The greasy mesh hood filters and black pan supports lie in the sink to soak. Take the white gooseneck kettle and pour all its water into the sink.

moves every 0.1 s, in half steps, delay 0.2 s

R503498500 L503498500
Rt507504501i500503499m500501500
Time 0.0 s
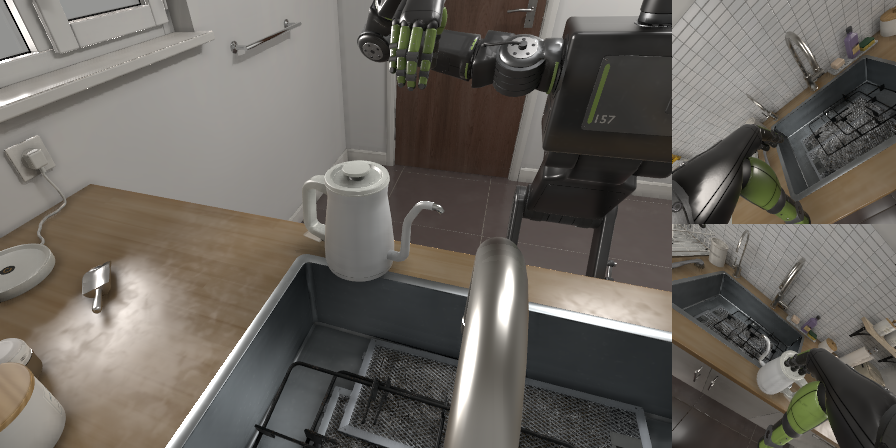C537 R536550424499600500463500407096t515488623i521606624m504606625r487607622l472604602e524551501 L603542355500600500536500593096t515512623i521394624m504394625r487393622l472396602e687509365

Rt537527501i501509496m500509499r500504499
Rt558557487i503525486m500522495r499513495l497504497
Rt550582467i505530479m500539482r497528485l494509493
Rt510587453i505528478m500535479r496531480l490516486
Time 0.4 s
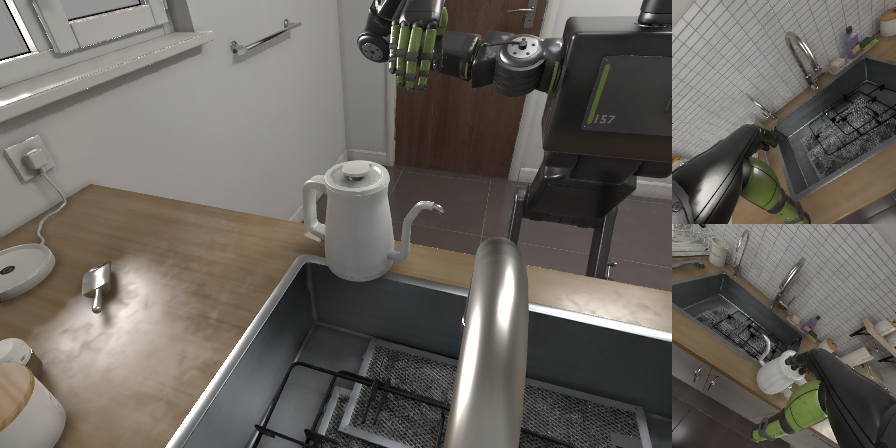C537 R536550424500600500463500407082t565525619i523621617m504623623r487616619l471605602e524551501 L603542355500600500536500593096t515512623i521394624m504394625r487393622l472396602e687509365

Rt485561464i503516485r496521484l491516485
R503496500t480532481i501505495l494508492
Rt490510494m501501499r499502498l497503497
Ri498480513m501488509r500496504
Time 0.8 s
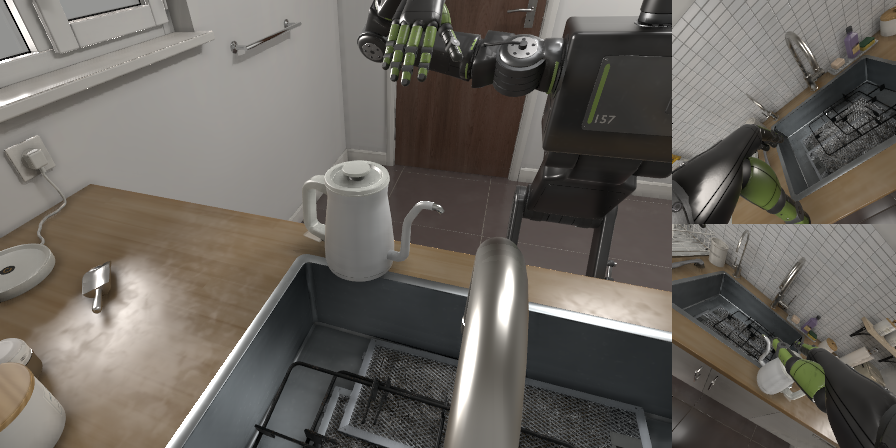C537 R536550424500600500463500407033t563599577i527642599m504651604r483642601l462619590e524551501 L603542355500600500536500593096t515512623i521394624m504394625r487393622l472396602e687509365

Rt502498502i497457513m501464516r502477513l501491505
Rt501497503i497447502m500445510r503453512l505471510
Rt501497502i498461492m500449498r503450503l507457503
Rt502498501r502463494l505464496
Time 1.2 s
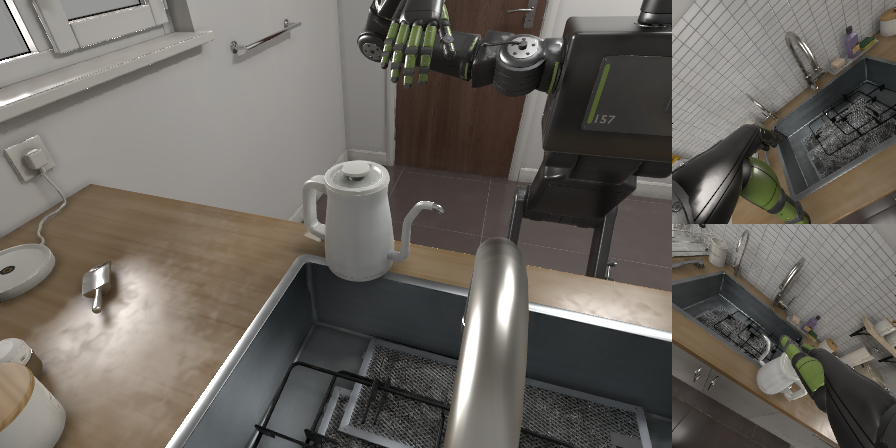C537 R536550424500600500463500407000t561599578i524599613m505615619r485617614l463607597e524551501 L603542355500600500536500593096t515512623i521394624m504394625r487393622l472396602e687509365

Rt505496501
Rt503498500m500496498r501493496
Rt501498501r500497497l501497497
R500496497t500499501m500499499r500498498
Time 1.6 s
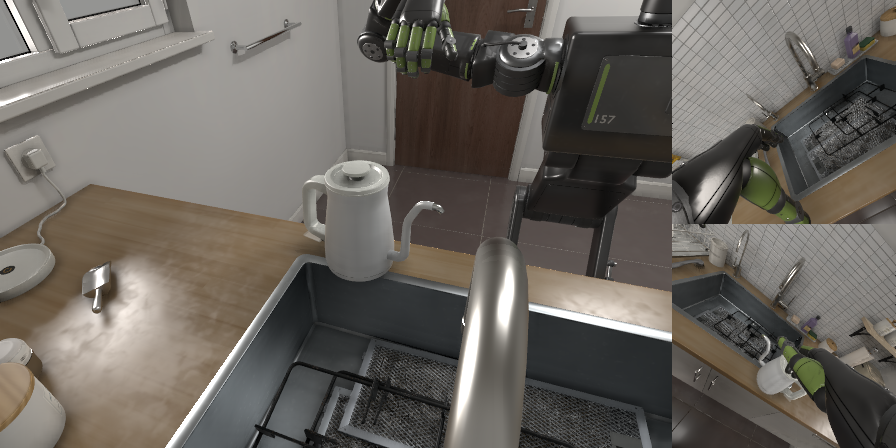C537 R536550424500600500463500407000t564596579i523581605m505585612r487580607l467571593e524551501 L603542355500600500536500593096t515512623i521394624m504394625r487393622l472396602e687509365

R493496490499500499500e503496506
R480496481496500499500e506492508
R465494473493500496500e503494503
R452490463491500495500
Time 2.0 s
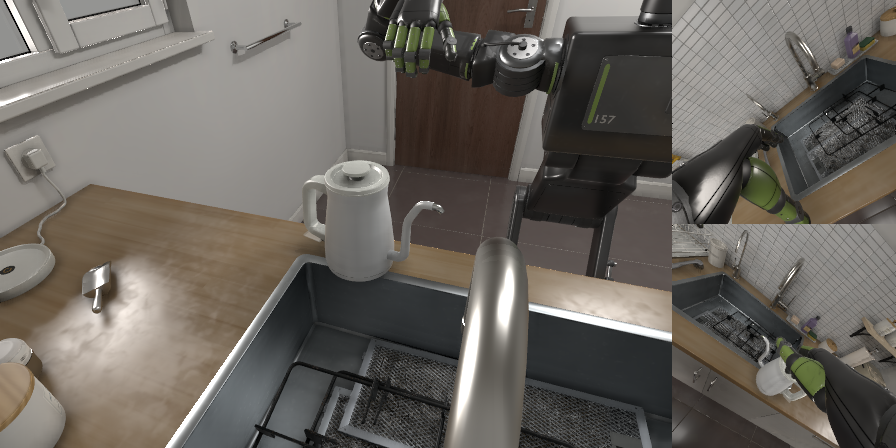C537 R534550422500600499463499407000t564596580i523581605m505584611r487578606l469569591e525550501 L603542355500600500536500593096t515512623i521394624m504394625r487393622l472396602e687509365

R441490452490500493500
R429490441488502492500
R422490437484502490500
R422494442483504489500
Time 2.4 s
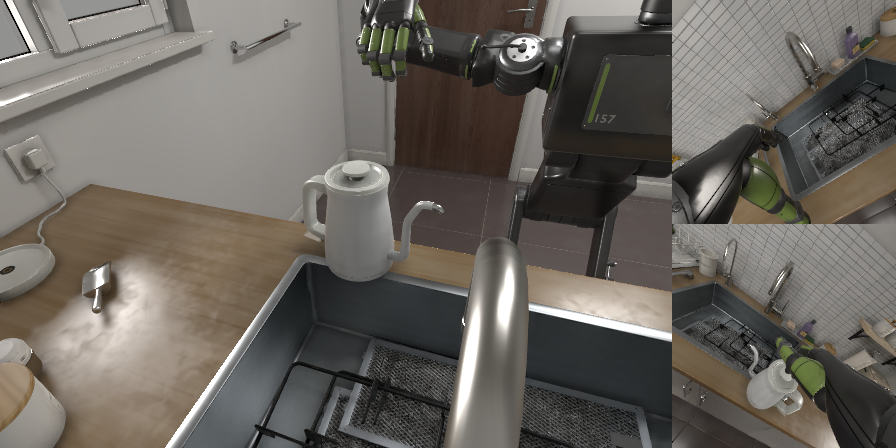C537 R521548412506599492463495407000t564595580i523581605m505584611r487578606l469569591e522549497 L603542355500600500536500593096t515512623i521394624m504394625r487393622l472396602e687509365

R430500452481506488500
R438508463480508486500
R447516472477510484500
R458524480477510484500e469636429
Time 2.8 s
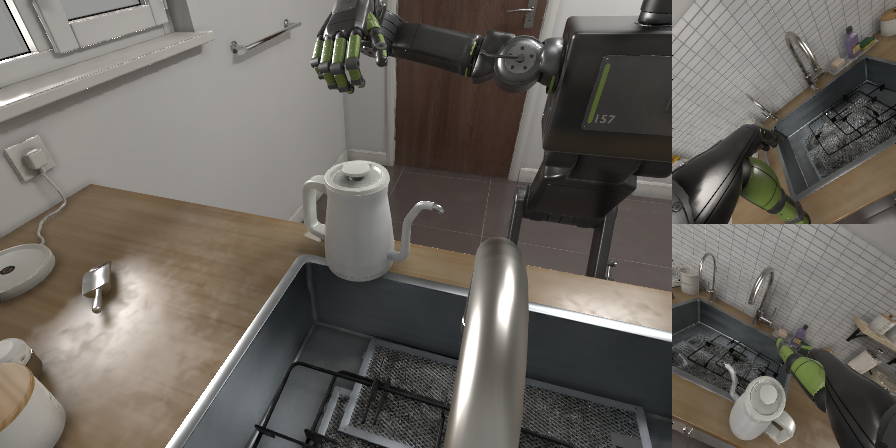C537 R506549401515597479458487410000t564595580i523581605m505584611r487578606l469569591e521549493 L603542355500600500536500593096t515512623i521394624m504394625r487393622l472396602e687509365

R471528487478512482500e477652411
R474536498480516481500e498632435
R476538505478516479500
R476542508477516478500
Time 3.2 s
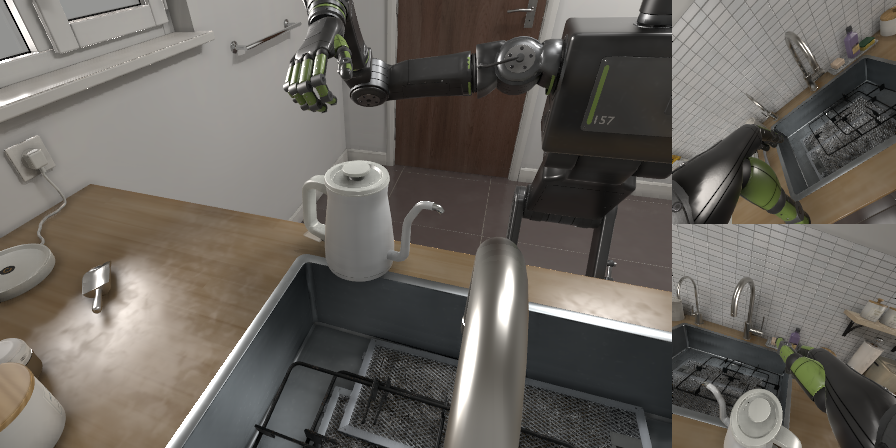C537 R497556397527587459446478418000t564595580i523581605m505584611r487578606l469569591e517577479 L603542355500600500536500593096t515512623i521394624m504394625r487393622l472396602e687509365

R475544506477518478500
R473544505477518478500
R475546503475518477500
R476546502475516477500
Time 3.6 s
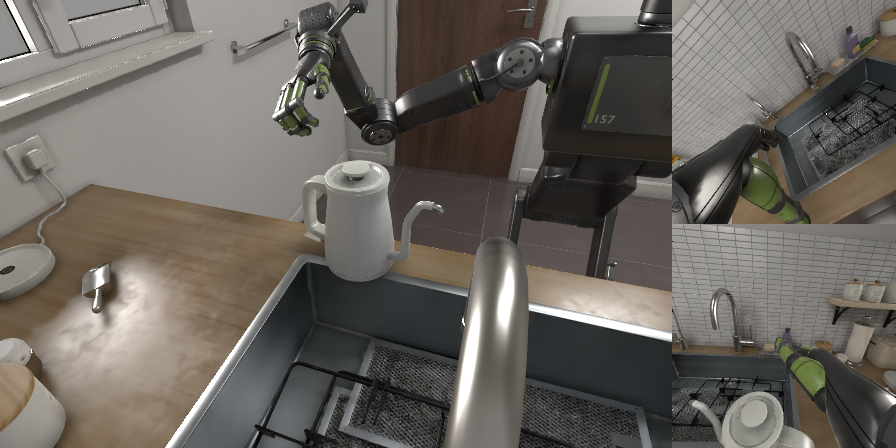C537 R492564398534575443434475429000t564595580i523581605m505584611r487578606l469569591e522597473 L603542355500600500536500593096t515512623i521394624m504394625r487393622l472396602e687509365

R476544502477516478500
R475544503477518478500
R475544503475518477500
R476544502475518477500
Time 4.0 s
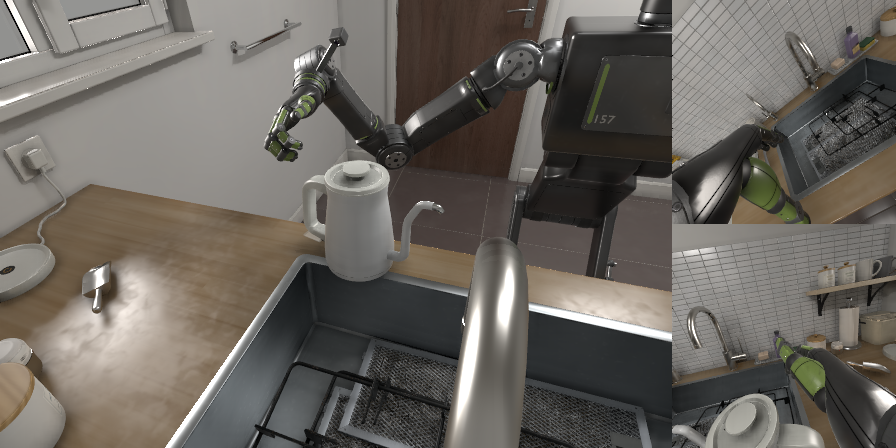C537 R485575397537554424420477444000t564595580i523581605m505584611r487578606l469569591e531611470 L603542355500600500536500593096t515512623i521394624m504394625r487393622l472396602e687509365

R476546502477516478500
R476546502477516478500
R477544501475518477500
R477544501475518477500
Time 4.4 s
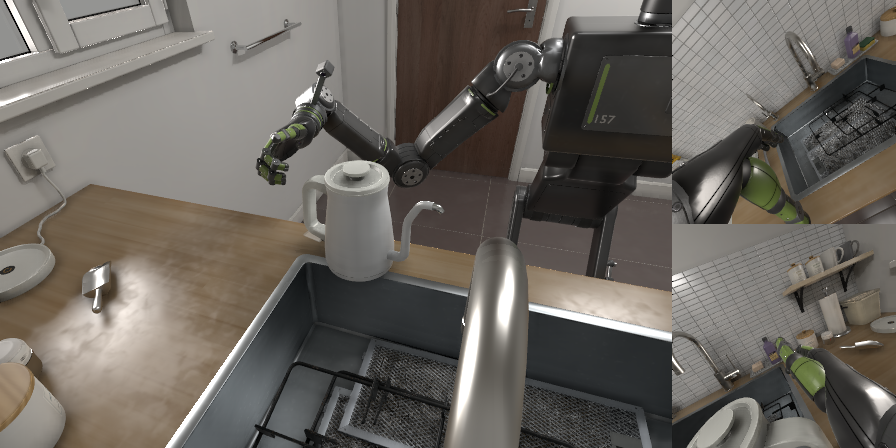C537 R480584397535536413412482457000t564595580i523581605m505584611r487578606l469569591e540621466 L603542355500600500536500593096t515512623i521394624m504394625r487393622l472396602e687509365

R477544501475516477500
R483542500477514478500
R493538499480510481500
R501532496483504483500
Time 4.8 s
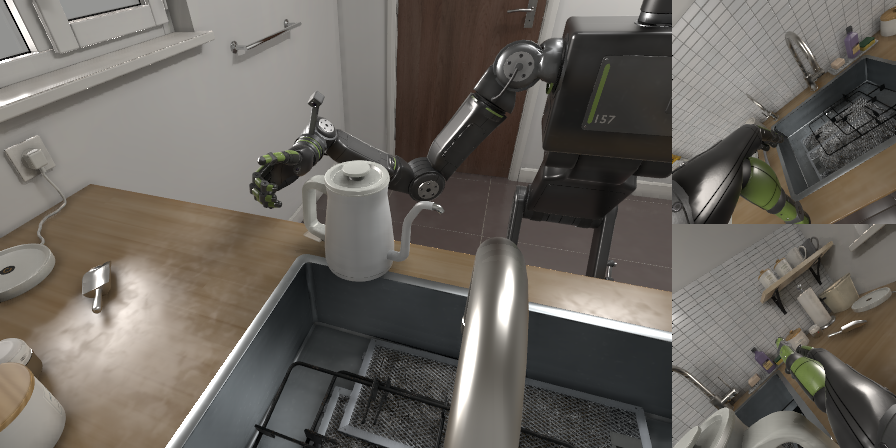C537 R474594397528511405405492471000t564595580i523581605m505584611r487578606l469569591e549628460 L603542355500600500536500593096t515512623i521394624m504394625r487393622l472396602e687509365

R511524494487498488500
R518516495490492490500
R523510497494488494500
R523502497497488497500
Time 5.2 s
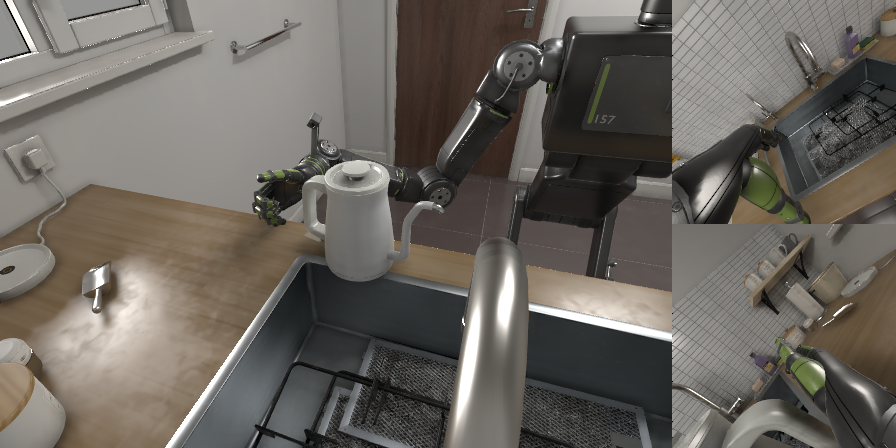C537 R476598395530500405405498470000t564595580i523581605m505584611r487578606l469569591e554631457 L603542355500600500536500593096t515512623i521394624m504394625r487393622l472396602e687509365

R521498495499490499500
R517498497500492500500
hold
hold
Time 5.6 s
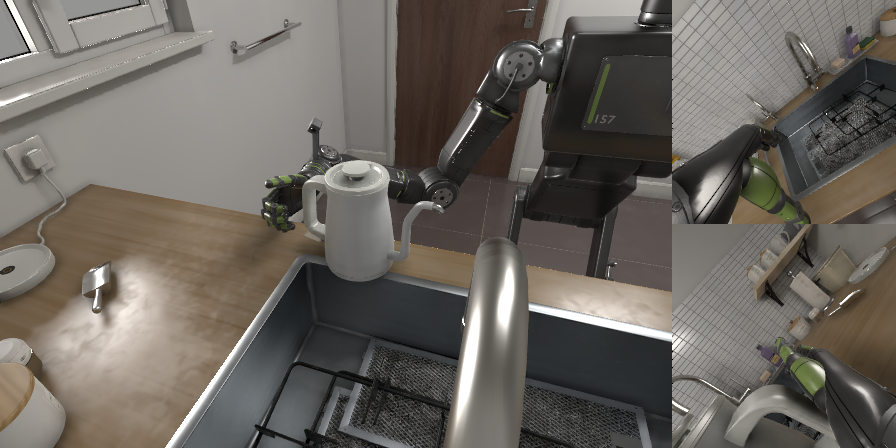C537 R480599395537499407407499463000t564595580i523581605m505584611r487578606l469569591e554632457 L603542355500600500536500593096t515512623i521394624m504394625r487393622l472396602e687509365

hold
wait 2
R504494501
R504492501
hold
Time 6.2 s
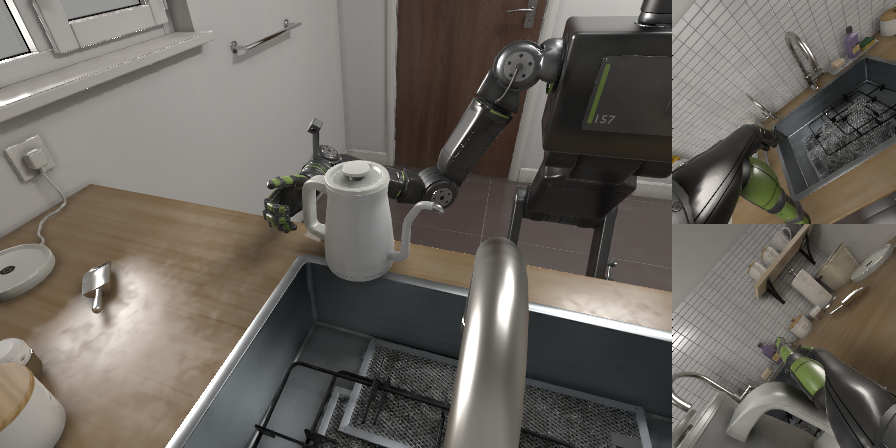C537 R480599395538499407407499462000t564595580i523581605m505584611r487578606l469569591e554631457 L603542355500600500536500593096t515512623i521394624m504394625r487393622l472396602e687509365

hold
R504496501500498500500
R511496503500492500500
R518496504500486500500
R526496505500480500500
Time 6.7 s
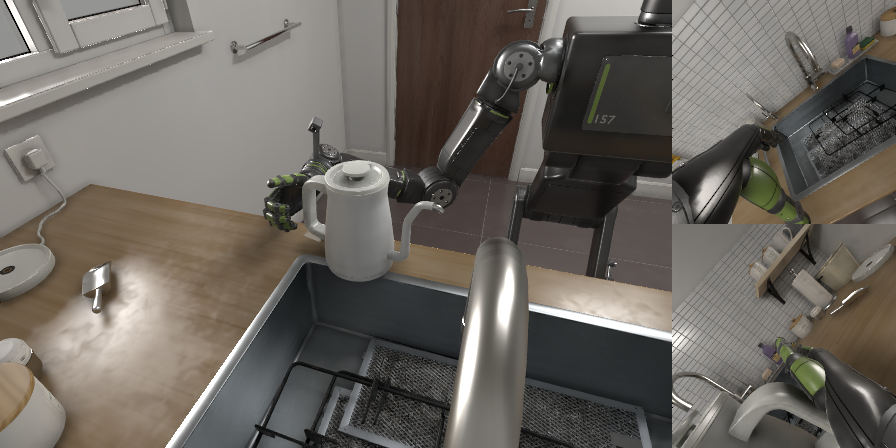C537 R481599395539499408408499461000t564595580i523581605m505584611r487578606l469569591e554631458 L603542355500600500536500593096t515512623i521394624m504394625r487393622l472396602e687509365

R531496505500476500500
R533494503501482501500
R530496501
R524496501500498500500
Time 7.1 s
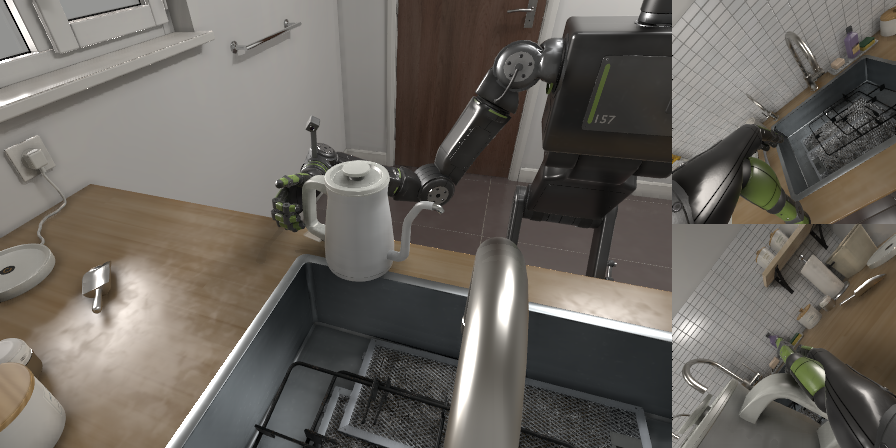C537 R486598396552499415415499448000t564595580i523581605m505584611r487578606l469569591e552630460 L603542355500600500536500593096t515512623i521394624m504394625r487393622l472396602e687509365

R517496500
R511496500
hold
hold
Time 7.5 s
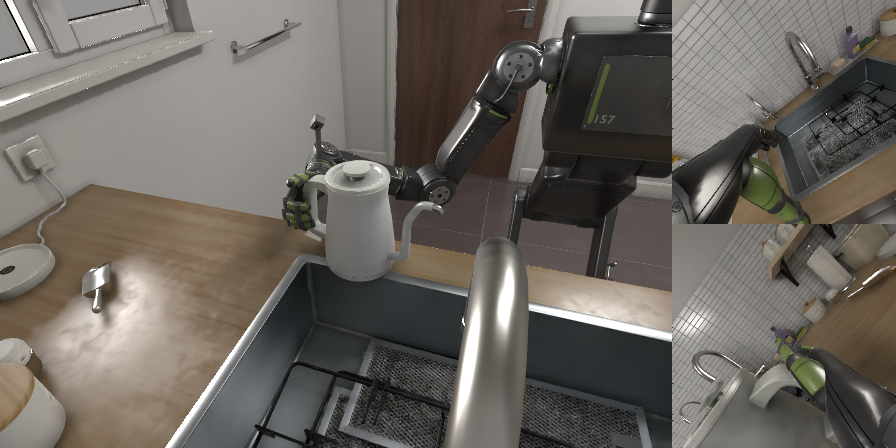C537 R490598396553499415415499447000t564596580i523581605m505584611r487578606l469569591e554631460 L603542355500600500536500593096t515512623i521394624m504394625r487393622l472396602e687509365

R504498498499500501500i500487493m500486492r501486492l501489494
hold
Ri500488492m500486492r501487492l501490493
Ri500490491m500488490r500490490l501492492
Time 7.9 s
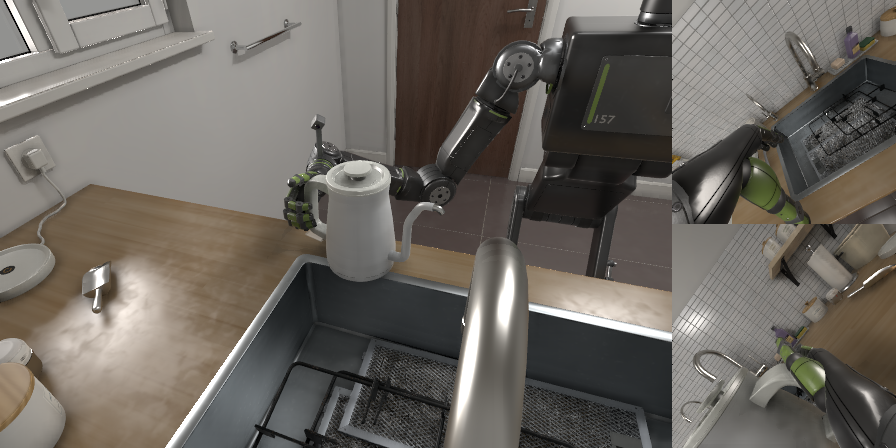C537 R490598396554499416416499446000t564596580i523570600m505573605r487567599l469560586e554631460 L603542355500600500536500593096t515512623i521394624m504394625r487393622l472396602e687509365

Ri500491491m500490490r500491490l501493491
Ri500492490m500491489r500492489l501494491
Ri500494490m500493489r500494489l500496491
Ri500494490m500493489r501494489l500496491
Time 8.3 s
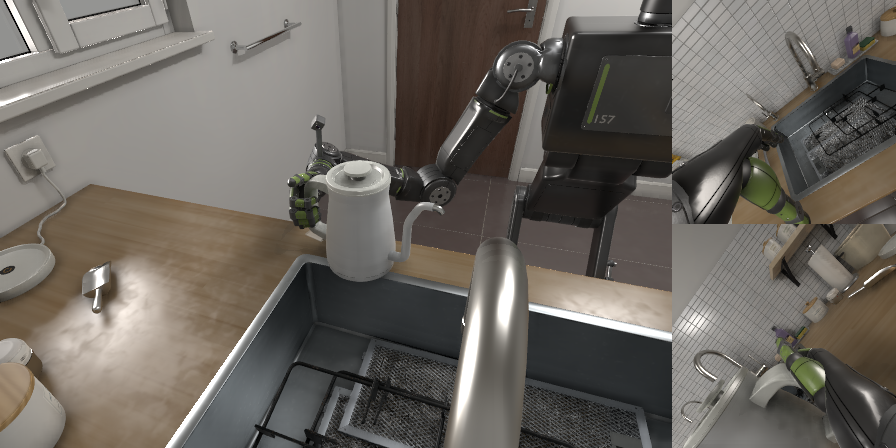C537 R490598396554499416416499446000t564596580i523560590m505561594r487557589l471552577e554631460 L603542355500600500536500593096t515512623i521394624m504394625r487393622l472396602e687509365

Ri500494489m500493488r500494489l500496491
R507498498i500494489m500494488r500494488l500500502
R506498500i500495489m500495488r500495488
Ri499500500m500500501r500500501l501500500
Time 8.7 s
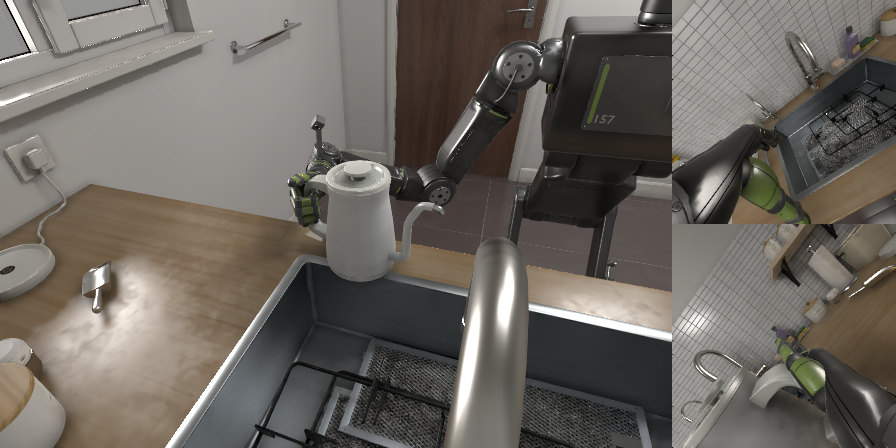C537 R490598396554499416416498446000t565595580i523552577m505552579r488549575l471547567e554632460 L603542355500600500536500593096t515512623i521394624m504394625r487393622l472396602e687509365

Ri500500499m501500500r500501500l500500499
Ri500500499m500500499r500500499
Ri501500498m500500498r500500499l500500499
Ri500500497m500500498r500500498
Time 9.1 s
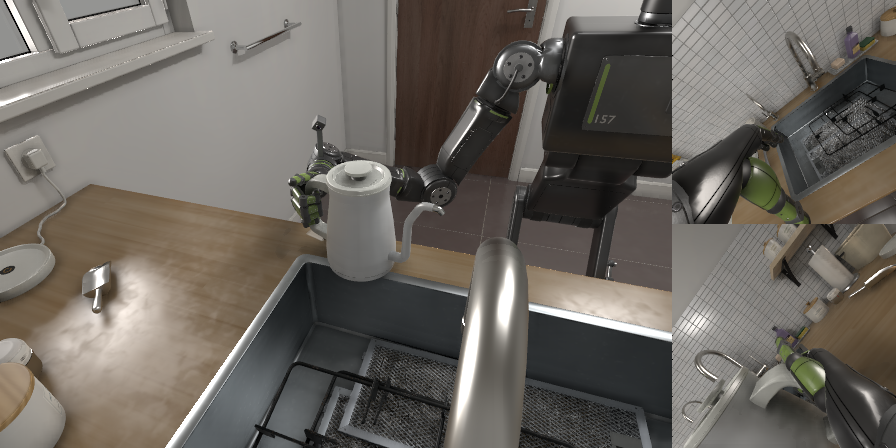C537 R491598396554499416416498446000t565595580i522550574m505550574r488547570l471548569e554632460 L603542355500600500536500593096t515512623i521394624m504394625r487393622l472396602e687509365

R503498500m500500498r500500498
Ri500499497m500500497l500500499
Rm500500497r500500497
Ri500499497m500500497l500500499
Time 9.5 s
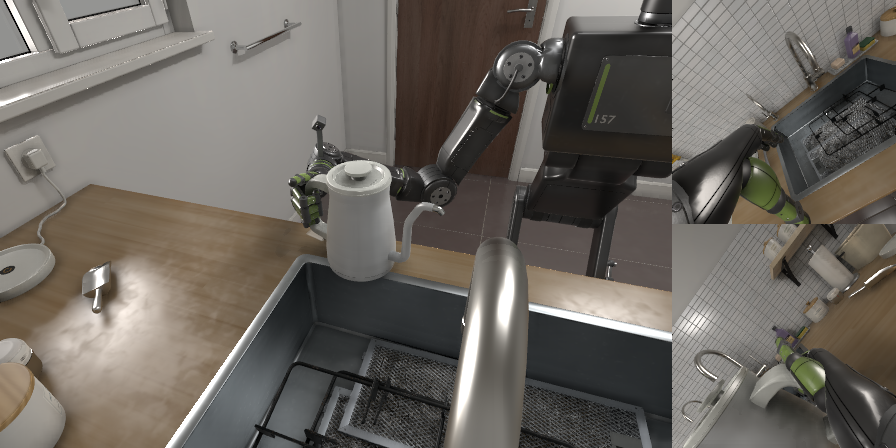C537 R491598396554499416416498446000t565595580i522549573m505549572r488546569l471548568e554632460 L603542355500600500536500593096t515512623i521394624m504394625r487393622l472396602e687509365

Rm500500497r500500497
Ri500499497m500500497l500500499
Rm500500497
Rr500500497l500500499
Ri500499497m500500497
Rl500500499
Rr500500497
Ri500499497m500500497l500500499
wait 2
R501494501503500500500m500500497r500500497l500500499
R501488501501500499500i500499497
R500476503501500499500
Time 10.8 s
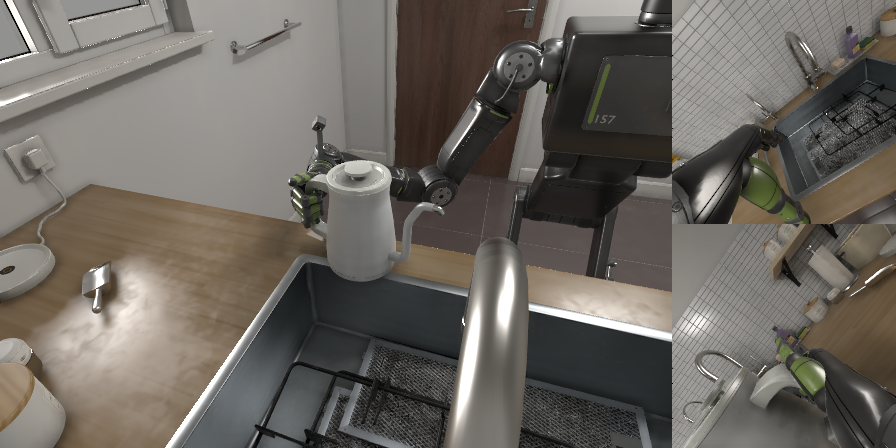C537 R491598395554498416416499446000t565595579i522548572m505548570r488545567l471548566e554632460 L603542355500600500536500593096t515512623i521394624m504394625r487393622l472396602e687509365

R502464504500500497500m500500497l500500499
R502456504500500497500i500500496r500500497
R504456504498500496500m500500496l500500499
R504458504497500494500i501501495
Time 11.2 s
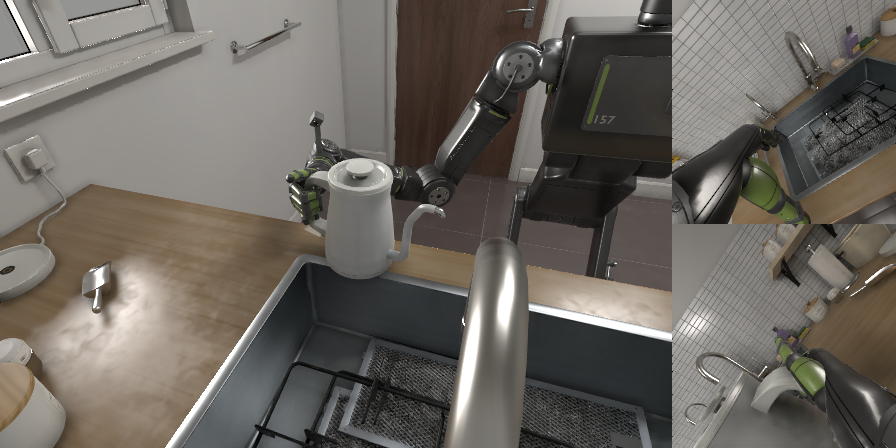C537 R490594395554498416416501446000t565595580i522546573m505547570r488544566l471548565e552631460 L603542355500600500536500593096t515512623i521394624m504394625r487393622l472396602e687509365

R504470501498500493500i501501495r500500497l500500499
R503480500498500493500m500501496e496498490
Rl500500499
hold
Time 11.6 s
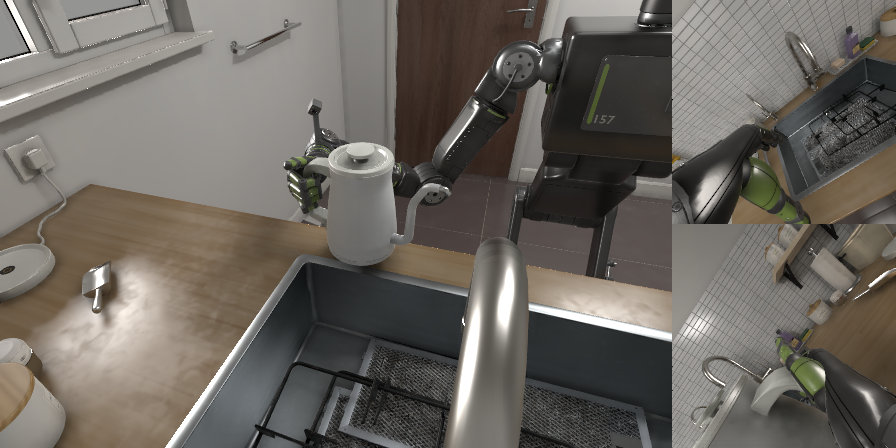C537 R490589396554496416416502446000t565595580i522545572m505546569r488544565l471548565e551630459 L603542355500600500536500593096t515512623i521394624m504394625r487393622l472396602e688509365

Rr500500497l500500499
Ri501501495
R504492501500500494500l500500499
R503492497
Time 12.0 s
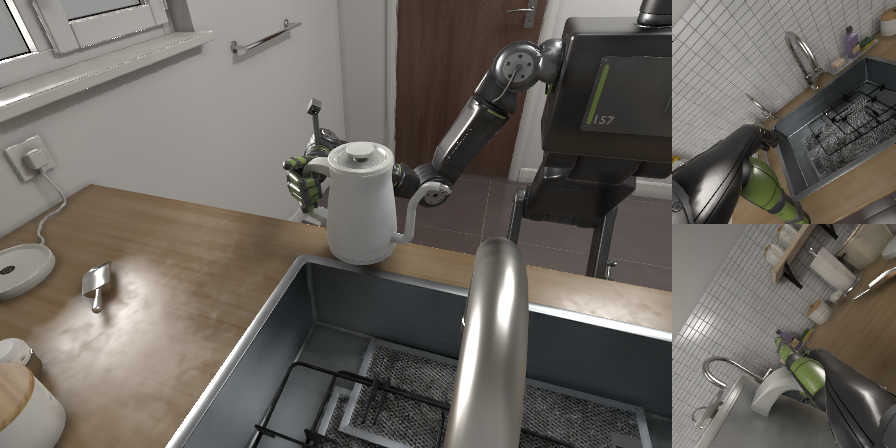C537 R490589396554496416416502446000t565595580i522545572m505546569r488543565l471548564e551630459 L603542355500600500536500593096t515512623i521394624m504394625r487393622l472396602e688509365

R501490490l500500499
R497488477501502499500m500501496
R492484465504504501500
R487480449504504504500l500500499
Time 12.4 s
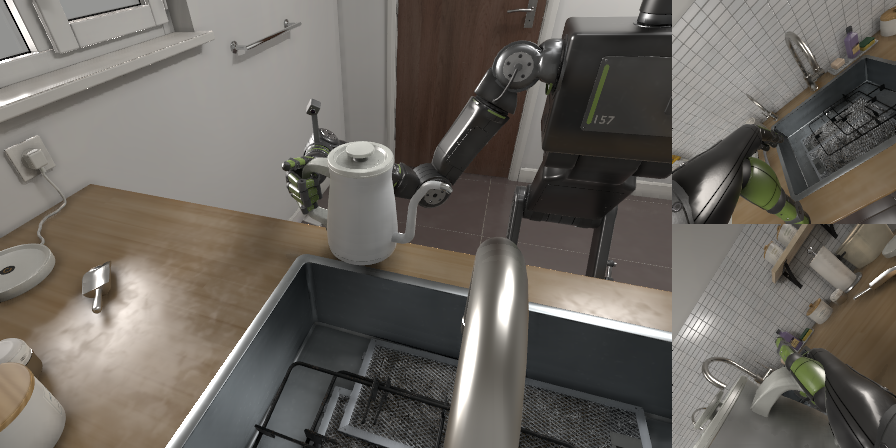C537 R489588393553496416416502447000t565595580i522545572m505546569r488543564l471548564e550629458 L603542355500600500536500593096t515512623i521394624m504394625r487393622l472396602e688509365

R484476435506504506500
R483474425507504507500
R480472423509506508500
R480472426510506510500
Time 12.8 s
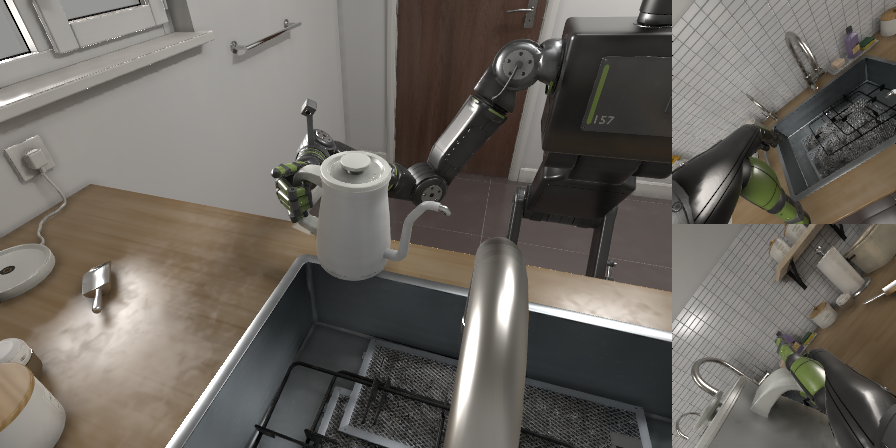C537 R485586379552504414414499448000t565595580i522544572m505546569r488543564l471548564e545625452 L603542355500600500536500593096t515512623i521394624m504394625r487393622l472396602e687509365

R484472432509506511500
R489470445510504512500
R493468458512504514500
R501468473513504515500
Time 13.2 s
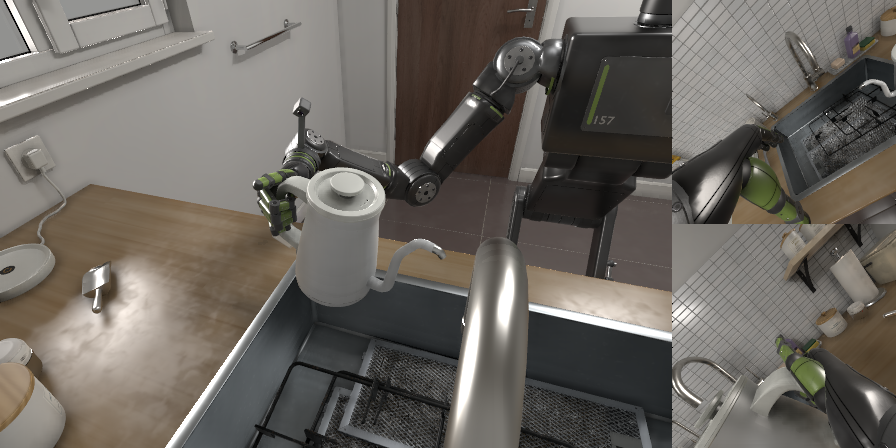C537 R481582364548515414413493450000t565595580i522544572m505546569r488543564l471548564e539618445 L603542355500600500536500593096t515512623i521394624m504394625r487393622l472396602e688509365

R505468486513502515500
R510468493515500517500
R513468495516500518500
R517472494517500519500
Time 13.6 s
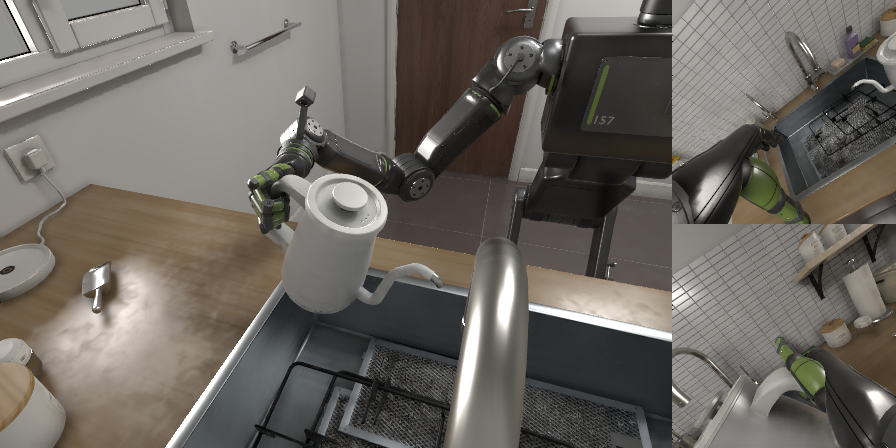C537 R481578359543533416415485450000t565595580i522544572m505546569r488543564l471548564e534612444 L603542355500600500536500593096t515512623i521394624m504394625r487393622l472396602e688509365

R518472492517500519500
R518472492517500519500
R520474491516500518500
R521474490516500518500e491482489
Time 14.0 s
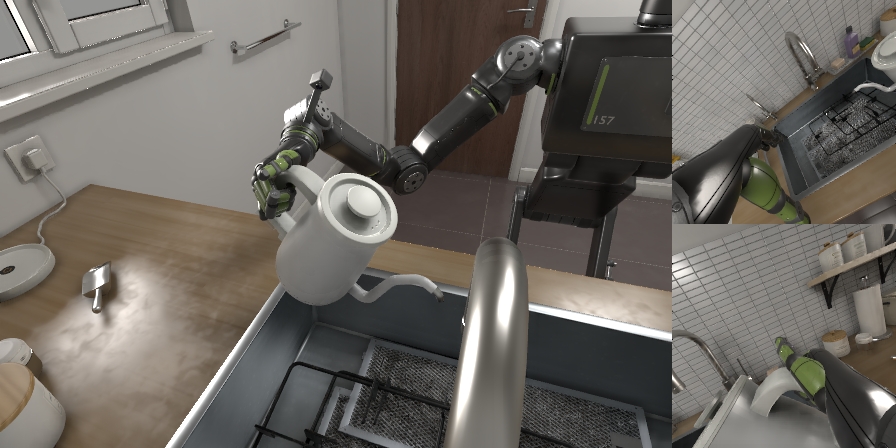C537 R483575358538547420417479448000t565595580i522544572m505546569r488543564l471548564e531608444 L603542355500600500536500593096t515512623i521394624m504394625r487393622l472396602e688509365

R522476491516500518500e494484489
R524476490515500517500e491482492
R522476488515500517500
R520478491512500514500
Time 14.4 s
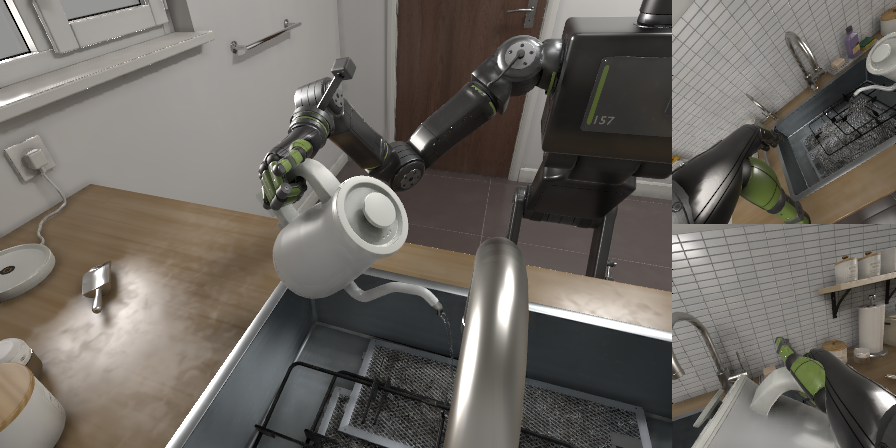C537 R487572355530560426420473446000t565595580i522544572m505546569r488543564l471548564e529605442 L603542355500600500536500593096t515512623i521394624m504394625r487393622l472396602e688509365

R517480494512500511500
R515484495509500508500
R510484498506500506500
R507488501504500504500
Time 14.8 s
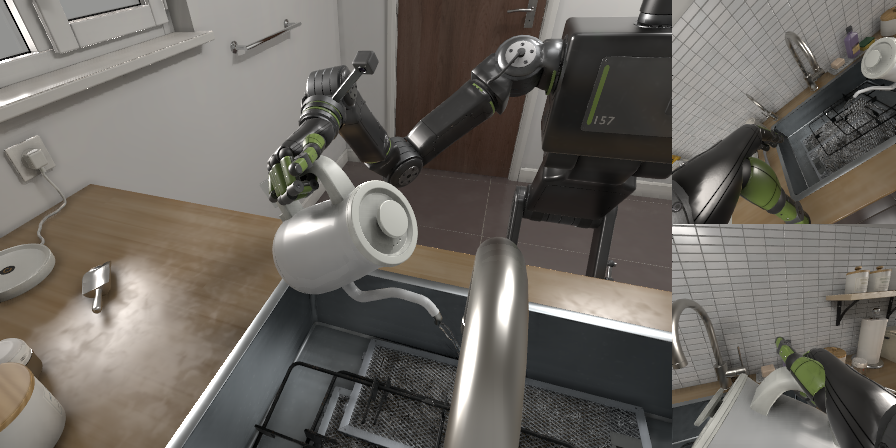C537 R490570352524568430423470444000t565595580i522545571m505546569r488543565l471548564e528602441 L603542355500600500536500593096t515512623i521394624m504394625r487393622l472396602e688509365

R506488503
R506490503504500501500
R507490501i500501495
R506488503503500503500
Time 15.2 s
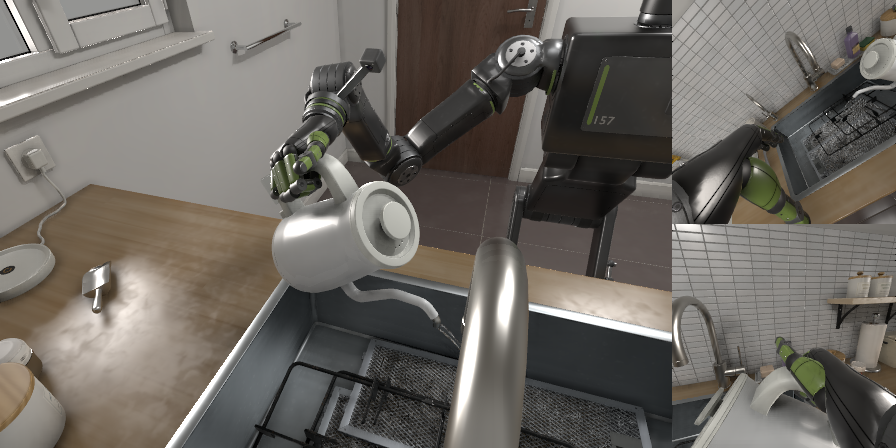C537 R491570352522570432423469444000t565595580i522545571m505546569r488543565l471548564e527601441 L603542355500600500536500593096t515512623i521394624m504394625r487393622l472396602e688509365

R506488503
R506490503
R506490503504500501500
R507490501
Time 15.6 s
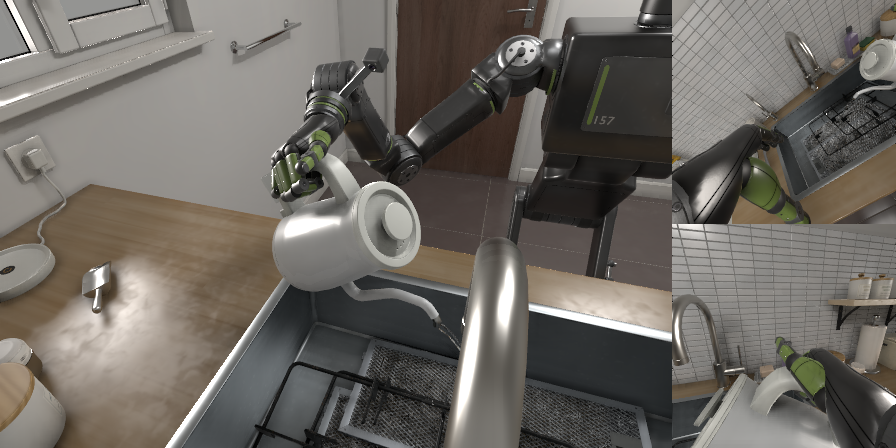C537 R491570352521570432424468444000t565595580i522544571m505546569r488543565l471548564e527601441 L603542355500600500536500593096t515512623i521394624m504394625r487393622l472396602e688509365

hold
R506490503
R506488503503500503500
hold
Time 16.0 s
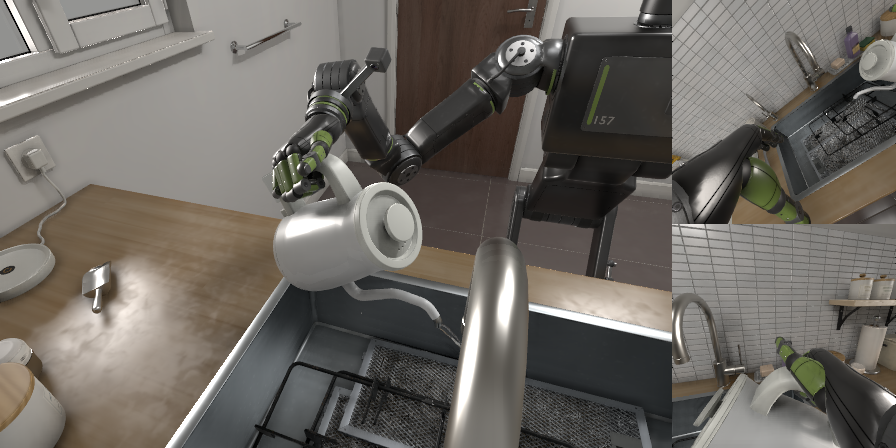C537 R491570351521571433424469443000t565595580i522544571m505546569r488543565l471548564e527601440 L603542355500600500536500593096t515512623i521394624m504394625r487393622l472396602e688509365

R506490503
R506490503504500501500
R507490501
hold
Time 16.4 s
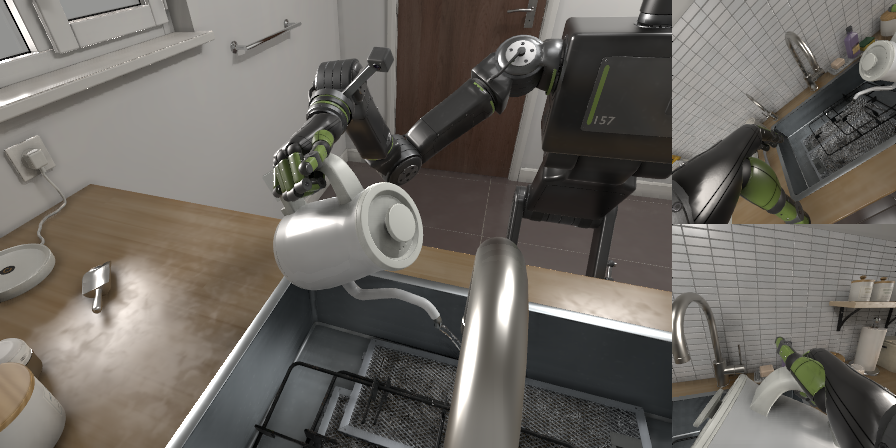C537 R492569351520572434424468443000t565595580i522544571m505546569r488543565l471548564e527601440 L603542355500600500536500593096t515512623i521394624m504394625r487393622l472396602e688509365

R506490503
R506488503503500503500
hold
R506490503
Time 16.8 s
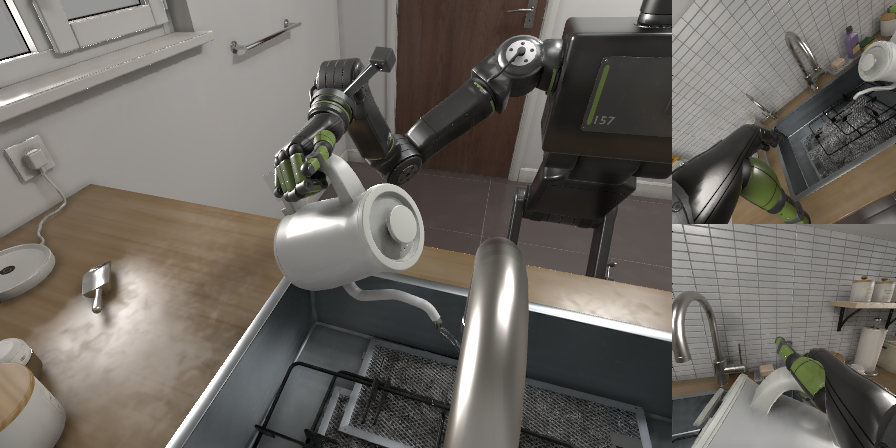C537 R492569351519573434425468443000t565595580i522544571m505546569r488543565l471548564e527600440 L603542355500600500536500593096t515512623i521394624m504394625r487393622l472396602e688509365

R507490501504500501500
hold
R506488503
R506490503503498503500
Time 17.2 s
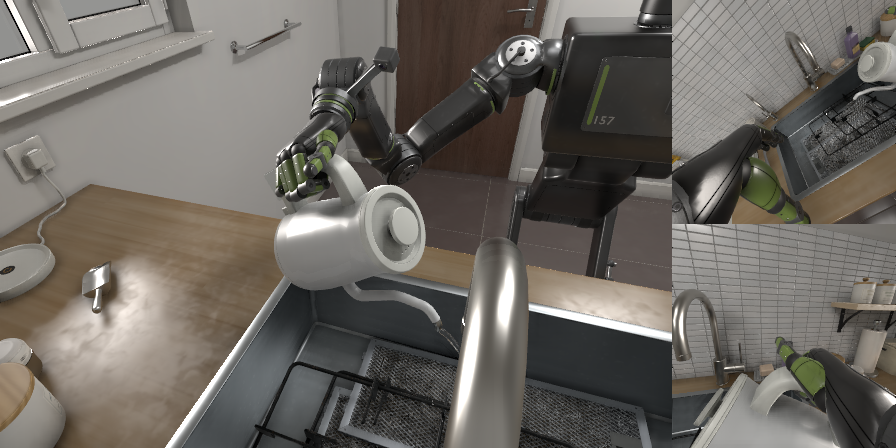C537 R493569350518574435425468442000t565595580i522544571m505546569r488543565l471548564e527600440 L603542355500600500536500593096t515512623i521394624m504394625r487393622l472396602e688509365

hold
R504490501
R507490501
R507490501504500501500
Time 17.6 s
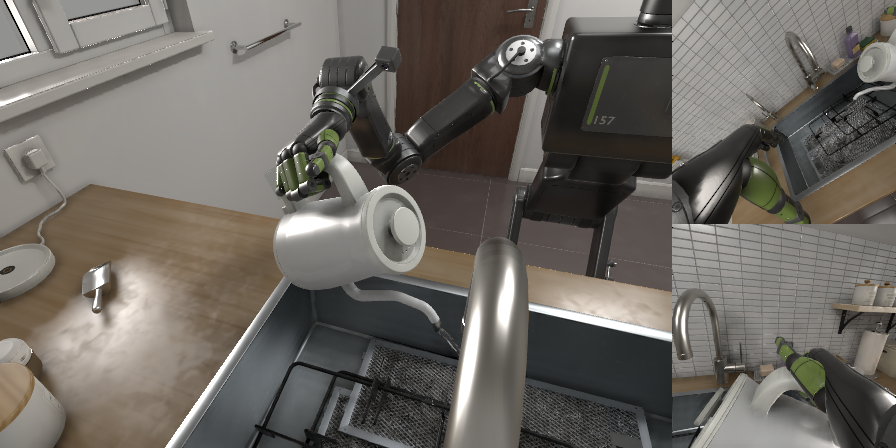C537 R493569350518574435426467442000t565595580i522544571m505546569r488543565l471548564e527600439 L603542355500600500536500593096t515512623i521394624m504394625r487393622l472396602e687509365

hold
R506490503503502503500
hold
R506490503
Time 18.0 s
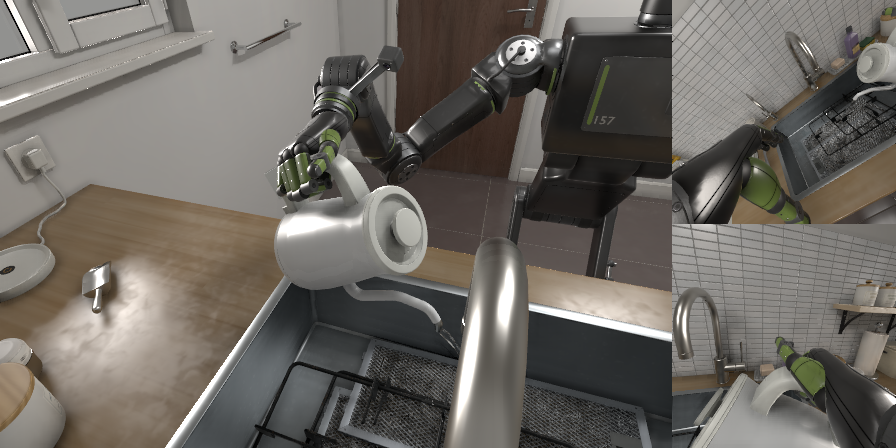C537 R493569350517575436426467442000t565595580i522544571m505546569r488543565l471548564e527599439 L603542355500600500536500593096t515512623i521394624m504394625r487393622l472396602e687509365

hold
hold
hold
hold
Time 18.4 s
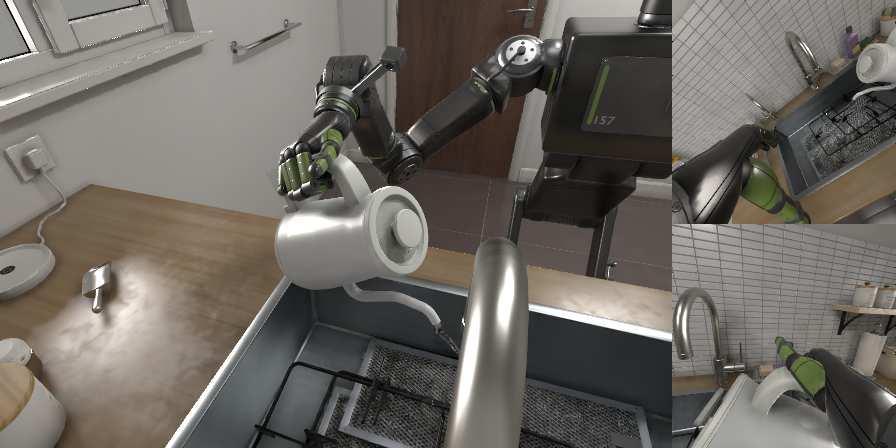C537 R493569350516575436426466442000t565595580i522544571m505546569r488543565l471548564e527599439 L603542355500600500536500593096t515512623i521394624m504394625r487393622l472396602e687509365

hold
R506490506
hold
hold
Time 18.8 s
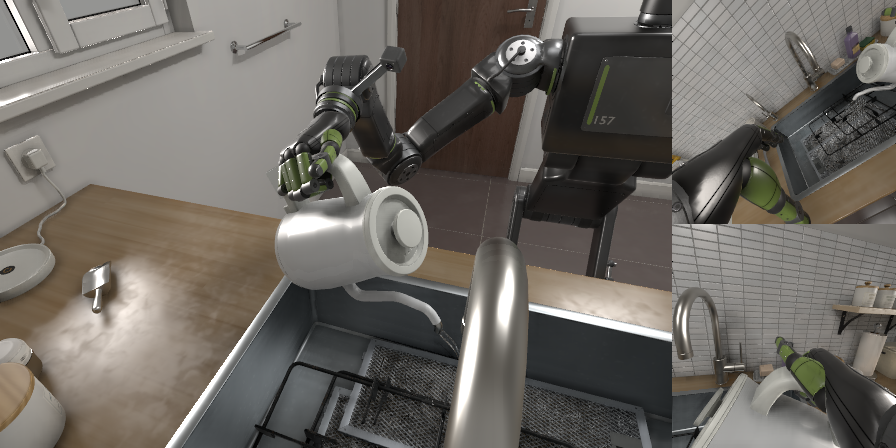C537 R494569350517575436426466442000t565595580i522544571m505546569r488543565l471548564e527599439 L603542355500600500536500593096t515512623i521394624m504394625r487393622l472396602e687509365

hold
hold
hold
hold
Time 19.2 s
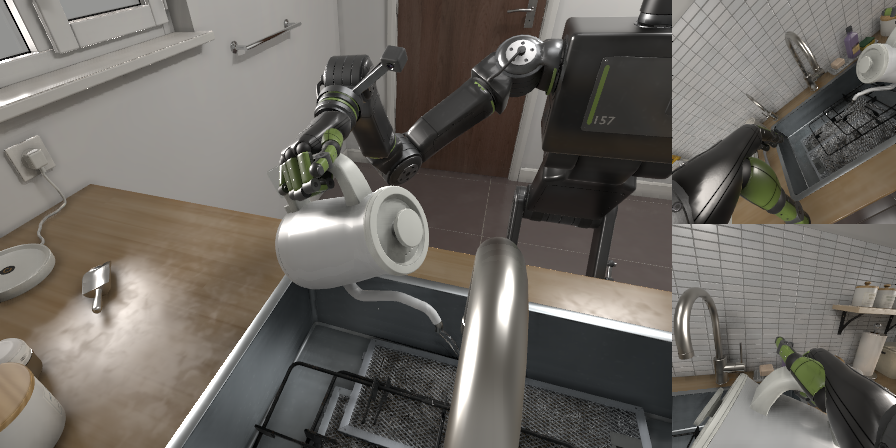C537 R494569350517575436426467442000t565595580i522544571m505546569r488543565l471548564e527599439 L603542355500600500536500593096t515512623i521394624m504394625r487393622l472396602e687509365

R506490503504500501500
hold
R506490503
R506490503503498503500
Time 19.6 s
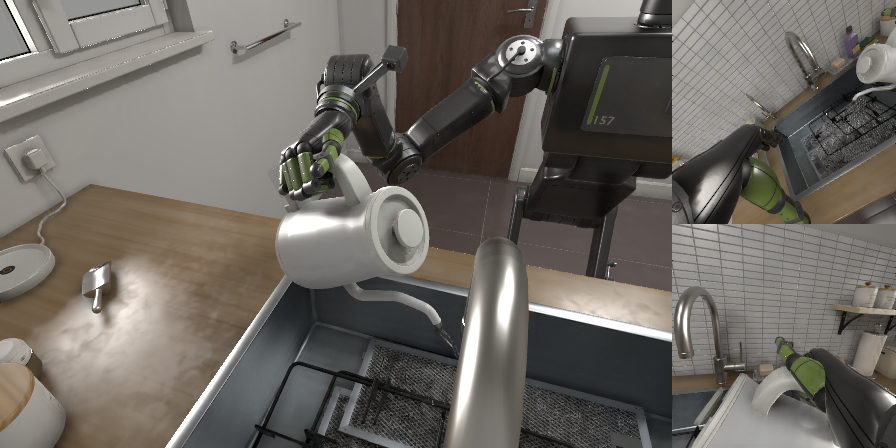C537 R494569350516576437426467442000t565595580i522544571m505546569r488543565l471548564e527599439 L603542355500600500536500593096t515512623i521394624m504394625r487393622l472396602e687509365

R507488501
hold
hold
R506490503503500503500
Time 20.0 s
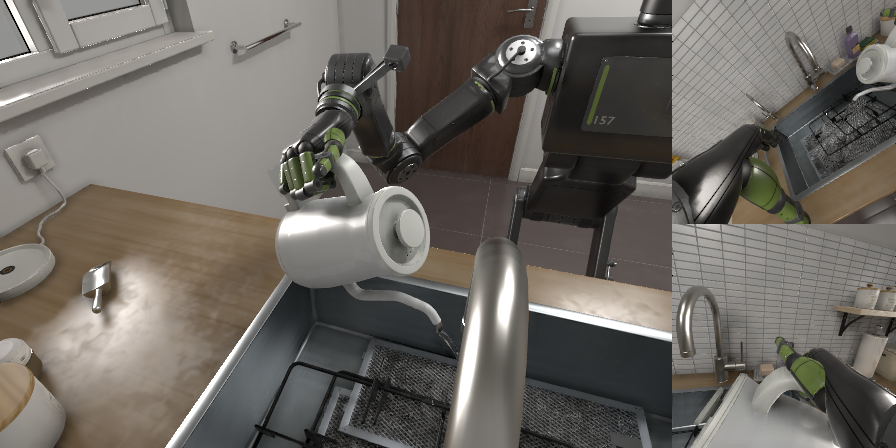C537 R494568349516576437427466441000t565595580i522544571m505546569r488543565l471548564e527599439 L603542355500600500536500593096t515512623i521394624m504394625r487393622l472396602e687509365

R507490501
hold
R507490501504500501500
hold
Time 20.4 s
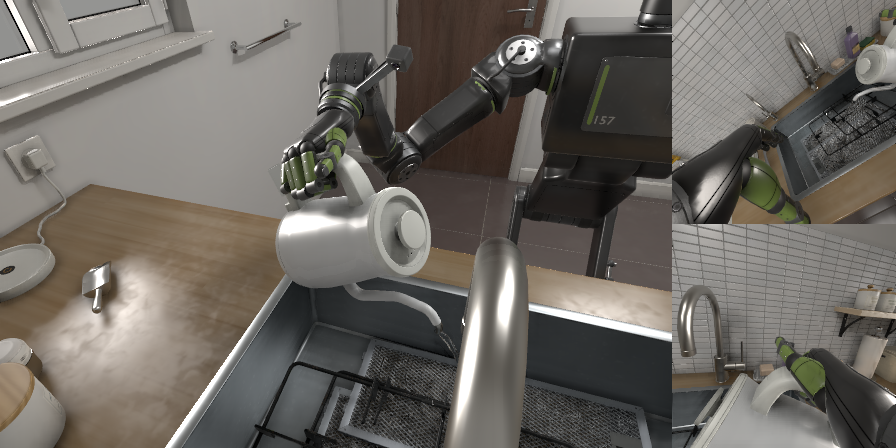C537 R495568349515577437427466441000t565595580i522544571m505546569r488543565l471548564e527599438 L603542355500600500536500593096t515512623i521394624m504394625r487393622l472396602e687509365

R504488501
R504490501
R506490503503500503500
R507490501
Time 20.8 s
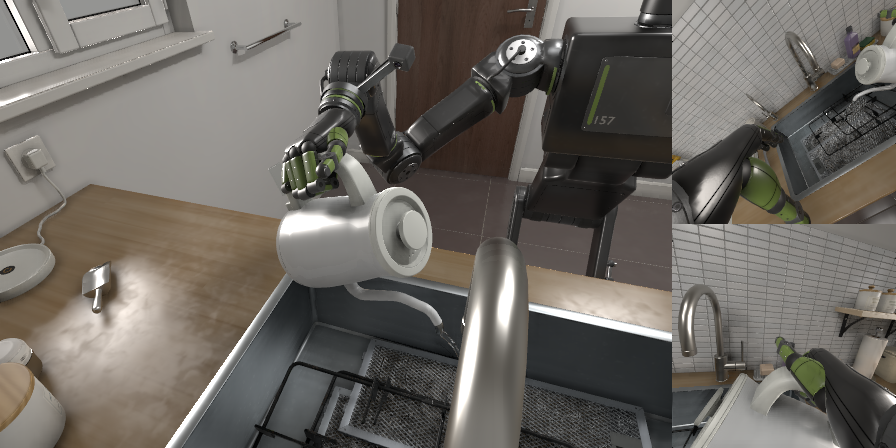C537 R495568349515577438427466440000t565595580i522544571m505546569r488543565l471548564e526598438 L603542355500600500536500593096t515512623i521394624m504394625r487393622l472396602e687509365

hold
R507490501503500503500
hold
R506490503
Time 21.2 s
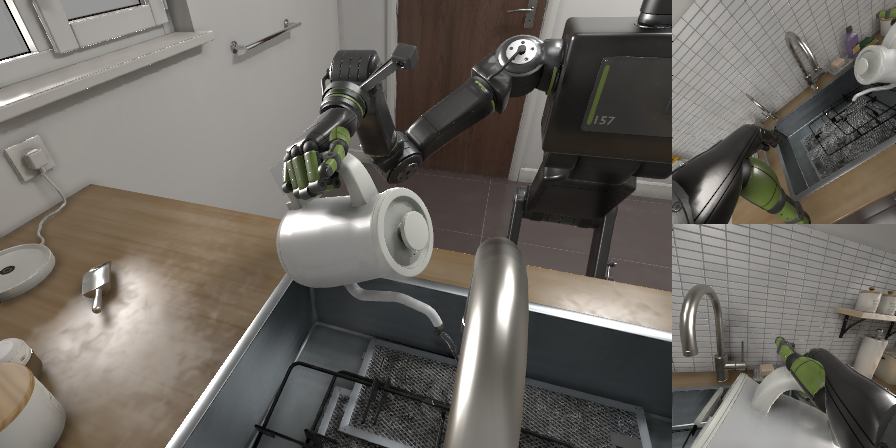C537 R496568348514578439428465440000t565595580i522544571m505546569r488543565l471548564e526598438 L603542355500600500536500593096t515512623i521394624m504394625r487393622l472396602e687509365

R506488503504500501500
hold
R506490503
R507490501503500503500
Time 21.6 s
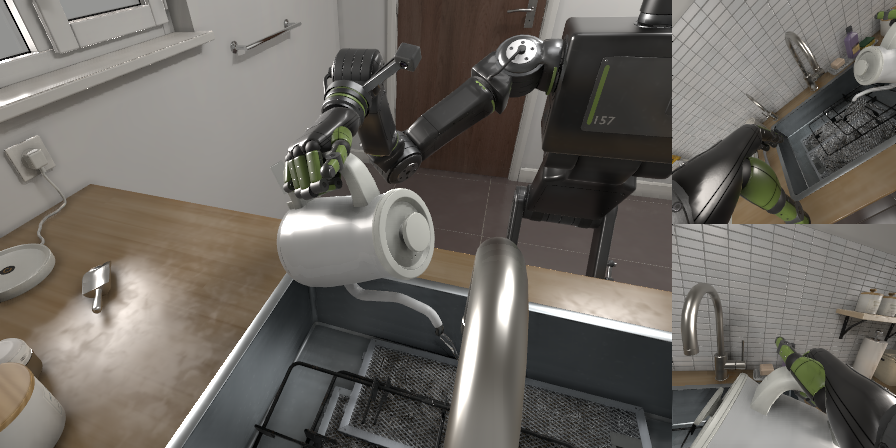C537 R496568348513579440428465440000t565595580i522544571m505546569r488543565l471548564e526597437 L603542355500600500536500593096t515512623i521394624m504394625r487393622l472396602e687509365

hold
hold
R506490503
R507490501503500503500
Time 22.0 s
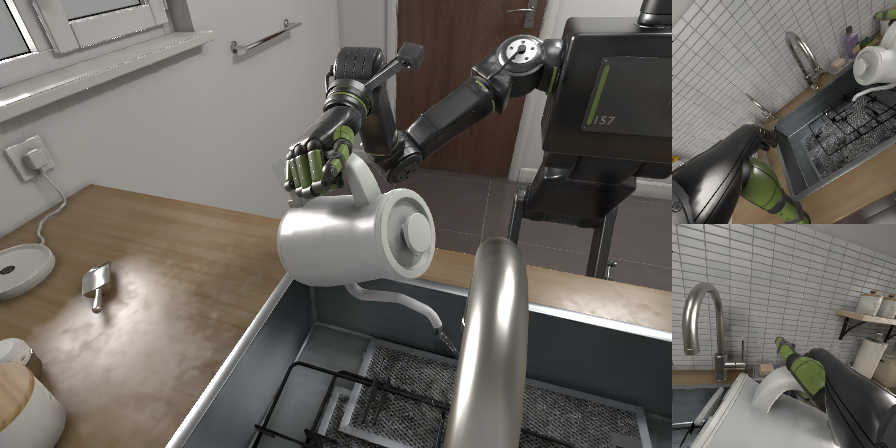C537 R496567348512579440428465440000t565595580i522545571m505546569r488543565l471548564e526597437 L603542355500600500536500593096t515512623i521394624m504394625r487393622l472396602e687509365

R507490501
hold
R506490503504500501500
R507490501
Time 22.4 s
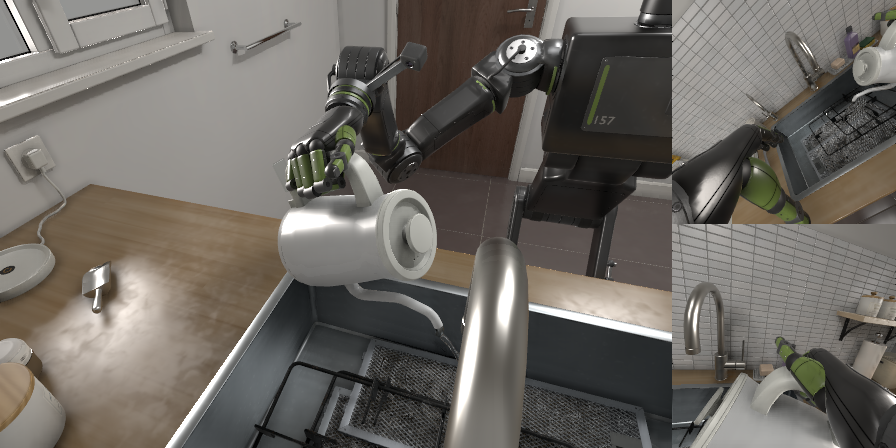C537 R497567347511579440429465440000t565595580i522544571m505546569r488543565l471548564e526597437 L603542355500600500536500593096t515512623i521394624m504394625r487393622l472396602e687509365

R506490503503500503500
R506490503503500503500
R504490501
R506490500503500503500
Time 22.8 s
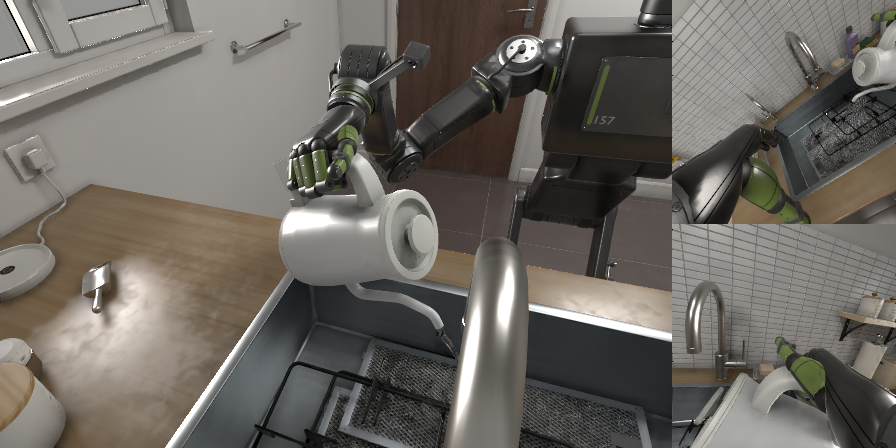C537 R497567347510580441429465439000t565595580i522545571m505546569r488543565l471548564e526596436 L603542355500600500536500593096t515512623i521394624m504394625r487393622l472396602e687509365

hold
R507490501503500503500
hold
R506490503
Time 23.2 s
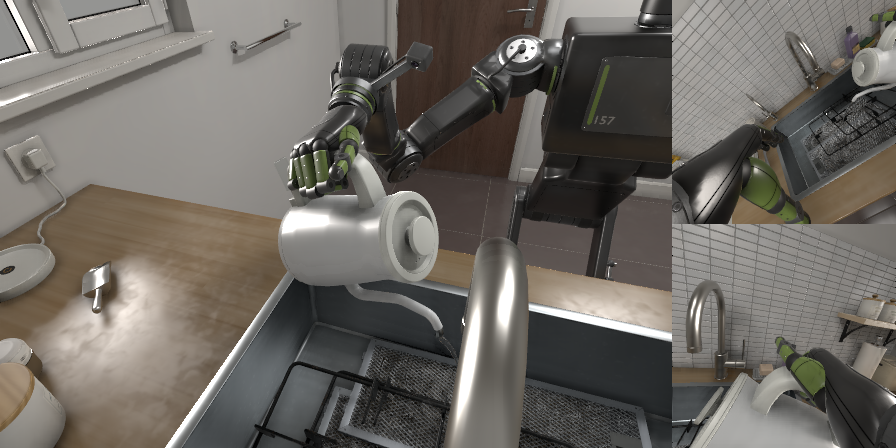C537 R498567347509581442429464439000t565595580i522545571m505546569r488543565l471548564e526596436 L603542355500600500536500593096t515512623i521394624m504394625r487393622l472396602e687509365

R506490503504500501500
R507490501
R506490503503500503500
R506492503503500503500
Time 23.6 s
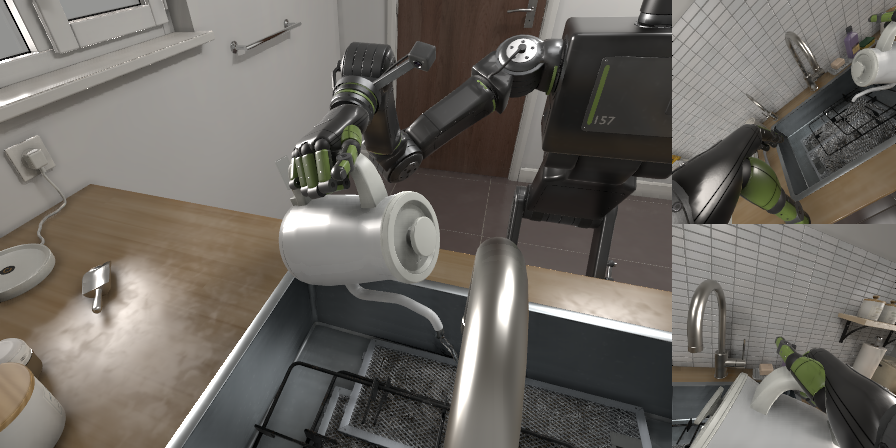C537 R498567346509581442430464439000t565595580i522545571m505546569r488543565l471548564e526596435 L603542355500600500536500593096t515512623i521394624m504394625r487393622l472396602e687509365

R506492503
R506490503503500503500
R507490501
hold
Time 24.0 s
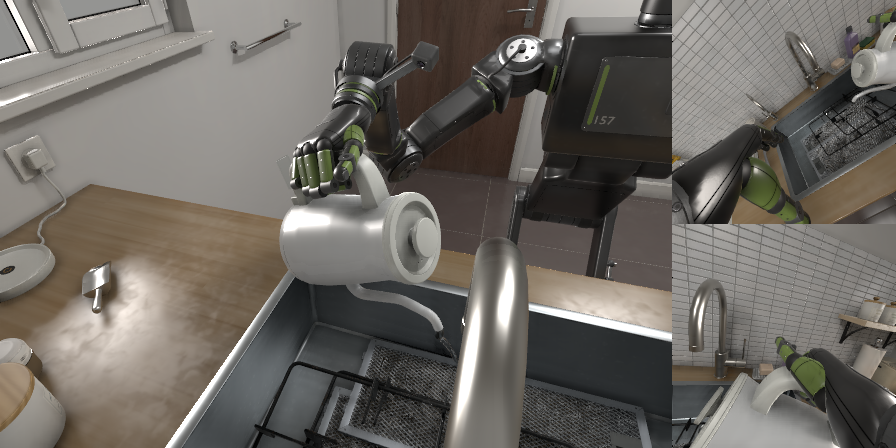C537 R498567346508582443430464438000t565595580i522545571m505546569r488543565l471548564e526595435 L603542355500600500536500593096t515512623i521394624m504394625r487393622l472396602e687509365

R507490501504500501500
hold
R504490501503500503500
R504492501503500503500
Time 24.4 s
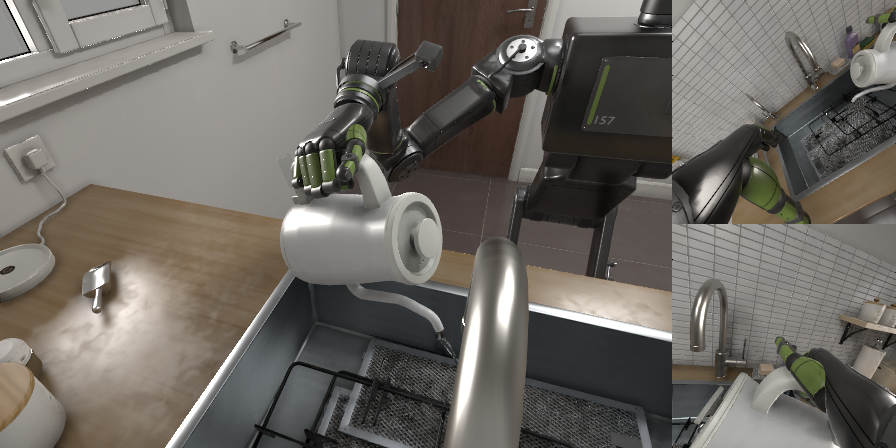C537 R499566346507582444430464438000t565595580i522545571m505546569r488543565l471548564e526595435 L603542355500600500536500593096t515512623i521394624m504394625r487393622l472396602e687509365

R507490501503500503500
hold
R507490501503500503500
hold
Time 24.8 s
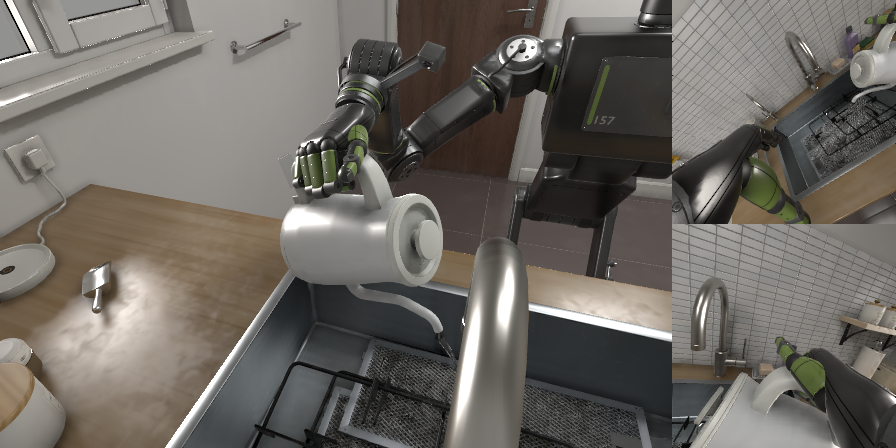C537 R499566345506583444431463438000t565595580i522545571m505546569r488543565l471548564e526595434 L603542355500600500536500593096t515512623i521394624m504394625r487393622l472396602e687509365

R506490503
R506490503503500503500
R507490501
hold
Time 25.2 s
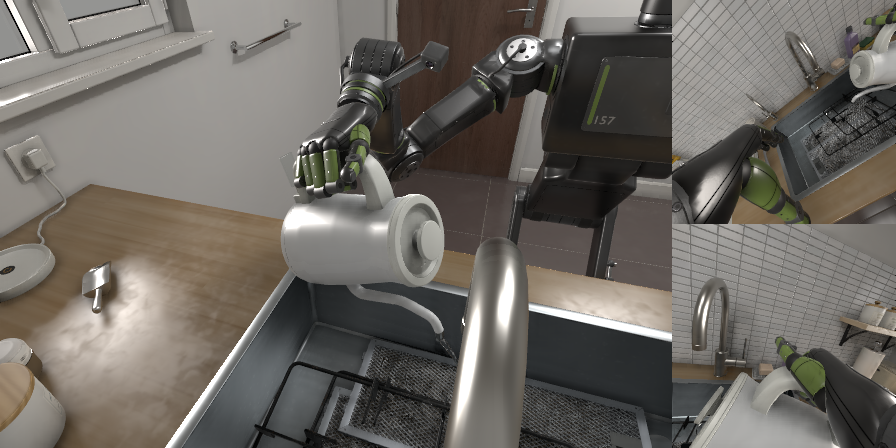C537 R500566345506583445431463438000t565595580i522545571m505546569r488543565l471548564e526595434 L603542355500600500536500593096t515512623i521394624m504394625r487393622l472396602e687509365

hold
hold
hold
hold
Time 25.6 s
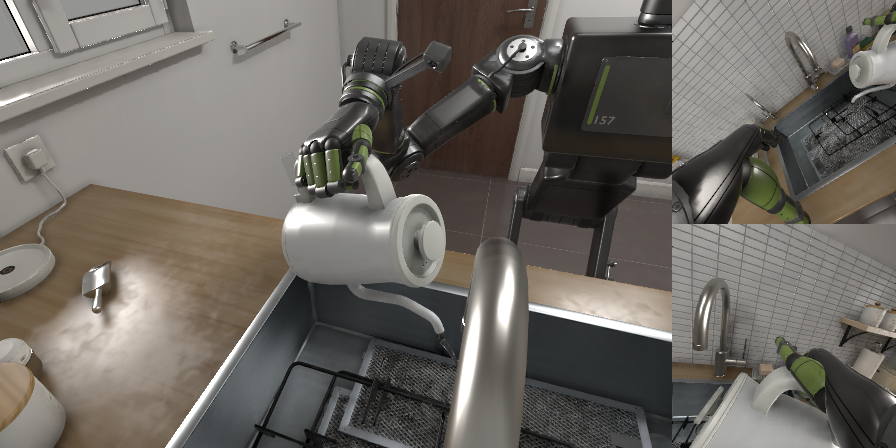C537 R500566345505583445431463438000t565595580i522545571m505546569r488543565l471548564e526594434 L603542355500600500536500593096t515512623i521394624m504394625r487393622l472396602e687509365

hold
R506490503504500501500
hold
R506492503503500503500
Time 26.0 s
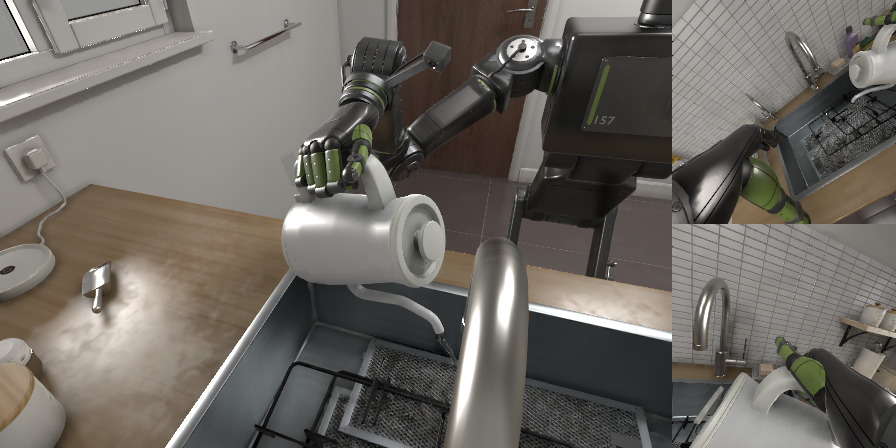C537 R500566345505584445431463437000t565595580i522545571m505546569r488543565l471548564e526594434 L603542355500600500536500593096t515512623i521394624m504394625r487393622l472396602e687509365

R504492501
R504492501
R506490503
R506492503503500503500
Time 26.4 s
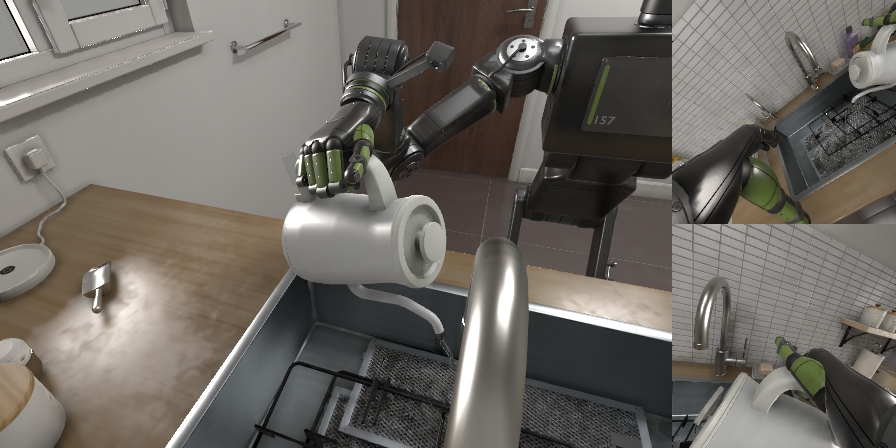C537 R500566345505584446432463437000t565595580i522545571m505546569r488543565l471548564e526594433 L603542355500600500536500593096t515512623i521394624m504394625r487393622l472396602e687509365

R506492503
R506490503
R506490503
hold
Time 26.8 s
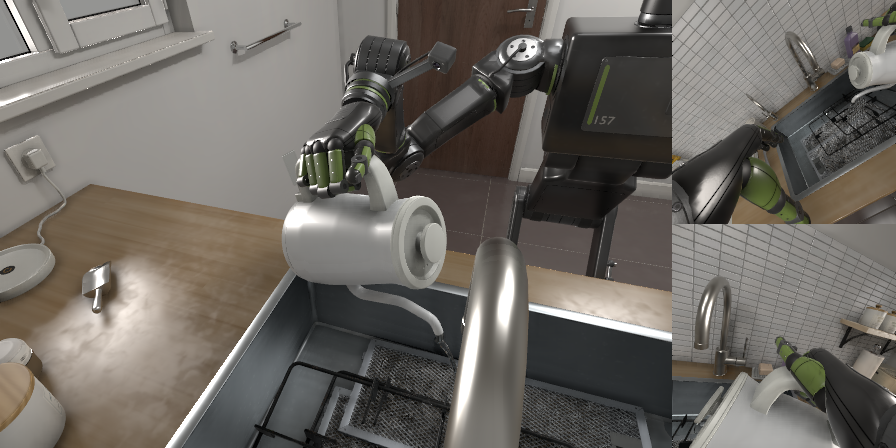C537 R501566344504584446432463437000t565595580i522545571m505546569r488543565l471548564e526594433 L603542355500600500536500593096t515512623i521394624m504394625r487393622l472396602e687509365

R507492501503500503500
hold
hold
hold
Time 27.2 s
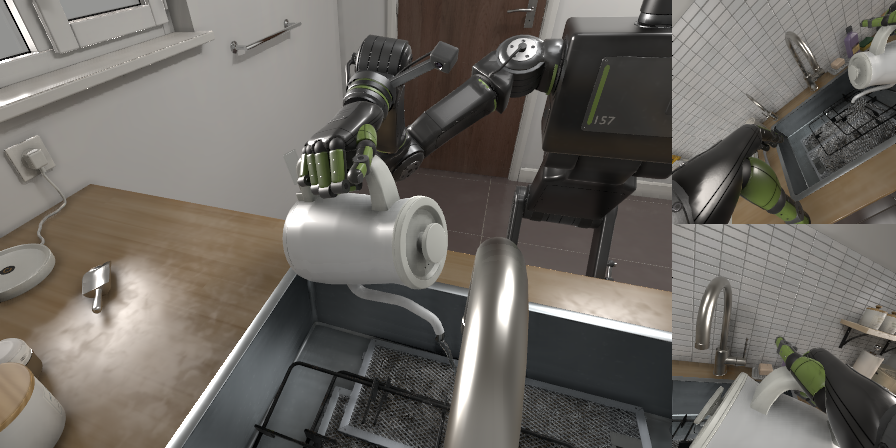C537 R501566344503584446432462437000t565595580i522545571m505546569r488543565l471548564e526594433 L603542355500600500536500593096t515512623i521394624m504394625r487393622l472396602e687509365

R504490501504500501500
hold
R507492501
R507492501503500503500
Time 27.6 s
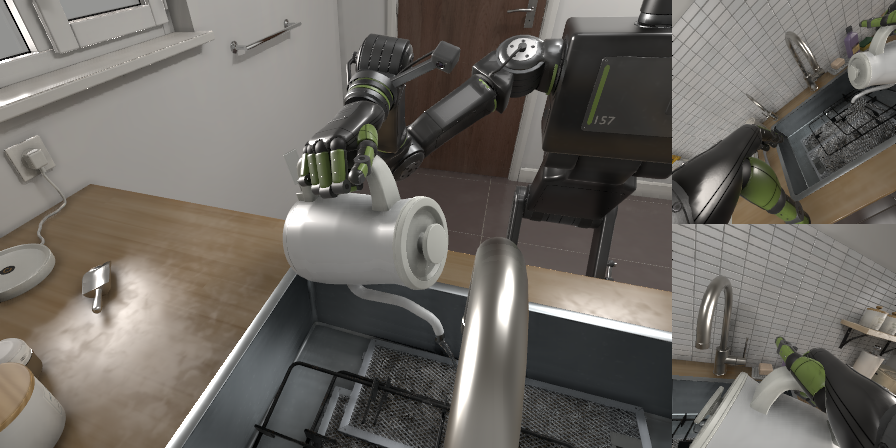C537 R501566344503585447432463437000t565595580i522545571m505546569r488543565l471548564e526593433 L603542355500600500536500593096t515512623i521394624m504394625r487393622l472396602e687509365

hold
hold
R506492503
hold
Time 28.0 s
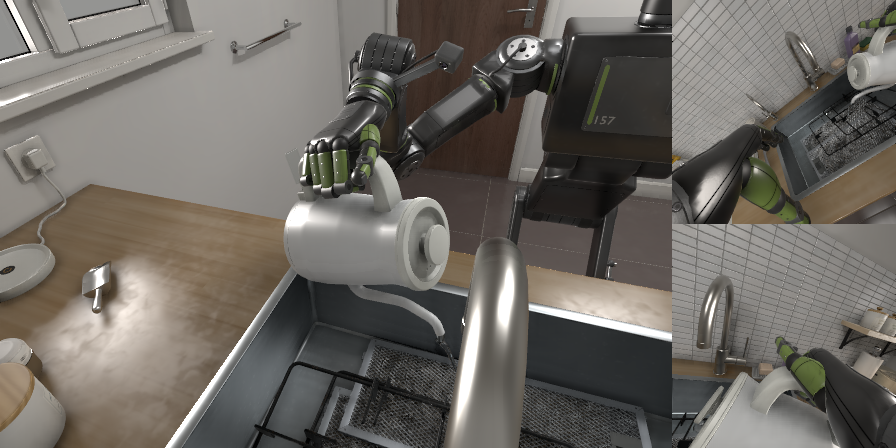C537 R502566344502585447432463436000t565595580i522545571m505546569r488543565l471548564e526593432 L603542355500600500536500593096t515512623i521394624m504394625r487393622l472396602e687509365

R506492503503500503500
hold
R504490501
hold
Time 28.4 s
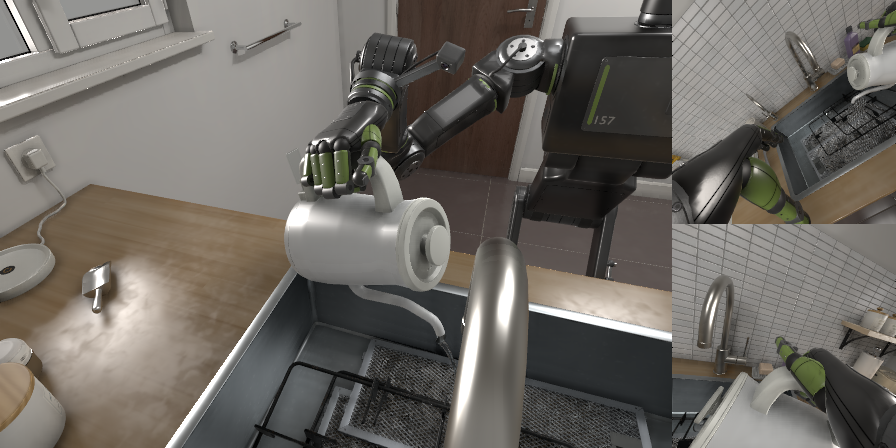C537 R502566344502585448433462436000t565595580i522545571m505546569r488543565l471548564e527593432 L603542355500600500536500593096t515512623i521394624m504394625r487393622l472396602e687509365

R507492501503500503500
hold
hold
R506492503
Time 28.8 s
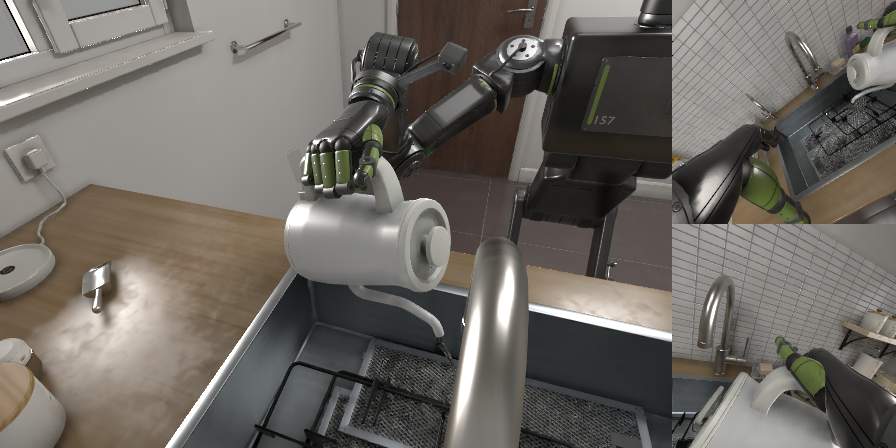C537 R502566343501585448433462436000t565595580i522545571m505546569r488543565l471548564e527593432 L603542355500600500536500593096t515512623i521394624m504394625r487393622l472396602e687509365

hold
R506492500503500503500
hold
R506490503
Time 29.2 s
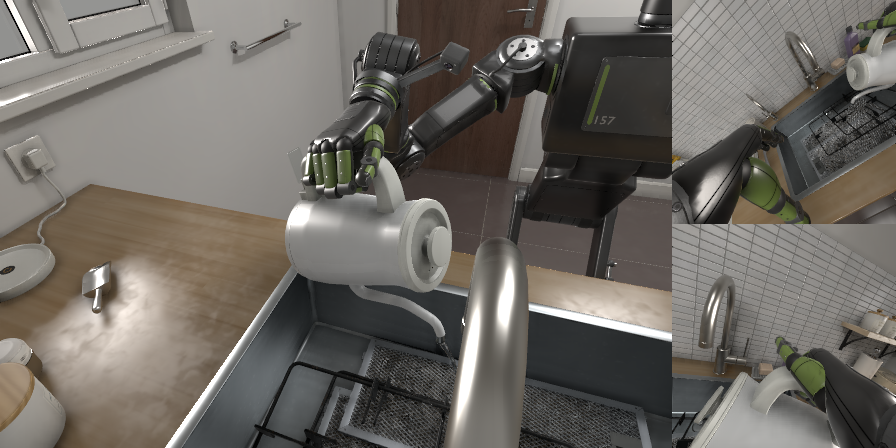C537 R502566343501586448433462436000t565595580i522545571m505546569r488543565l471548564e527593432 L603542355500600500536500593096t515512623i521394624m504394625r487393622l472396602e687509365

R506490503
R506492503503500503500
R506492503
R506492503
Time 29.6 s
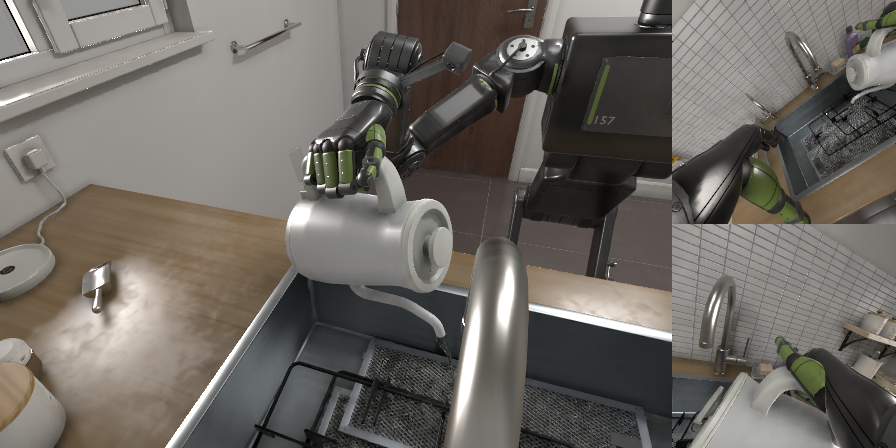C537 R503566343500586449433462436000t565595580i522545571m505546569r488543565l471548564e527593431 L603542355500600500536500593096t515512623i521394624m504394625r487393622l472396602e687509365

hold
R504492501
R504492501504500501500
R507490501
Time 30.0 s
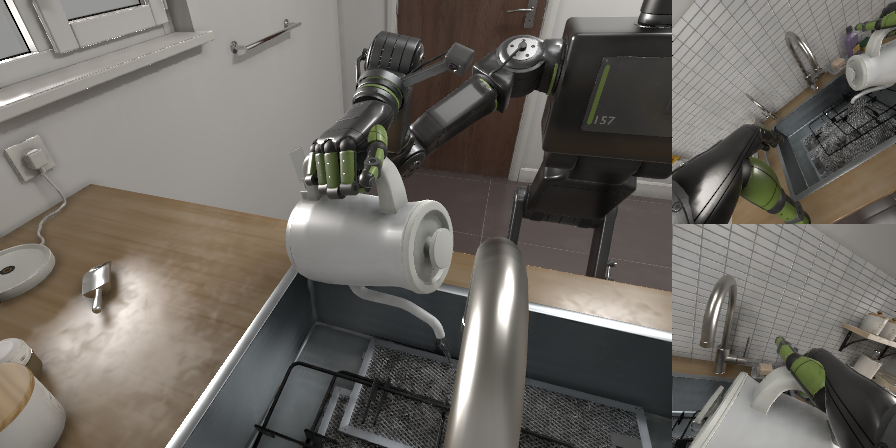C537 R503566343500586449433462436000t565595580i522545571m505546569r488543565l471548564e527593431 L603542355500600500536500593096t515512623i521394624m504394625r487393622l472396602e687509365

R507490501503500503500
hold
hold
hold
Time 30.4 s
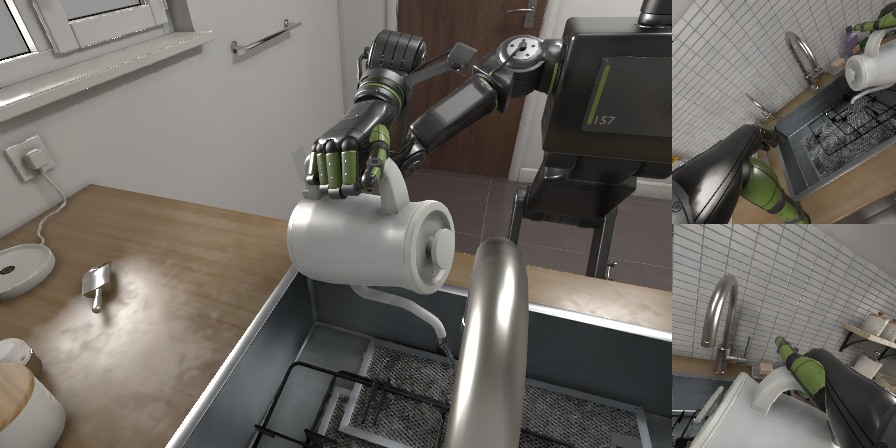C537 R503565342499586450434462435000t565595580i522545571m505546569r488543565l471548564e527592431 L603542355500600500536500593096t515512623i521394624m504394625r487393622l472396602e687509365

R506492503503500503500
hold
R507492501
hold
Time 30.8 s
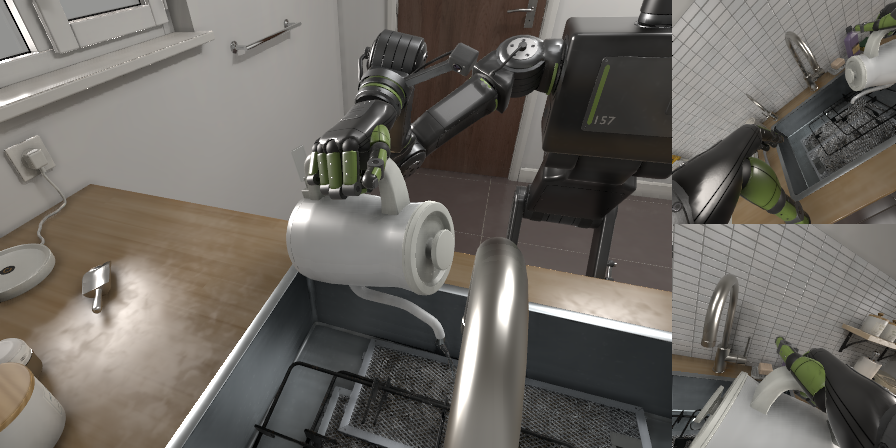C537 R504565342499587450434462435000t565595580i522545571m505546569r488543565l471548564e527592431 L603542355500600500536500593096t515512623i521394624m504394625r487393622l472396602e687509365

R504492501503500503500
R504492501
R506492503
R506492503
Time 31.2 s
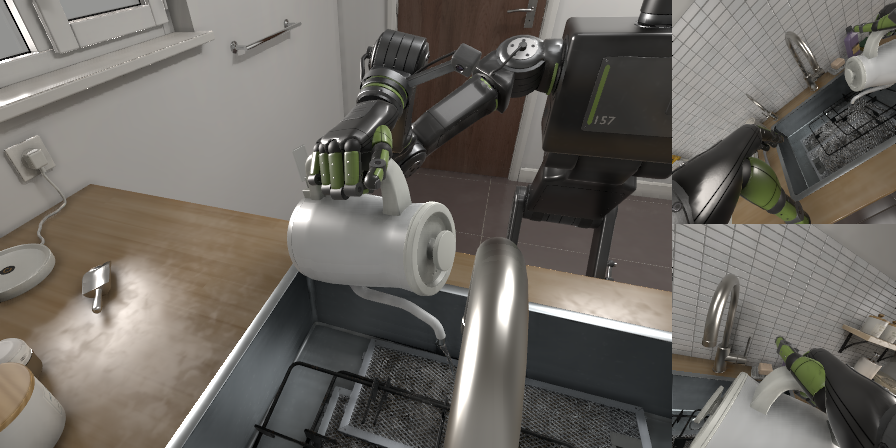C537 R504565342498587450434461435000t565595580i522545571m505546569r488543565l471548564e527592430 L603542355500600500536500593096t515512623i521394624m504394625r487393622l472396602e687509365

R506492503
R507492501503500503500
hold
hold
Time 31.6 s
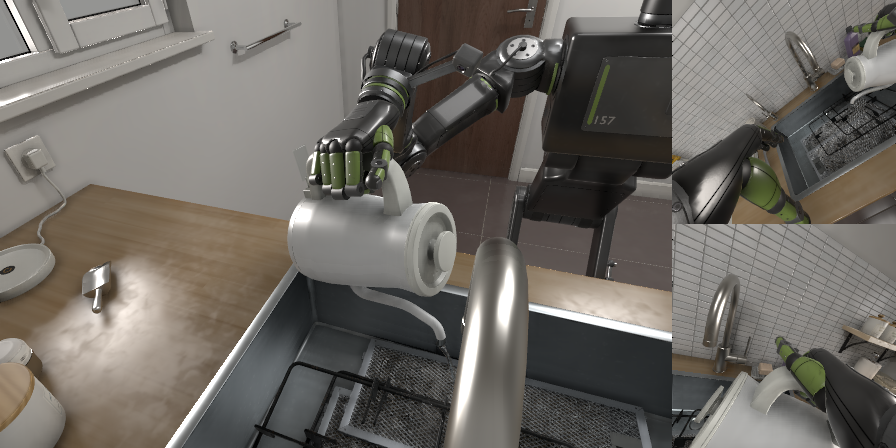C537 R504566342498587451434461435000t565595580i522545571m505546569r488543565l471548564e527592430 L603542355500600500536500593096t515512623i521394624m504394625r487393622l472396602e687509365

hold
R504492501
hold
hold
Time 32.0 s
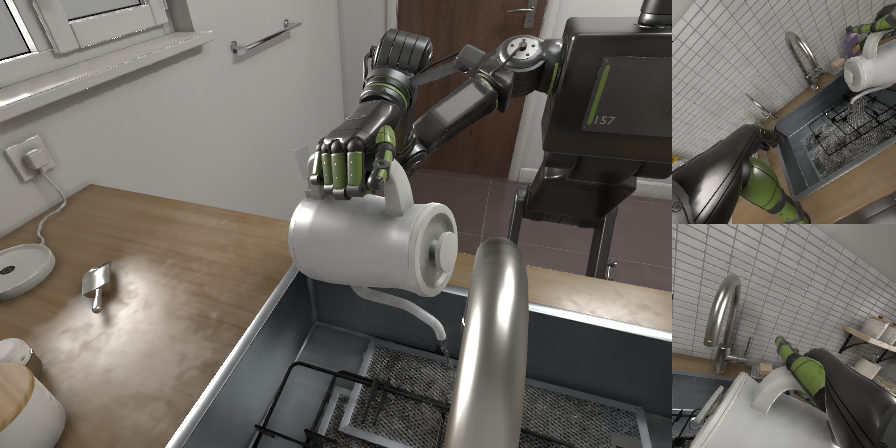C537 R504565341497587451435461435000t565595580i522545571m505546569r488543565l471548564e527592430 L603542355500600500536500593096t515512623i521394624m504394625r487393622l472396602e687509365

hold
hold
hold
hold
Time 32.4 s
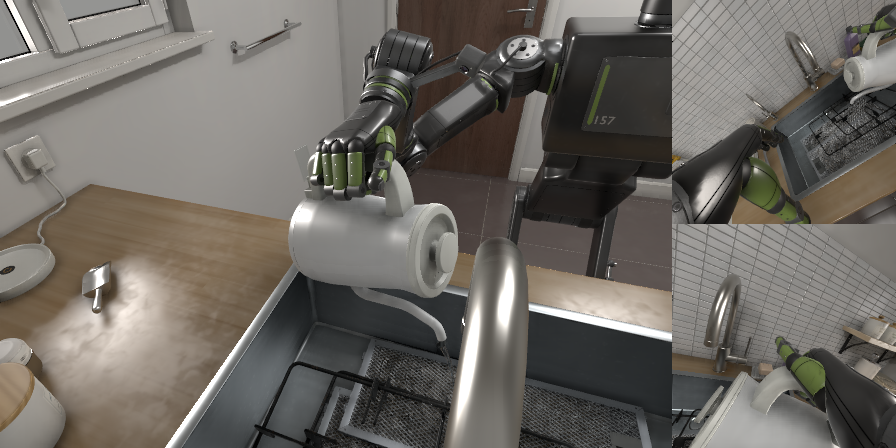C537 R505565341497587451435461435000t565595580i522545571m505546569r488543565l471548564e527592430 L603542355500600500536500593096t515512623i521394624m504394625r487393622l472396602e687509365

hold
hold
hold
hold
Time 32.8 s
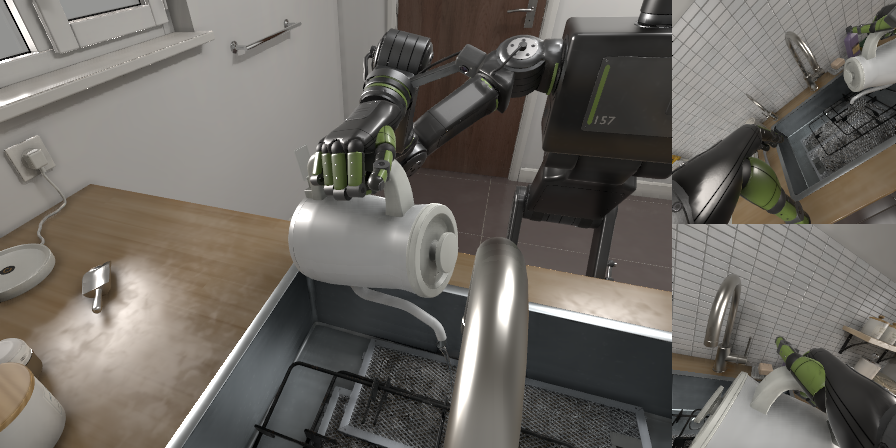C537 R505565341497587451435461435000t565595580i522545571m505546569r488543565l471548564e527592430 L603542355500600500536500593096t515512623i521394624m504394625r487393622l472396602e687509365

hold
hold
hold
hold
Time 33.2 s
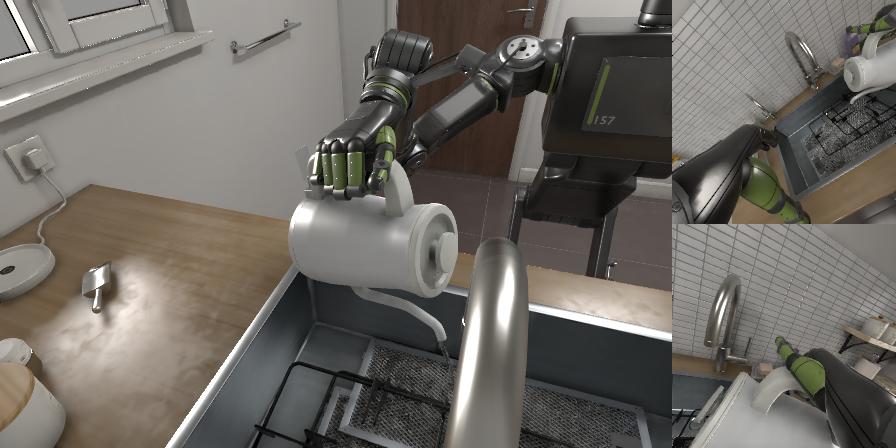C537 R505565341497587451435461435000t565595580i522545571m505546569r488543565l471548564e527592430 L603542355500600500536500593096t515512623i521394624m504394625r487393622l472396602e687509365

hold
hold
hold
hold
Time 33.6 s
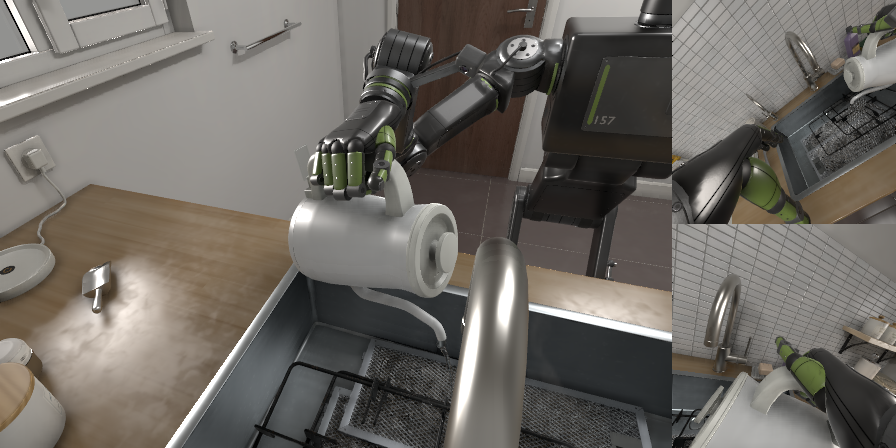C537 R505565341497587451435461435000t565595580i522545571m505546569r488543565l471548564e527592430 L603542355500600500536500593096t515512623i521394624m504394625r487393622l472396602e687509365

hold
hold
hold
hold
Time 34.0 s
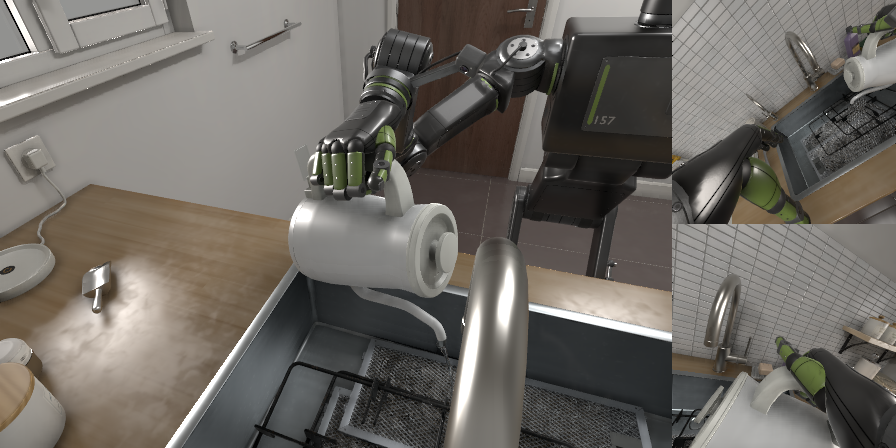C537 R505565341497587451435461435000t565595580i522545571m505546569r488543565l471548564e527592430 L603542355500600500536500593096t515512623i521394624m504394625r487393622l472396602e687509365

hold
hold
hold
hold
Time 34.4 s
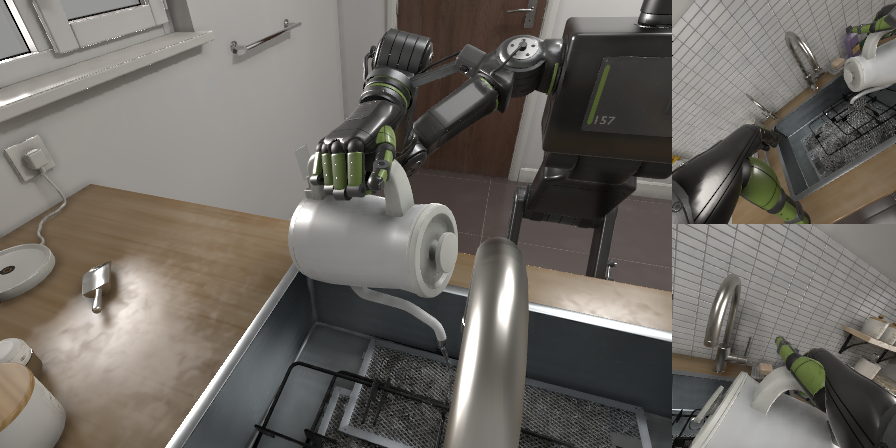C537 R505565341497587451435461435000t565595580i522545571m505546569r488543565l471548564e527592430 L603542355500600500536500593096t515512623i521394624m504394625r487393622l472396602e687509365

hold
hold
hold
hold
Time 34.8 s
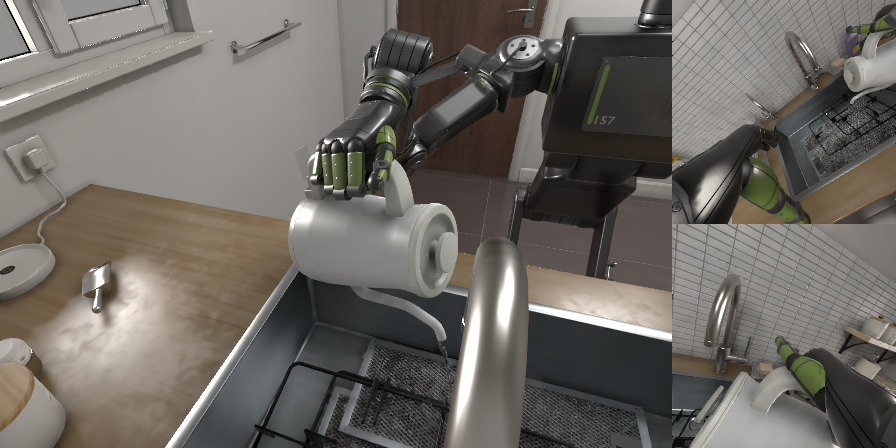C537 R505565341497587451435461435000t565595580i522545571m505546569r488543565l471548564e527592430 L603542355500600500536500593096t515512623i521394624m504394625r487393622l472396602e687509365

hold
hold
hold
hold
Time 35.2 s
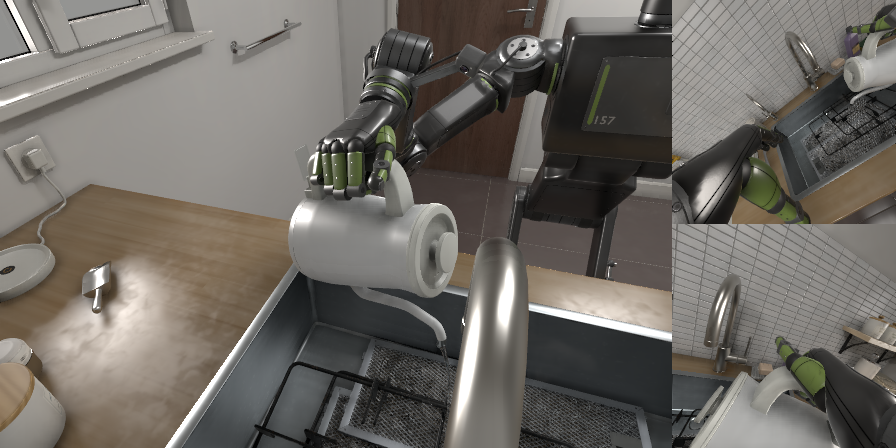C537 R505565341497587451435461435000t565595580i522545571m505546569r488543565l471548564e527592430 L603542355500600500536500593096t515512623i521394624m504394625r487393622l472396602e687509365

hold
hold
hold
hold
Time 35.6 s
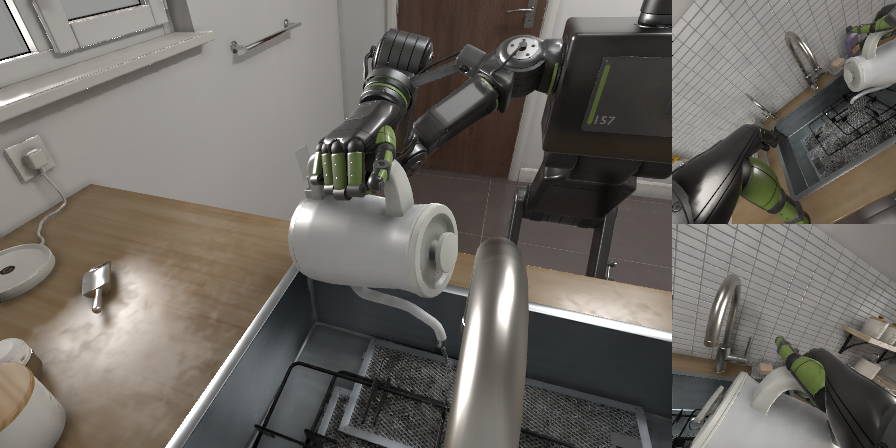C537 R505565341497587451435461435000t565595580i522545571m505546569r488543565l471548564e527592430 L603542355500600500536500593096t515512623i521394624m504394625r487393622l472396602e687509365

hold
hold
hold
hold
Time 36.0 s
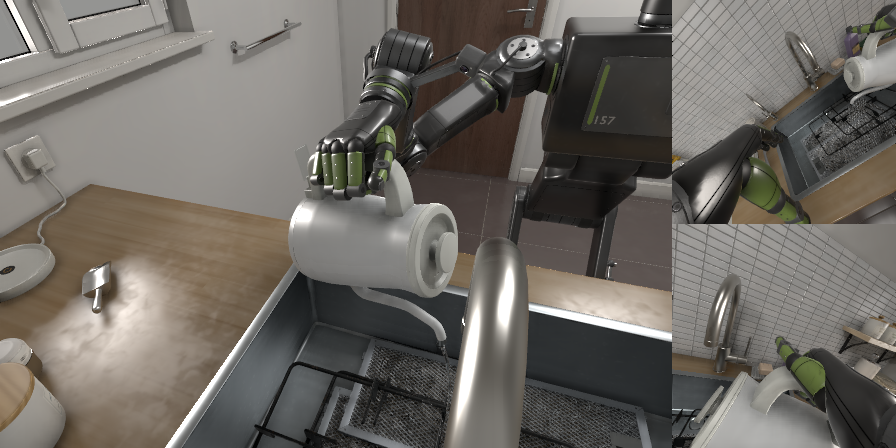C537 R505565341497587451435461435000t565595580i522545571m505546569r488543565l471548564e527592430 L603542355500600500536500593096t515512623i521394624m504394625r487393622l472396602e687509365

hold
hold
hold
hold
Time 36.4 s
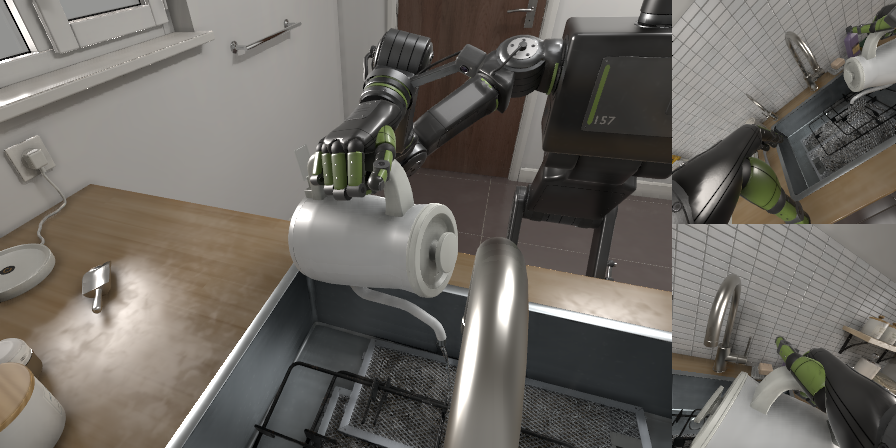C537 R505565341497587451435461435000t565595580i522545571m505546569r488543565l471548564e527592430 L603542355500600500536500593096t515512623i521394624m504394625r487393622l472396602e687509365

hold
hold
R504492504503500503500
hold
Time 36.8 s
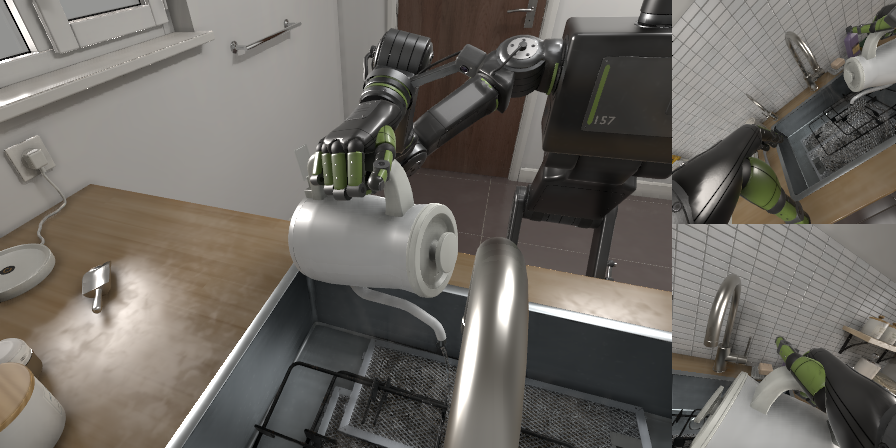C537 R505565341497587451435461435000t565595580i522545571m505546569r488543565l471548564e527592430 L603542355500600500536500593096t515512623i521394624m504394625r487393622l472396602e687509365

R504492501
hold
R506492500
R506492503503500503500
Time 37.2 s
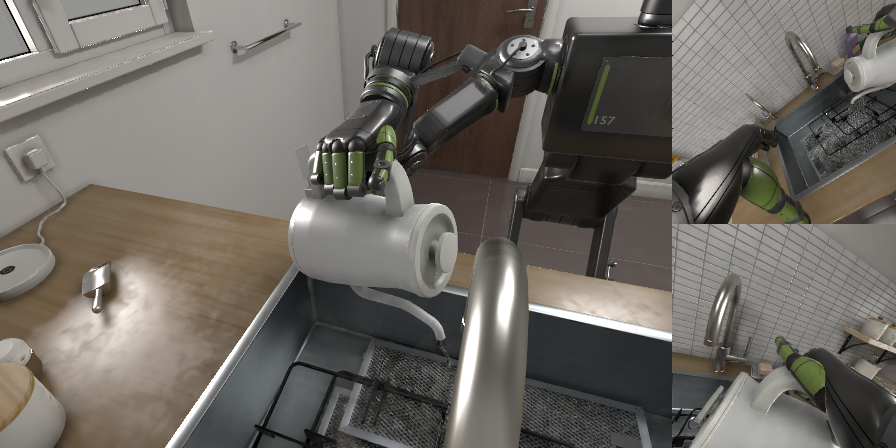C537 R505565341497587451435461435000t565595580i522545571m505546569r488543565l471548564e527591430 L603542355500600500536500593096t515512623i521394624m504394625r487393622l472396602e687509365

R506492503
hold
R504492501
hold
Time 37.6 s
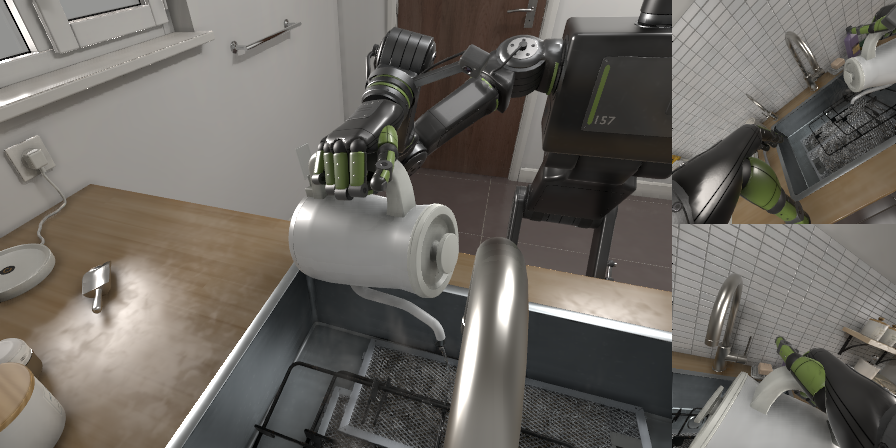C537 R505565341496587452435461435000t565595580i522545571m505546569r488543565l471548564e527591429 L603542355500600500536500593096t515512623i521394624m504394625r487393622l472396602e687509365

R507492501
R507492501503500503500
hold
hold
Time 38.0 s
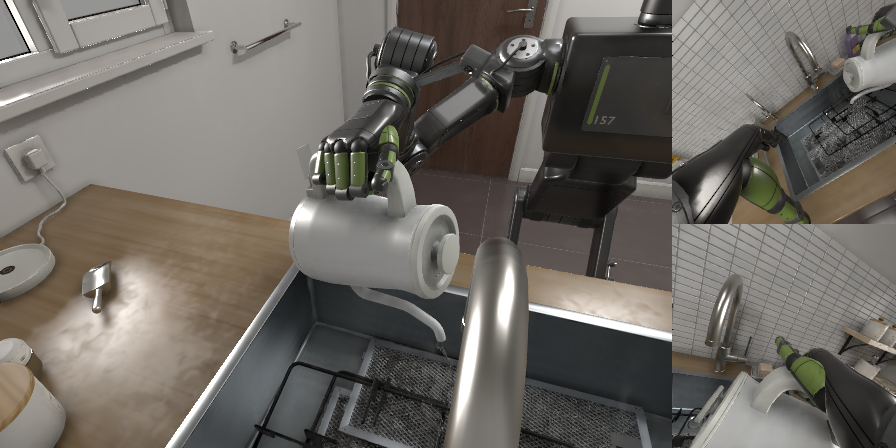C537 R505565341496588452435461434000t565595580i522545571m505546569r488543565l471548564e527591429 L603542355500600500536500593096t515512623i521394624m504394625r487393622l472396602e687509365

hold
R504492501
R504492501503500503500
R507492501
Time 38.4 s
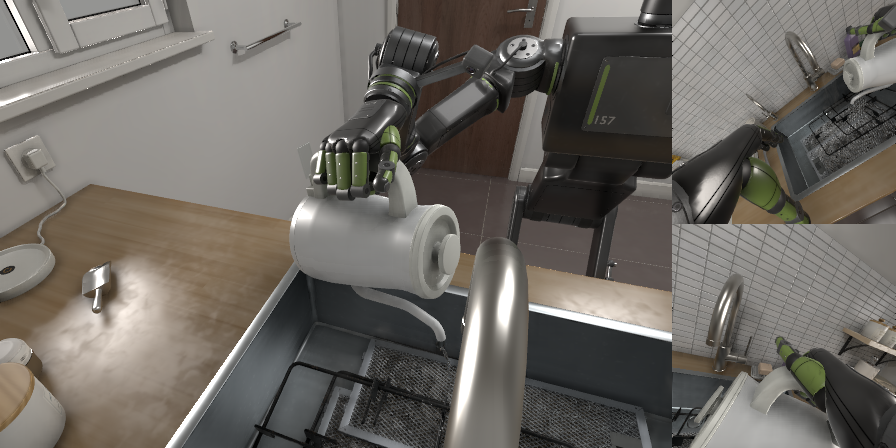C537 R505565341496588452435461434000t565595580i522545571m505546569r488543565l471548564e527591429 L603542355500600500536500593096t515512623i521394624m504394625r487393622l472396602e687509365

hold
hold
hold
R504494501
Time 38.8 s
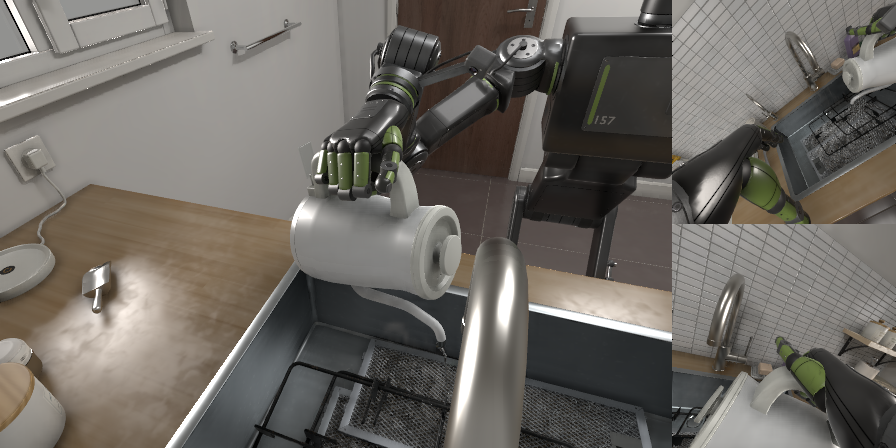C537 R506565341495588453436461434000t565595580i522545571m505546569r488543565l471548564e527591429 L603542355500600500536500593096t515512623i521394624m504394625r487393622l472396602e687509365

R506494500503500503500
hold
R506492503
R506492503
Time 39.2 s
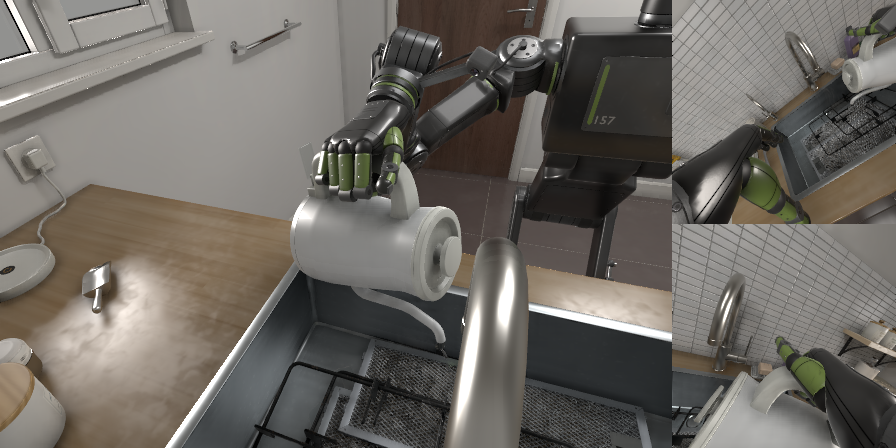C537 R506565340494588453436461434000t565595580i522545571m505546569r488543565l471548564e527591428 L603542355500600500536500593096t515512623i521394624m504394625r487393622l472396602e687509365

hold
R504492501503500503500
hold
R506494503
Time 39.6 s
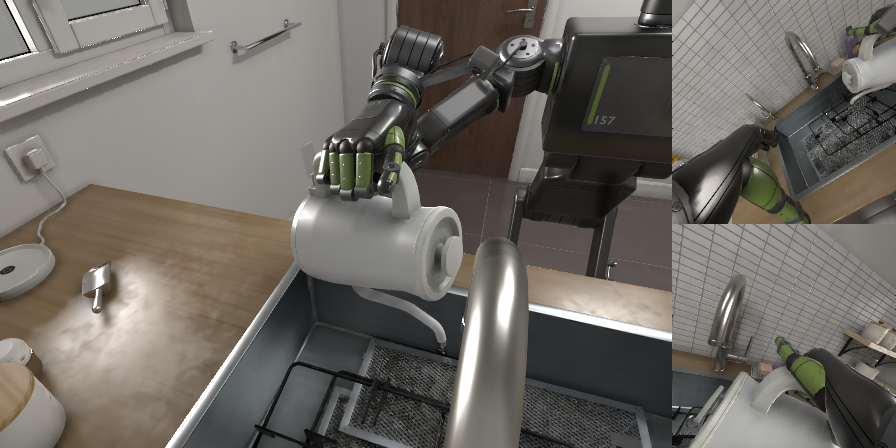C537 R506565340494588453436461434000t565595580i522545571m505546569r488543565l471548564e527591428 L603542355500600500536500593096t515512623i521394624m504394625r487393622l472396602e687509365

R507494501
hold
hold
R504492501503500503500
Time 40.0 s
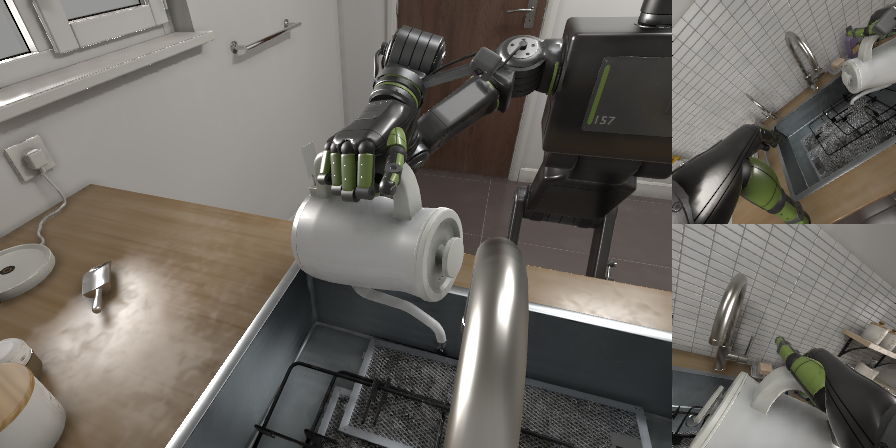C537 R506565340494588454436461434000t565595580i522545571m505546569r488543565l471548564e528591428 L603542355500600500536500593096t515512623i521394624m504394625r487393622l472396602e687509365

hold
hold
R506492503
hold
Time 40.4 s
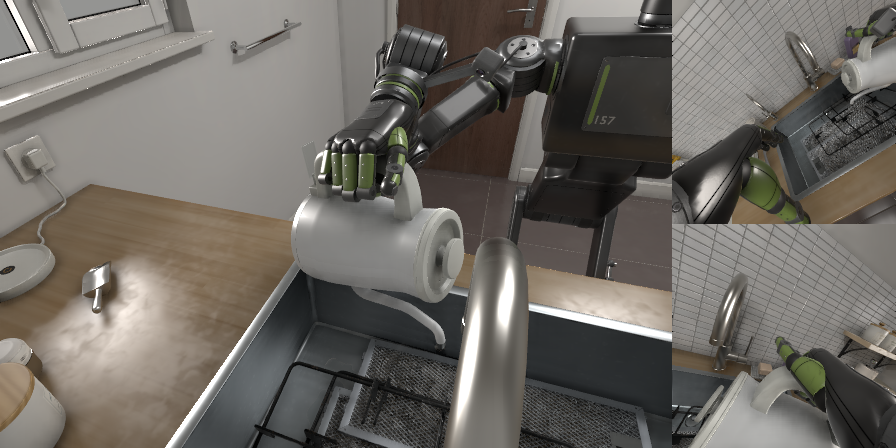C537 R507565340493589454437461434000t565595580i522545571m505546569r488543565l471548564e528590428 L603542355500600500536500593096t515512623i521394624m504394625r487393622l472396602e687509365

R507492501503500503500
hold
hold
R504492501
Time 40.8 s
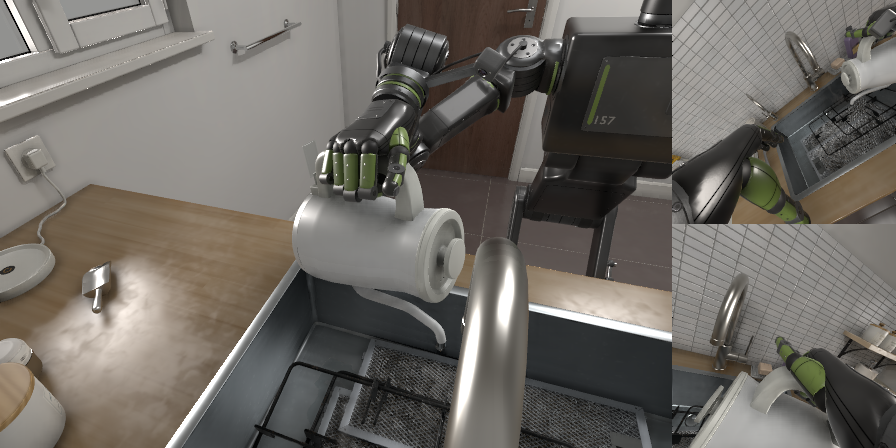C537 R507565339492589455437460433000t565595580i522545571m505546569r488543565l471548564e528590427 L603542355500600500536500593096t515512623i521394624m504394625r487393622l472396602e687509365

hold
R504492501503500503500
R506492503
R506492503
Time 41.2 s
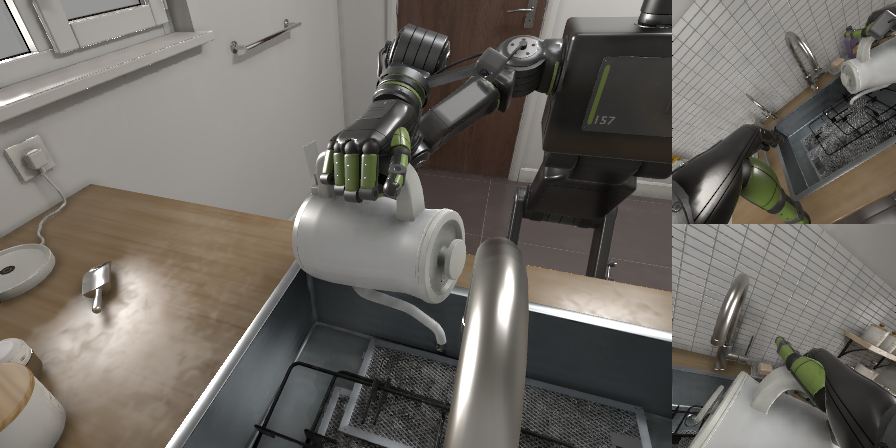C537 R507565339492589455437460433000t565595580i522545571m505546569r488543565l471548564e528590427 L603542355500600500536500593096t515512623i521394624m504394625r487393622l472396602e687509365

hold
R506492500
hold
R506492503503500503500
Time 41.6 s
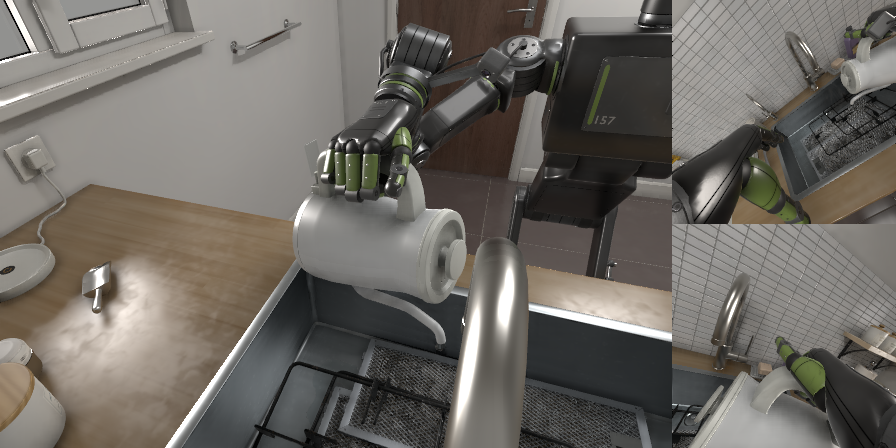C537 R507565339492589455437460433000t565595580i522545570m505546569r488543565l471548564e528590427 L603542355500600500536500593096t515512623i521394624m504394625r487393622l472396602e687509365

R506492503
hold
R504492501
R504492501
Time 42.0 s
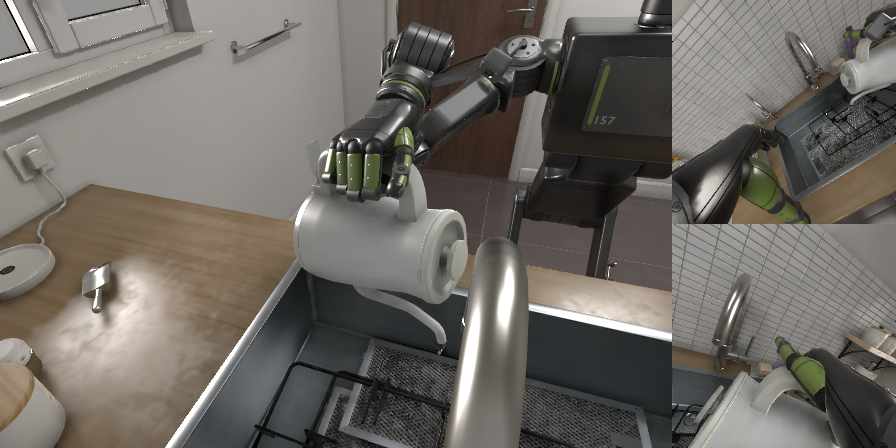C537 R508565339491589455437460433000t565595580i522545570m505546569r488543565l471548564e528589426 L603542355500600500536500593096t515512623i521394624m504394625r487393622l472396602e687509365

R504492501503500503500
hold
R506494503
hold
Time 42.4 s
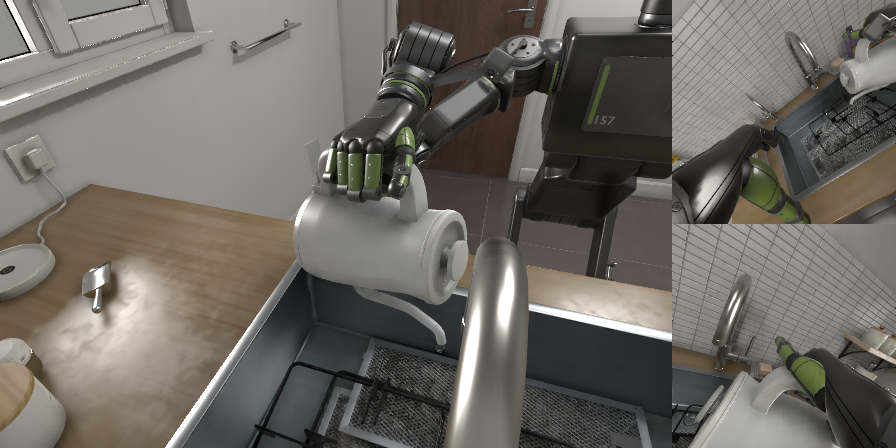C537 R508565339491589456438460433000t565595580i522545570m505546569r488543565l471548564e528589426 L603542355500600500536500593096t515512623i521394624m504394625r487393622l472396602e687509365

R506494500
R504492501503500503500
hold
hold
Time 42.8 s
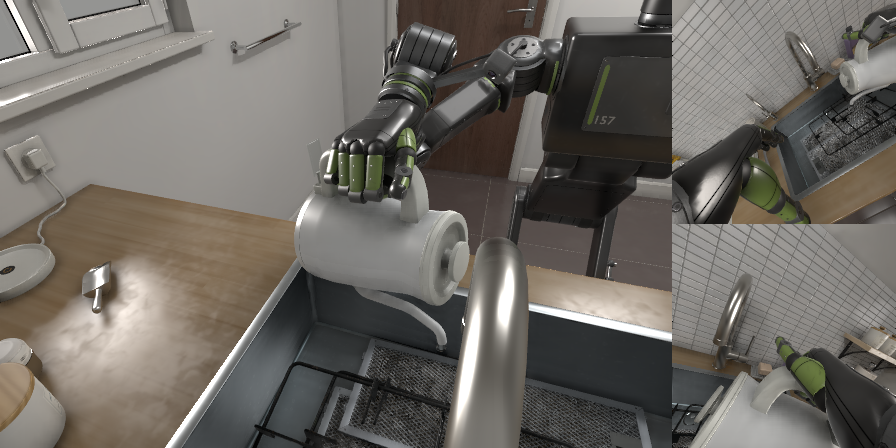C537 R508565338490589456438460433000t565595580i522545570m505546569r488543565l471548564e528589426 L603542355500600500536500593096t515512623i521394624m504394625r487393622l472396602e687509365

hold
hold
hold
hold
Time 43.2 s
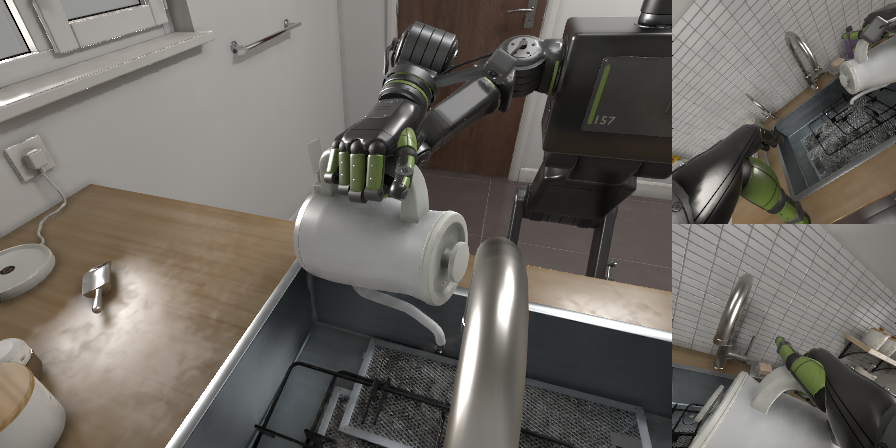C537 R508565338490589456438460433000t565595580i522545570m505546569r488543565l471548564e528589426 L603542355500600500536500593096t515512623i521394624m504394625r487393622l472396602e687509365

hold
hold
hold
hold
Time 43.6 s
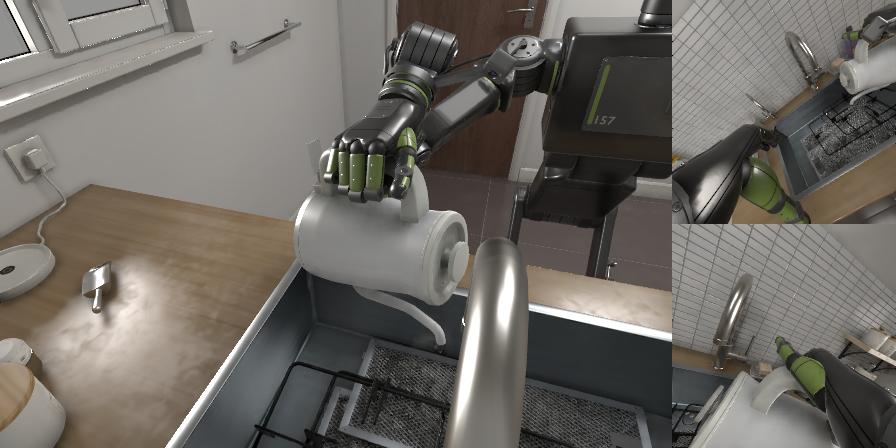C537 R508565338490589456438460433000t565595580i522545570m505546569r488543565l471548564e528589426 L603542355500600500536500593096t515512623i521394624m504394625r487393622l472396602e687509365

hold
hold
hold
hold
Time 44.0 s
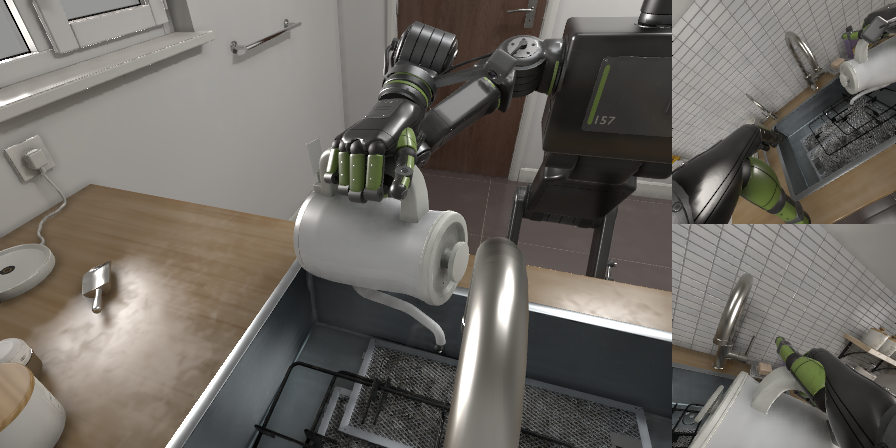C537 R508565338490589456438460433000t565595580i522545570m505546569r488543565l471548564e528589426 L603542355500600500536500593096t515512623i521394624m504394625r487393622l472396602e687509365

hold
hold
hold
hold
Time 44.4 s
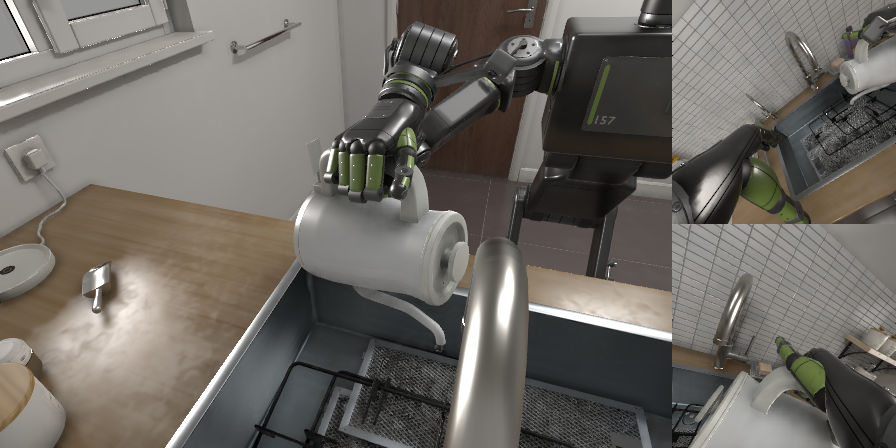C537 R508565338490589456438460433000t565595580i522545570m505546569r488543565l471548564e528589426 L603542355500600500536500593096t515512623i521394624m504394625r487393622l472396602e687509365

hold
hold
hold
hold
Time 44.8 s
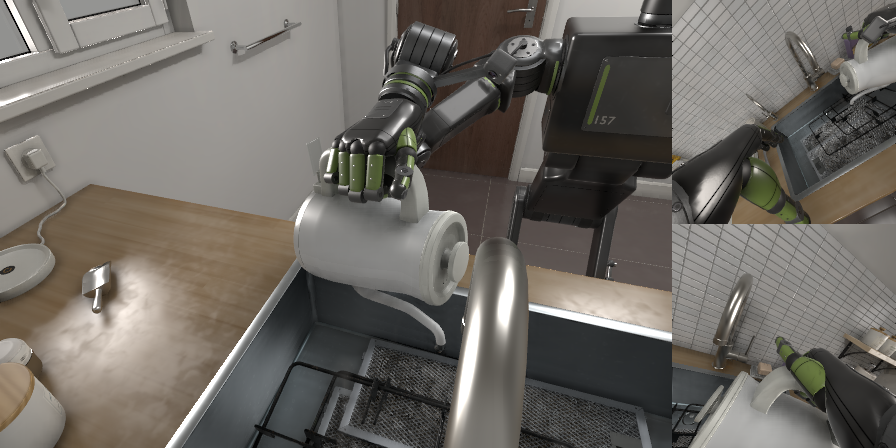C537 R508565338490589456438460433000t565595580i522545570m505546569r488543565l471548564e528589426 L603542355500600500536500593096t515512623i521394624m504394625r487393622l472396602e687509365

R499494507500500497500
R489496514498500493500
R475500526494500486500
R464504535490500479500
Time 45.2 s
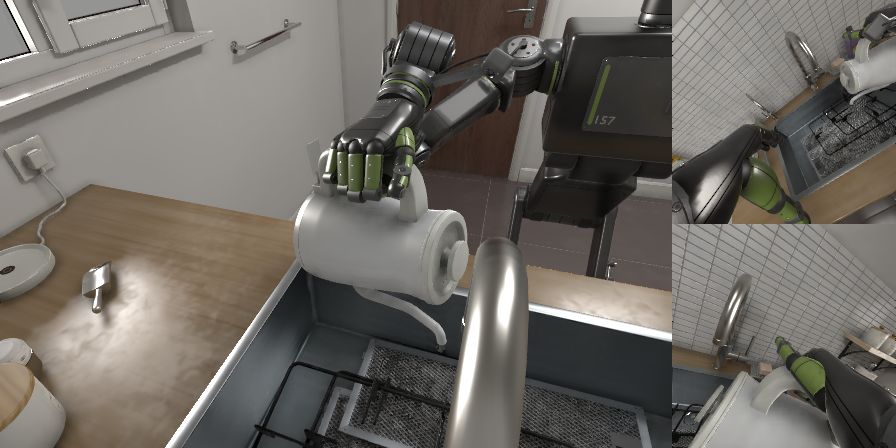C537 R507565339493589455437461433000t565595580i522545570m505546569r488543565l471548564e528590427 L603542355500600500536500593096t515512623i521394624m504394625r487393622l472396602e687509365

R457508542487500473500
R452510545485500472500
R454512542484500471500
R457512539481500471500
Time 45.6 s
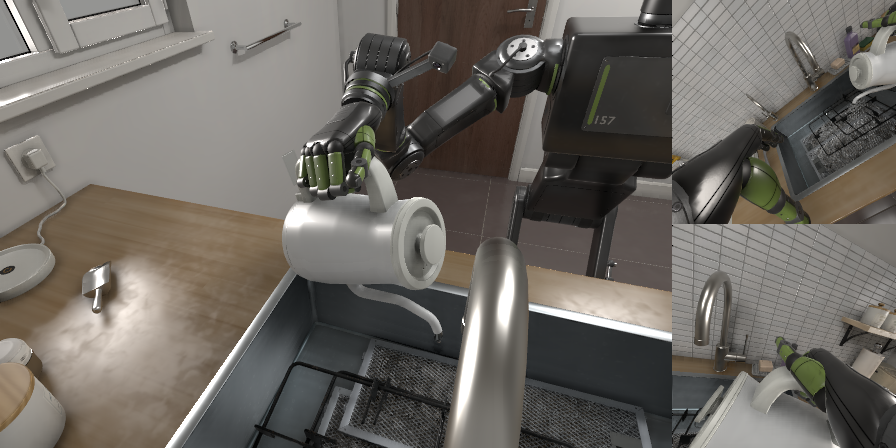C537 R498568347509584446430467437000t565595580i522545570m505546569r488543565l471548564e526594435 L603542355500600500536500593096t515512623i521394624m504394625r487393622l472396602e687509365

R463512533481500471500
R464512532480502472500
R468514530480502472500
R471516528480500472500
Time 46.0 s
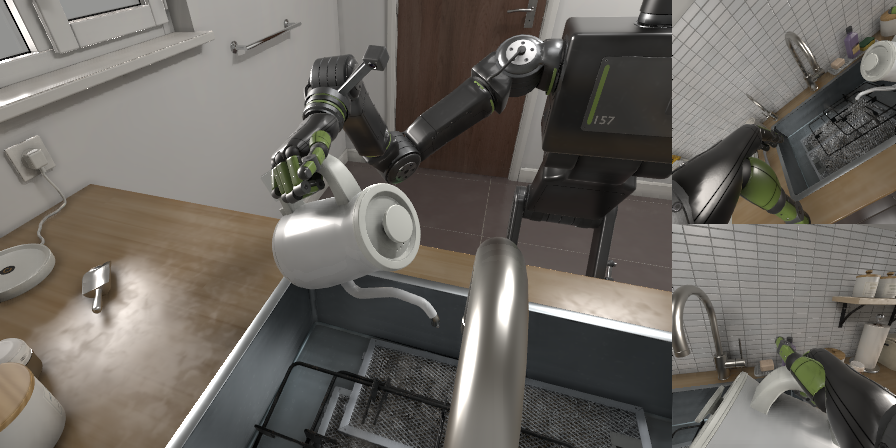C537 R488572354527568432423474442000t565595580i522545571m505546569r488543565l471548564e527600441 L603542355500600500536500593096t515512623i521394624m504394625r487393622l472396602e687509365

R477516525480500472500
R479518522478500471500
R482520519479502469500
R486520517481500471500
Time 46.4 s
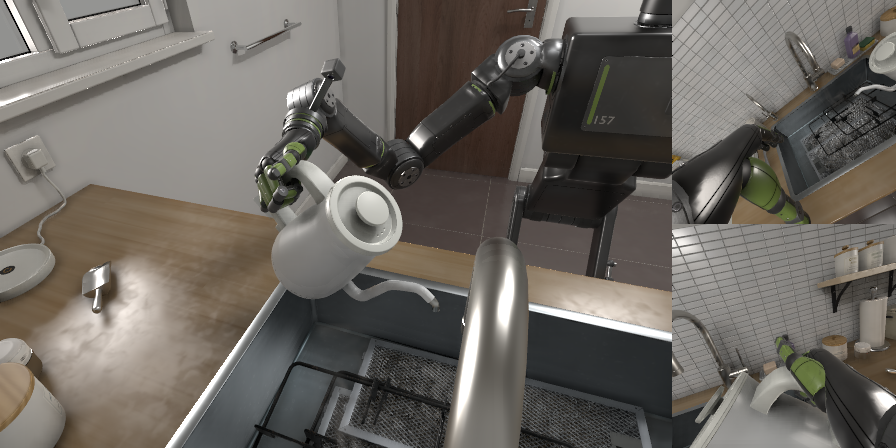C537 R484575358539552424419481445000t565595580i522545571m505546569r488543565l471548564e530607444 L603542355500600500536500593096t515512623i521394624m504394625r487393622l472396602e687509365

R492518523480500472500
R498520531480500472500
R505522549481500474500
R513520565481498476500
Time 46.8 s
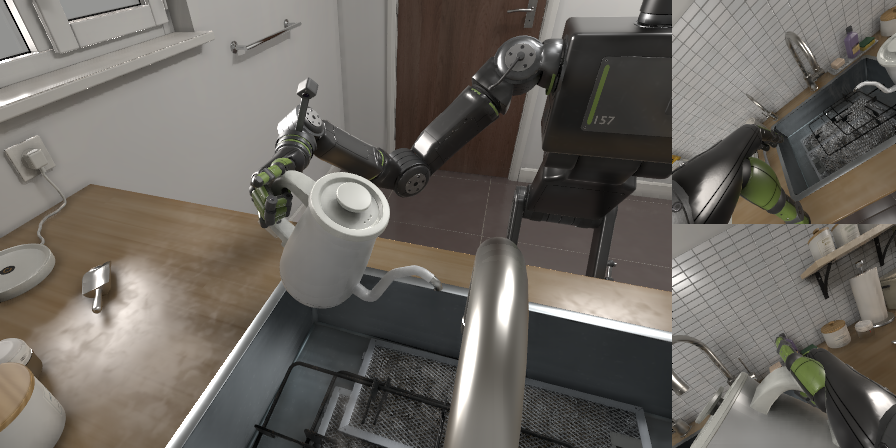C537 R481580363547530417415490448000t565595580i522545571m505546569r488543564l471548564e534613445 L603542355500600500536500593096t515512623i521394624m504394625r487393622l472396602e687509365

R522520579484498479500
R525522587485496478500
R526522588485496481500
R525524581487496482500
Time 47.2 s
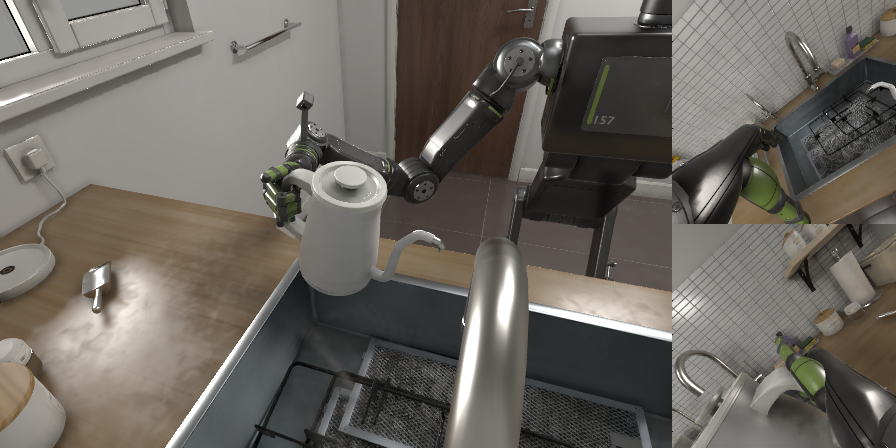C537 R485586381552510415415498448000t565595580i522545571m505546568r488543564l471548564e542623452 L603542355500600500536500593096t515512623i521394624m504394625r487393622l472396602e687509365

R521528565490496485500
R517532546493496487500
R512530525494496492500
R509528511
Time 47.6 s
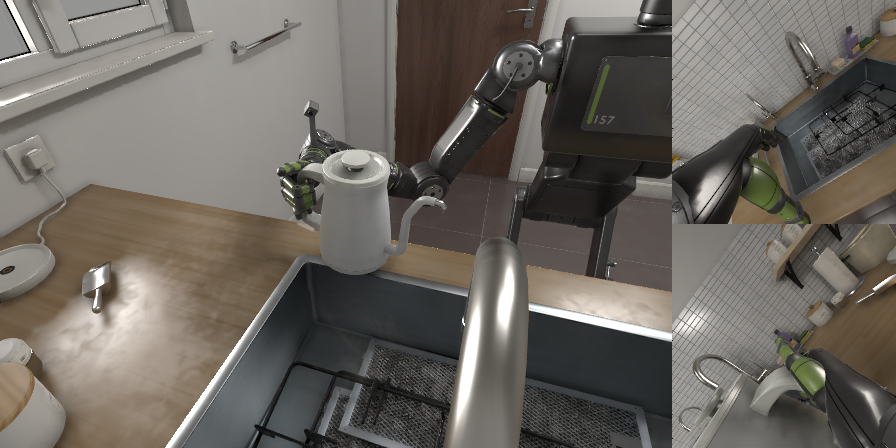C537 R488592393553500415415501447000t565595580i522544571m505546568r488543564l471548564e550629458 L603542355500600500536500593096t515512623i521394624m504394625r487393622l472396602e687509365

R504520504
R504512501
R504504501
R504504501
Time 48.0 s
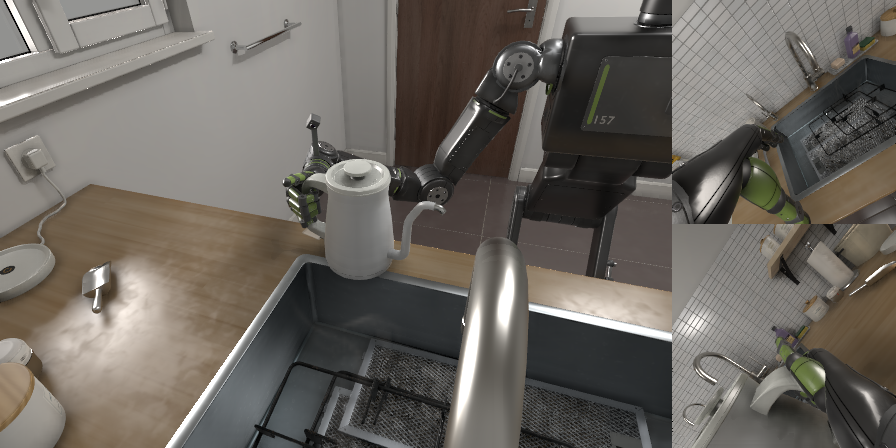C537 R489597394554497416416501446000t565595580i522544570m505546568r488543564l471548564e552631459 L603542355500600500536500593096t515512623i521394624m504394625r487393622l472396602e687509365

R503502500
hold
hold
hold
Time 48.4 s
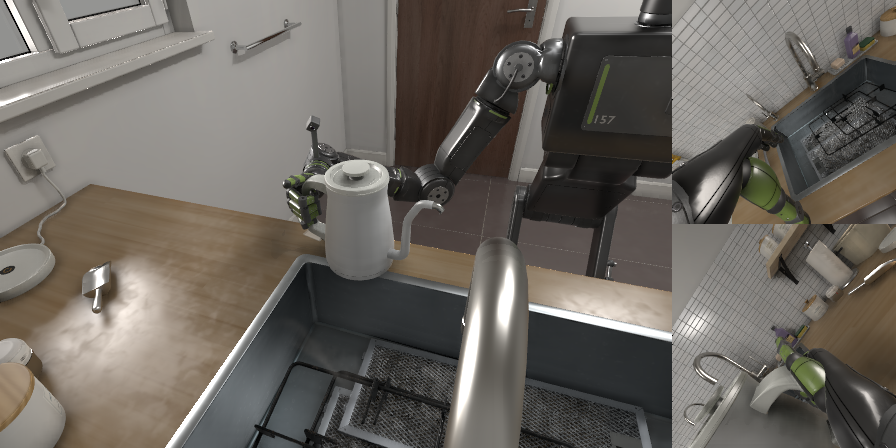C537 R489598394554497416416502445000t565595579i522545570m505546568r488543564l471548564e552631459 L603542355500600500536500593096t515512623i521394624m504394625r487393622l472396602e687509365

hold
hold
hold
hold
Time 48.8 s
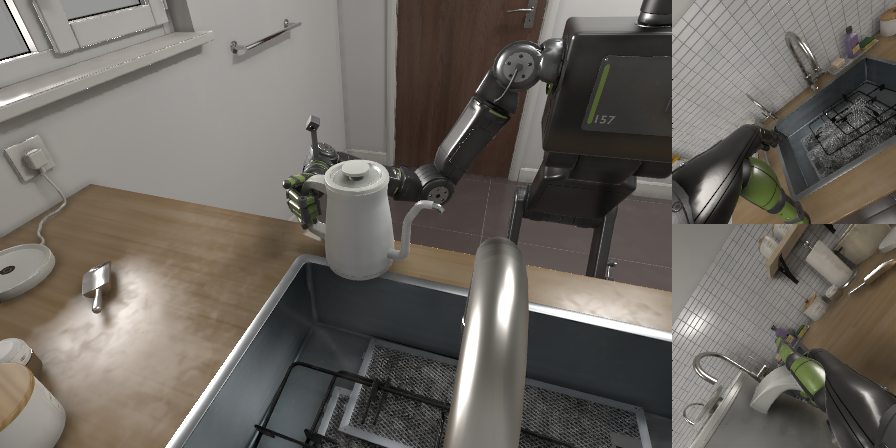C537 R489598394555497416416502445000t565595579i522545570m505546568r488543564l471548564e552631459 L603542355500600500536500593096t515512623i521394624m504394625r487393622l472396602e687509365

hold
hold
hold
hold
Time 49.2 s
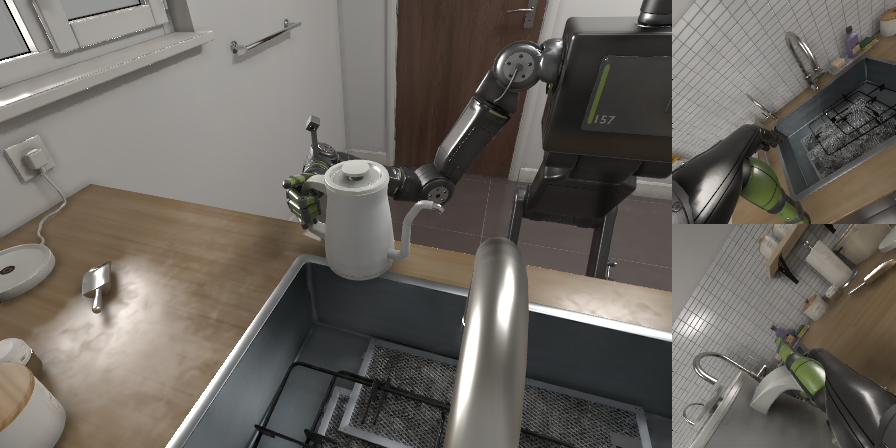C537 R489598394555497416416502445000t565595579i522545570m505546568r488543564l471548564e552631459 L603542355500600500536500593096t515512623i521394624m504394625r487393622l472396602e687509365

hold
hold
hold
hold
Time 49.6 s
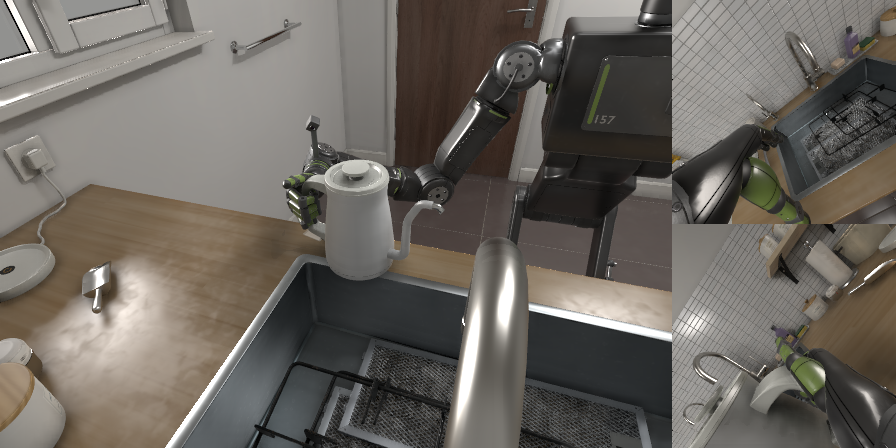C537 R489598394555497416416502445000t565595579i522545570m505546568r488543564l471548564e552631459 L603542355500600500536500593096t515512623i521394624m504394625r487393622l472396602e687509365

hold
hold
hold
hold
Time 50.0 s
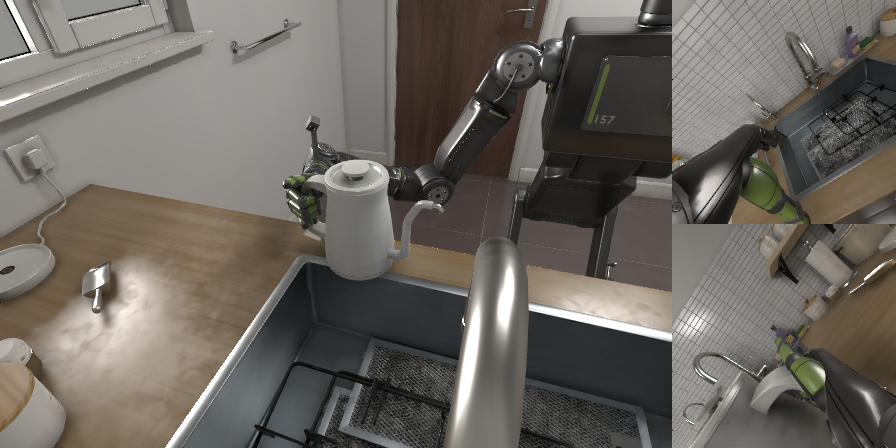C537 R489598394555497416416502445000t565595579i522545570m505546568r488543564l471548564e552631459 L603542355500600500536500593096t515512623i521394624m504394625r487393622l472396602e687509365

hold
R504500498i501500497m500500497
Ri500503509m500502511r500502511l500501507
Ri500517523m500518533r500517532l499510521
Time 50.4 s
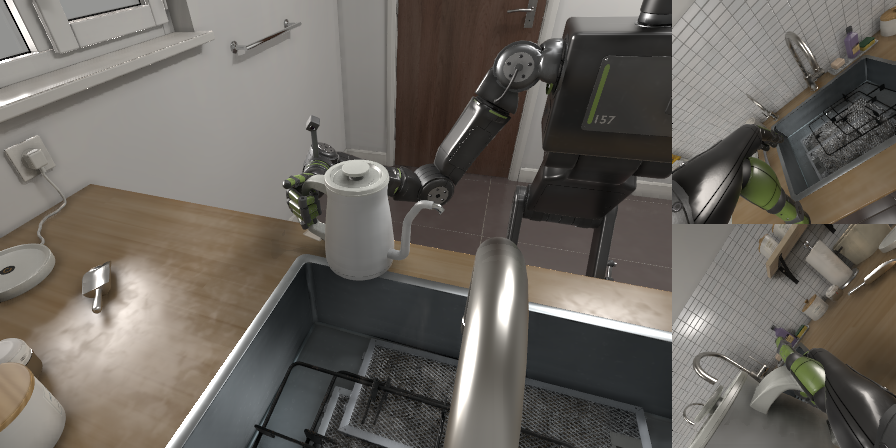C537 R489598394554497416416502445000t565595579i522545570m505546568r488543564l471548564e552631459 L603542355500600500536500593096t515512623i521394624m504394625r487393622l472396602e687509365

Ri501534532m500534539r499531538l498516524
Ri501531524l498515516
Rm500519510
Rt499501500i501508502m500510503r499510503l499507503
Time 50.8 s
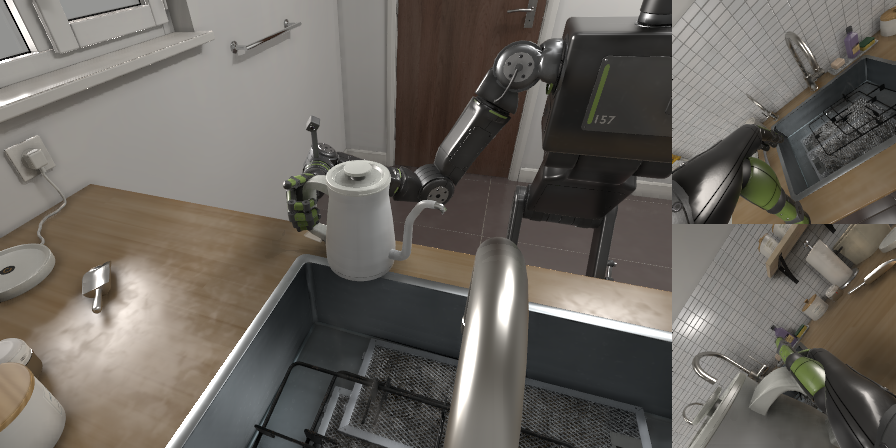C537 R489598394554498416416502445000t565595580i523576604m505577609r487571604l469563589e552631459 L603542355500600500536500593096t515512623i521394624m504394625r487393622l472396602e687509365

Rm500506502
R503500500497502500500
R497500500497504500500t498501500
R489500497500508500500
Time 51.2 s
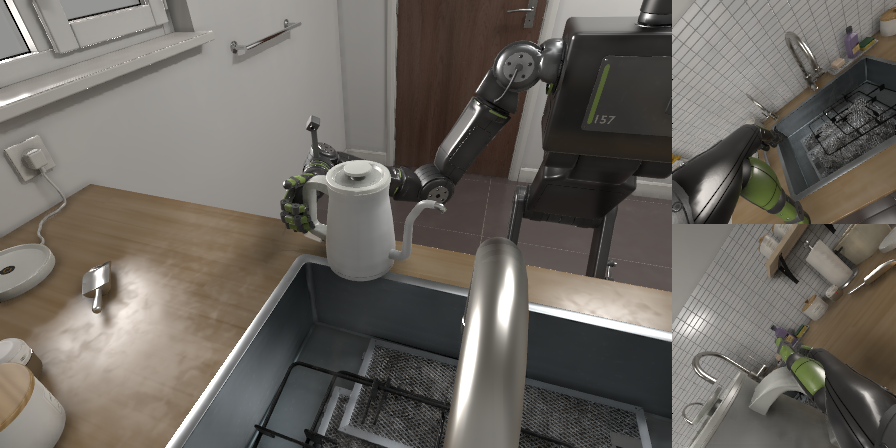C537 R489598394554497416416502446000t565595580i523580604m505583611r487578606l468568591e552631459 L603542355500600500536500593096t515512623i521394624m504394625r487393622l472396602e687509365

R476498499500514500500
R467496499500520500500
R459496502500524500500t501500500
R456498505500526500500
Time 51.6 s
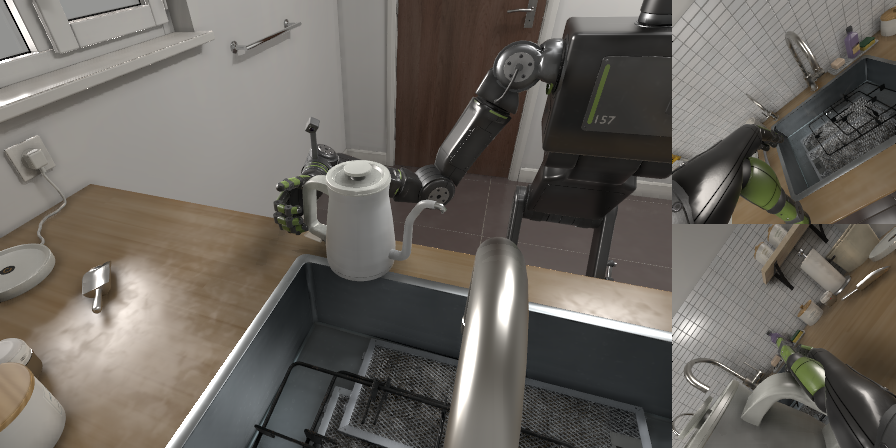C537 R482598393544498410410502456000t564596580i523581604m505584611r487578606l468568591e552631458 L603542355500600500536500593096t515512623i521394624m504394625r487393622l472396602e687509365

R454498511500528500500
R458496518501528499500
R477486530501522499500e507502498
R500478544500514500500
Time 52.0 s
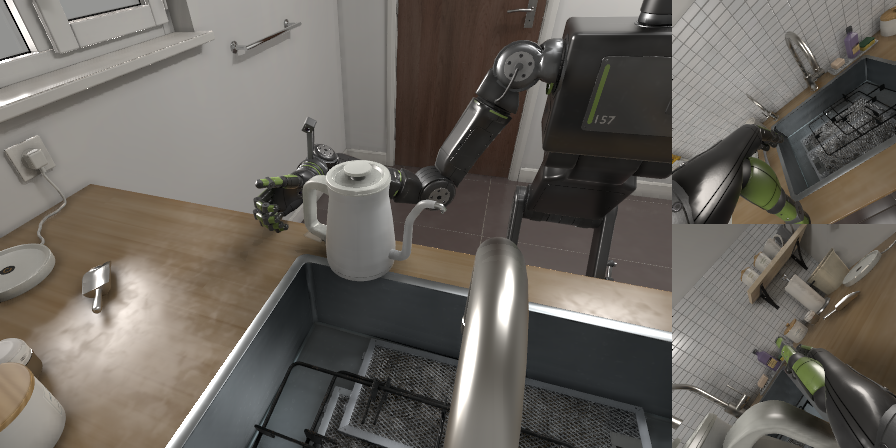C537 R473598395528498404404503472000t565596580i523581604m505584611r487578606l468568591e552631457 L603542355500600500536500593096t515512623i521394624m504394625r487393622l472396602e687509365

R518470556500508500500
R527468559
R525472546
R516482529
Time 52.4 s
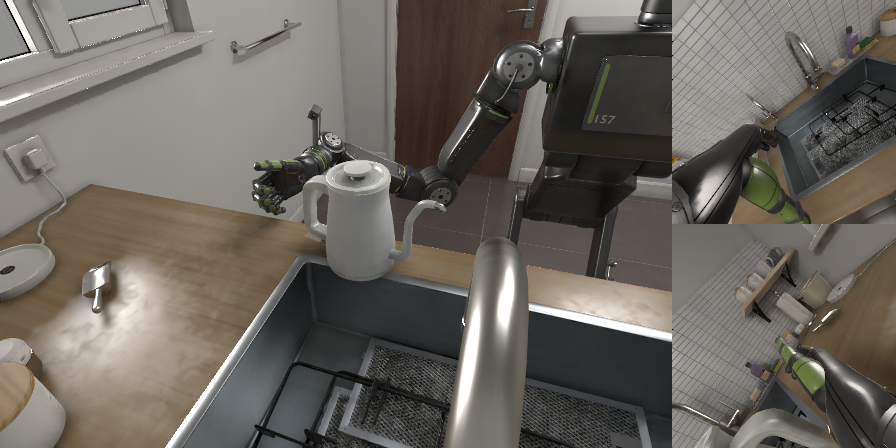C537 R474593406521498402402503479000t565596580i523581604m505584611r487578606l468568591e555632461 L603542355500600500536500593096t515512623i521394624m504394625r487393622l472396602e687509365

R510490512
R504494504
hold
hold
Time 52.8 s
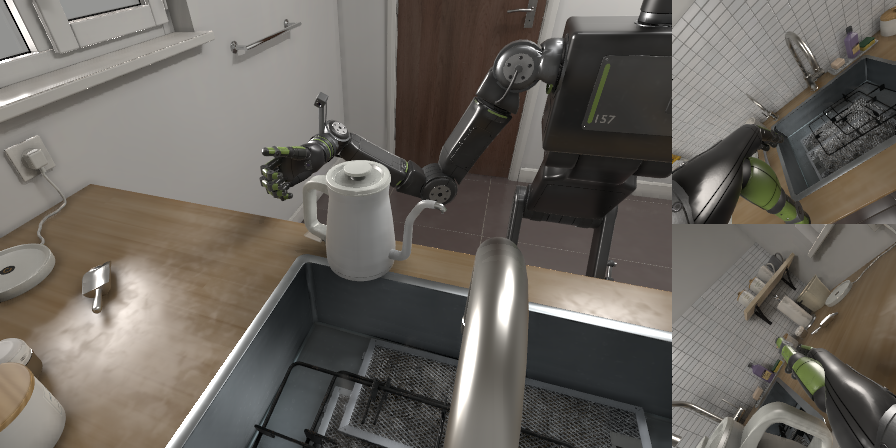C537 R476591409521498402402503479000t565596580i523581604m505584611r487578606l468568591e556633463 L603542355500600500536500593096t515512623i521394624m504394625r487393622l472396602e687509365

hold
hold
hold
R500498500
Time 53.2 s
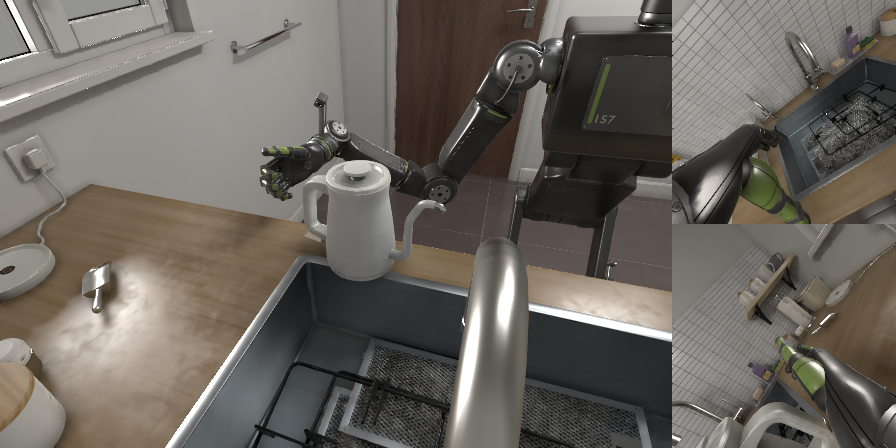C537 R476591409521498402402503479000t565596580i523581604m505584611r487578606l468568591e555632463 L603542355500600500536500593096t515512623i521394624m504394625r487393622l472396602e687509365

hold
hold
R504496501
hold
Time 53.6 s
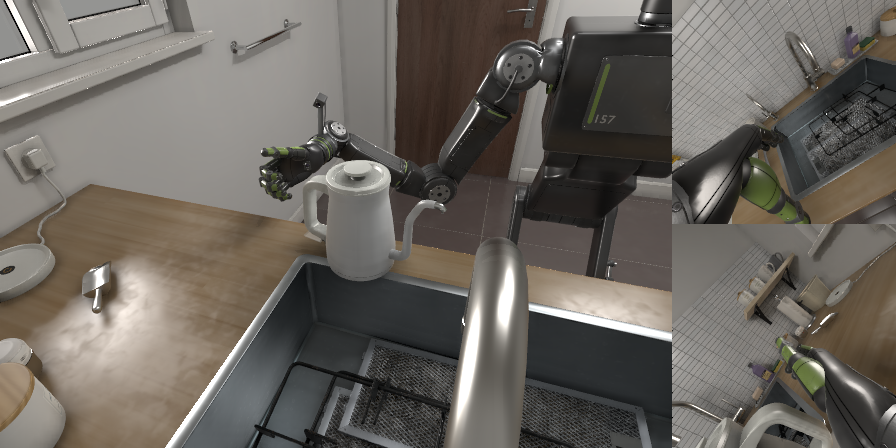C537 R476591409521498402402503479000t565596580i523581604m505584611r487578606l468568591e555632463 L603542355500600500536500593096t515512623i521394624m504394625r487393622l472396602e687509365

hold
hold
hold
hold
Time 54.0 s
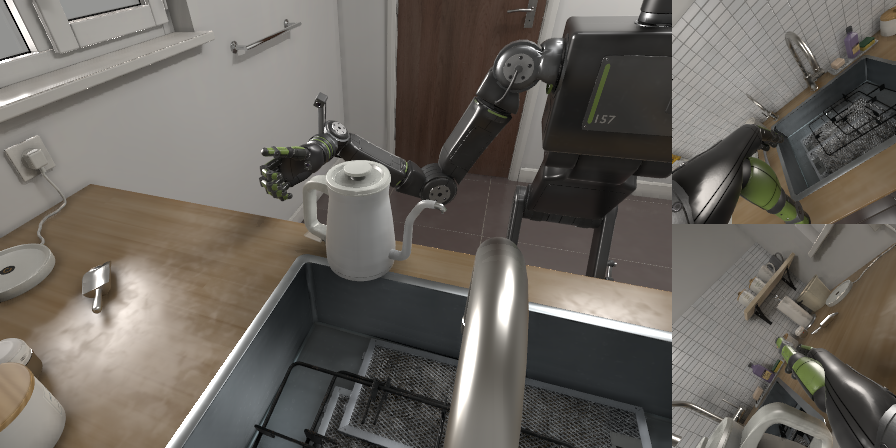C537 R476591409521498402402503479000t565596580i523581604m505584611r487578606l468568591e555632463 L603542355500600500536500593096t515512623i521394624m504394625r487393622l472396602e687509365

hold
hold
hold
hold
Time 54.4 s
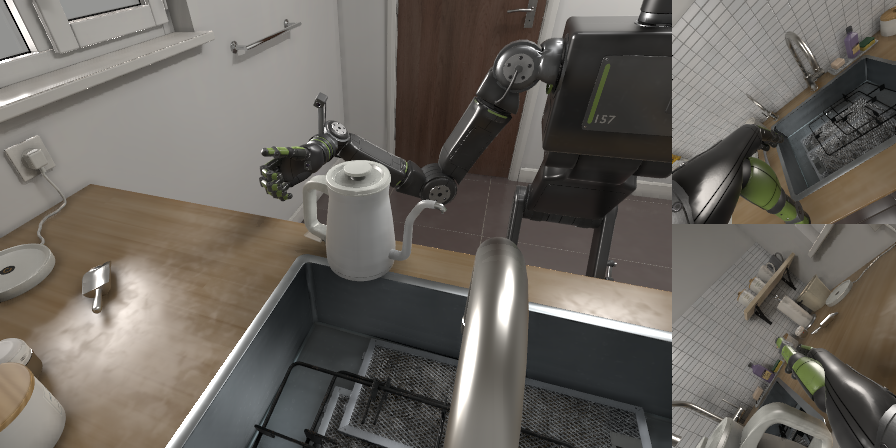C537 R476591409521498402402503479000t565596580i523581604m505584611r487578606l468568591e555632463 L603542355500600500536500593096t515512623i521394624m504394625r487393622l472396602e687509365

hold
hold
hold
hold
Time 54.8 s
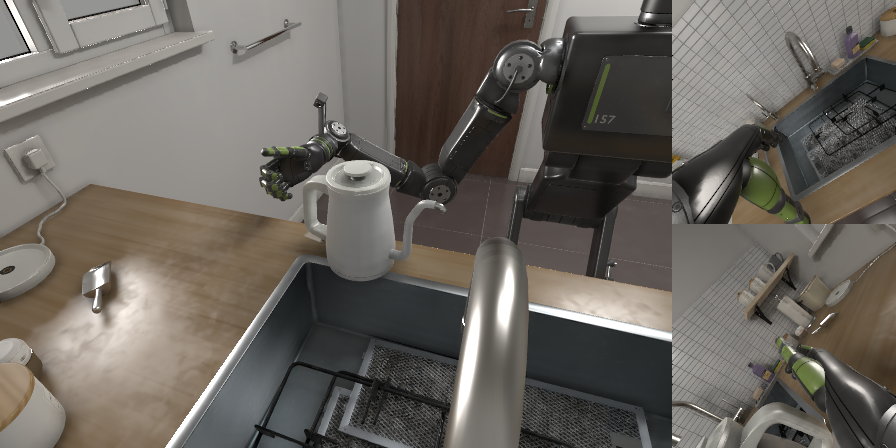C537 R476591409521498402402503479000t565596580i523581604m505584611r487578606l468568591e555632463 L603542355500600500536500593096t515512623i521394624m504394625r487393622l472396602e687509365

done
